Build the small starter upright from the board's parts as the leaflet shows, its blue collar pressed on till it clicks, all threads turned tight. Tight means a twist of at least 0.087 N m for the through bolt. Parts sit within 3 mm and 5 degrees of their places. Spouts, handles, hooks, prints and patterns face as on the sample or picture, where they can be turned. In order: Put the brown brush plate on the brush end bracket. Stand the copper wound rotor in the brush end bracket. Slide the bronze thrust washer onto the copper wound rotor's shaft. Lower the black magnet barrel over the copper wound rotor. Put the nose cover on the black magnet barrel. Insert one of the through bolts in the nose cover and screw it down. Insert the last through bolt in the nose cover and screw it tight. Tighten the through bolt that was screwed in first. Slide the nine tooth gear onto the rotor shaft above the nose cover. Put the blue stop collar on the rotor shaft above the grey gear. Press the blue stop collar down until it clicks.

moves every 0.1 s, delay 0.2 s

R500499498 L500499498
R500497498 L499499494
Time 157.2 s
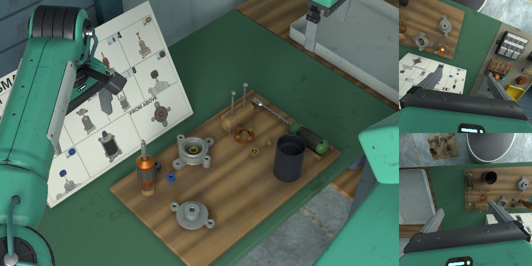C548 R564697495500600501436501423110e655663495 L448696426500600500436500423110e444655334

R499493498 L497499489
R496496498501501501500e494503504 L493499477
R491506497501502501500 L489499464501500500500
R485522496501503502500 L486500454
R479534495502503503500 L485500449
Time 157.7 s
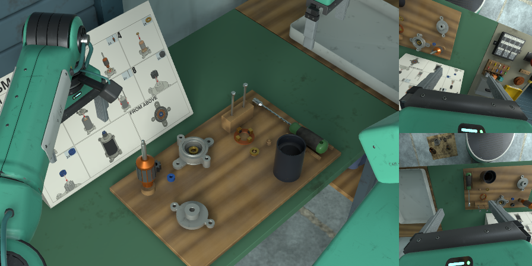C548 R562697495499600501435500424110e653664496 L446696418500600500436500423110e442656325

R476543495503504503500 L485499450e497507455
R475545495503505504500 L487499455e500506460
R474547495503505504500 L489499462e501506467
R474548495503505504460e476508511 L491500469
R473548496503505504460e472509512 L494499478
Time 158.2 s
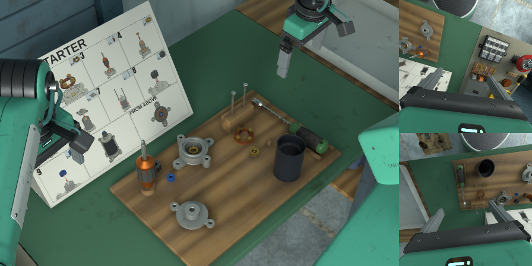C548 R551717493495600505430500428110e648665499 L439696396500600501436500423110e440659306

R474548496503505504467 L497500486
R474548495504504504500 L499499493
R474547495504504504500 L500499497
R475544496503505504500e464516509
R477541496503505503500e467518509
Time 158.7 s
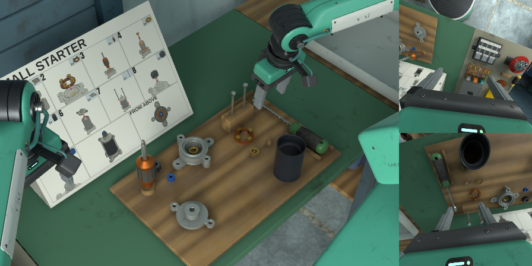C548 R537742491490599512425500434062e633669504 L436696388500600500436500423110e440661297

R482535497503503503500 L501499499
R487527498502502502500
R492520498
R497513499501501501500
R500506500
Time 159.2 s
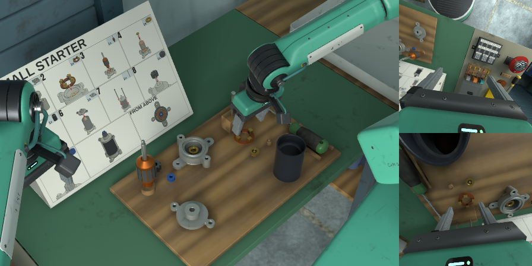C548 R527762490487598517421500439062e618676508 L436696388500600500436500423110e440661296

R501502499
hold
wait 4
R501498500 L502498499
hold
R501498499
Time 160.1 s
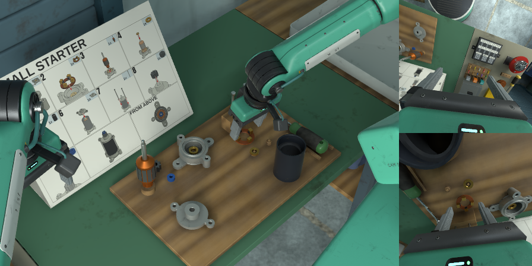C548 R526764490486597518420500440062e616677509 L436696388500600500436500423110e440661296

hold
hold
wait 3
R501502500
R500506501
R499510501
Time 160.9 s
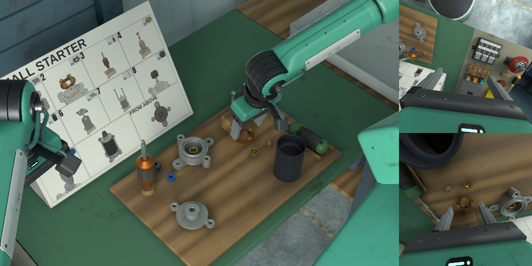C548 R526764490486597518420500440062e616677509 L436695388500600500436500423110e440661296

R499511501
R500508500
R501505499
R501502499
hold
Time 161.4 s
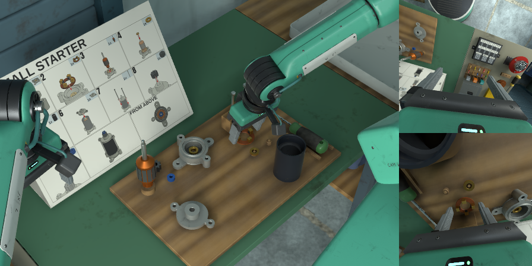C548 R526769491486597518420500440062e615679509 L436696388500600500436500423110e440661296

hold
R501500499500500500460
R501499499500500500460
R501499499500500500460
R500499500500500500490
R500496500500500500490
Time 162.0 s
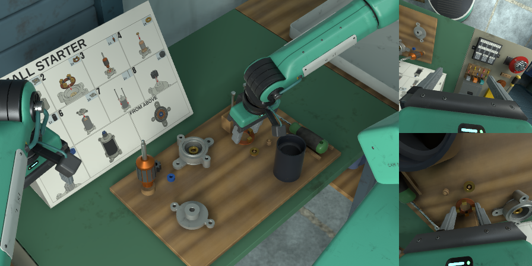C548 R526769491486597518420500440045e614680509 L436695388500600500436500423110e440661296

R501491499500500500490
R501480499e502491498
R500468499e505484497
R496461498e501482496
R490463495500499500500
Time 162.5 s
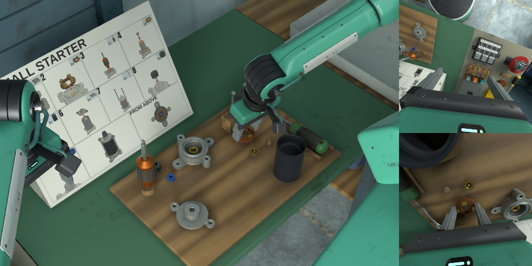C548 R526764491486597518420500440045e616676508 L436696388500600500436500423110e440661296

R481471491500498500500
R470482486500496500500 L500500499
R462495482500496500500
R457504481500496500500e449497494
R459509481500496500500e450499492
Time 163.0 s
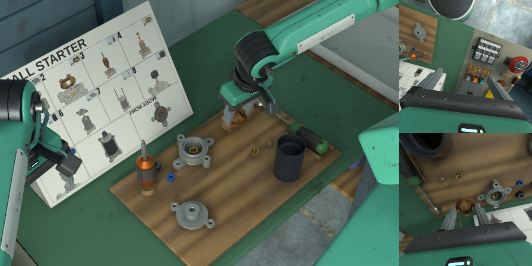C548 R516749486486597517423500437045e605670507 L436695388500600500436500423110e440661296

R464509483500496501500
R473510487500496501500
R483513492
R491514496
R497511498
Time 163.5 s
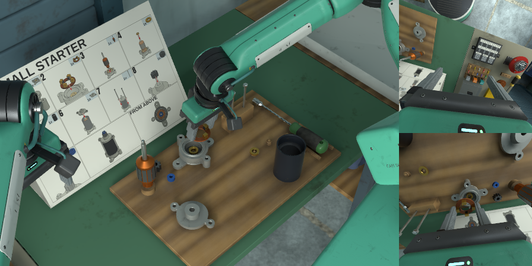C548 R497755478485597516427500431045e586671503 L436696387500600500436500423110e441661296

R501506499
hold
hold
R501499500
hold
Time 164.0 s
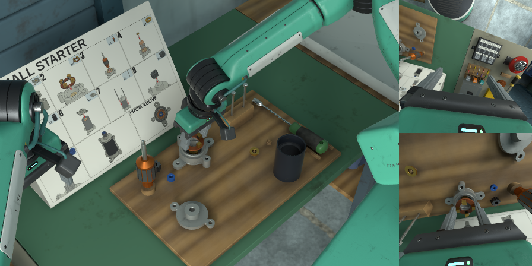C548 R495759478485597516427500431045e584673503 L436696387500600500436500423110e441661296

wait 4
R500503500500499500500
R500506501
R501508501
R501507500
R501505500
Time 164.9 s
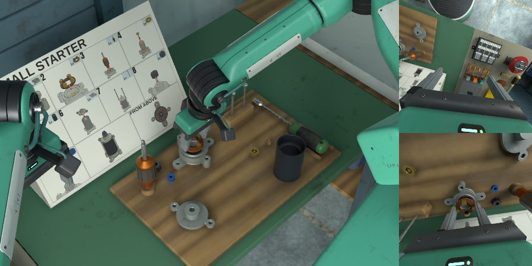C548 R495761478485597516428500431045e584674504 L436696387500600500436500423110e441662296

R501504500
R501504500
R501505500
R501505500
R501504500
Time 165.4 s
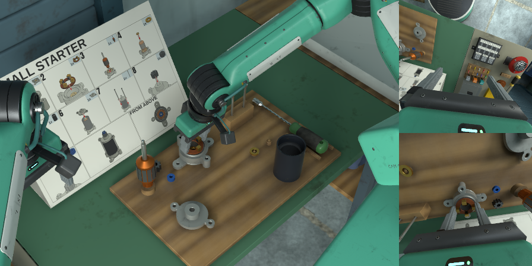C548 R495763478484597517428500431045e583675504 L436695387500600500436500423110e440661296

hold
hold
R501499500500500500500
hold
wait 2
R501500500500500500515
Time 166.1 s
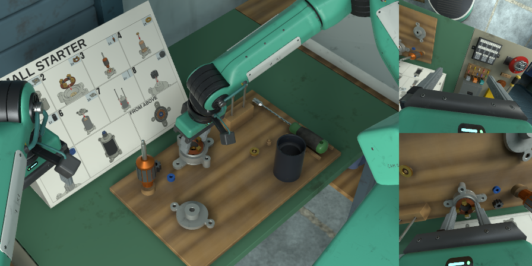C548 R495763478484597517428500431045e583675504 L436696387500600500436500423110e440662296

hold
hold
hold
hold
R501495499
R501491499
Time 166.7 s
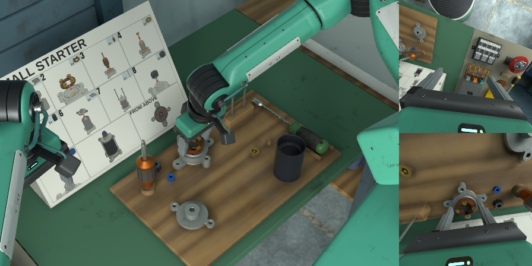C548 R495763478484597517428500431060e583675504 L436696387500600500436500423110e441661296

R497479496499500499500
R492466491498500498500
R488456486497501498500
R485451483497502497500
R484451483497502497500e482478486
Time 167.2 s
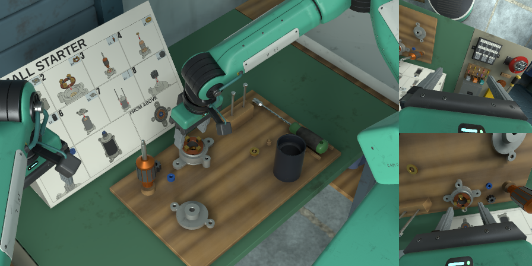C548 R493753476486598515428500431060e583672503 L436696387500600500436500423110e441661296

R483451482497502497470e481476484
R480456479496502496500
R476462474495502496500
R474476472495502495500
R473488471495503495500
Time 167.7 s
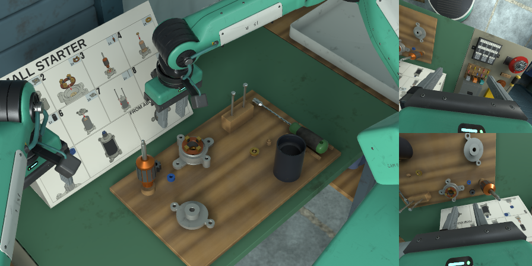C548 R481727464493599507425500434030e571659494 L436696387500600500436500423110e441661296

R477498475495503496500
R482503480496502497500
R491505489
R497507495499500500500
R501505500
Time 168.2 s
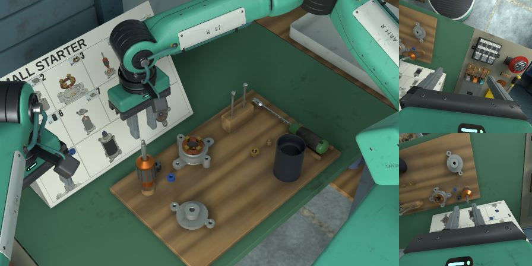C548 R470725453500600500422501437030e558661486 L436696387500600500436500423110e441661296

hold
hold
hold
hold
hold
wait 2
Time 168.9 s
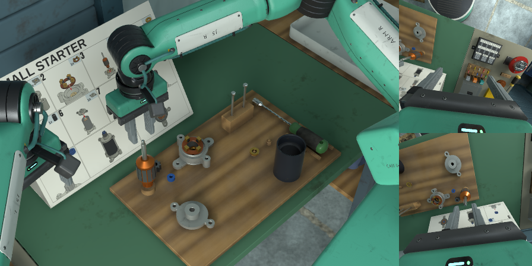C548 R470727452500600500423500437030e557662486 L436696387500600500436500423110e441661296

R502499500
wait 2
R502504500
R503510500
R503518499e497507501
R503523499e496509501
R502522499
R502519500
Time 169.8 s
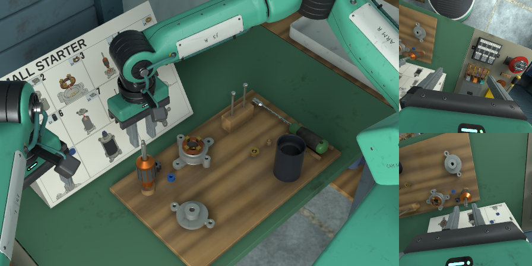C548 R470732452500600500423500437030e556664487 L436696387500600500436500423110e440661296

R501512500
R502508500
hold
R502501500
hold
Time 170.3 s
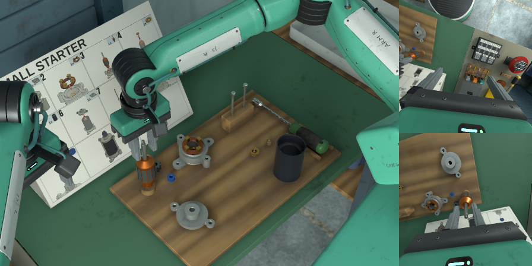C548 R470740452500600500423500437030e555668487 L436696387500600500436500423110e440661296

R501499500500500500470
R501499500
hold
hold
R502496500
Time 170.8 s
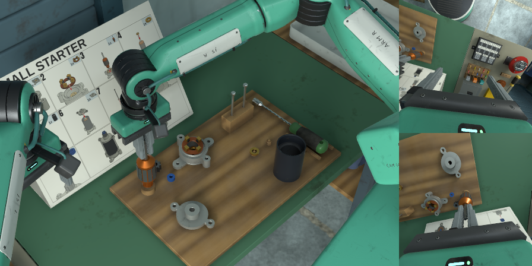C548 R470740452500600500423500437010e555668487 L436696387500600500436500423110e440661296

R502490500
R502481501
R502473501
R505470504
R510474509
R519481519500501501500e520491510
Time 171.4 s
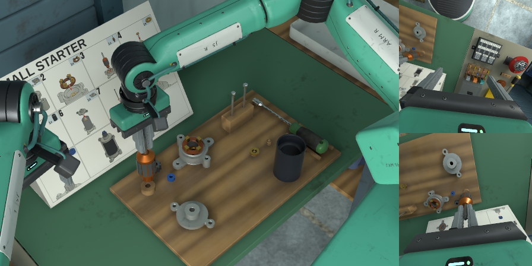C548 R471734452500600500423500437010e556665487 L436696387500600500436500423110e441661296

R528489529e530495517
R534492536e537499521
R536494536e537501520
R533493533e534501516
R529494528e530502513
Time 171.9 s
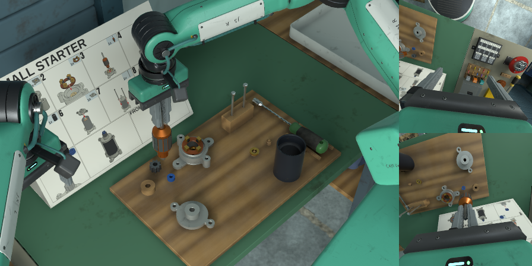C548 R481726463499600500422500437010e570661494 L436696387500600500436500423110e441661296

R522499522500501500500e522504510
R516505516
R510509509
R505509503
R501505500
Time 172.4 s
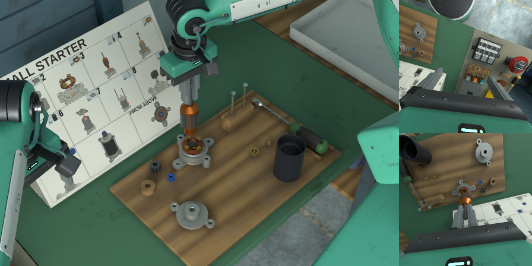C548 R495727478499600500421499438010e586663501 L436696387500600500436500423110e440661296

hold
R501498499
hold
hold
hold
hold
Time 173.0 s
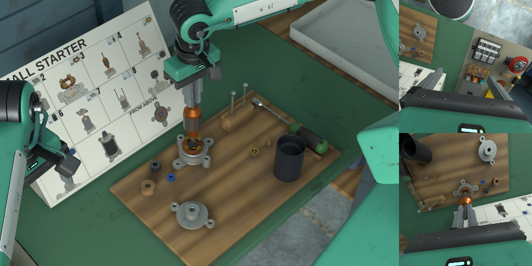C548 R495729478500600500421500438010e586664501 L436696387500600500436500423110e440661296

R500498499
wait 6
R502503498
R503508498
R503513498
R502514499
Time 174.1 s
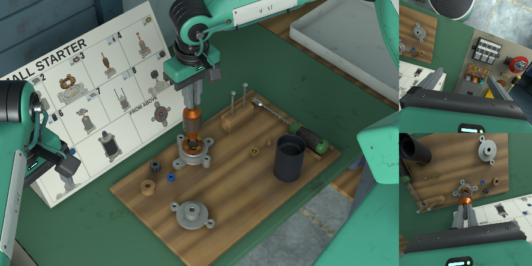C548 R495731478500600500421500438010e586665502 L436696387500600500436500423110e440661296

R501512499
R501508499
R501505499
R501504500
R501507500
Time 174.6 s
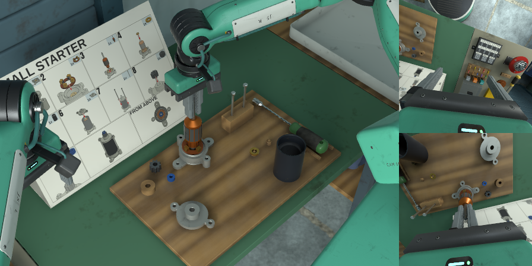C548 R495737478500600500421500438010e585668502 L436696387500600500436500423110e440661296

R501508499
R501506500
R501504500e497500499
hold
hold
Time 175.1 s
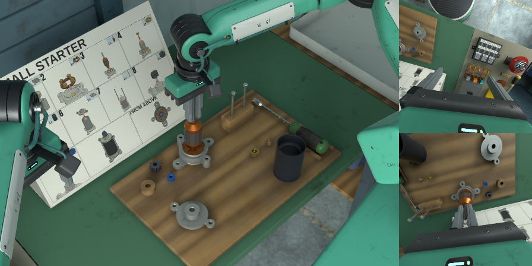C548 R495740478500600500421500438010e584669502 L436696387500600500436500423110e440661296

hold
R501498500
hold
hold
hold
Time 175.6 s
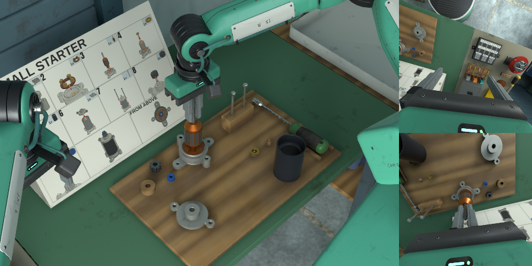C548 R495740478500600500421500438010e584668502 L436696387500600500436500423110e440661296

R501500500500500500514
hold
hold
hold
R501498499
R501494499
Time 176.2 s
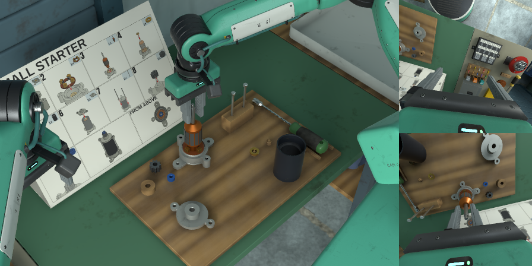C548 R495740478500600500421500438024e584669502 L436696387500600500436500423110e440661296

R501489499
R502478500
R502467500
R503466500
R506473499
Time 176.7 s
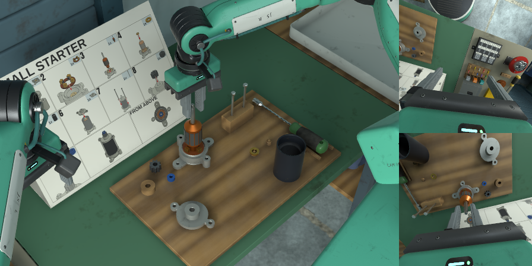C548 R496732478500600500421500438024e586665502 L436696387500600500436500423110e440661296

R515488500e511493501
R526502500
R538514500
R547520500
R550525500
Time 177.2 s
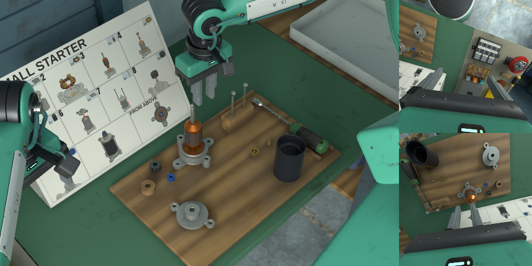C548 R505728477500600500421500438024e595663503 L436696387500600500436500423110e440661296

R550528500500500500512e542514508
R542535499
R533542499
R521546499
R511544499
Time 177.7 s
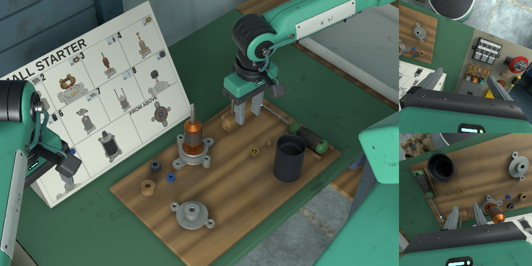C548 R528745477499600500422500438036e615672508 L436695387500600500436500423110e440661296

R504537499e492513502
R502531499
R501521499
R501513499
R500505499
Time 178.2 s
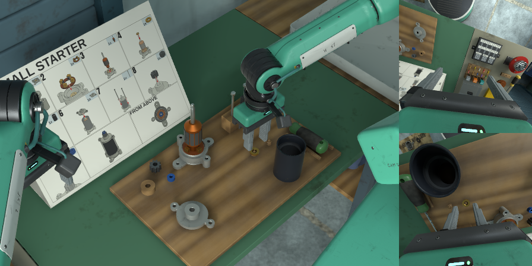C548 R531764477500600500422500438036e614680509 L436696387500600500436500423110e440661296

R500501500
hold
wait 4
R500504498
R500508498
R500509499
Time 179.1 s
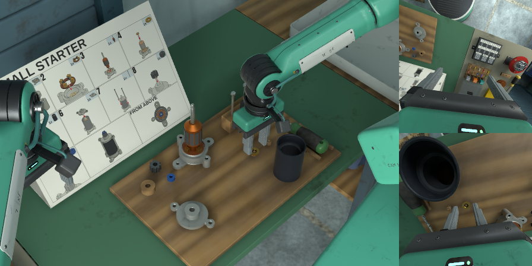C548 R531766478500600500422500438036e613681509 L436696387500600500436500423110e440661296

R501507499
R501504499
hold
hold
R501499499500500500464
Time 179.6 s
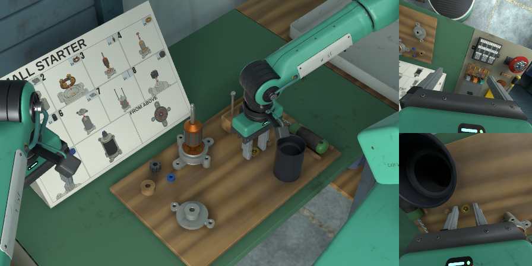C548 R530770477500600500422500438036e612682509 L436696387500600500436500423110e440661296

hold
hold
hold
R500498500
R500493500
R500486500
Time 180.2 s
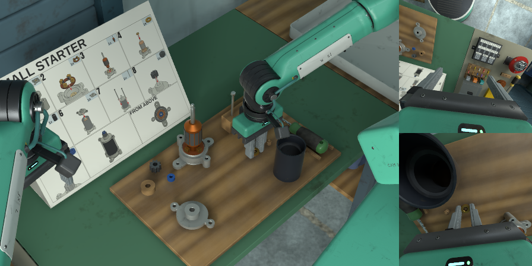C548 R531770477500600500422500438021e612682509 L436696387500600500436500423110e440661296

R498473499
R494461499e499482497
R486453500e493478496
R479453500e485478495
R472455500
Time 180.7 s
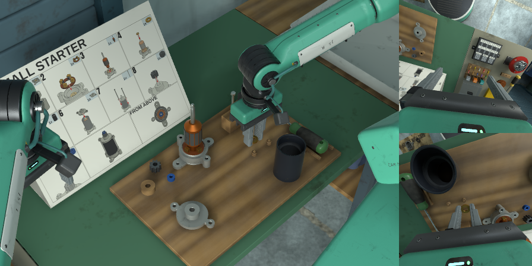C548 R527754477500600500421500438021e612675508 L436695387500600500436500423110e440661296

R466459500
R463461500
R463463500501500500500
R466466500e469482489
R469468500
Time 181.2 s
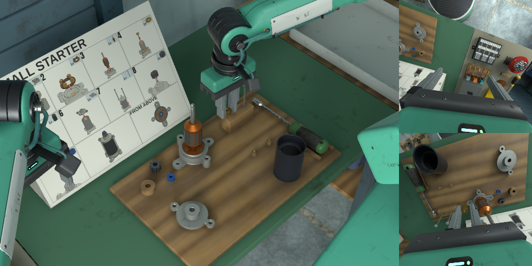C548 R510733478500600500421500438021e598666505 L436696387500600500436500423110e440661296

R474474500
R479480500
R486492500
R491500500
R496506500
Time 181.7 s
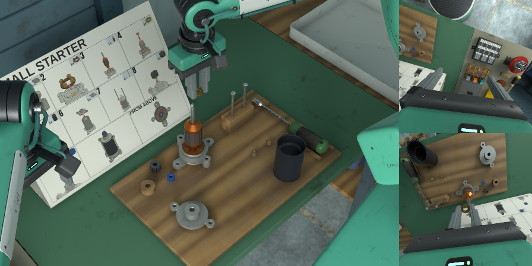C548 R497721478500600500421500438021e587660500 L436696387500600500436500423110e441661296

R499507500
hold
hold
hold
hold
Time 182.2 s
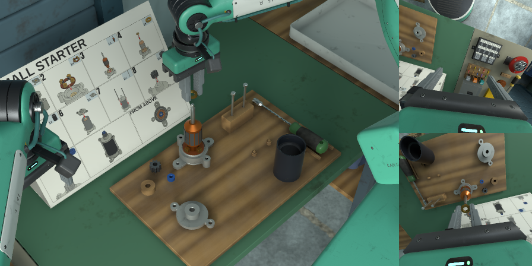C548 R495724478500600500421500438021e586662500 L436696387500600500436500423110e440661296

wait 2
R502506499
R502512498
R502514499
R501513500
R501511500
R501509499
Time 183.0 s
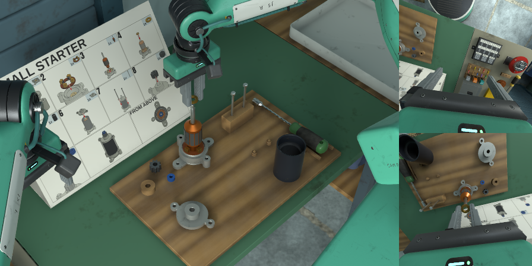C548 R495728477500600500421500438021e585663501 L436696387500600500436500423110e440661296

R501508499
R501510499
R501516500e496506501
R501521500e495508501
R501519500e495509501
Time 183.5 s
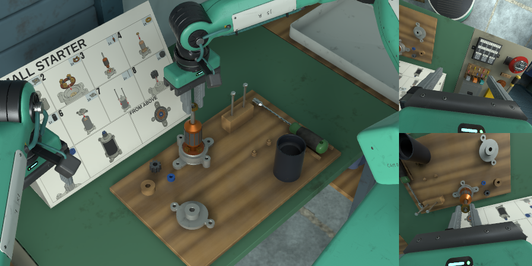C548 R495734477500600500421500438021e585667502 L436696387500600500436500423110e440661296

R501516500e496508501
R501511500
R501507500
R501505500
R501504500
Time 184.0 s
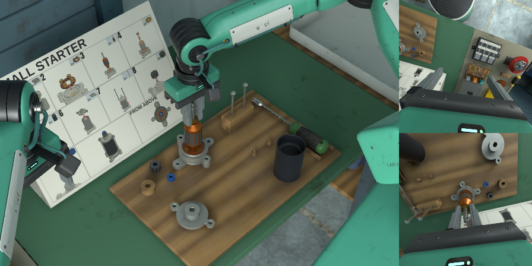C548 R495743478500600500421500438021e583670502 L436696387500600500436500423110e440661296

R502503500
hold
hold
R501500500500500500500
hold
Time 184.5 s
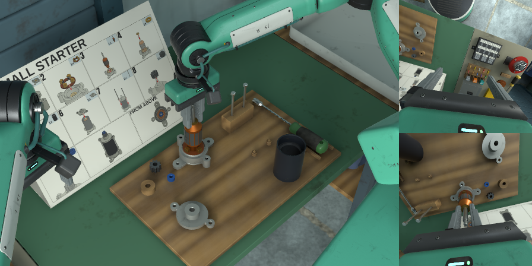C548 R495744478500600501421500438021e583670503 L436696387500600500436500423110e440661296

hold
hold
R501499500
hold
hold
hold
R501499499500500500515
hold
R501499500
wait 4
R502496499
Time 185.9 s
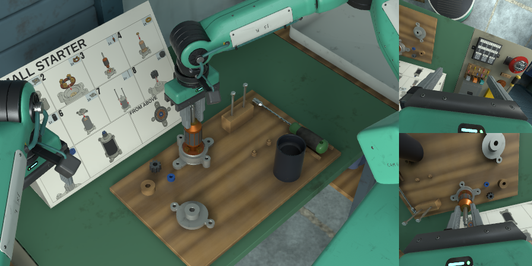C548 R495744478500600500421500438036e583670503 L436696387500600500436500423110e440661296

R502491500
R501479500
R501466500
R503461499
R506464498
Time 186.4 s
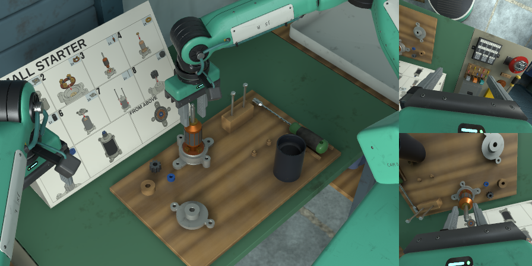C548 R495738478500600500421500438036e585667502 L436696387500600500436500423110e440661296

R514476497500501500500e511488499
R525490494500503500500
R537503492500504500500
R546512490500504500500
R551517488499504500500e539508509
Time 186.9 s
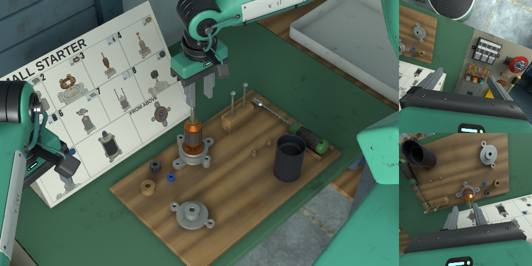C548 R501726476500600500420500440036e591662502 L436696387500600500436500423110e440661296

R552519487499505499540e539508507
R552519487500505499540e539510506
R552518487500505499536e540512505
R549517488500504500500e538513503
R545516489500504500500e535513501
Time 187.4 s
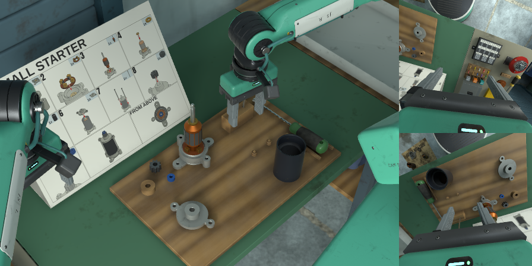C548 R526735470500600500416500446068e611666506 L436696387500600500436500423110e440661296

R537515490499503500500
R528513492499503499500
R517511496500502499500
R508510498
R502506499
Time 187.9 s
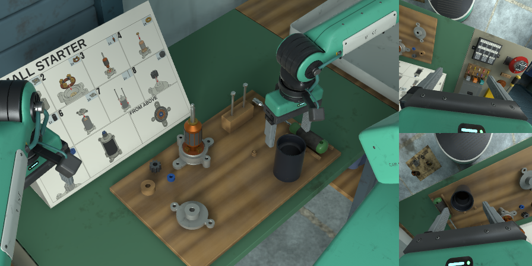C548 R548744465500600500412500453082e630673506 L436695387500600500436500423110e440661296

R501502499
hold
hold
hold
hold
hold
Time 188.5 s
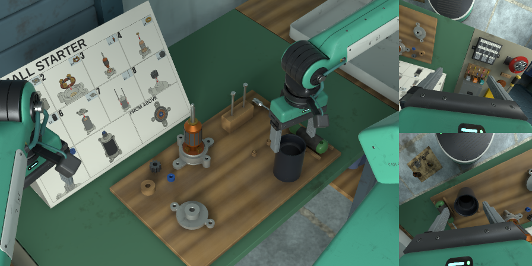C548 R549746465500600500412500453082e630674507 L436696387500600500436500423110e440661296

hold
R500504499
R500510499
R500516499
R500517499
R500513499
R501508499e498500501
R501504499
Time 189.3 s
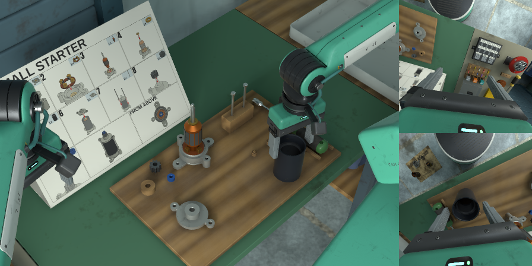C548 R548752465500600500412500453082e628677507 L436696387500600500436500423110e440661296

hold
hold
R500500500500500500460
R500500500500500500460
R501499499500500500460
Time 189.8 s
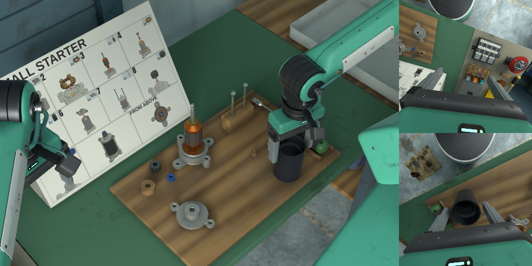C548 R548755465500600500412500453082e628677507 L436696387500600500436500423110e440661296

R501499499500500500490
R501498499500500500490
R501492499500500500490
R500484500
R495471501
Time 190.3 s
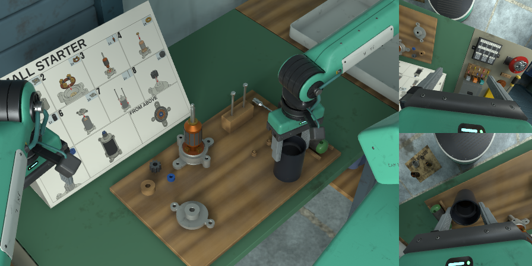C548 R548755465500600500412500453063e628677508 L436696388500600500436500423110e440661296

R489460502
R480455504e488478497
R472456506e478476496
R466458508e473477496
R464461509e471481496
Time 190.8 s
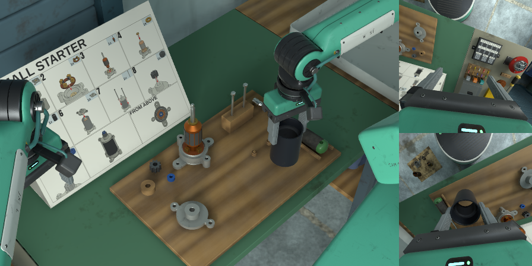C548 R542738466500600500412500453063e624668506 L436695388500600500436500423110e440661296

R462463509e469481495
R460464509e466483494
R458467509e464483492
R456470510e462485491
R457474510e462488491
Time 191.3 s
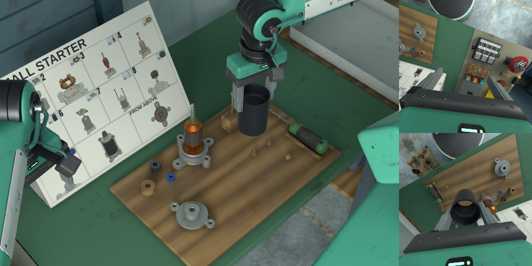C548 R524720471501600499412500453063e611660504 L436696388500600500436500423110e440661296

R459478509e463492491
R464482508e467494491
R471487507e472497492
R479495505e479500494
R487503503
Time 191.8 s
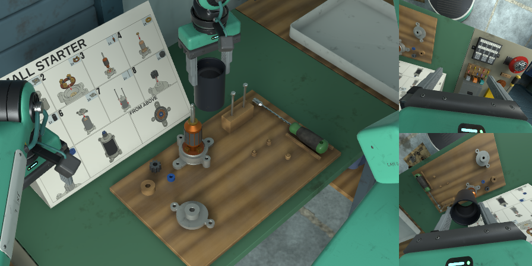C548 R502708476501600499412500453063e593654499 L436696387500600500436500423110e440661296

R494507502
R499506501
R502503500
R502500499
hold
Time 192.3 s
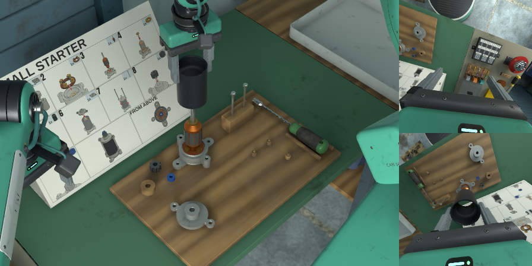C548 R495709478500600500412500453063e587655498 L436696387500600500436500423110e441661296

hold
hold
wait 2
R501504500
R501513500
R501525500
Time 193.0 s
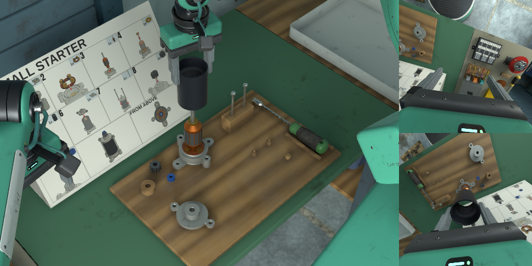C548 R495710478500600500412500453063e587655498 L436696387500600500436500423110e440661296

R501532499
R501533499e496513504
R502530499e496511503
R502525499e496511503
R502521499e496511503
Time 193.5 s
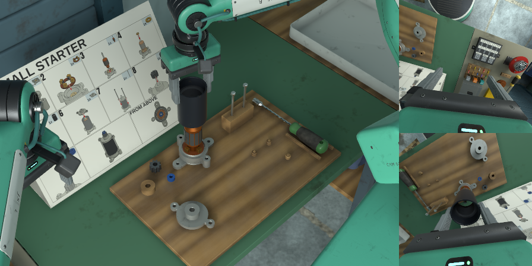C548 R495725478500600500412500453063e586661500 L436696388500600500436500423110e440661296

R501518499e496509502
R501518499e495508501
R501518499
R501518499
R502517500
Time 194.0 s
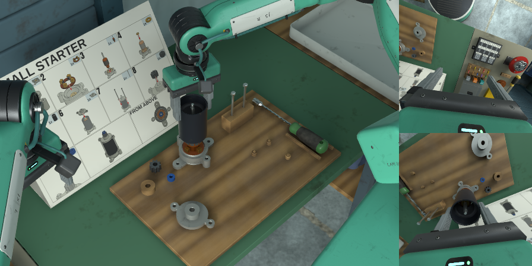C548 R495737478500600500412500453063e584665501 L436696387500600500436500423110e440661296

R502515499
R502511500
R501506499
R501504499
R501503499
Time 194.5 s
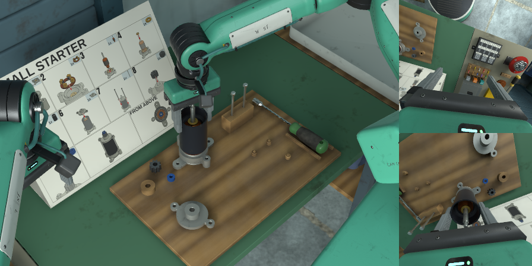C548 R495746478500600500412500453063e583670502 L436696387500600500436500423110e440661296

R501503500
R501502500
hold
hold
R501498499
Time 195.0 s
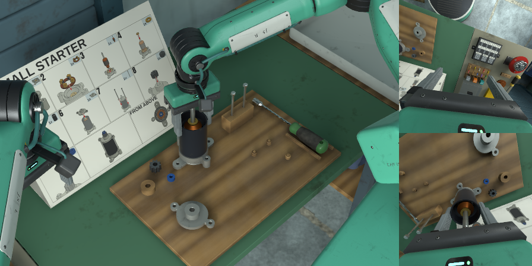C548 R495749478500600500412500453063e583671503 L436696387500600500436500423110e440661296

hold
R501499500500500501515
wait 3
R501499499
R501494499
R501486500
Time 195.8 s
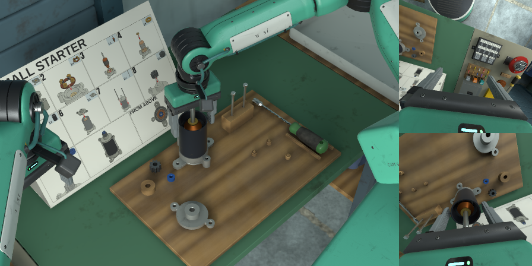C548 R495749478499600500412499453078e583672503 L436696387500600500436500423110e440661296

R501474500
R501465500e502484496
R501464500
R501467499
R501477496
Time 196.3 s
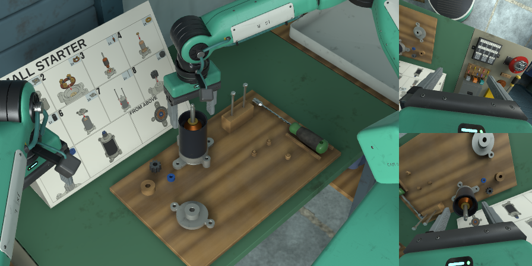C548 R495737478499600500412499453078e585665502 L436696387500600500436500423110e440661296

R501486492
R501500484
R501512475
R502522466
R502527460e479503493
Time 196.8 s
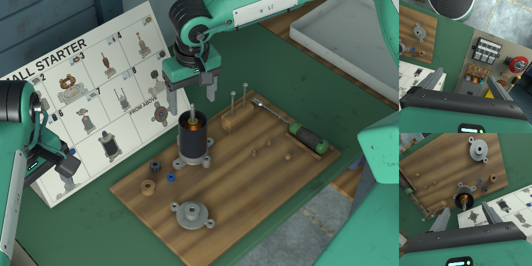C548 R495730473499600500412499453078e583663500 L436696387500600500436500423110e440661296

R502529457e476504492
R502529456500500500470
R502529457
R501529458
R501526462
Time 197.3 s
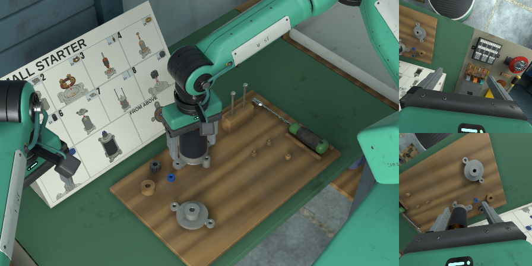C548 R495745452500600500412500453061e571666497 L436696387500600500436500423110e440661296

R502522467
R502520474
R502516483
R502513491
R501508496
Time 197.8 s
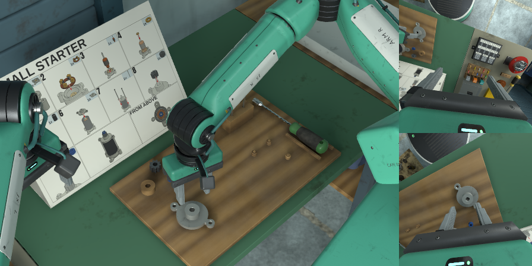C548 R495757436500600500412500453048e562670492 L436696387500600500436500423110e440661296

R501503500500500500500
hold
hold
hold
hold
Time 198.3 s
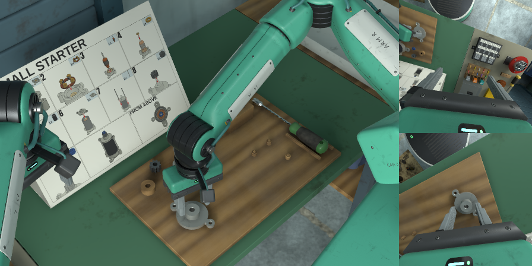C548 R495761433500600500412500453048e559672492 L436696387500600500436500423110e440661296

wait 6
R500505501e498502499
R499510502e496504498
R499514501
R500515501
R501513500
R501508500
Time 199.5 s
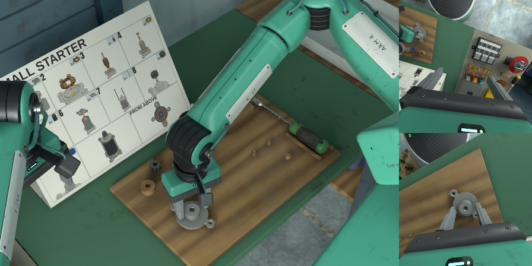C548 R494766434500600500412500453048e558674491 L436696387500600500436500423110e440661296

hold
R502502500500500500460
R502502500499500500460
R501502500499500500465
hold
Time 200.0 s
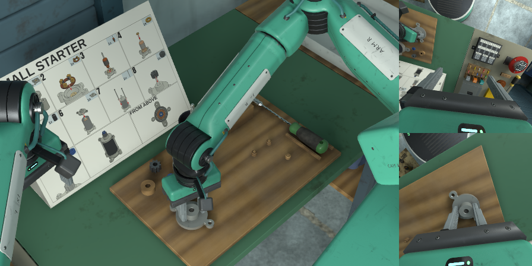C548 R494769434500600501412500453031e557676491 L436696387500600500436500423110e440661296

R501501500
R501495500
R501486501
R501470504500501500500
R502457508
R502450515500503500500e520474505
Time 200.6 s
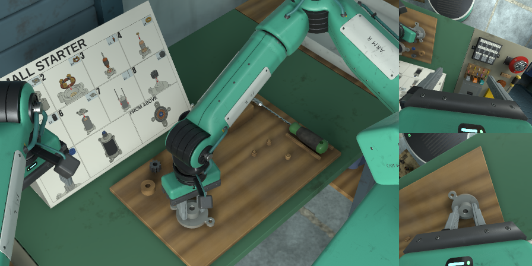C548 R494765434500600500412500453031e559673492 L436696387500600500436500423110e440661296

R502450523500505500500
R501452531500506500500
R501455536500507500500
R502460539500508500500
R502463542501508500500
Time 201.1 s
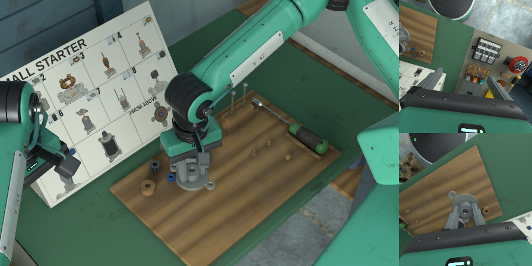C548 R494742443500600500409500459031e569663494 L436696387500600500436500423110e440661296

R502469544501508500500e521491505
R502474544500509500500e519493504
R501479541500508500500
R501485534501507500500
R501494526501505500500
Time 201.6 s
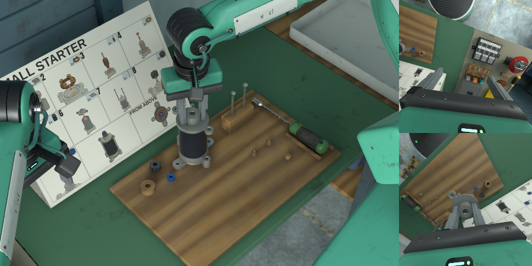C548 R495724468500600499403500474031e584658498 L436696387500600500436500423110e440661296

R502503517500503500500
R501508508500502500500
R501507503
R501504499
hold
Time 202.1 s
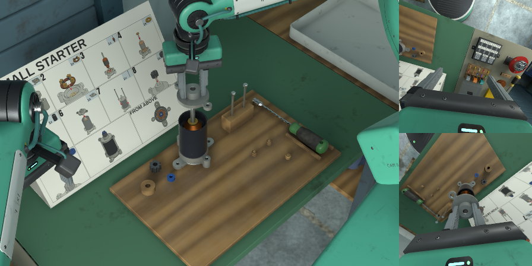C548 R495723478500600500402500481031e586659500 L436696387500600500436500423110e440661296

hold
hold
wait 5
R501504500500501500500
R501509500
R501511500
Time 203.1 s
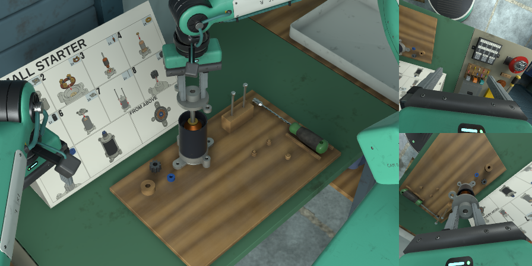C548 R495724478500600500402500481031e586660500 L436696387500600500436500423110e440661296

R501511500
R501513500
R501515500e496505501
R501518500
R501519499
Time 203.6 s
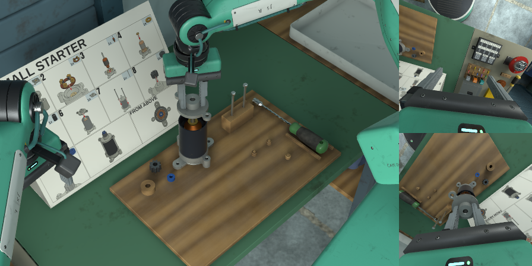C548 R495731478500600500402500482031e585663501 L436696387500600500436500423110e440661296

R501516500
R501509500
R501506500
R501504499
R501504500
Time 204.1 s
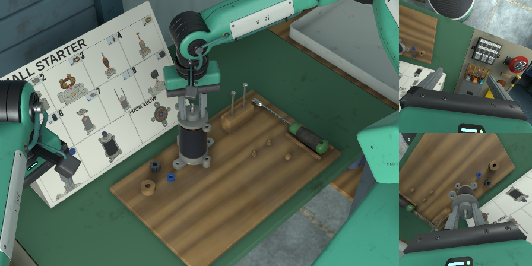C548 R495740478500600500402500482031e584666502 L436696387500600500436500423110e440661296

R501504500
hold
hold
R501500500500500500500
hold
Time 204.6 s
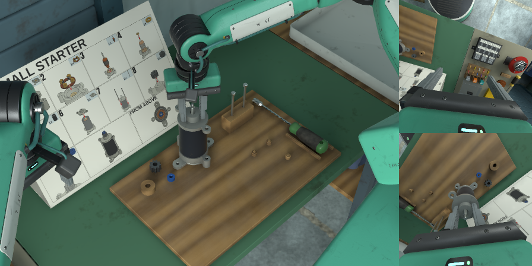C548 R495740478500600501402500482031e583666501 L436696387500600500436500423110e440661296

hold
hold
R501499500
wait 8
R501499500500500500515
hold
hold
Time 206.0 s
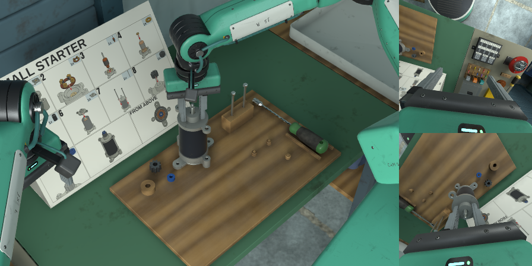C548 R495740478500600500402500482031e584666501 L436696387500600500436500423110e440661296

hold
R501497499
R502492500
R502483500
R501472500
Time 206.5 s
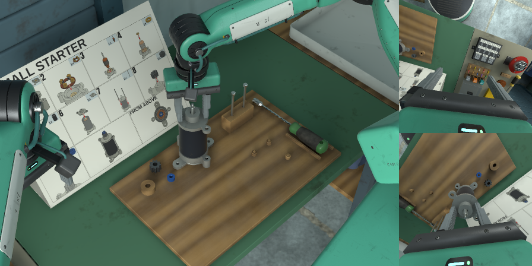C548 R495739478500600500402500482046e584666501 L436696387500600500436500423110e440661296

R504468503500498500500
R510472509500494500500
R517482516500488501500
R523492522500484501500e524502507
R527499526500481500500
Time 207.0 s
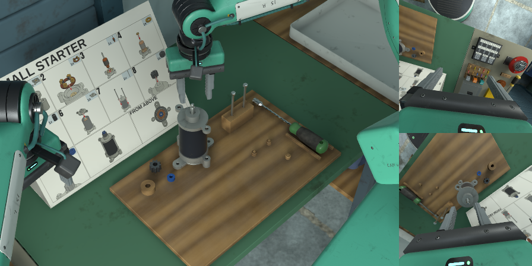C548 R499726481500600500404500473046e590662502 L436696387500600500436500423110e440661296

R528506526500480500500
R527514525500481500480
R527520525500481500500
R524522523500483500500
R519522518500486500500e516512504
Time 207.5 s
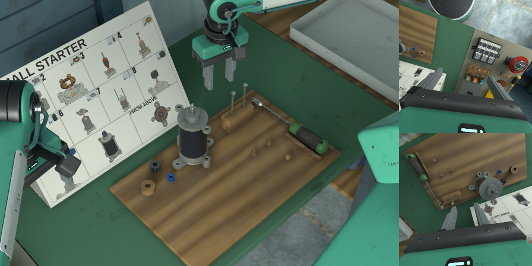C548 R511730494499600500416500445031e603666506 L436696387500600500436500423110e440661296

R513518511500491500500
R506513504501496500500
R502508501
R501503499500500500500
hold
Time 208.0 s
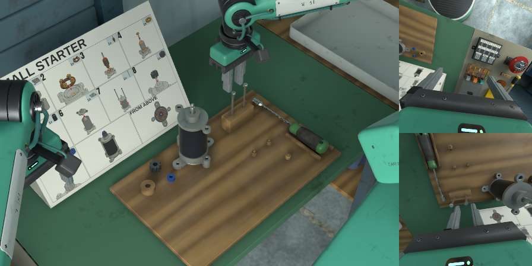C548 R518740501500600500428500431026e611672508 L436696387500600500436500423110e440661296

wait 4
R500499499
hold
R500499499
hold
hold
R501499499
hold
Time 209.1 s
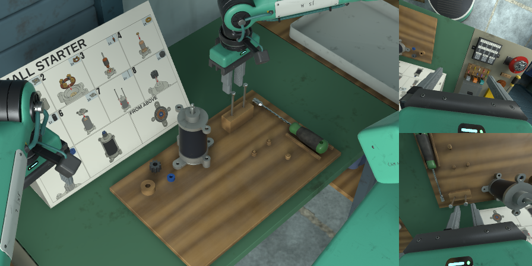C548 R518740500500600500428500431026e611673508 L436696387500600500436500423110e440661296

hold
R502504497500499500500
R502509495500498500500
R502510496
R501508498
R501505499
hold
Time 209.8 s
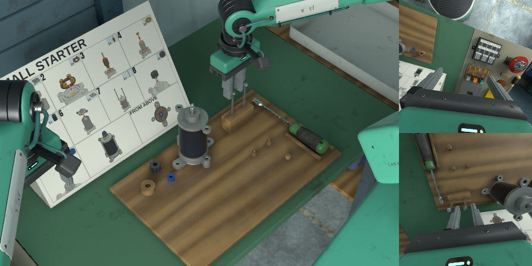C548 R518744499500600500429500430026e611674508 L436696387500600500436500423110e440661296

hold
R501499499500500500474
hold
hold
hold
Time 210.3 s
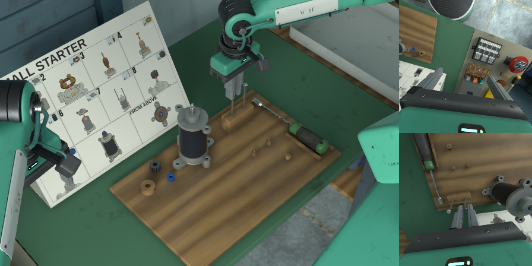C548 R519745499500600500429500430009e611675508 L436696387500600500436500423110e440661296

R501498500
R501492500
R500485499
R501479499
R501474499
R500469499e500487497
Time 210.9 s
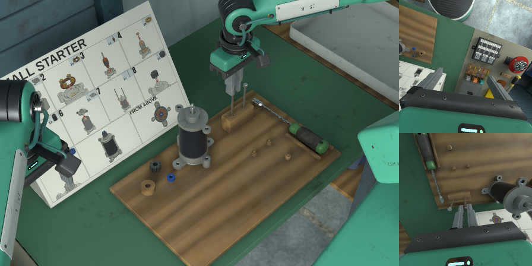C548 R518741499500600500429500430009e611674508 L436696388500600500436500423110e440661296

R499467497501498500500e497485496
R495468489501493500500e492486496
R491471481500487500500e486488496
R488475475500483500500e482487495
R487478473500482500500
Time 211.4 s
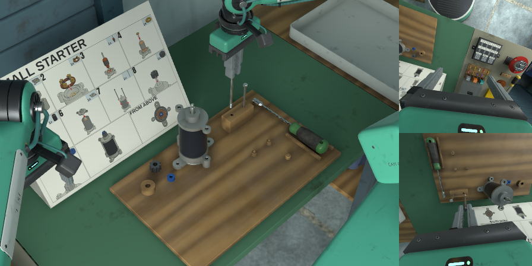C548 R516724495500600500436500423009e609666506 L436695387500600500436500423110e440661296

R487479472500481500500
R487479472500481500500
R487480472500481500500
R487480472500481500500
R488482475500483500500
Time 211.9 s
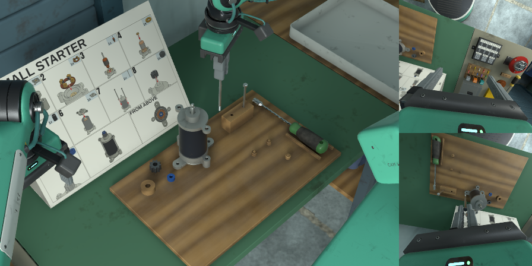C548 R509713481500600500466500406009e599661503 L436696387500600500436500423110e440661296

R489484477499484500500e482491493
R492492481499487500500
R495501486500491501500
R498507493
R500507498500498500500
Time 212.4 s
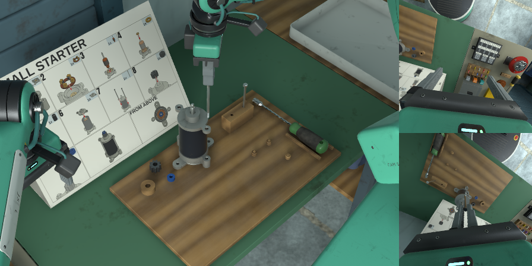C548 R503708470500600500491500400009e591657500 L436696387500600500436500423110e440661296

R501505500
R501501500500500500500
hold
hold
hold
hold
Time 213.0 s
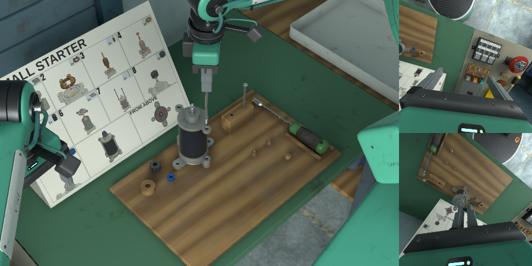C548 R503710470500600500493500400009e591658501 L436696387500600500436500423110e440661296

R502500500
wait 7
R501501499
R501503499
R501504499
R501504500
R502504499
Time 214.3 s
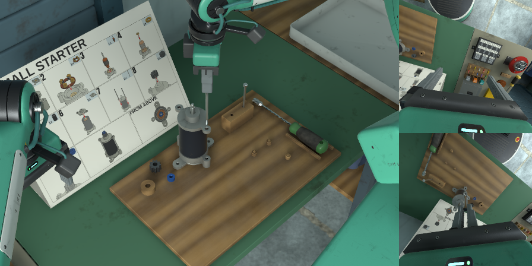C548 R503711469500600500493500400009e591659501 L436696387500600500436500423110e440661296

R502504499
R501504499
R501504500
R501503500
R502502500
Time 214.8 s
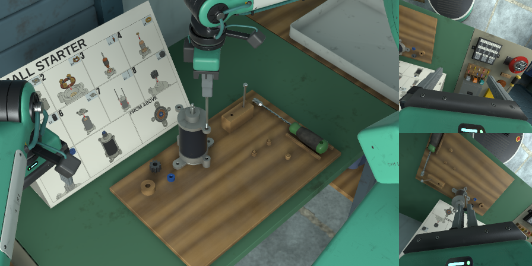C548 R503713469500600500493500400009e591660501 L436696387500600500436500423110e440661296

hold
hold
hold
R501506499500498500500
R501514500500496500500
R501524500500493500500
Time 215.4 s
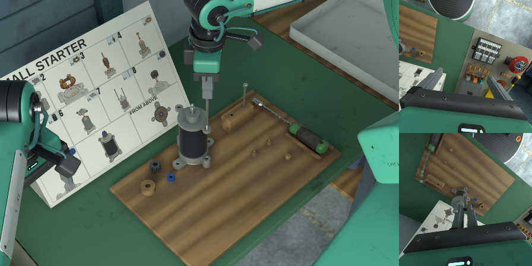C548 R503715469500600500493500400009e591661502 L436696387500600500436500423110e440661296

R501529500500490501500e496513503
R501533500500490501500e498514504
R501531500500491501500
R501526500
R501519500500498500500
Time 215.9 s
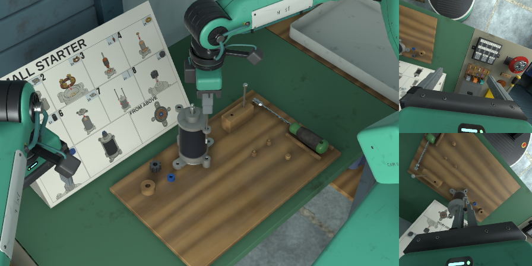C548 R503727470500600500506500400009e590666503 L436696387500600500436500423110e440661296

R501512499
R501507499
R501505499
R501505500
R501504500
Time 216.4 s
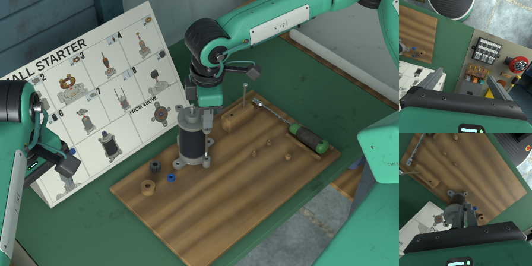C548 R503737470500600500511500401009e589672505 L436696387500600500436500423110e440661296

R501503500
R501502500
hold
R501499500
hold
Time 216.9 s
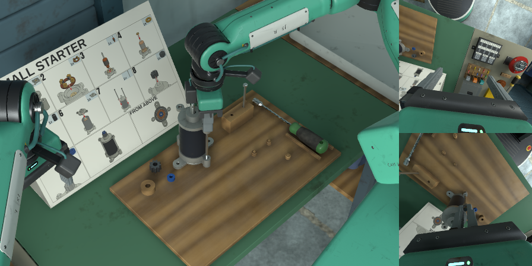C548 R503740470500600500511500401009e589673505 L436696387500600500436500423110e440661296

R501499500500502500500
R501499500500511500500
R501499500500523500500e498495498
R501499500500538500500
R501499500500549500500
R501499500500555499500e496493497
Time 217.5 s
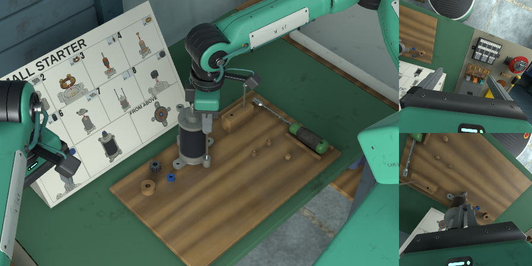C548 R503740470500600500480500402009e589671504 L436696387500600500436500423110e440661296

R501499500500556499500
R501499500500556499500
R501499500500556500500e498492497
R501500500500556499500
R502500500500556499500e497490496
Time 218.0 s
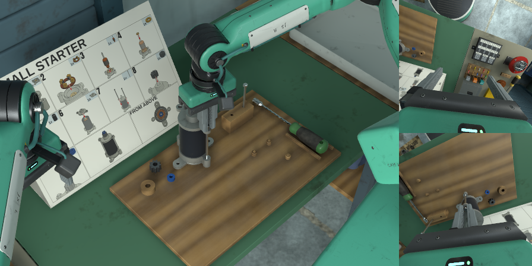C548 R503740470500600500406500465009e588667503 L436696387500600500436500423110e440661296

R502500500500556499500
R502500500501556499500
R502500500500556499500e496490495
R502500500500556499500
R502500500500557499500
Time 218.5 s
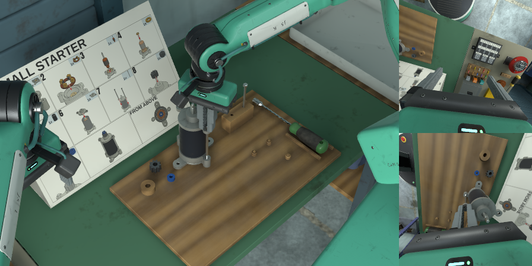C548 R503740470500600500420500561009e588662501 L436696387500600500436500423110e440661296

R502500500500556499500e496490495
R502500500500556499500
R502500500500555499500
R502500500500556499500e494488492
R502500499500557499500
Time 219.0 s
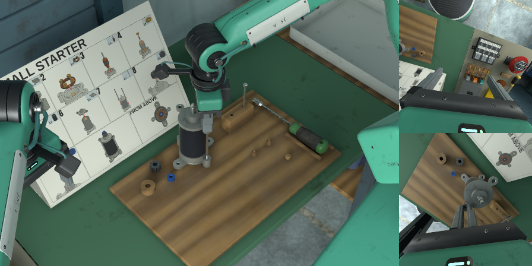C548 R503740470499600500510500600009e587656499 L436696387500600500436500423110e440661296

R502500499500556499500
R502500499500556498500e495494496
R502500499499556499500e496499498
R502500499500556499500
R502500499500556499500e498502500
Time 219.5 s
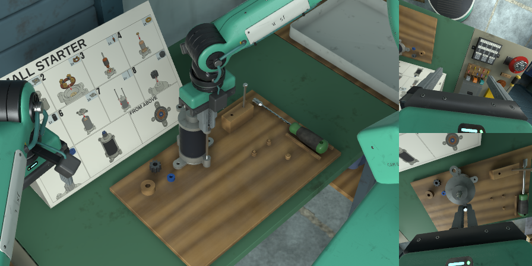C548 R503740470500600500590500544009e586651496 L436696387500600500436500423110e440661296

R502500499500556499500
R502500499499556499500
R502500499499554499500
R501500499500545499500
R501500499500533499510
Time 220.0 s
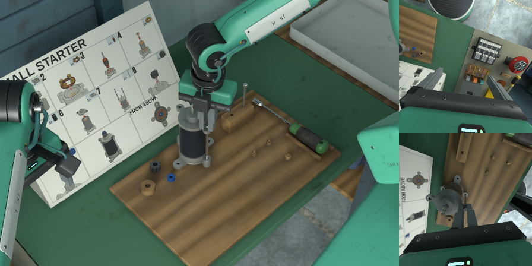C548 R503740470499600500590500456009e586649494 L436696387500600500436500423110e440661296

R501500499500518499508
R501500500500506500500
hold
hold
hold
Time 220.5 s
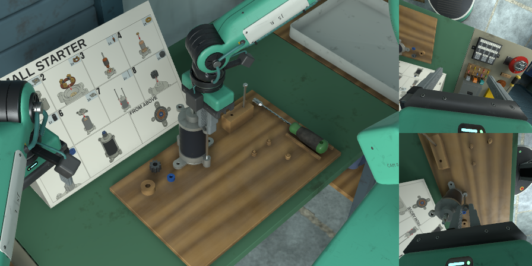C548 R503740470500600500565500424017e584645492 L436696387500600500436500423110e440661296

hold
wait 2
R501499500500483500500
R501499499500464500500
R501499500500451501500
R501499500500446501500
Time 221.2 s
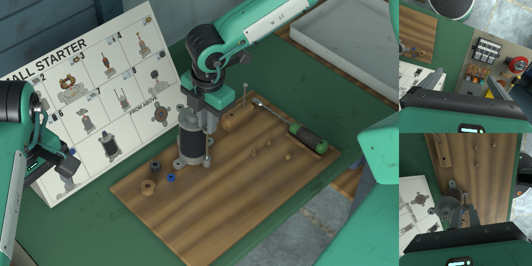C548 R503740470500600500577500436017e585646492 L436696387500600500436500423110e440661296

R502499500500443501500e501516509
R501499500500443501500
R501499499500442501500
R501500499500442501500e500514506
R501499500500442501500
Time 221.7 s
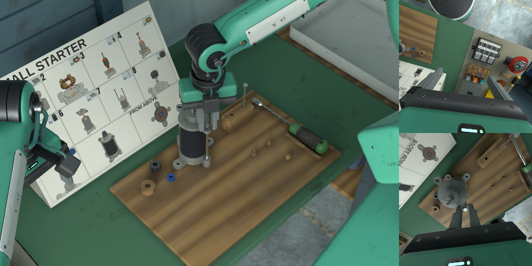C548 R503740470500600500592500539017e587655498 L436696387500600500436500423110e440661296

R501499500500443501500
R501499500500442501500e500513505
R501500500500442501500
R501499500500443500500
R501499499500443500500e499511504
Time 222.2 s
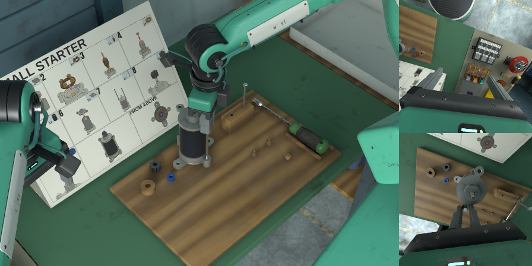C548 R503740470500600500512500599017e588662501 L436696387500600500436500423110e440661296

R501499500500443501500
R501500499500442501500e500509503
R501499499500442501500
R501499500500441501500
R501499500500443500500e499509503
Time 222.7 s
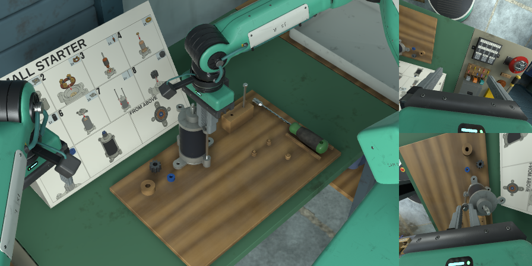C548 R503740470500600500420500560017e588667503 L436696387500600500436500423110e440661296

R501499500500442500500
R501499499500443501500e500507502
R501500500500442501500
R501499500500442501500
R501499500500443500500e499508502
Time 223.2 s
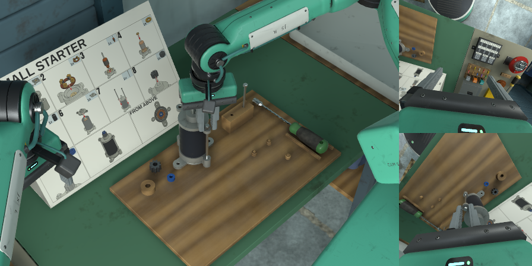C548 R503740470500600500404500471017e589670504 L436696387500600500436500423110e440661296

R501499500500447500500
R501499499500456500500
R501500499500474500500
R501499499500490501500
hold
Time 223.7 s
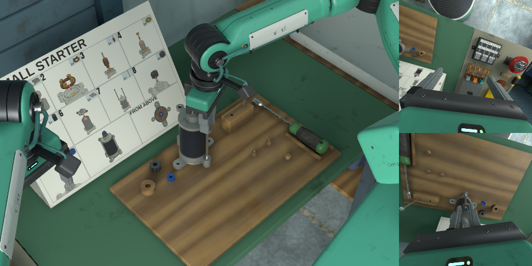C548 R503740470500600500466500406017e589675505 L436696387500600500436500423110e440661296

R501499500500500500483
hold
hold
hold
R501500500500502500500
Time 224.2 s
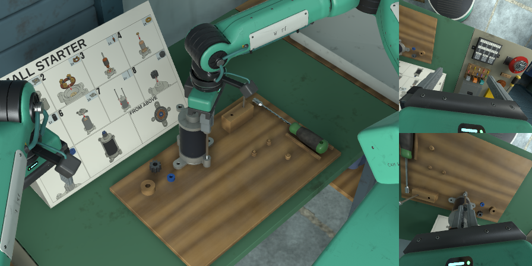C548 R503740470500600500467500405009e589675505 L436696387500600500436500423110e440661296

R501500500500512500500e499496499
R501500500500524500500
R501500500500538500500
R501500500500550499500
R501500500500555499500e497492497
R501500500500557499500
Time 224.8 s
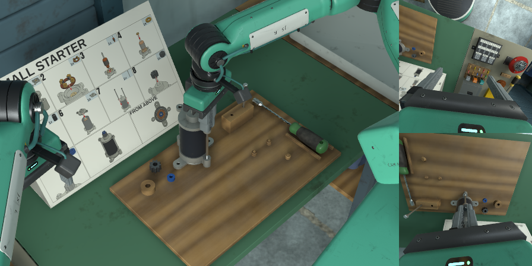C548 R503740470500600500431500427009e589673505 L436696387500600500436500423110e440661296

R501500500500557499500
R501500500500557499500
R501500499501557500500e497491497
R501500499501556500500
R501500499500557499500
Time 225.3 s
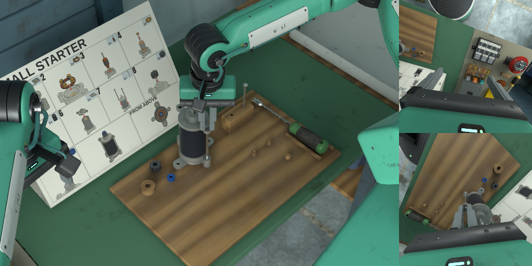C548 R503740470500600500401500511009e589670504 L436696387500600500436500423110e440661296

R501500499500557499500e496492496
R501500499500557499500
R501500499500556500500e498490496
R501500499500557500500
R501500499500558499500
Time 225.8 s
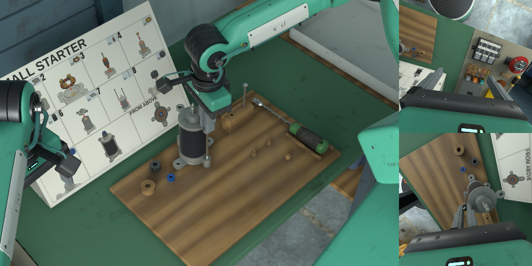C548 R503740470500600500458500591009e588665502 L436696387500600500436500423110e440661296

R501500499500557499500e496490495
R501500499500556499500
R501500499500556499500
R501501500500557499500e496489494
R501501500500557499500
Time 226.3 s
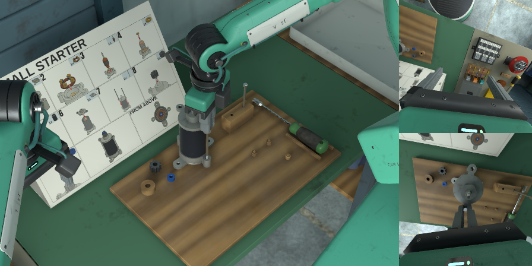C548 R503740470500600500565500576009e587658500 L436696387500600500436500423110e440661296

R501501499500558499500
R501501499500556499500
R501501499500557499500e494486491
R501501499500557499500
R502501499500556499500
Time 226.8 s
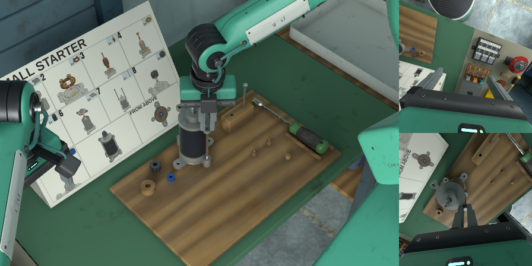C548 R503740470500600500600500494009e586653497 L436696387500600500436500423110e440661296

R502501500500546499500
R502501500500533499510
R502501499500518499508
hold
R501500500500501500500
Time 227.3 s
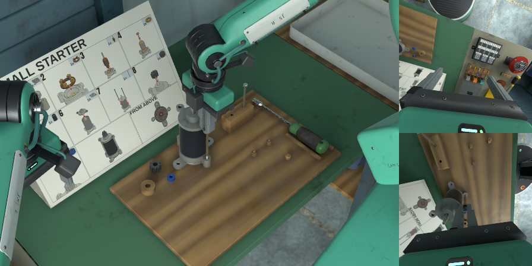C548 R503740470500600500557500418019e585645492 L436696387500600500436500423110e440661296

hold
hold
hold
R501499500500482500500
R501499500500464500500
R501499500499452501500e501514509
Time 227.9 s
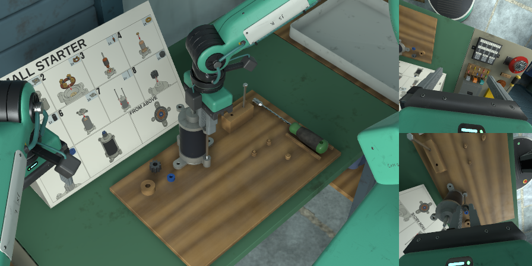C548 R503740470500600500557500418017e585646493 L436696387500600500436500423110e440661296

R501499500499446501500
R501499499500442501500
R501499499500442501500
R501499500500442501500e501514507
R501500500500442501500
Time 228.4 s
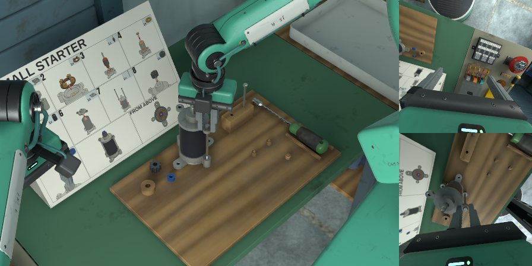C548 R503740470500600500599500486017e586652497 L436696387500600500436500423110e440661296

R501499500500442501500
R501499500500442501500e500513505
R501499500500442501500
R501499499500442501500
R501499499500442501500e501512505
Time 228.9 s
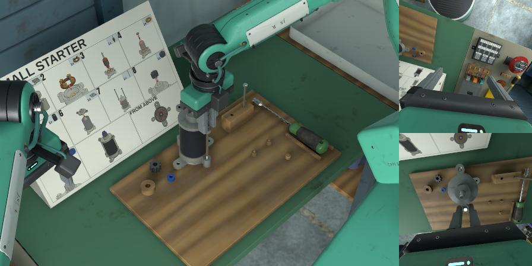C548 R503740470500600500561500579017e587659500 L436696387500600500436500423110e440661296

R501499500500443501500
R501499500500443501500e499510503
R501499500500442500500
R501499499500441501500
R501499500500441501500e499510503
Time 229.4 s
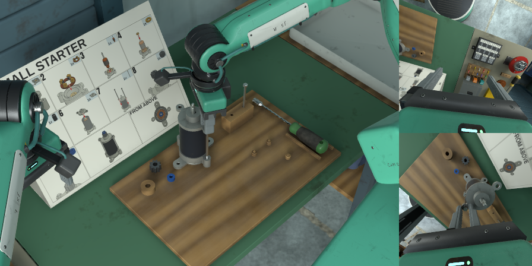C548 R503740470500600500463500593017e588665502 L436696387500600500436500423110e440661296

R501499500500443500500
R501499500500443500500
R501500499500443501500e499509502
R501499500500443501500
R501499499500442501500
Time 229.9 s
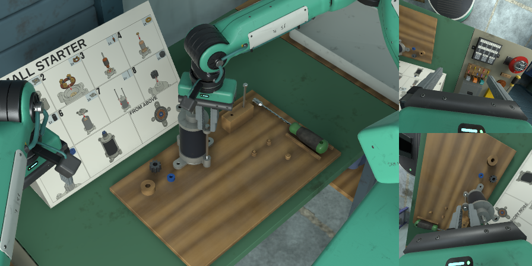C548 R503740470500600500400500503017e589670504 L436696387500600500436500423110e440661296

R502499500500443500500e498507501
R501499500500448500500
R501499499500457500500
R501500499500473500500
R501499500500490500500
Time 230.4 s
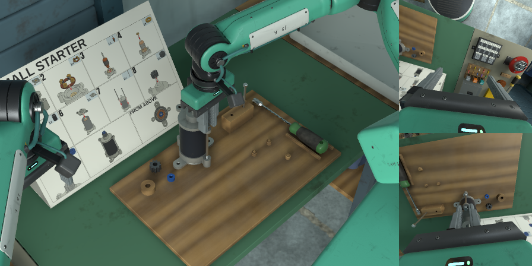C548 R503740470500600500442500418017e589674505 L436696387500600500436500423110e440661296

hold
R501499499500500500483
hold
hold
hold
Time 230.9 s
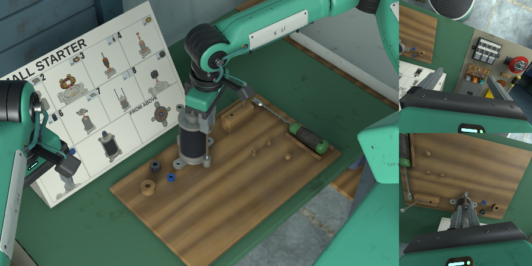C548 R503740470500600500456500410009e589674505 L436696387500600500436500423110e440661296

R501499500500503501500
R501499500500518500500e499497499
R501499500500534500500
R501500499500547500500
R501500499500554500500e498493498
R501500499500557499500
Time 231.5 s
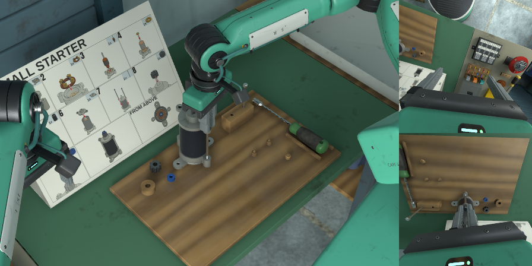C548 R503740470500600500429500429009e589673505 L436696387500600500436500423110e440661296

R501500499500558499500
R501500499500558499500e497493497
R501500499500558500500
R501500499500557500500
R501500499500558499500e497492497
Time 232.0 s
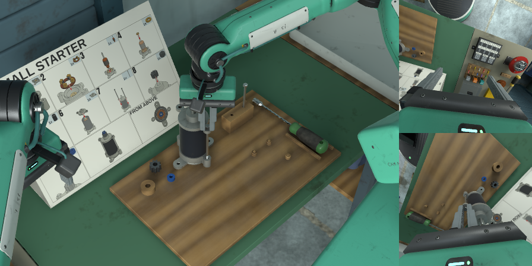C548 R503740470500600500401500515009e588669504 L436696387500600500436500423110e440661296

R501500499500557499500
R501500499500558499500
R501500499500558500500e498491496
R501500499500559500500
R501500499500558499500
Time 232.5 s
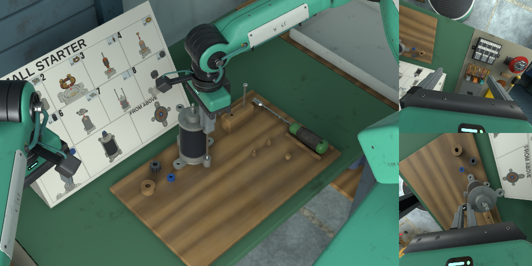C548 R503740470500600500473500596009e588664502 L436696387500600500436500423110e440661296

R501500499500557499500e495490495
R501500499500558499500
R501500499500558499500
R501500499500557499500e496488494
R501500499500558499500
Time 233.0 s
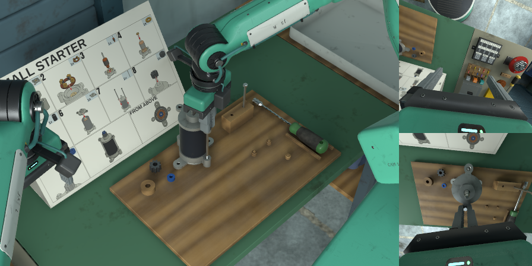C548 R503740470500600500562500578009e588659500 L436695387500600500436500423110e440661296

R501500499500558499500
R501500499500558499500
R501501499500558499500e494486491
R501501499500557499500
R501501499500552499500
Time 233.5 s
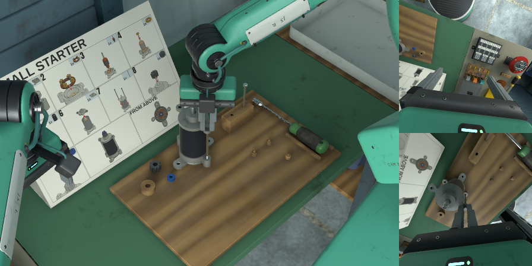C548 R503740470500600500599500486009e587653497 L436696387500600500436500423110e440661296

R501501499500543499510
R501501499500526499508
R501500500500510500500
hold
hold
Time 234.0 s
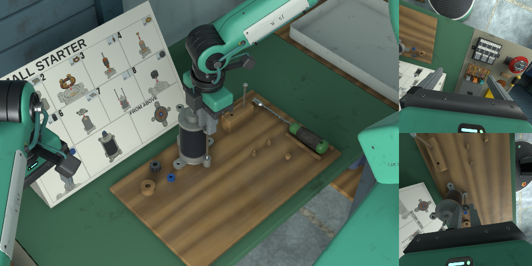C548 R503740470500600500556500417017e585646493 L436696387500600500436500423110e440661296

hold
hold
R501499499500483500500
R501499499500464500500
R501500500500451501500e501514508
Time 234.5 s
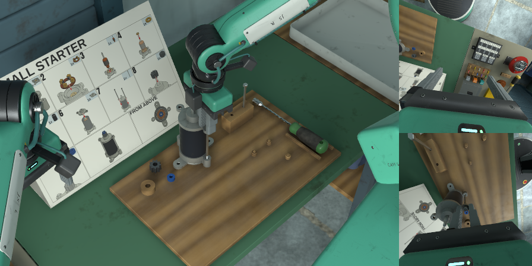C548 R503740470500600500563500422017e585647493 L436696387500600500436500423110e440661296

R502500500500445501500
R502499500500443501500
R501499500500443500500
R500499500500442501500e501514507
R501499499500442501500
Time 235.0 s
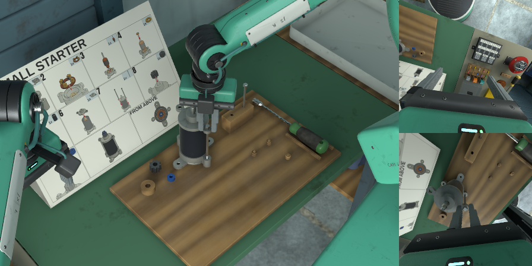C548 R503740470500600500600500508017e587654498 L436696387500600500436500423110e440661296

R501499500500442501500
R501499500500443501500e500513505
R501499500500443501500
R501499499500442501500
R502500500500442500500e499511504
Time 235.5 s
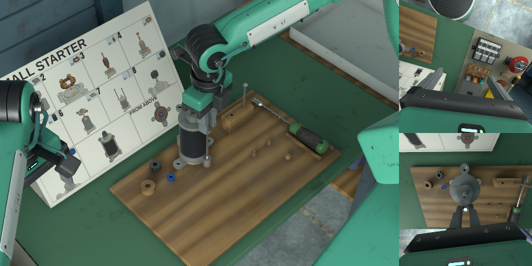C548 R503740470500600500543500590017e588661501 L436696387500600500436500423110e440661296

R501500500500442500500
R501499500500443501500
R501499499500442501500e499510503
R501498500500442501500
R501499499500442501500
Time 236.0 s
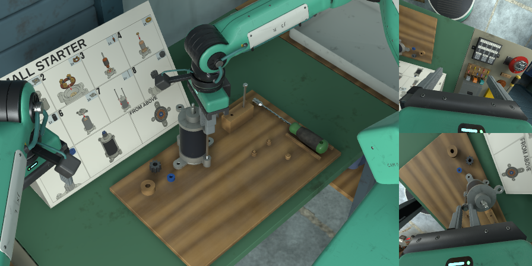C548 R503740470500600500443500582017e588666503 L436696387500600500436500423110e440661296

R501500500500442500500e498509502
R501499500500443500500
R501499500500442501500
R501499500500443501500e500508502
R501499499500442500500
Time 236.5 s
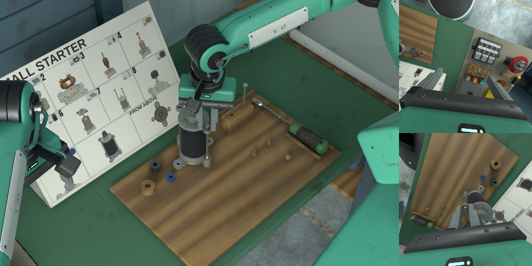C548 R503740470500600500400500503017e588670504 L436696387500600500436500423110e440661296

R501499499500443500500
R501500499500449501500e500507502
R501499500500456501500
R501499500500473500500
hold
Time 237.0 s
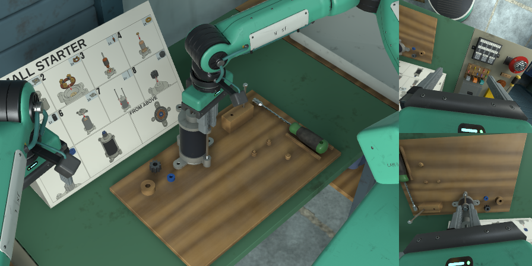C548 R503740470500600500449500414017e589674505 L436696387500600500436500423110e440661296

R501499499500499500500
R501499499500500500483
hold
hold
hold
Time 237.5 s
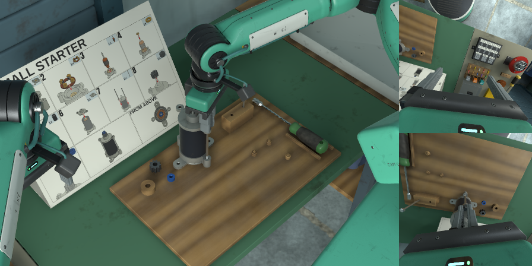C548 R503740470500600500457500410009e589675505 L436696387500600500436500423110e440661296

R501499500500503500500
R501499500500518500500
R501499500500534500500e500495499
R501499500500547500500
R501499500500555499500
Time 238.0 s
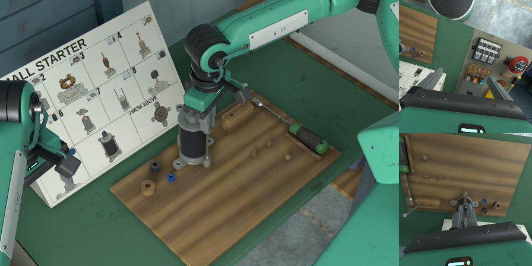C548 R503740470500600500436500423009e589674505 L436696387500600500436500423110e440661296

R501499500500557499500e496493497
R501499500500558499500
R501499500501558500500
R501499500501557500500e498492497
R501499500500558499500
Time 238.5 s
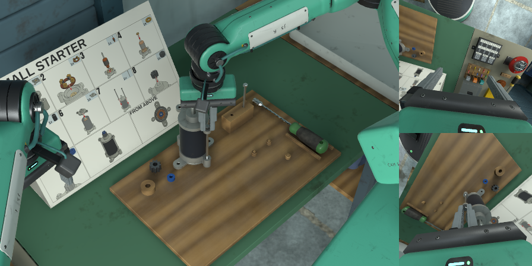C548 R503740470500600500400500504009e589671504 L436696387500600500436500423110e440661296

R501499500500558499500
R501500500500558499500e497491497
R501500500500558500500
R501500500501558500500
R501500500500557499500e496490495
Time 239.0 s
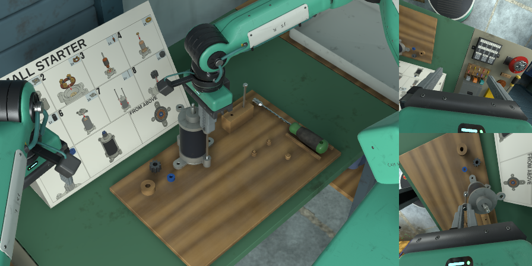C548 R503740470500600500463500593009e588665503 L436695387500600500436500423110e440661296

R501500500500558499500
R501500500500558499500
R501500500500558499500
R501500500500558499500e496488494
R501500500501558499500
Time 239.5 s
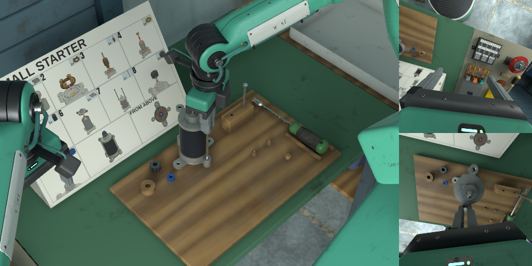C548 R503740470500600499553501585009e588661501 L436696387500600500436500423110e440661296

R501500500501558499500
R501500500500558499500
R501500500500558499500e495487492
R501500500500558499500
R501500500500557499500
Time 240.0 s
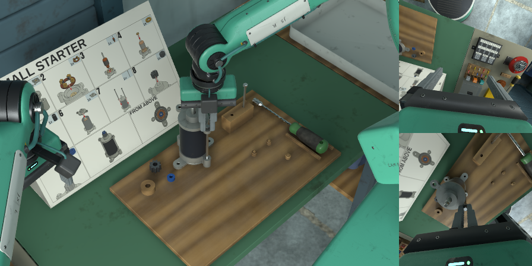C548 R503740470500600500599500486009e587653497 L436696387500600500436500423110e440661296

R501500500500553499500
R502500500500544499510
R502500500500526499508
hold
hold
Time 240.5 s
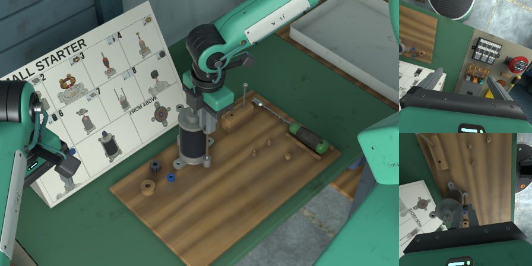C548 R503740470500600500557500418017e585647493 L436696387500600500436500423110e440661296

hold
hold
R501500499500483500500e498503502
R501500499500464501500
R501499500500451501500
R501499500500445501500
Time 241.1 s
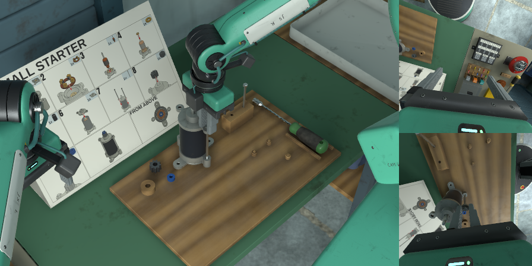C548 R503740470500600500574500433017e585648494 L436695387500600500436500423110e440661296

R500499500500444501500
R501499500500442501500e501515507
R501499500500441501500
R501499499500442501500
R501499500500442501500e499513505
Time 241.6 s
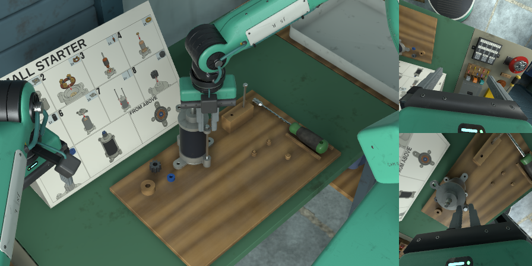C548 R503740470500600500598500518017e587655498 L436696387500600500436500423110e440661296

R501499500500442501500
R501499499500442501500
R501499499500442501500e499511504
R501499500500442501500
R501499500500443501500
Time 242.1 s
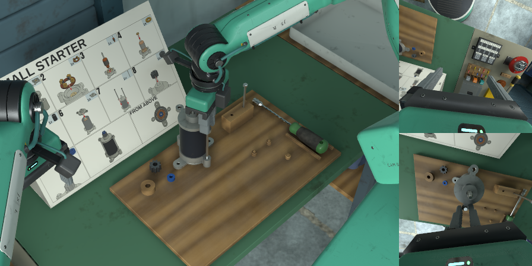C548 R503740470500600500523500597017e588662501 L436696387500600500436500423110e440661296

R501500500500443501500e499511503
R501500500500442501500
R501499500500441501500
R502499499500442500500e497509502
R501499499500443500500
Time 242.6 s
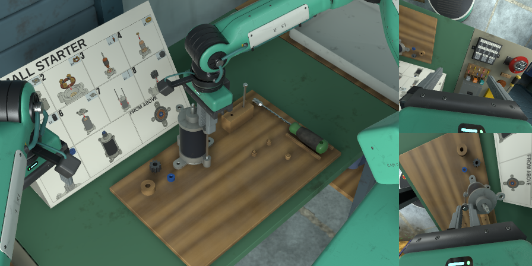C548 R503740470500600500435500576017e588667503 L436696387500600500436500423110e440661296

R501499499500442501500
R501499500500443501500e500508502
R501499500500443501500
R501499500500442501500
R501499500500443500500e499507502
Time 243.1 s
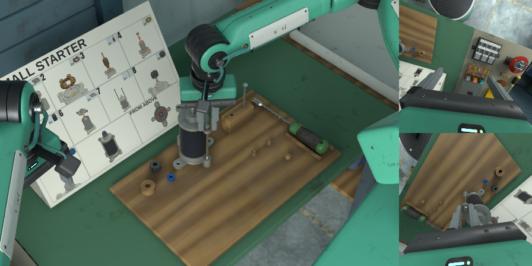C548 R503740470500600500404500471017e589672504 L436696387500600500436500423110e440661296

R501499500500447501500
R501500499500456501500
R501500499500473500500
hold
hold
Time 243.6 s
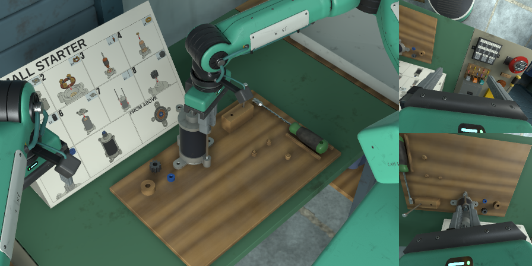C548 R503740470500600500453500412017e589675505 L436696387500600500436500423110e440661296

R501499500500500500483
hold
hold
hold
R501499500500503500500
R501499500500518500500e499496499
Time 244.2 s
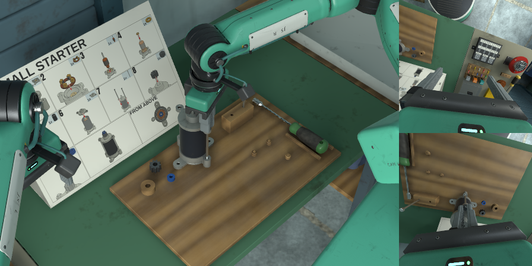C548 R503740470500600500457500410009e589675505 L436696387500600500436500423110e440661296

R501499500500535500500
R501499500501547500500
R501499500501554499500e498493498
R501499500500557499500
R501499499500557500500e498492497
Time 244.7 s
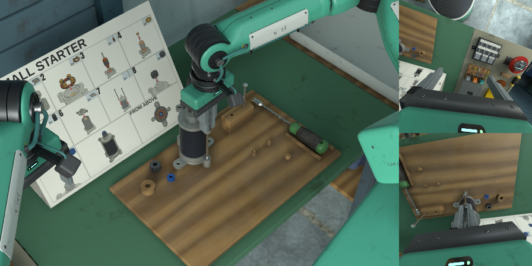C548 R503740470500600500417500444009e589672505 L436696387500600500436500423110e440661296

R501499499500558500500
R501499499500558499500
R501499499500557499500e499492498
R501499499500558500500
R501500499500558500500
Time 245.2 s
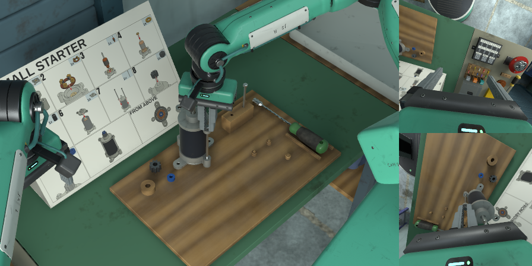C548 R503740470500600500406500534009e588670504 L436696387500600500436500423110e440661296

R501500500500558499500e497491496
R501500500500557499500
R501500500500558499500
R501500500500558499500e497490496
R501500500500558499500
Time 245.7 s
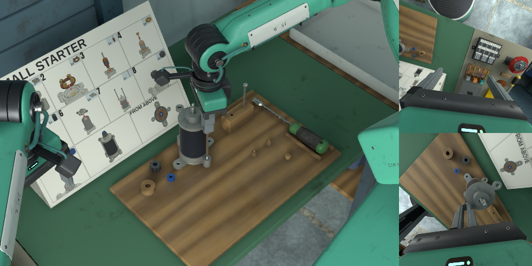C548 R503740470500600500483500598009e588664502 L436696387500600500436500423110e440661296

R501500500501558499500
R501500500501558499500
R501500500500558499500e496488494
R501500500500558499500
R501500500500558499500
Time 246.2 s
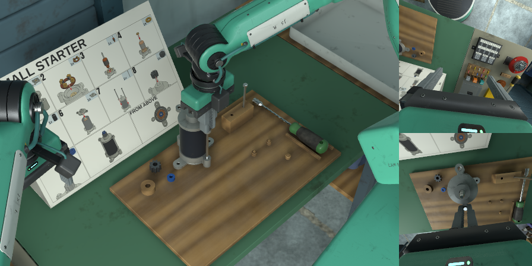C548 R503740470500600500583500556009e587658499 L436696387500600500436500423110e440661296

R501500500500557499500
R501500500500558499500e494485491
R501500500500557499500
R501500500500552499500
R502500500500544499510
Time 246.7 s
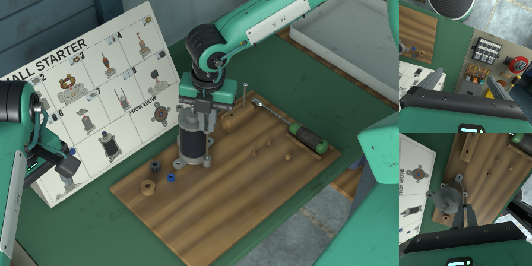C548 R503740470499600499594500466009e586652497 L436696387500600500436500423110e440661296

R502500500500527499508
hold
hold
hold
hold
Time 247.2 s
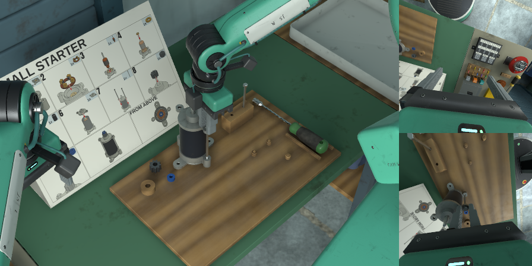C548 R503740470500600500556500417017e585647494 L436696387500600500436500423110e440661296

R501500500500488500500
R501500500500475500500
R501500500500460501500
R501499500500449501500e501514507
R501499499500444501500
R501499499500443501500
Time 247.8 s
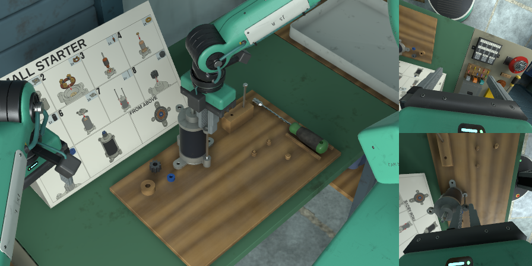C548 R503740470500600500580500441017e586650496 L436696387500600500436500423110e440661296

R501499499500442501500e500514507
R501499500500441501500
R501499500500442501500
R501500500500442501500e500513505
R501499500500442501500
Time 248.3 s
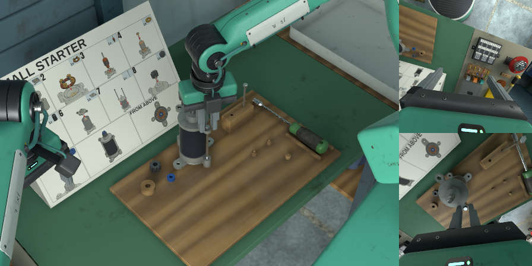C548 R503740470500600500588500548017e587659500 L436696387500600500436500423110e440661296

R501498500500442501500
R501499500500442501500e499512504
R501500500500442501500
R501499499500442501500
R501499499500442501500e499510503
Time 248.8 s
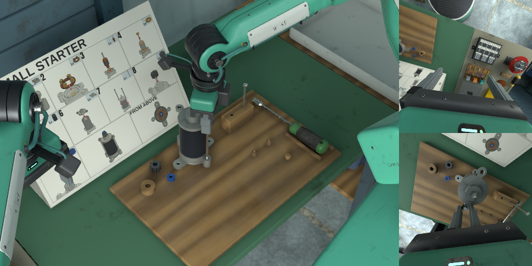C548 R503740470500600500503500600017e588664502 L436696387500600500436500423110e440661296

R501499500500442501500
R501499500500442500500
R501499499500442500500e498508502
R501499500500445501500
R501499500500454501500
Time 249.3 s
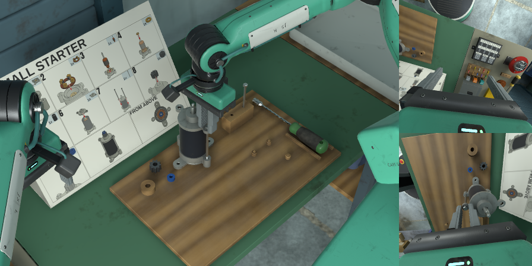C548 R503740470500600500420500560017e588669504 L436696387500600500436500423110e440661296

R501500500500467501500
R501499499500482500500
hold
R501499499500499500500
R501499500500500500483
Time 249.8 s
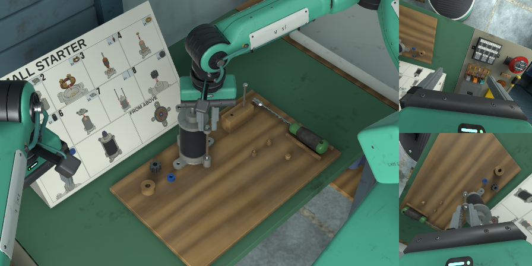C548 R503740470500600500400500493017e589672505 L436696387500600500436500423110e440661296

hold
hold
hold
R501499500500502500500
R501499500500511500500e498496498
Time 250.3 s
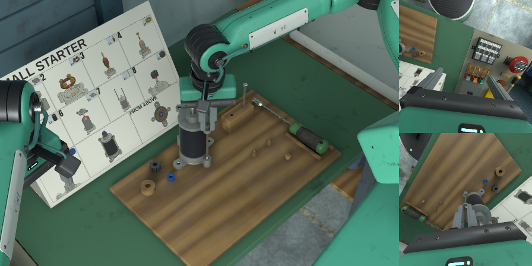C548 R503740470500600500400500492009e589672505 L436696387500600500436500423110e440661296

R501499500500523500500
R501499499500538500500
R501500499500550500500
R501500499500555499500e497492497
R501500499500556499500
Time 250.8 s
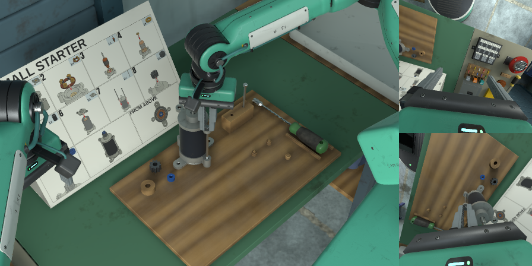C548 R503740470500600500406500533009e589670504 L436696387500600500436500423110e440661296

R501500500500556499500
R501500500500556499500e497492497
R501500500500556499500
R501500500501556499500
R501500500501556499500e498490496
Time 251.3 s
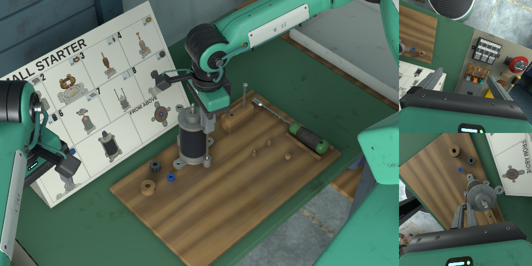C548 R503740470500600500468501595009e588666503 L436696387500600500436500423110e440661296

R501500500500556500500
R501500500500557500500
R501500500500556499500e495489494
R501500500500555499500
R501500500501556499500
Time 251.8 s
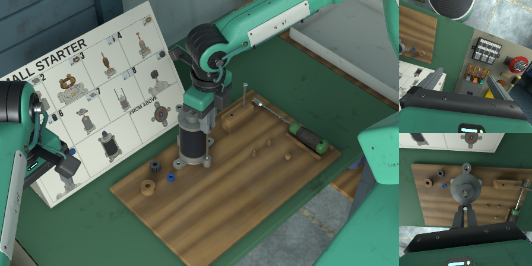C548 R503740470500600499572501570009e588659500 L436696387500600500436500423110e440661296

R501500500501557499500
R501500500500556499500e494487492
R501500500500555499500
R501500500500554499500
R501500500500546499500
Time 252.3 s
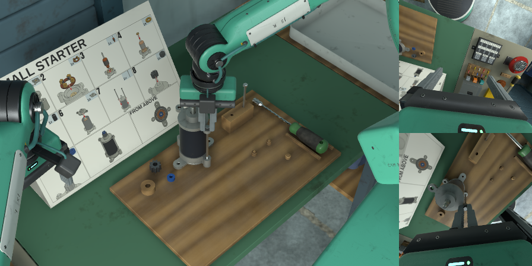C548 R503740470499600500597500477009e586652497 L436696387500600500436500423110e440661296

R501500500500533499500
R502500500500518499500
hold
hold
hold
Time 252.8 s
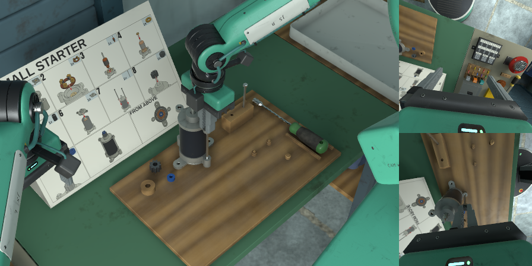C548 R503740470500600500566500425009e586649494 L436696387500600500436500423110e440661296

R501500500500500500511
hold
hold
hold
R502496500500499500500
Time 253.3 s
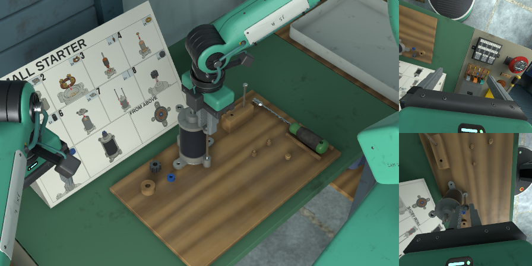C548 R503740470500600500566500425020e585649494 L436696387500600500436500423110e440661296

R502490500500498500500
R503484503500489501500
R506481508500475501500
R509485513500463500500e514506508
R511493516500456500500e515511510
R511499517500453501500e514515511
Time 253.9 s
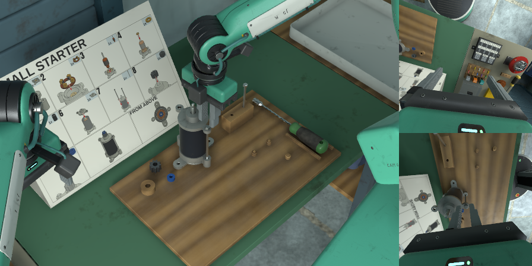C548 R504734472500600500582500443020e591649496 L436696387500600500436500423110e440661296

R511501516500453501500
R510501516500452501500
R511502516500453501500
R511501516500452501506e512514507
R511501516501452500500e511512506
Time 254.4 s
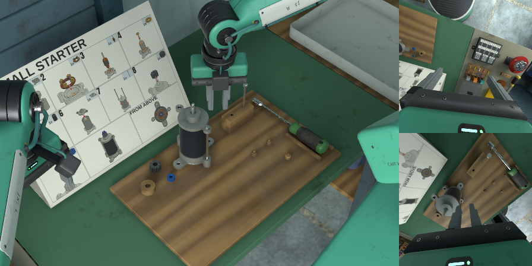C548 R510734481500600499597500524020e599657502 L436696387500600500436500423110e440661296

R510501516501452501500e511512506
R510502516500452501500e512512506
R511502516500452501500
R511501516500453500500
R511501516500453500500
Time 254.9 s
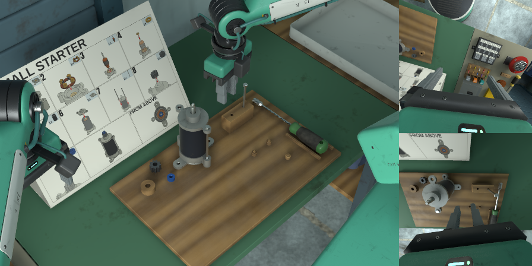C548 R515735490500600500544500590026e607664505 L436696387500600500436500423110e440661296

R510502516500453501500e509509503
R511501516500452501500
R511501515501452501500
R511502516501452501500
R510502516500452501500e509508502
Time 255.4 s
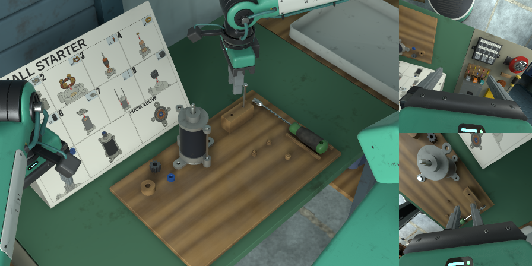C548 R520736498500600500461500592026e614669507 L436696387500600500436500423110e440661296

R510502516500454500500
R509504513500459500500
R507507510500469500500
R504507505500483500500
R502505501
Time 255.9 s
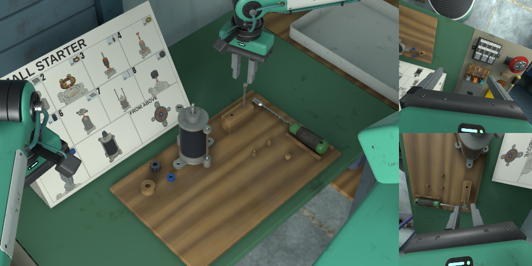C548 R525738506500600500409500542026e618673508 L436696387500600500436500423110e440661296

R501503499501499500500
hold
hold
hold
hold
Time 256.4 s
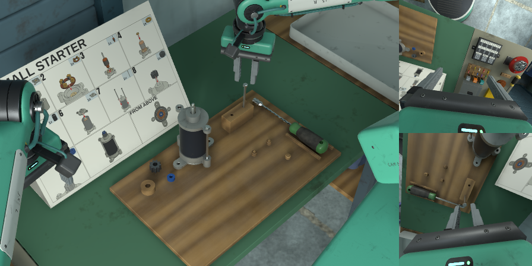C548 R526740507500600500404500527026e619675508 L436696388500600500436500423110e440661296

hold
R500498498
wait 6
R502504498500499500500
R502509497500498501500
R502510498
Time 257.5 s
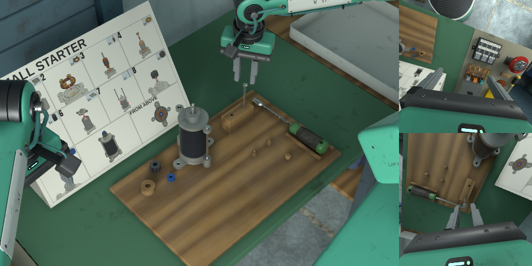C548 R526740507500600500404500527026e619674508 L436696387500600500436500423110e440661296

R501508499
R501505499
R501502499500500500474
hold
hold
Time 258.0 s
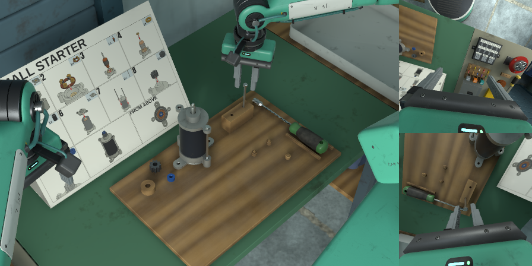C548 R526745506500600500403500526022e619677508 L436696388500600500436500423110e440661296

hold
R500498499
R500492499
R501485499e498491498
R501479499
R500474499
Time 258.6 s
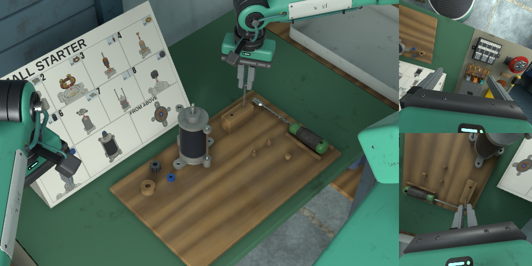C548 R526744506500600500403500526009e619676508 L436696388500600500436500423110e440661296

R500469500500499500500
R498468498500497500500
R490469493500488500500
R480472488500476500500
R469475482500464500500e465487497
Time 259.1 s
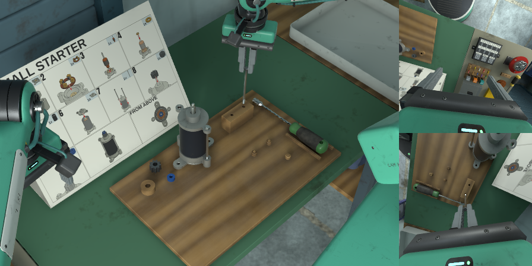C548 R525729506499600500403499523009e618670507 L436695388500600500436500423110e440661296

R463477479500457500500e458487495
R460476477500453500500e455489493
R460476477500452500500e455493492
R461477477500453501500e455493490
R464479479500456501500
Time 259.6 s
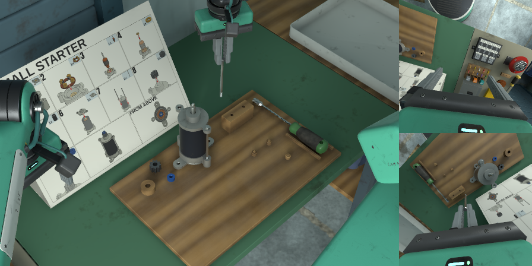C548 R507716496501600499412500453009e598664504 L436696387500600500436500423110e440661296

R469481482501462501500
R474485485500468501500
R482495489500477501500
R489504493500484501500
R495507497500492500500
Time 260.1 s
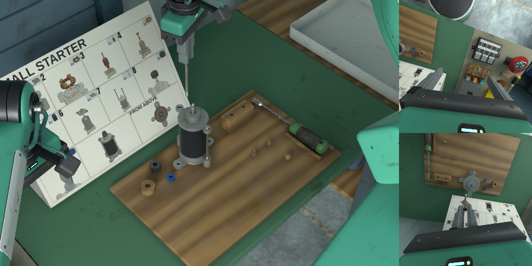C548 R490707487500600499462500407009e581662499 L436696387500600500436500423110e440661296

R499507499
hold
R502501499500500501500
hold
R501499500
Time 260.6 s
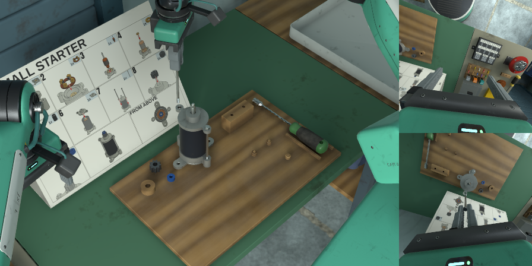C548 R487710486501600500472500404009e579664499 L436696387500600500436500423110e440661296

hold
hold
hold
hold
R502502500500500499500
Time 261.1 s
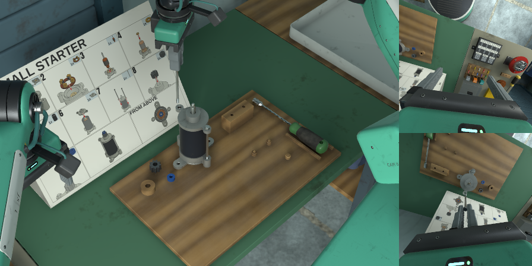C548 R487710486500600499472499404009e580664499 L436696387500600500436500423110e440661296

R502505501500500498500
R502504501500500498500
hold
R502499499
hold
hold
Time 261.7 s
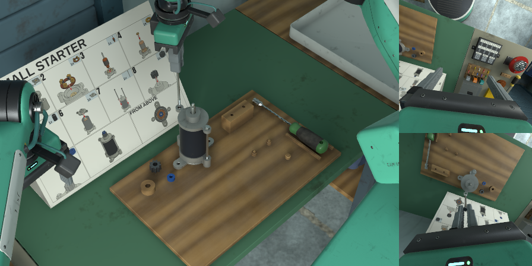C548 R488712486502600499472500404009e579665499 L436696387500600500436500423110e440661296

hold
R501500500
R501502499
R501504499
R501504500
R501504500e498499499
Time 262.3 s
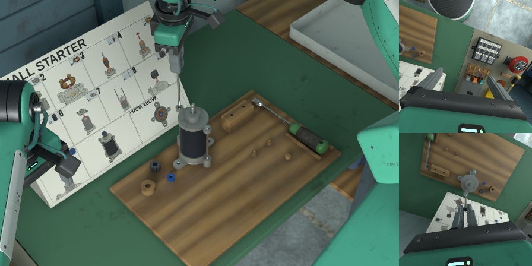C548 R488712486502600499472500404009e579665499 L436696387500600500436500423110e440661296

R501504500e498499499
R502502499
hold
R501499500
R501499500
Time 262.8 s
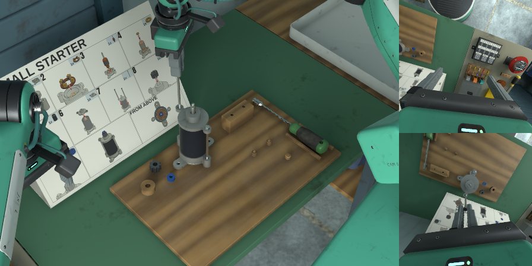C548 R488715486502600500472500404009e579665500 L436696387500600500436500423110e440661296

hold
R501503499501499500500
R501509500501497500500
R501518500500494500500
R501527500499491500500
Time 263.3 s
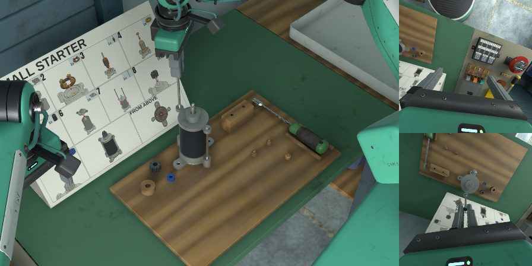C548 R488716486502600500474501403009e579666500 L436696387500600500436500423110e440661296

R501533500499490500500
R501534500500490500500
R501529500500493501500
R502523499
R501516500
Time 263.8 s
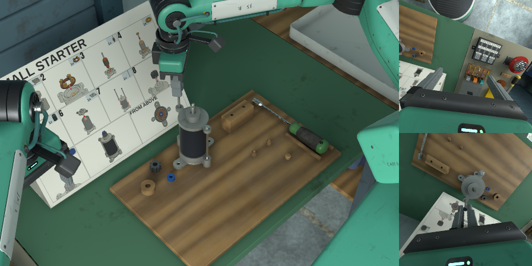C548 R487731486503600500489500401009e578673501 L436696387500600500436500423110e440661296

R501509500
R501506500
R501505500
R501505500
R501504500
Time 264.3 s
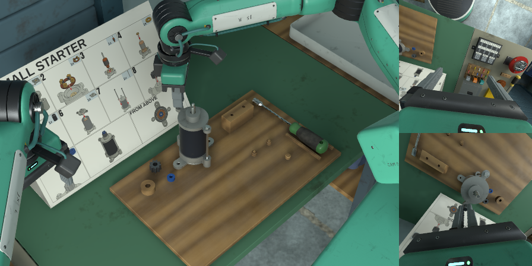C548 R488738486502600500490500400009e579677503 L436696387500600500436500423110e440661296

hold
R501500500
R502499499500499500500e496497498
hold
hold
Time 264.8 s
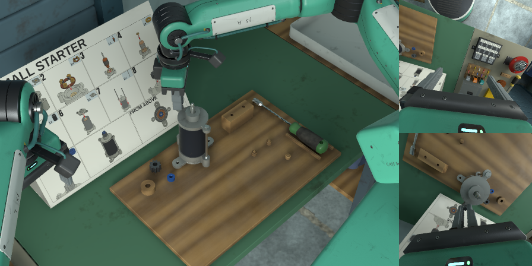C548 R487740486502600500491500400009e578677502 L436696387500600500436500423110e440661296

hold
R502499499500500501500
R502499498500500502500
hold
hold
hold
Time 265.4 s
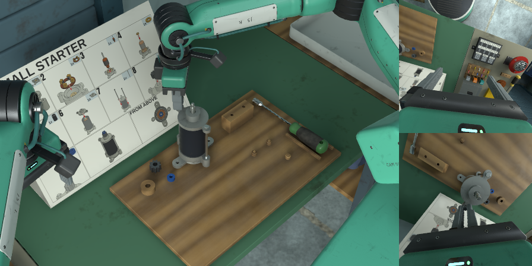C548 R487740486500600500491500400009e579677503 L436696387500600500436500423110e440661296

R502499499500511500500
R502499499500525500500
R502499498499540500500
R502499498499549500500
R502499498500555500500e497494498
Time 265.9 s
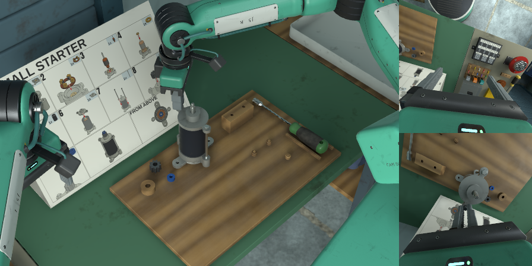C548 R487740486500600500468500405009e579676503 L436696387500600500436500423110e440661296

R502499498500557499500
R501499498499557499500
R501499498499557500500e497493497
R501499498500557500500
R501499498500556499500
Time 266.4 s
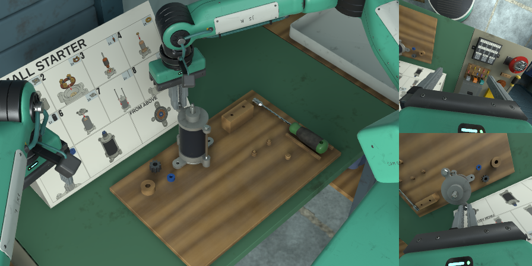C548 R488740487500600500406500465009e579674502 L436696387500600500436500423110e440661296

R501499498500556499500
R501499498500556500500e497493497
R501499498500555500500
R500499499500556500500
R500499499500557500500e496492496
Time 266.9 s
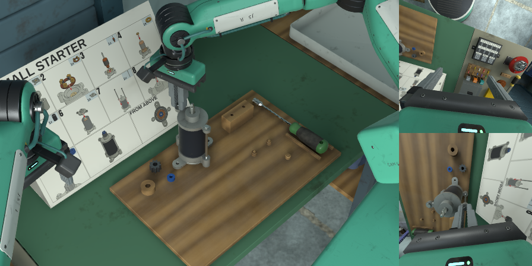C548 R488740486500600500427500569009e579669501 L436696387500600500436500423110e440661296

R501499499500556500500
R500499500500556499500
R500499500500557499500e495491495
R501500500500556500500
R501500501500556500500
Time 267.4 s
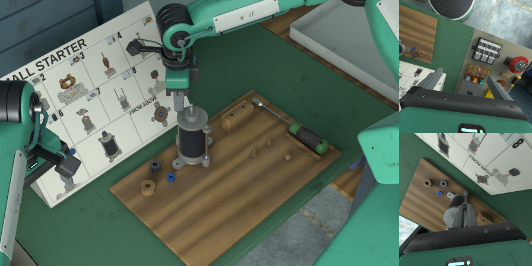C548 R488740486500600500521500598009e578664499 L436696387500600500436500423110e440661296

R501500501500556499500e495490494
R501500501500556499500
R501500501500556499500
R502500502500556499500
R502500502500557499500e494488492
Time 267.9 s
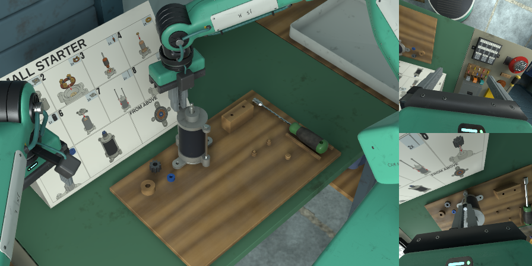C548 R487740485500600500590500543009e577660497 L436696387500600500436500423110e440661296

R502500501500556499500e496496496
R503500501501556499500
R503500501500554499500
R503500500500545499500
R503500499500533499510
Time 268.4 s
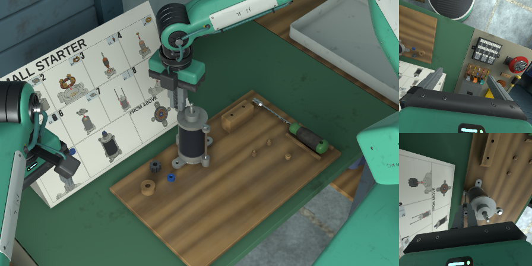C548 R487740486499600500579501438009e576654494 L436696387500600500436500423110e440661296

R503500499500518499508
hold
hold
hold
hold
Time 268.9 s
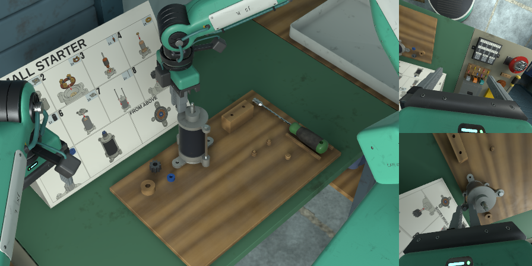C548 R488740486500600500548500412017e575652492 L436696387500600500436500423110e440661296

R501499500500483500500
R501499500500464500500
R501499500500451501500
R502500500499446501500
R502499500500443501500
R501499500500442501500
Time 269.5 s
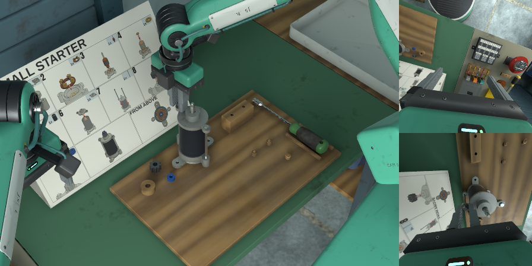C548 R487740486500600500586500449017e577657495 L436696387500600500436500423110e440661296

R501499499500442501500
R501500500500442501500e499511504
R501499500500443501500
R501499500500442501500
R501499499500442501500
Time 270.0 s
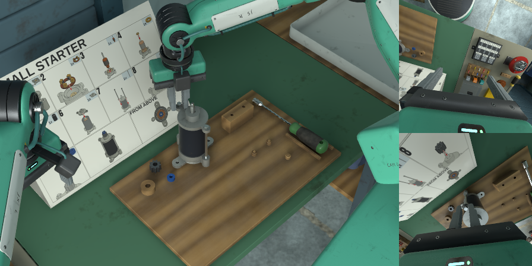C548 R488740486500600500588500548017e578663498 L436696387500600500436500423110e440661296

R501499500500443501500
R501499500500442501500e498508502
R501499500500442501500
R501499499500443501500
R501499499500442501500
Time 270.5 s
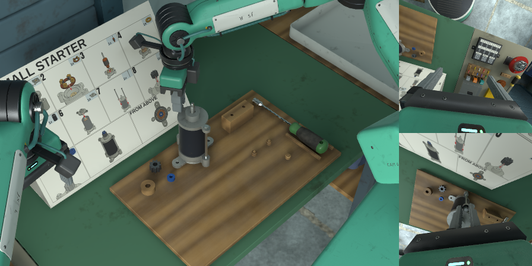C548 R488740486500600500502500600017e579668500 L436696387500600500436500423110e440661296

R501499500500443501500e499509502
R501499500500442501500
R501499500500443501500
R502500499500442501500e498508501
R501499500500442501500
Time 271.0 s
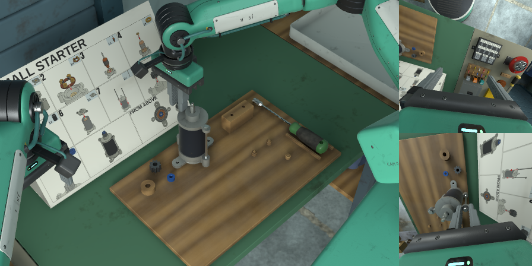C548 R488740486500600500414500551017e579673502 L436696387500600500436500423110e440661296

R501499500501442501500
R501499500500442501500e497508501
R501500499500444500500
R501499499500448500500
R501499499500455501500
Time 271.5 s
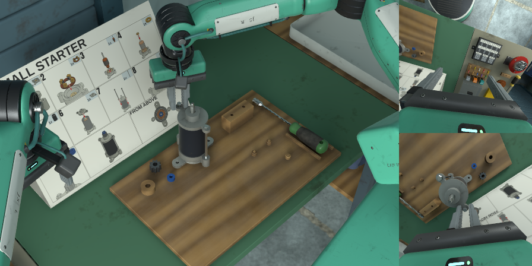C548 R488740486500600500408500461017e580676503 L436696387500600500436500423110e440661296

R501499500500473501500
hold
hold
R501499499500500500483
hold
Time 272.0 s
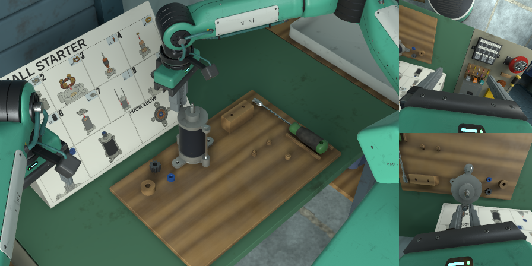C548 R488740486500600500448500415017e580679503 L436696387500600500436500423110e440661296

hold
hold
R501499500500502500500e496496498
R501499500500512500500e497495498
R501499500500524500500
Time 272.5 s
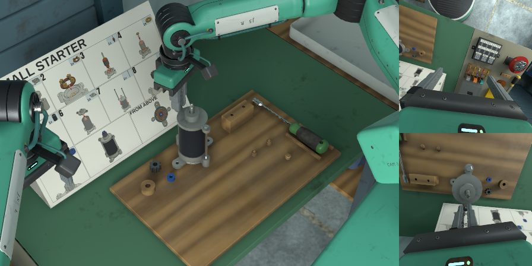C548 R487740486500600500448500414009e580678503 L436696387500600500436500423110e440661296

R501499500500538499500
R501499500500550499500
R501499500500555499500
R501499499500556500500e498494498
R501499499500557500500
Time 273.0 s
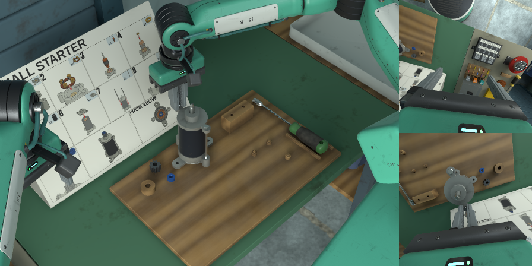C548 R487740486500600500412500452009e579676503 L436696387500600500436500423110e440661296

R502500499500557499500
R502500500500557499500
R502500499500556499500e497492497
R502500499500556499500
R502500499500557499500
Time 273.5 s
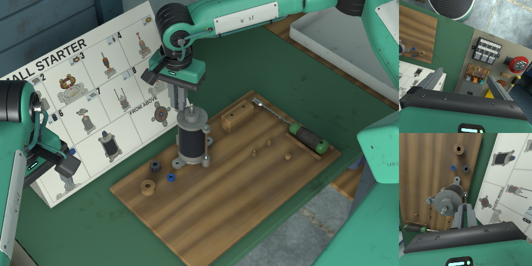C548 R487740486500600500414500550009e579673502 L436696387500600500436500423110e440661296

R502500499500557499500
R502500499500557499500e496492496
R502500499500557499500
R502500499500557499500
R502500499499557499500
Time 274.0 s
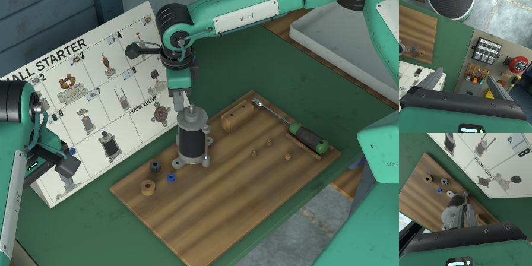C548 R487740486500600500498500600009e579668501 L436696387500600500436500423110e440661296

R502500499499557499500e495491495
R502500499500556499500
R502500499500557499500
R502500499500556499500
R502500499500556499500e494489493
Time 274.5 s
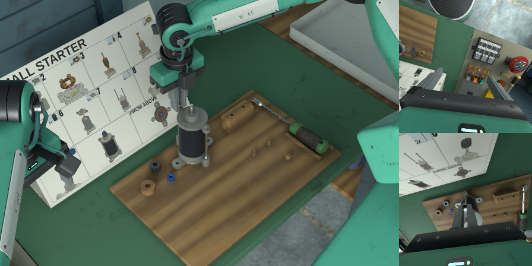C548 R487740486499600500590500544009e578662498 L436696387500600500436500423110e440661296

R502500499499557499500
R502501499499557499500
R502501499499557498500
R502501499500555498500
R502501499500545499500
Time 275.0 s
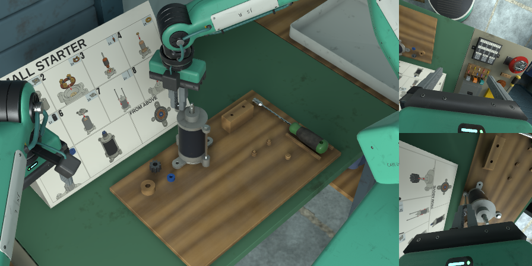C548 R487740486499600500584501446009e577656495 L436696387500600500436500423110e440661296

R502501499500532499510
R502501499500518500508
R502500500500507500500
hold
R501500500
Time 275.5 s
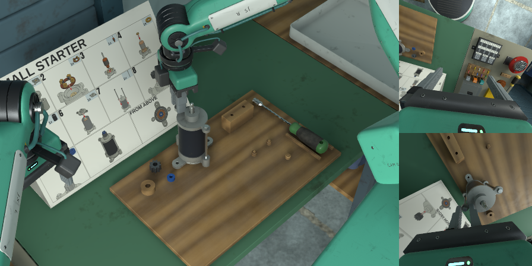C548 R487740486500600500539500408019e575653493 L436696387500600500436500423110e440661296

hold
hold
R501500500500482500500e498504501
R501500500500464500500
R501500500500450501500
R501500500499445501500
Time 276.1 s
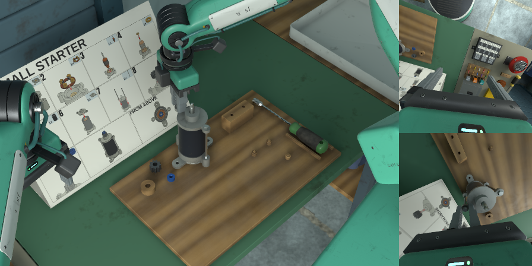C548 R488740486500600500552500415017e575653493 L436696387500600500436500423110e440661296

R501500500500442501500
R501500499500442501500e500514506
R501500499500443501500
R500499499500442501500
R501499500500441501500e499512504
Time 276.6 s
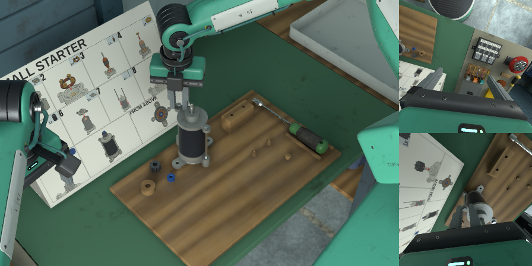C548 R488740486500600500600500498017e577660497 L436696387500600500436500423110e440661296

R501499500500441501500
R501499500500442501500
R501499500500443501500
R501499500500442501500e498510503
R501499499500442501500
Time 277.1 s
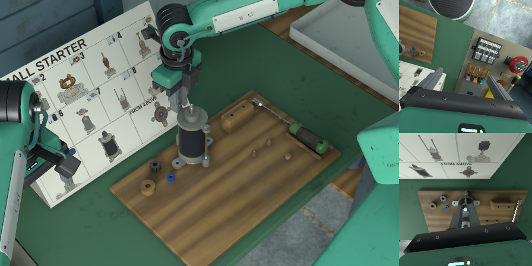C548 R488740486500600500543500590017e579667500 L436696387500600500436500423110e440661296

R501499499500442501500
R501499500500442501500
R501499500500442500500e498508501
R501499500500442501500
R501499499500442501500
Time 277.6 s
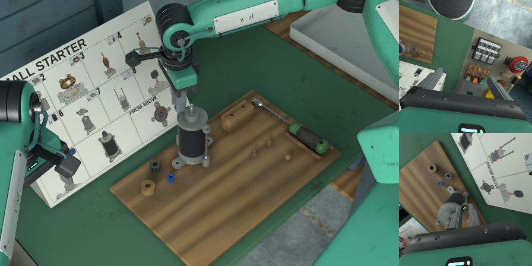C548 R488740486500600500443500582017e579672501 L436696387500600500436500423110e440661296

R502499500500442501500e498506501
R501499500500442501500
R501499500501442501500
R501499499501441501500
R501499499500444500500
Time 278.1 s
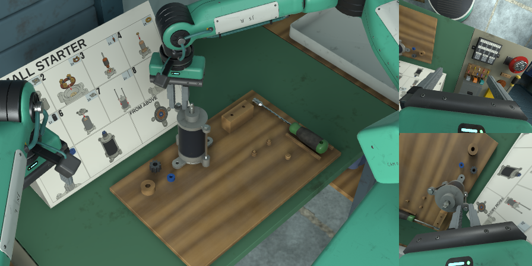C548 R488740486500600500400500502017e579674502 L436696387500600500436500423110e440661296

R501499500500449500500e497505500
R501499500500456500500
R501499499500473500500
hold
hold
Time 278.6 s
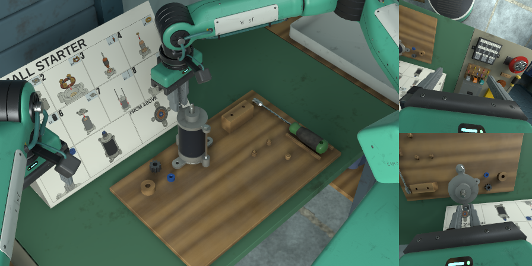C548 R488740486500600500436500423017e579677503 L436696387500600500436500423110e440661296

R501499500500500501483
hold
hold
hold
R502499500500503500500
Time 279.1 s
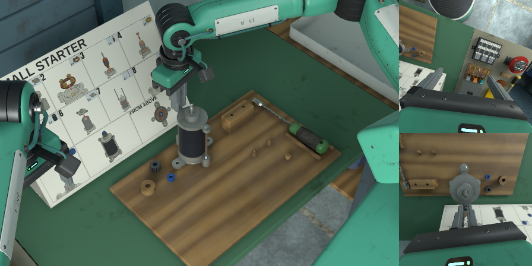C548 R487740486500600500439500420009e580678503 L436696387500600500436500423110e440661296

R502499500500517500500
R502499500500534499500
R502499500500548499500e496493497
R501499500500554499500
R502499500500557499500
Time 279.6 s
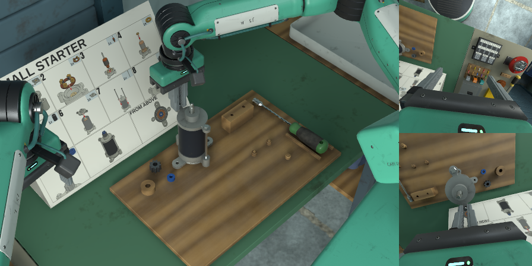C548 R487740486500600500412500453009e579676503 L436696387500600500436500423110e440661296

R502499499500558500500
R502499499500557500500
R502499499500558499500e496493497
R501500499500558499500
R501500499500558499500
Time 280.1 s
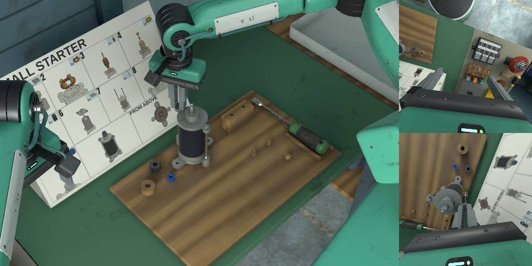C548 R487740486500600500415500552009e579673502 L436696387500600500436500423110e440661296

R502500499500558499500e497494497
R502500499500557499500
R502500499500557499500e497491496
R502500499500558499500
R502500499500559499500
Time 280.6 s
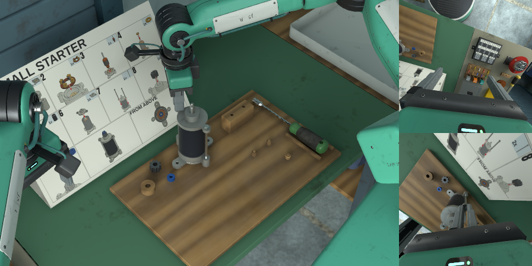C548 R487740486500600500502500600009e579669501 L436696387500600500436500423110e440661296

R502500499500558499500
R502500499500557499500e496491495
R502500499500557499500
R502500499500558499500
R502500499500557499500e495489494
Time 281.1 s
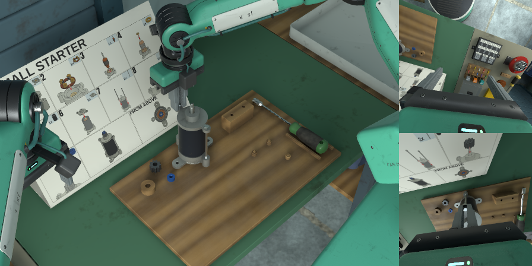C548 R487740486500600500588500547009e578664498 L436696387500600500436500423110e440661296

R502500499500558499500
R502500499500558499500
R502500499499557499500
R502501499499556499500
R502501499500552499500e493489492
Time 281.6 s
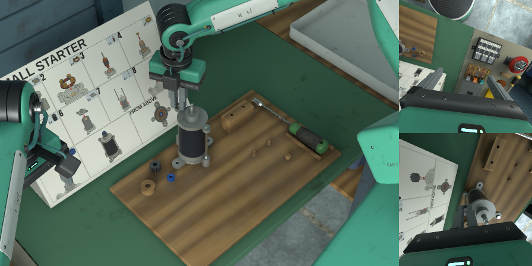C548 R487740486500600500590501457009e577659496 L436696387500600500436500423110e440661296

R502501499500543499510
R502501499500526499508
hold
hold
hold
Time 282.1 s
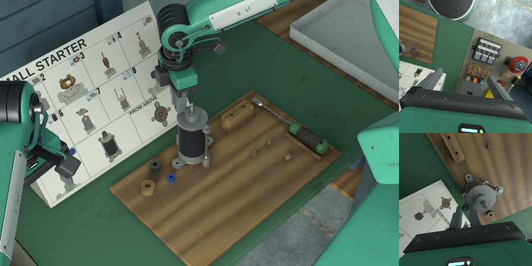C548 R487740486500600500539500408017e576653493 L436696387500600500436500423110e440661296

hold
R501500500500482500500
R501500500500464500500
R501500500499451501500
R501500500499445501500
R501500500500442501500e500514506
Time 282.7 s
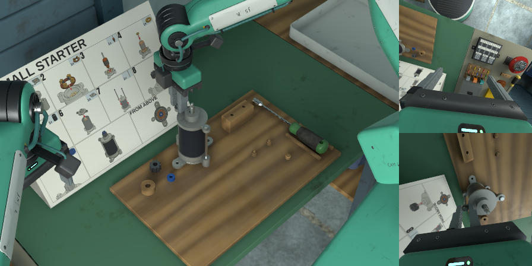C548 R488740486500600500566500425017e576655494 L436696387500600500436500423110e440661296

R501500499500441501500
R501499499500442501500
R501499499500441501500
R501499500500443501500e499511504
R501499500500442501500
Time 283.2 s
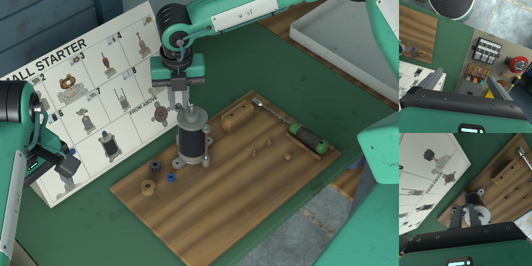C548 R488740486500600500595500530017e578663498 L436696387500600500436500423110e440661296

R501499500500442501500
R501499499500442501500
R501499500500443501500e499509502
R501499500500442501500
R501498500500442501500
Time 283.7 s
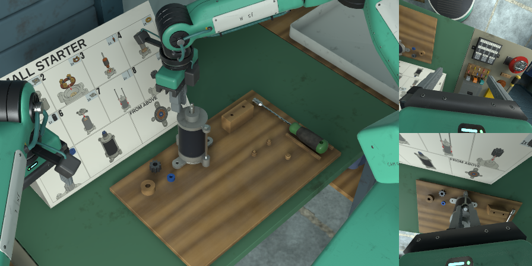C548 R488740486500600500522500598017e579668500 L436696387500600500436500423110e440661296

R501499500500442501500e498509502
R501500499500442501500
R501499500500442501500
R501499500500443501500
R501499500500442500500e499507501
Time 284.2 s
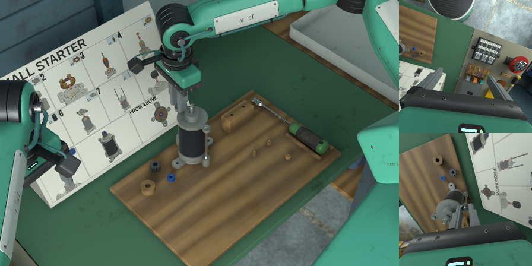C548 R488740486500600500426500567017e579673502 L436696387500600500436500423110e440661296

R501499499500442501500
R501499499500443501500
R501499500500442501500e498508501
R501499500501443500500
R501499500501448501500
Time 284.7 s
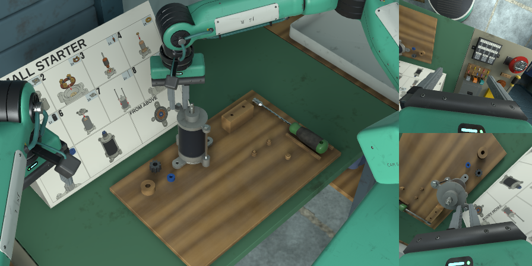C548 R488740486500600500405500470017e580676503 L436696387500600500436500423110e440661296

R501499499500456500500
R501499499500474500500e497501499
R501499499500490500500
hold
R501499500500500500483
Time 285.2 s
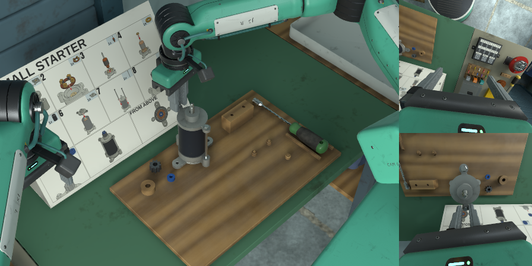C548 R487740486500600500440500420017e579678503 L436696387500600500436500423110e440661296

hold
hold
hold
R501499500500503500500
R501499500500518500500
R501499500500534500500
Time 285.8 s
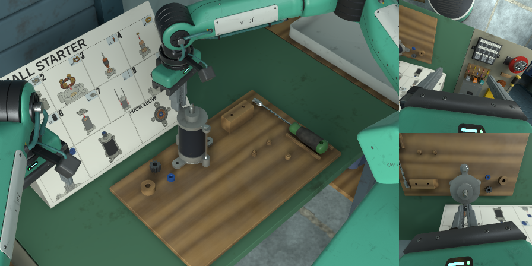C548 R487740486500600500440500420009e579677503 L436696387500600500436500423110e440661296

R501500500500547500500
R501500500500554500500e498494498
R502500500500558499500
R502500499500558499500
R502500499500558499500
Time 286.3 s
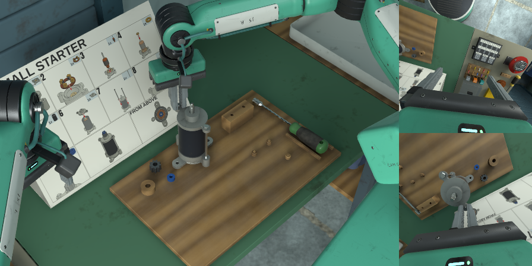C548 R487740486500600500404500471009e579676503 L436696387500600500436500423110e440661296

R502500499500557499500e497493497
R502500499500558499500
R502500499500558499500
R502500499500558499500
R502500499500558499500e497492497
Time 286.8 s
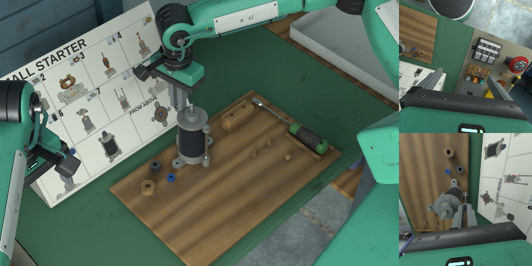C548 R487740486500600500427500568009e579672502 L436696387500600500436500423110e440661296

R502500499500558499500
R502500499500558499500
R502500499500558499500
R502500499500558499500e496491495
R502500499500558499500
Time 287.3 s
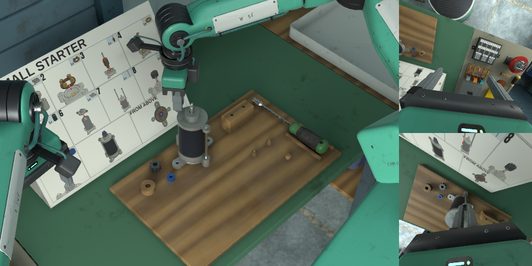C548 R487740486500600500522500597009e579668500 L436696387500600500436500423110e440661296

R502500499500558499500
R502500499500558499500
R502501499500558499500e495490494
R502501499499557499500
R502501499499558499500
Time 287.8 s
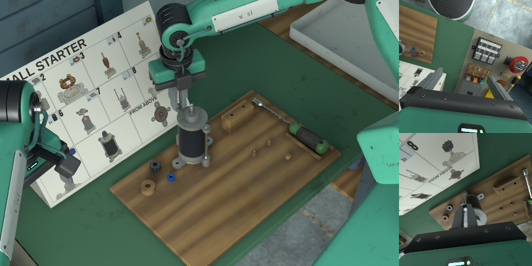C548 R487740486500600500596500529009e578663498 L436696387500600500436500423110e440661296

R502501499500558499500
R502501499500557499500e493488492
R502501499500552499500
R502501499500544499510
R502501499499527499508
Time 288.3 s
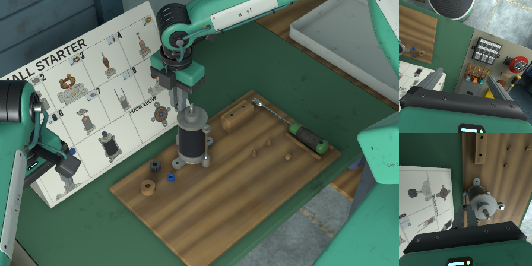C548 R487740486499600500566501425009e576655494 L436696387500600500436500423110e440661296

hold
hold
hold
hold
R501500500500482500500
R501500500500464500500
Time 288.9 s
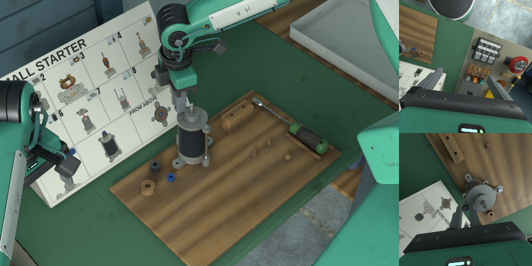C548 R487740486500600500539500408017e576654493 L436696387500600500436500423110e440661296

R501500500500452501500
R501500500500445501500e501512506
R501499499500442501500
R501499499500442501500
R501499500500442501500
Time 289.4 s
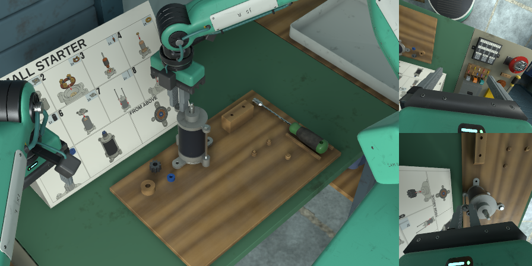C548 R488740486500600500586500449017e577658496 L436696387500600500436500423110e440661296

R501499500500442501500
R501499500500442501500e499512504
R501499500500442501500
R501499499500442501500
R501499500500442501500e499510503
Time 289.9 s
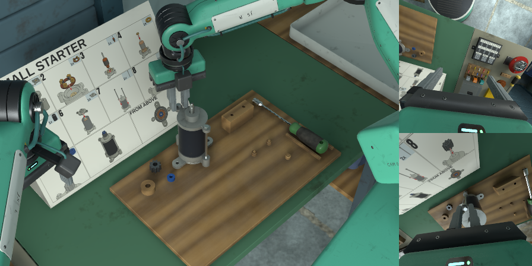C548 R488740486500600500587500549017e578664499 L436696387500600500436500423110e440661296

R501499500500442501500
R501499499500442501500
R501499499500442501500e498510502
R501499500500442501500
R501499500500443501500
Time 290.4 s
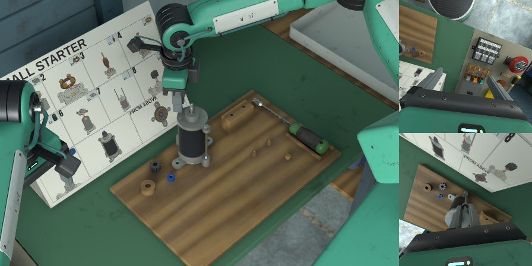C548 R488740486500600500490500599017e579670501 L436696387500600500436500423110e440661296

R501499500500442501500e498507501
R501499500500443500500
R501498500500442500500
R501499499500441501500
R501499500500443501500e499507501
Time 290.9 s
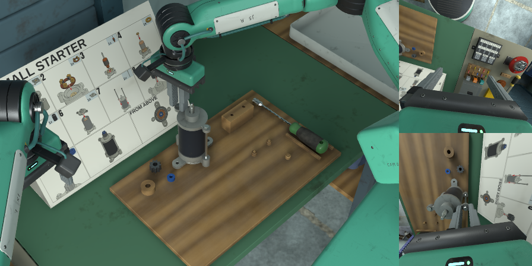C548 R487740486500600500409500541017e579674502 L436696387500600500436500423110e440661296

R501500500500443501500
R501499499500443501500
R501499499500448501500
R502499500501456500500e498503500
R501499500501473500500
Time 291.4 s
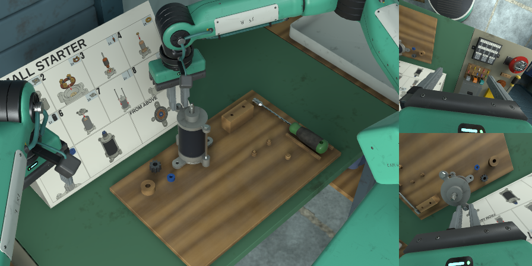C548 R487740486500600500418500443017e580678503 L436696387500600500436500423110e440661296

hold
hold
R501499500500500500483
hold
hold
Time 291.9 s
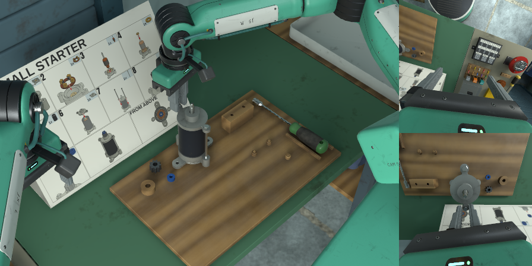C548 R487740486500600500440500420017e579678503 L436696387500600500436500423110e440661296

hold
R502499499500502500500
R502499499500512500500
R502499499500524500500
R502499499500538500500
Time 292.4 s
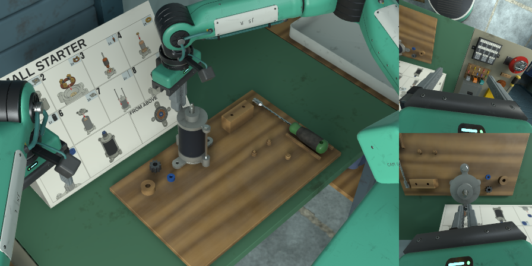C548 R487740486500600500438500421009e579678503 L436696387500600500436500423110e440661296

R502499499499549500500e497495498
R502499499499554500500
R502499499500556499500
R502499499500556499500
R501499499500555499500e496494497
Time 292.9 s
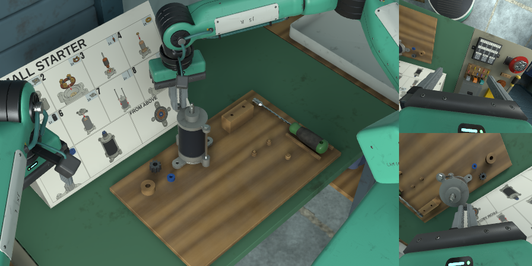C548 R487740486500600500401500488009e580675503 L436696387500600500436500423110e440661296

R501500499500555499500
R501500499500555499500
R502500499500556500500e498494498
R502500499500556500500
R502500499499556500500
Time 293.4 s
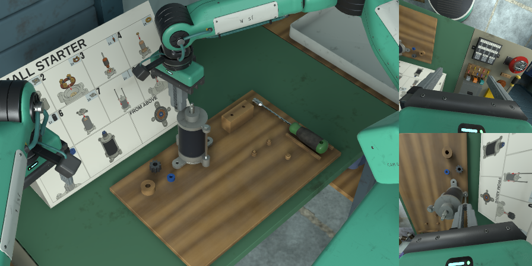C548 R487740486500600500429500570009e579673502 L436696387500600500436500423110e440661296

R502500499499556499500e496492496
R502500499500556499500
R502500499500556499500
R502500499500556499500
R502500499500556499500
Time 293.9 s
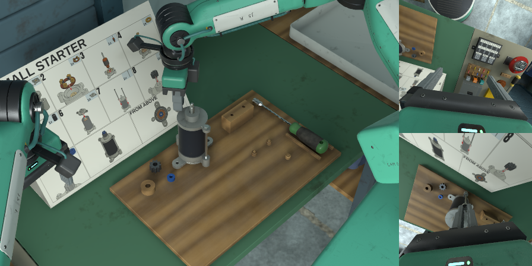C548 R487740486500600500522500597009e579668500 L436696387500600500436500423110e440661296

R502500499500555499500e495491495
R502500499499555499500
R502500499499556499500
R502500499500555499500
R502500499500556499500e494489493
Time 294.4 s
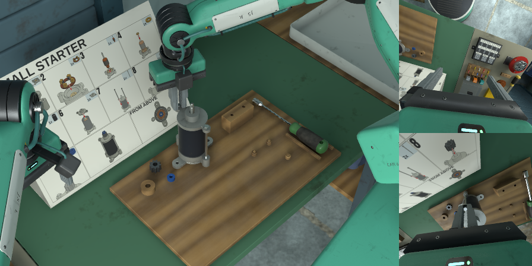C548 R487740486500600500594500533009e578663499 L436696387500600500436500423110e440661296

R502500499500556499500
R502501499500556499500
R502501499499554498500
R502501499499544499500
R502501499500533499510
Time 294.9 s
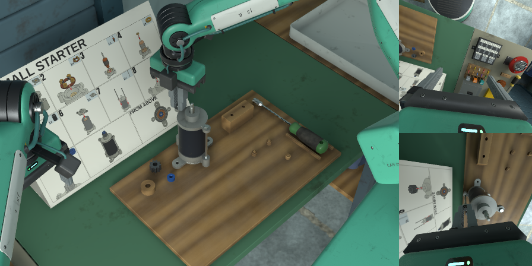C548 R487740486499600501578501438009e577657496 L436696387500600500436500423110e440661296

R502501499500518499508
hold
hold
hold
hold
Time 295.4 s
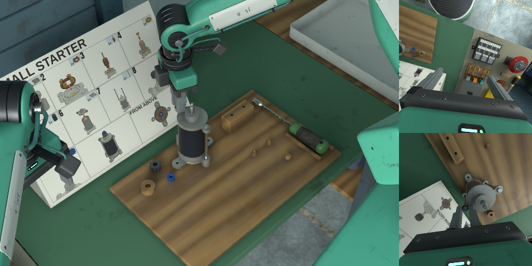C548 R488740486500600500539500408017e576655494 L436696387500600500436500423110e440661296

R501500500500482500500
R501500500500464501500
R501500500500451501500e501511506
R501499500500445501500
R501499500500442501500
R501499500500442501500
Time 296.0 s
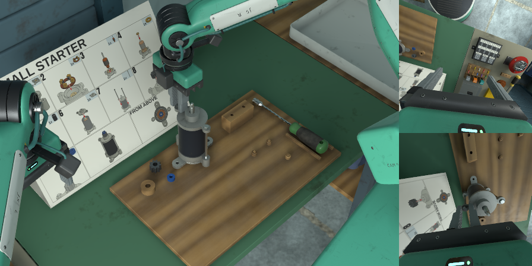C548 R488740486500600500580500440017e577658496 L436695387500600500436500423110e440661296

R501499500500442501500
R501499499500443501500e499510503
R501499500500442501500
R501499500500442501500
R501499500500442500500
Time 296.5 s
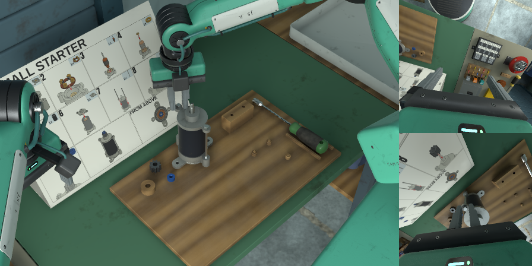C548 R488740486500600500595500530017e578664499 L436696387500600500436500423110e440661296

R501499500500442501500
R501499500500442501500e499508502
R502499499500442501500
R501499499500443501500
R501499500500442501500
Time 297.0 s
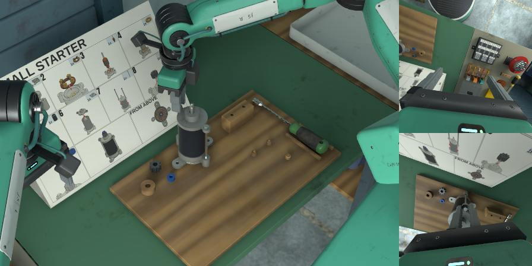C548 R488740486500600500511500599017e579669501 L436696387500600500436500423110e440661296

R501499500500442501500e497507501
R501499500500443501500
R501499499500442501500
R501499500500442501500
R501499500500442501500e499507501
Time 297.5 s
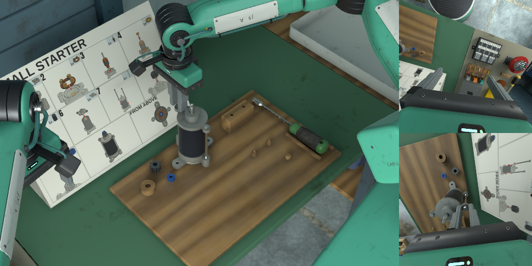C548 R488740486500600500420500560017e579674502 L436696387500600500436500423110e440661296

R501499500500442501500
R501499499501443501500
R501499499501443500500
R501499500500448500500e498504500
R501500500500456500500
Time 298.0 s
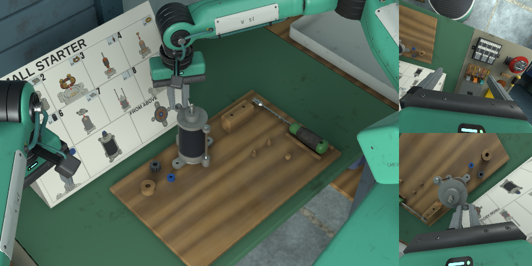C548 R487740486500600500408500460017e579677503 L436696387500600500436500423110e440661296

R501499499500474501500
R502499499500490500500
hold
R501499500500500500483
hold
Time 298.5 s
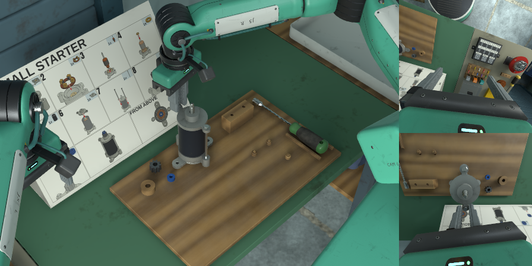C548 R488740486500600500440500420017e580678503 L436696387500600500436500423110e440661296

hold
hold
R501499499500503500500
R501499499500514500500
R501499499500528500500
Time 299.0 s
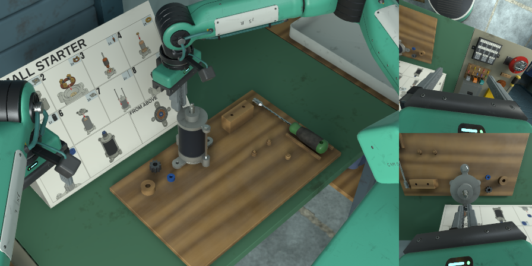C548 R488740486500600500440500420009e580678503 L436696387500600500436500423110e440661296

R501499499500542500500
R501499500500552500500e498494498
R501499500500557499500
R501499500500557499500
R501499500500558499500
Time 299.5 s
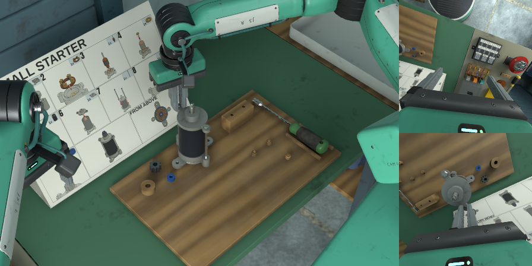C548 R488740486500600500406500465009e580677503 L436696387500600500436500423110e440661296

R501500499500558500500e499493498
R502500499500558500500
R502500499500558499500
R502500499500559499500
R502500499500558499500e496491496
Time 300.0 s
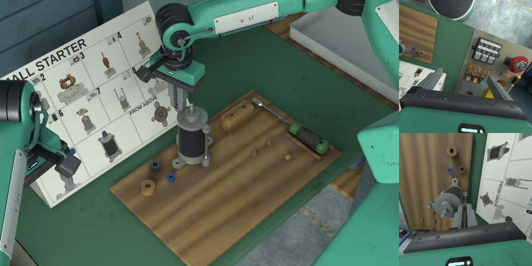C548 R487740486500600500430500571009e579672502 L436696387500600500436500423110e440661296

R502500499500558499500
R502500499500558499500
R502500499500558499500
R502500499500557499500
R502500499500558499500e497492496
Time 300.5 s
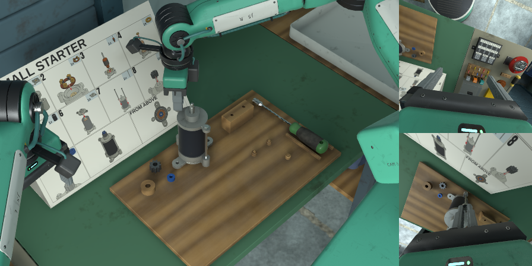C548 R487740486500600500527500596009e579668500 L436696387500600500436500423110e440661296

R502500499500557499500
R502500499499558499500
R502500499499558499500e495489494
R502500499500558499500
R502500499500556499500
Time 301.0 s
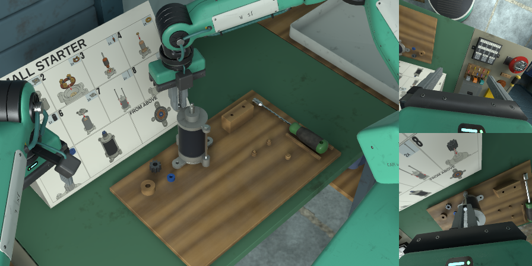C548 R487740486500600500597500525009e578663498 L436696387500600500436500423110e440661296

R502500499500549499500
R502500499500538499500
R502500499500521499500
hold
hold
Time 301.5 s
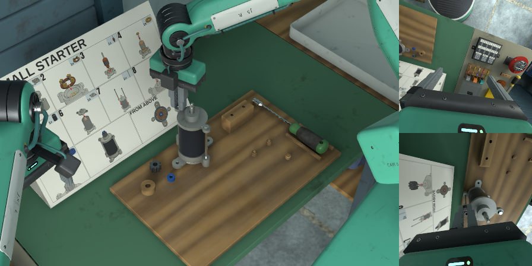C548 R487740486500600500583501445009e577658496 L436696387500600500436500423110e440661296

hold
R502500499499507500500
R502500499499515500500
R502500499500522499500
R502500499500525499500
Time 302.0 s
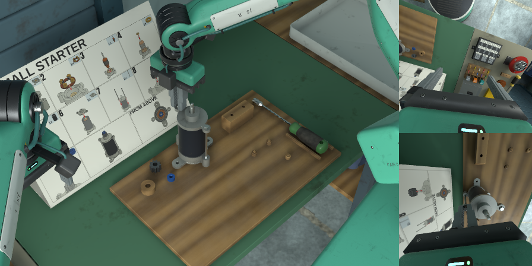C548 R487740486500600500577500437009e577658496 L436696387500600500436500423110e440661296

R502501499500524499500
R502501499500519500500
R502501499499511500500
hold
hold
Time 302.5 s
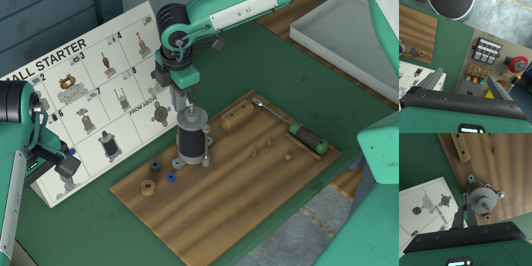C548 R487740486500600501548501412009e576656495 L436696387500600500436500423110e440661296

R501499500500500500500
hold
hold
hold
R501499500500500500511
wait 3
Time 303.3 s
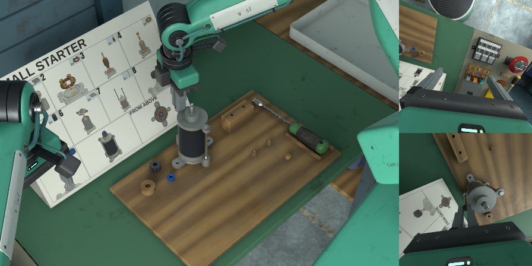C548 R487740486500600500547500412018e576656495 L436696387500600500436500423110e440661296

hold
R502495499
R502488498500499500500
R503477497500492500500
R504469496500483500500
R508470493500471500500
R511477490500461501500
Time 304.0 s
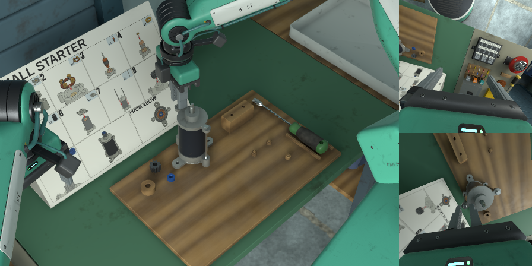C548 R488733486500600500554500416020e579653494 L436696387500600500436500423110e440661296

R512483489500455501500
R512489489500454500500
R512493489500453500500e506504504
R512496489500452501500
R512498489500452501500
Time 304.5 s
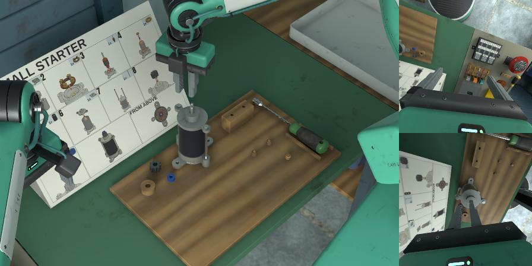C548 R493724480500600500596500473020e584654497 L436696387500600500436500423110e440661296

R512501489500454500500
R512505488500453500500
R512508488500453500500e504511506
R512511489500453501500e504511506
R512513489499454501500e503513506
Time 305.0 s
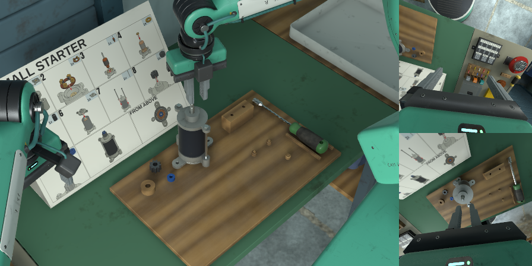C548 R499725474500600500583500556020e588658500 L436696387500600500436500423110e440661296

R510517491499463500500
R507520494500475500500
R504518496500487500500
R502511498500495500500
R501505500
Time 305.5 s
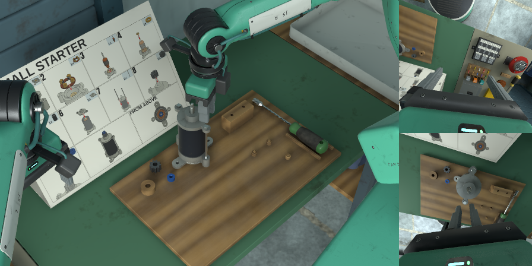C548 R503734470500600500533500595020e589664502 L436696387500600500436500423110e440661296

R501501500
hold
hold
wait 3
R500504500500503501500
R498508500500504501500
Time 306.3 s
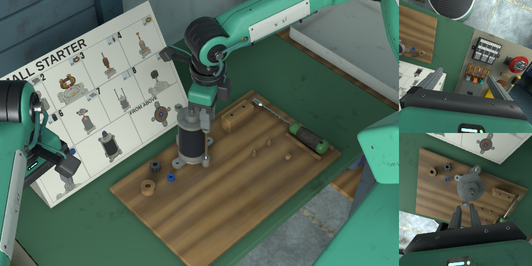C548 R503736470501600500531500595020e589665503 L436696387500600500436500423110e440661296

R499509499500503500500
R500507499
R501504499500501500500
R501501500
hold
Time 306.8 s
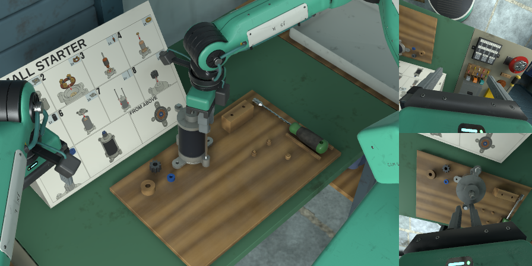C548 R502740470500600500535500594020e588667503 L436696387500600500436500423110e440661296

R501499500500500500480
hold
hold
hold
R501499499500501500500
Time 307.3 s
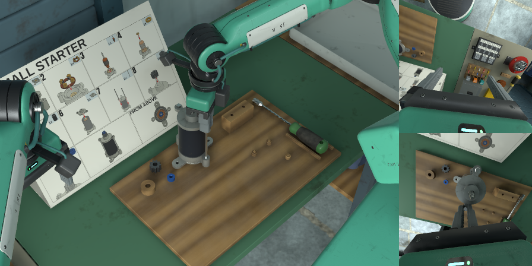C548 R502740470500600500535500594009e588667503 L436696387500600500436500423110e440661296

R501499499500506500500
R501499499500512500500
R501499499500519500500
R501499499500525500500e497494497
R501499499500528500500
R501499499500528500500
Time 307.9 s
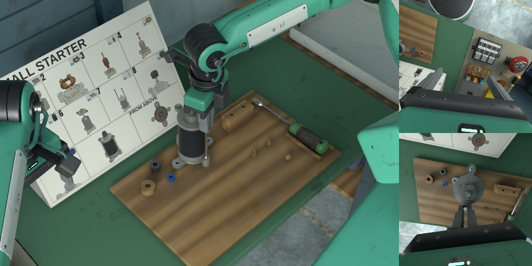C548 R502740470500600500554500584009e588665502 L436696387500600500436500423110e440661296

R501499499500523500500
R501499500500517500500
R501499500500509500500
R501499500500504500500
hold
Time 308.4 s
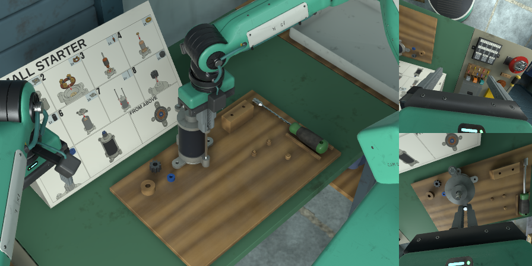C548 R502740470500600500583500557009e588664502 L436696387500600500436500423110e440661296

hold
R501499500500509500500
R501499500500516499500
R501499500500513499500
hold
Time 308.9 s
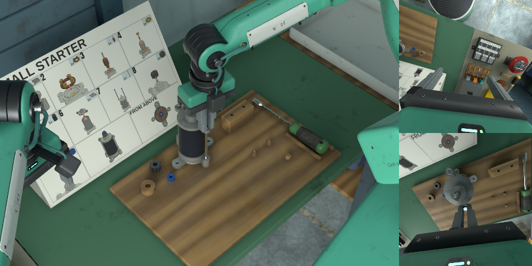C548 R502740470500600500588500548009e588663502 L436696387500600500436500423110e440661296

hold
hold
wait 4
R501499501500512500500
R501499501500523500500
R502499500501528500500
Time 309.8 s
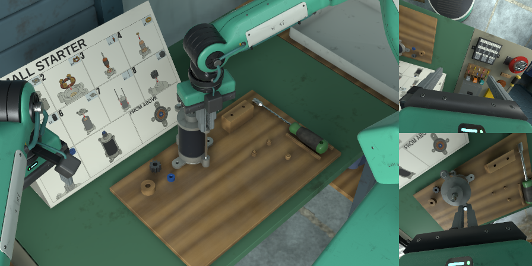C548 R502740470500600500591500540009e587663501 L436696387500600500436500423110e440661296

R502499500501527500500e496493496
R502499500500518500500
hold
hold
R502499499500500500511
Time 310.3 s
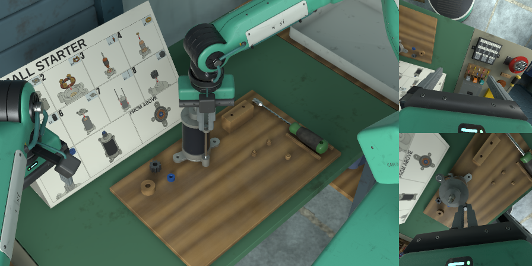C548 R502740470500600500600500503009e587661501 L436696387500600500436500423110e440661296

hold
hold
hold
R501499500
R501494500
R500487499500498500500
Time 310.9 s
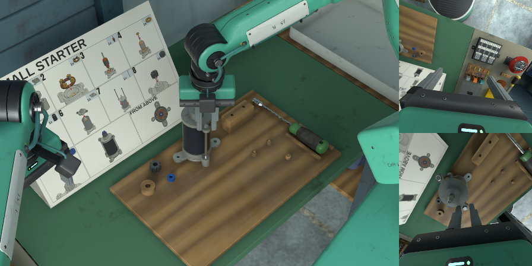C548 R502740470500600500600500502020e588660501 L436696387500600500436500423110e440661296

R497481496500493500500
R492481492500485500500
R486492487500474500500
R480505483500464500500
R477516483500458501500e469514494
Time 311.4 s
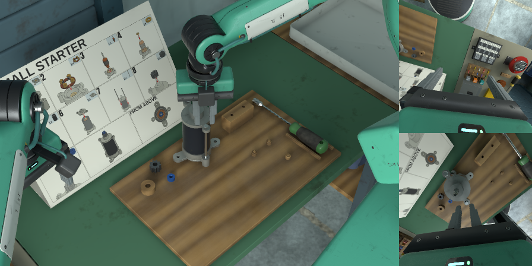C548 R500733468500600500598500518020e584659499 L436695387500600500436500423110e440661296

R475521486500456501522e469517494
R474524492500454501500e470521494
R473524499500454501500
R472524507500454501500
R473525512500456501500
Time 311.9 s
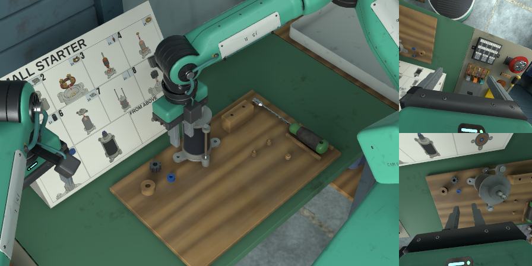C548 R486743462501600500558499582042e569668496 L436696387500600500436500423110e440661296

R477528513500463501500
R483530510500471501500
R491528506500482501500
R496523502500492501500
R500515501500498501500
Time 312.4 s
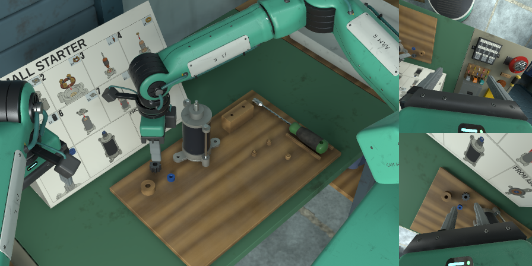C548 R474758467501600500495500600042e560681494 L436696387500600500436500423110e440661296

R501510500
hold
hold
hold
hold
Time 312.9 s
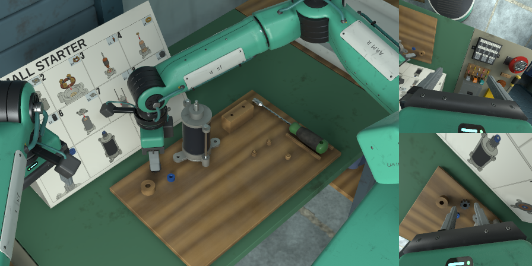C548 R473764467500600500492500600042e560684494 L436696387500600500436500423110e440661296

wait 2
R501503500
R501507499
R501511499
R501512499
R501510500e496505498
R501506500e497501498
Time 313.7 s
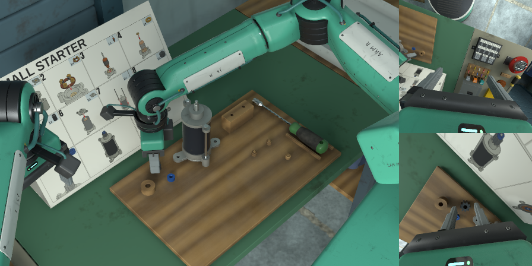C548 R473767467500600500492500600042e559686494 L436696387500600500436500423110e440661296

R501502500
hold
R501499500
R501499500500500500460
R501499500500500500460
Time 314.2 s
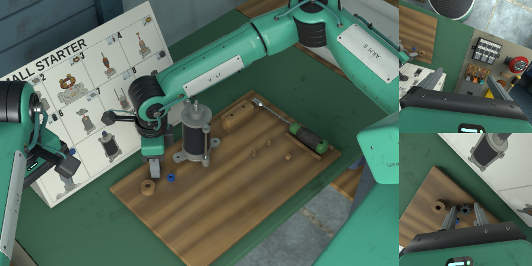C548 R473770467500600500492500600042e558686494 L436696387500600500436500423110e440661296

R501499500500500500471
hold
R502496500
R502491499
R501480500
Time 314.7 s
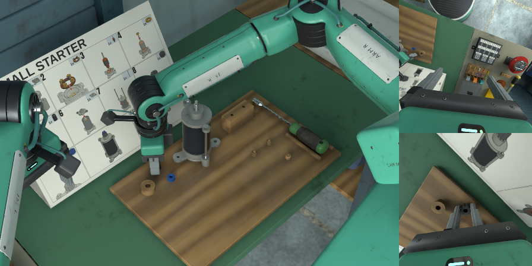C548 R473770467500600500492500600025e558686494 L436696387500600500436500423110e440661296

R501468500
R502457501500499501500
R505451502
R511450505500498500500
R517452509500497499500
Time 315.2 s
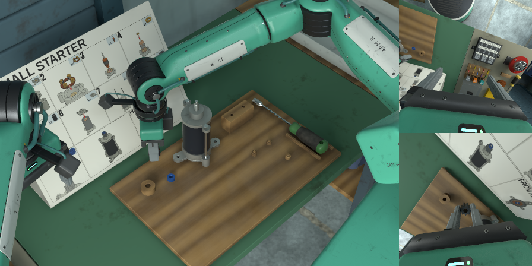C548 R474753468499600500491500600025e562678495 L436696387500600500436500423110e440661296

R524457513500496500500
R530460516500495500500
R532466517500494500500e532484510
R530470516500494500500
R526475514500495499500
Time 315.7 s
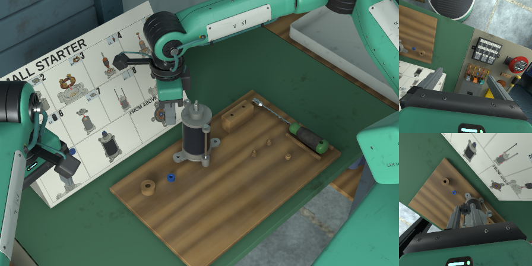C548 R485733473499600500484500599025e573669498 L436696387500600500436500423110e440661296

R521480511500497499500
R517488508500497500500
R512498506
R508505504
R504507501
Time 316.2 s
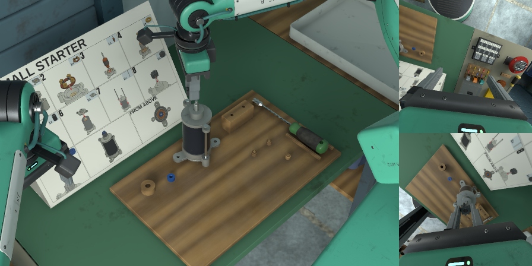C548 R496723480499600500477500597025e588665502 L436696387500600500436500423110e440661296

R502506500
hold
hold
hold
hold
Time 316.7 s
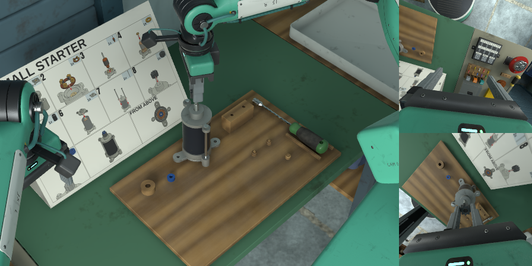C548 R497726480500600500477500597025e588666503 L436696387500600500436500423110e440661296

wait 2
R501503499500499500500
R502507499
R502510499
R502508499
R502508499
R501507500
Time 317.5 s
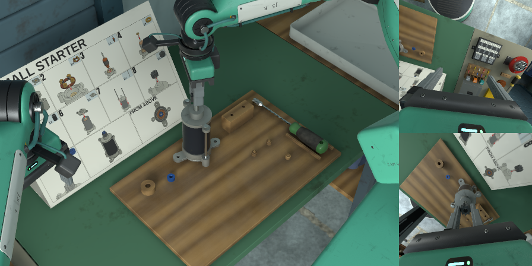C548 R497729480500600500476500597025e588667503 L436696387500600500436500423110e440661296

R501508500
R501508500
R501511500
R501514500
R501515500
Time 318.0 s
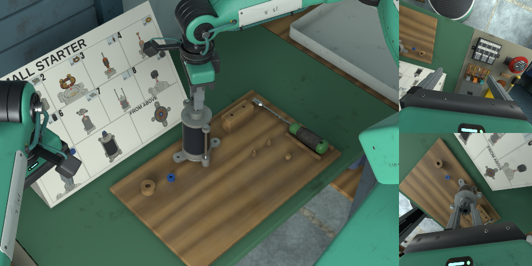C548 R497731480499600500476499597025e588669504 L436695387500600500436500423110e440661296

R501515500
R501513500
hold
hold
R502501500
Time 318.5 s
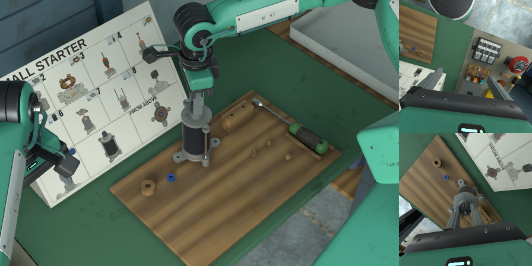C548 R497735480500600500476500597025e587671504 L436696387500600500436500423110e440661296

R501501500499500500515
hold
R501500500500500500500
hold
R502497499
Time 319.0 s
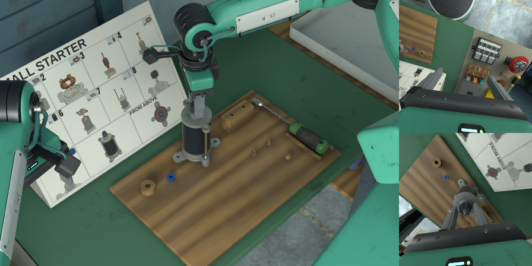C548 R497736480500600500476500597040e587671504 L436696387500600500436500423110e440661296

R501493499
R501486499e498492497
R499479498500498500500
R498477495500494500500
R495484490500489500500
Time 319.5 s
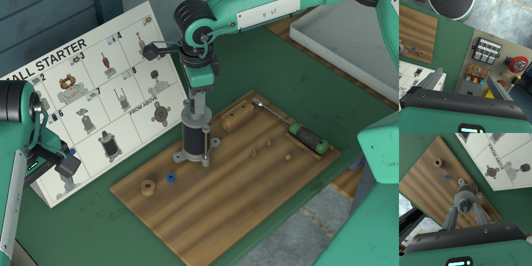C548 R497732480500600500476500597040e588669504 L436696387500600500436500423110e440661296

R491493487500484500500
R490501485500482500500
R490505484500481501500
R490509484500481501500
R490514485500482500494
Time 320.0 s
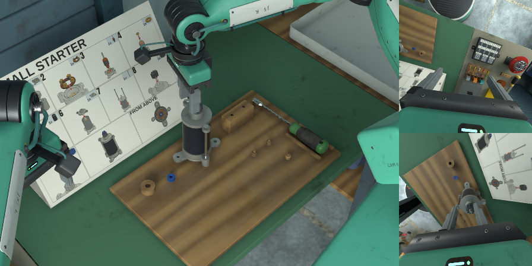C548 R493727474500600500453500588040e583667501 L436696387500600500436500423110e440661296

R491524485500482500500
R491535484500482500500e482516497
R491543484500482501500e482520497
R491547485500482501500e480524496
R492546486499484500500e481526496
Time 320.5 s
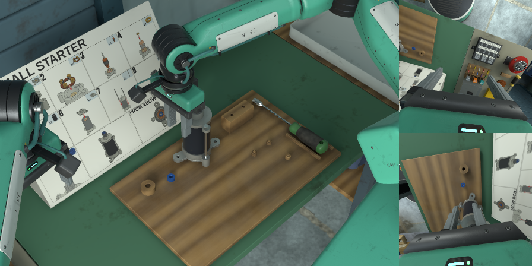C548 R487743465500600500424500565034e573674499 L436696387500600500436500423110e440661296

R493541488499486500500
R495533491500489501500
R497526494500492501500
R499517496
R501510499
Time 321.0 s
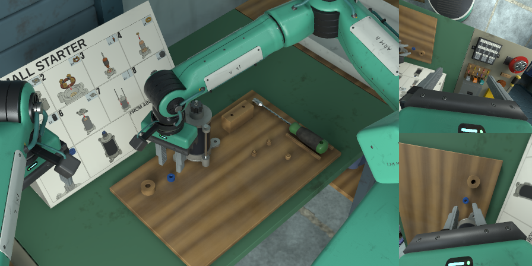C548 R483762460500600500411500546034e566684498 L436696387500600500436500423110e440661296

R501504500
hold
hold
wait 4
R501504500
R500509499
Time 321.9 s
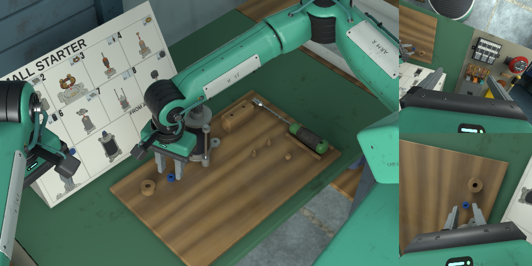C548 R482766460500600500410500545034e565687498 L436696387500600500436500423110e440661296

R500510499
R501508500
hold
R501501500
hold
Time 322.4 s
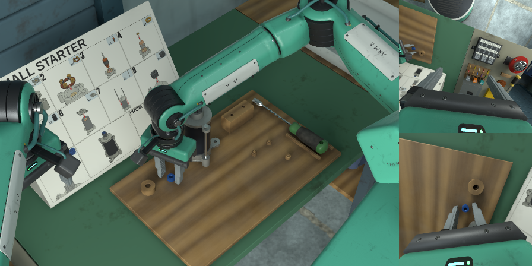C548 R482770459500600500410500545034e564689497 L436696387500600500436500423110e440661296

R501500500500499500466
hold
hold
hold
R501495500
R501488500
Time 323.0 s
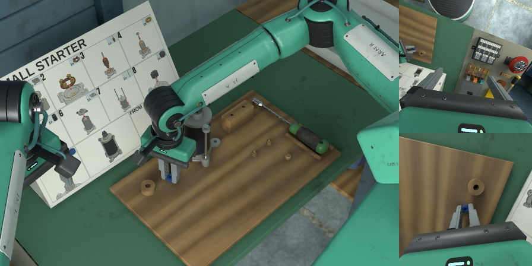C548 R482771460500600500410500544016e564690497 L436696387500600500436500423110e440661296

R501476500
R502461500
R503451502e506475500
R506445507e511470501
R511447514e516473503
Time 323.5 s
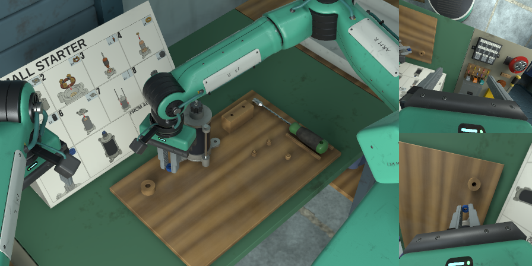C548 R482756460500600500410500544016e566682498 L436696387500600500436500423110e440661296

R516450521501500500500e522478506
R520456527
R522460529
R521467528
R518474524
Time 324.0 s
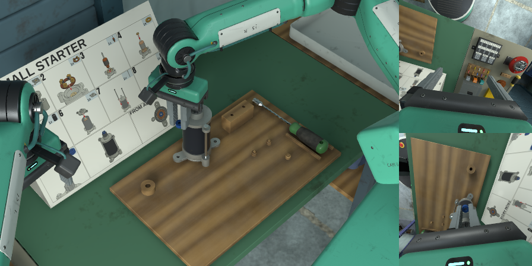C548 R491731471500600500410500544016e579670501 L436696387500600500436500423110e440661296

R514483519
R511494513
R507502508
R503507503
R501506501
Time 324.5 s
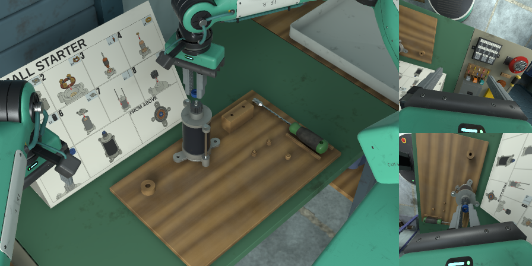C548 R497724480500600500410500544016e587669503 L436696387500600500436500423110e440661296

R501503500
hold
hold
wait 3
R501503499
R502506498
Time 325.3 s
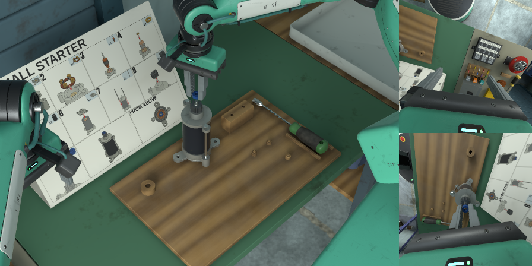C548 R497726480500600500410500544016e588670504 L436696387500600500436500423110e440661296

R502507499
R501505499
R501504499
R501504499
R501506500
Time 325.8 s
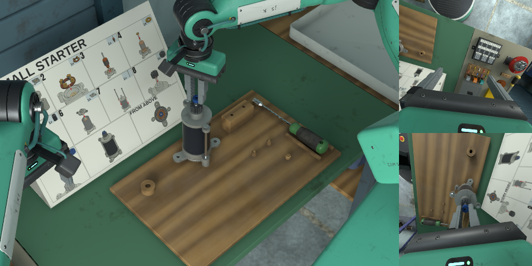C548 R497729480500600500410500544016e588671504 L436696387500600500436500423110e440661296

R501507500
R501509500
R501509499
R501508499
hold
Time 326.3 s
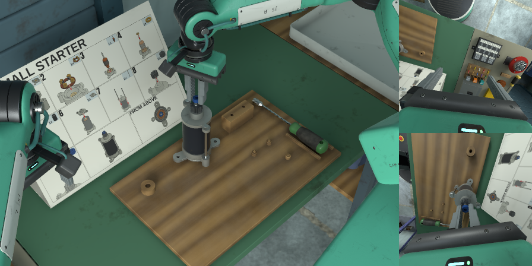C548 R497730480500600501410500544016e588672504 L436696387500600500436500423110e440661296

hold
hold
R501503499
R501501499
R501500499503500498500e495494497
R501499499507500497500
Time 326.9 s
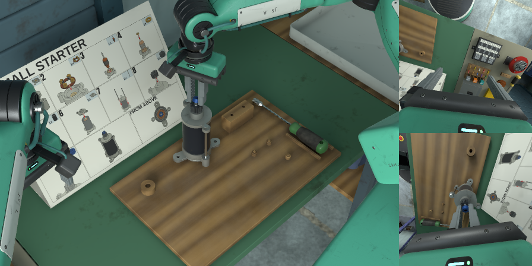C548 R497730480500600500410500544016e588672504 L436696387500600500436500423110e440661296

R501498499511500495500
R501499499514500494500
R500499499515500493500
R501499499515500493500
R501499499512500494500
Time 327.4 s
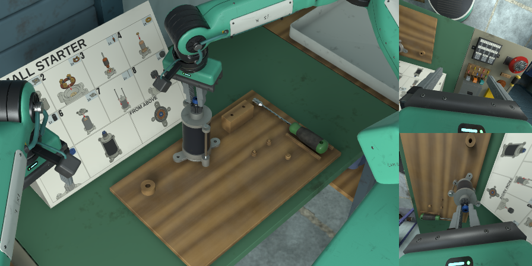C548 R497730480508598517410500544016e582667501 L436696387500600500436500423110e440661296

R501499500509500496500
hold
hold
R502499500500500500500
hold
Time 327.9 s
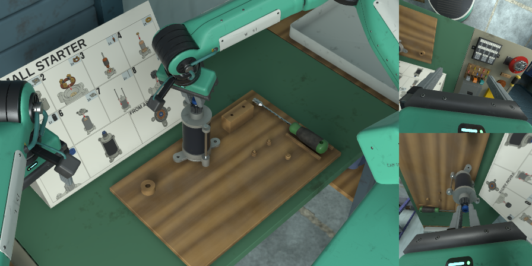C548 R497730480516593533410500544016e574663497 L436696387500600500436500423110e440661296

R501499499
hold
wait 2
R501500500501500499500
R501500500504500498500
R501500500505500498500
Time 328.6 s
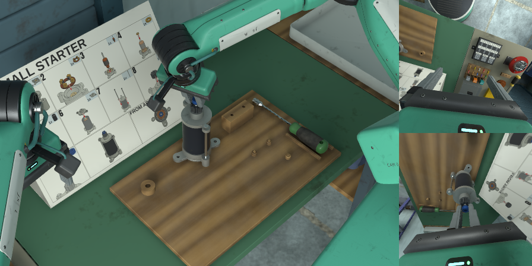C548 R497730480516593533410500544016e574663497 L436696387500600500436500423110e440661296

R501500499505499498500
R501500500504499498500
R501501500502500499500
R501502500
R502503500
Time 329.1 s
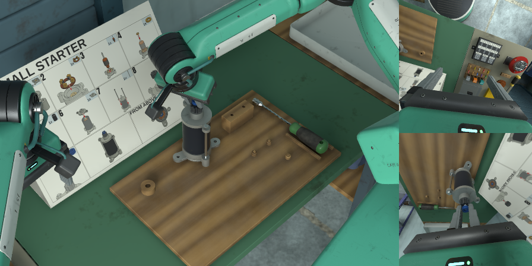C548 R497730480519590540410500544016e570662495 L436696387500600500436500423110e440661296

hold
hold
R501499500
hold
hold
hold
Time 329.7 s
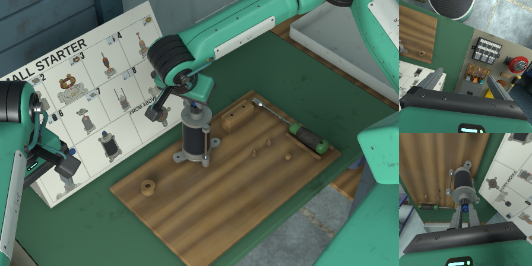C548 R497731480520590540410500544016e570662494 L436696387500600500436500423110e440661296

R501499500500500500510
hold
hold
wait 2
R502498499496500503500
R502495500490500505500
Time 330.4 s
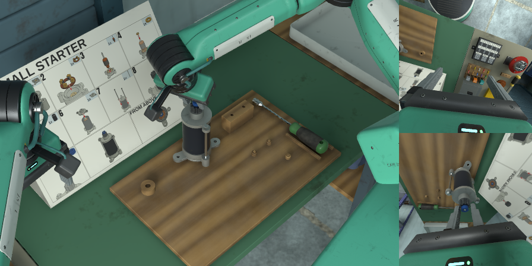C548 R497731480520590540410500544026e570662494 L436696387500600500436500423110e440661296

R502493501486500507500
R502492501484500508500
R502494500483500509500
R501497500483500508484
R501499499485500507500
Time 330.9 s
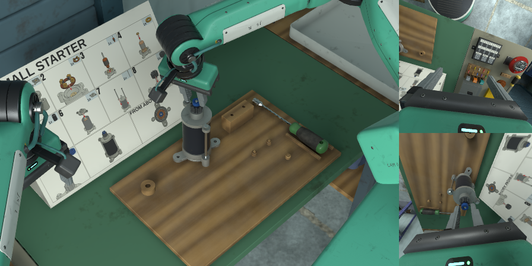C548 R497729480511597523410500544026e578665499 L436696387500600500436500423110e440661296

R501499499489500505500
R501500499494500503500
R501503499
R501505499
R501506500
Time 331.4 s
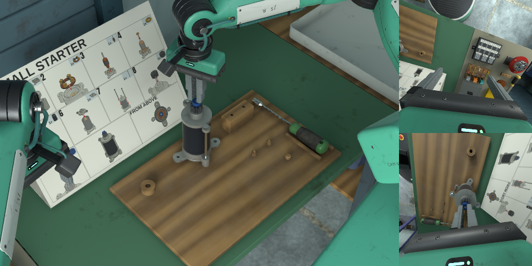C548 R497728480500600500410500544009e588672504 L436696387500600500436500423110e440661296

R501506500
R501509500
R501511500499500500500
R501514500
R502516500
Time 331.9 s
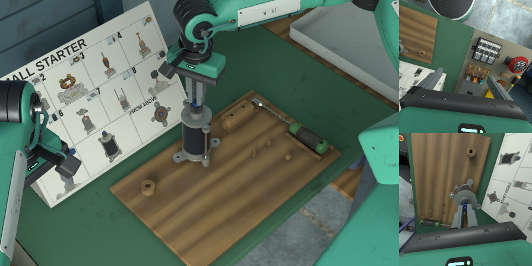C548 R497730480500600501410499544009e587672504 L436695387500600500436500423110e440661296

R502518500
R502520500
hold
R502521500
hold
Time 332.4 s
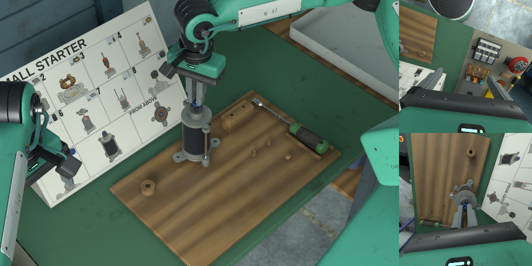C548 R497730480499600500410499544009e587673504 L436695387500600500436500423110e440661296

hold
R502513500e499502500
R502505500
R501501500
R501497500
R502496500
R502496499500500501517
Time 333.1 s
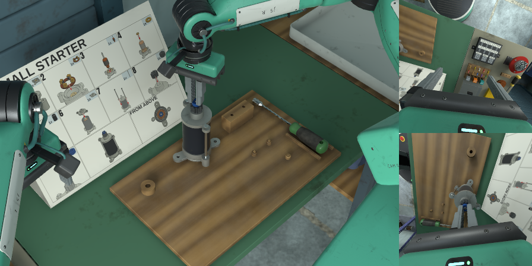C548 R497730480500600500410501544009e587672504 L436696388500600500436500423110e440662296

hold
hold
hold
hold
R501502500
R501505500
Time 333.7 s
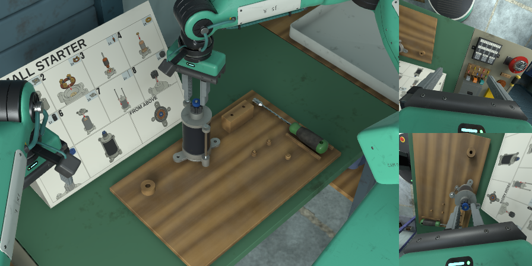C548 R497729480500600500410500544026e588671504 L436695387500600500436500423110e440661296

R501505500
R501503499
hold
R502501499
R502500500501500500474
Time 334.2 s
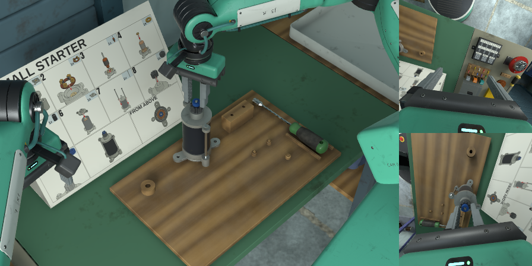C548 R497731480500600499410500544026e588672504 L436696387500600500436500423110e440661296

hold
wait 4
R501498499
R501497500
R501496500
hold
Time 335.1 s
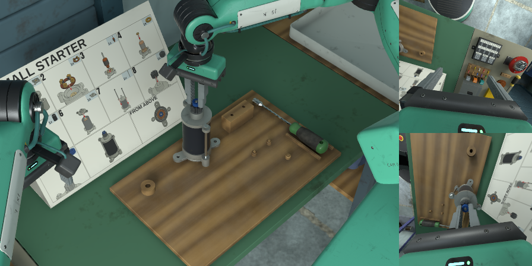C548 R497731480500600500410500544016e588672504 L436696387500600500436500423110e440661296

R501497499
hold
hold
R501499499
R501500499
hold
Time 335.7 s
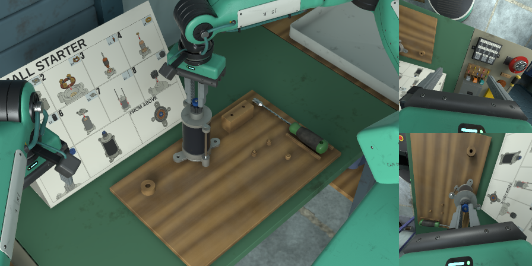C548 R497731480500600500410500544016e588672504 L436696387500600500436500423110e440661296

R501499500500500500514
hold
hold
hold
R501499499
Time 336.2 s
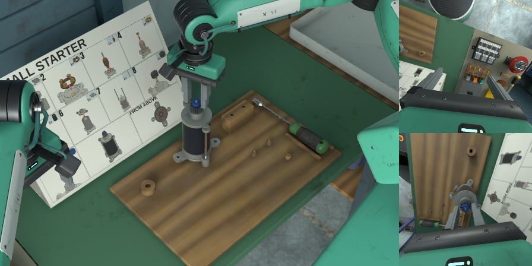C548 R497731480500600500410500544030e588672504 L436696387500600500436500423110e440661296

R501493499
R501484500500500500540
R503472500500500500540
R506464499500500500540
R514461499500500500540
R523463499500500500534e517483499
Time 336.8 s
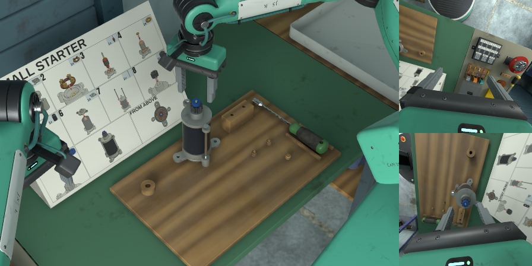C548 R498723480500600500410500544068e588670504 L436696387500600500436500423110e440661296

R532468498
R537475497
R534483497
R528487498
R519492499
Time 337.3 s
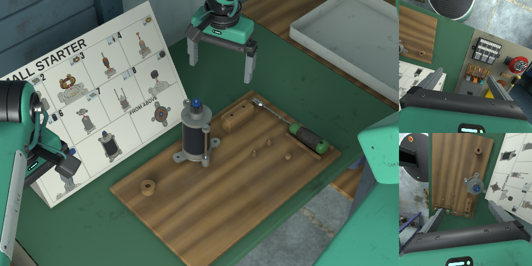C548 R513706479499600500410499544110e603663504 L436695387500600500436500423110e440661296

R512494499
hold
hold
hold
hold
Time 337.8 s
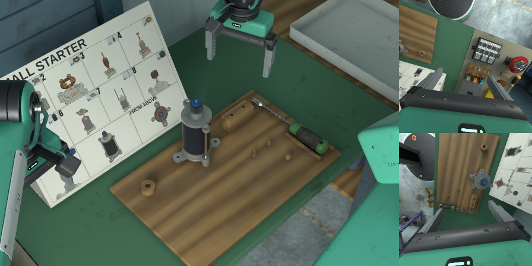C548 R519704478500600500410500544110e608663505 L436696387500600500436500423110e440661296

hold
hold
hold
R501499499
hold
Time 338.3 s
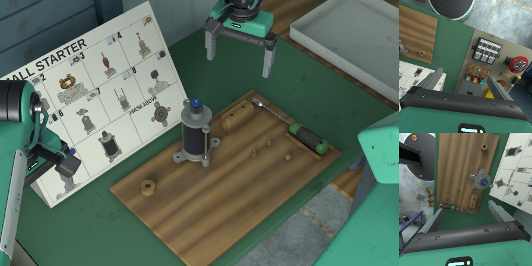C548 R519704478500600500410500544110e607663505 L436696387500600500436500423110e440661296

hold
hold
hold
hold
hold
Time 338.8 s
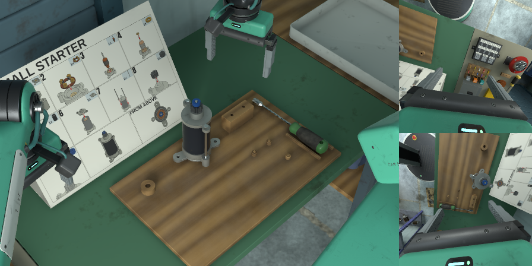C548 R519704478500600500410500544110e607663505 L436696387500600500436500423110e440661296

done
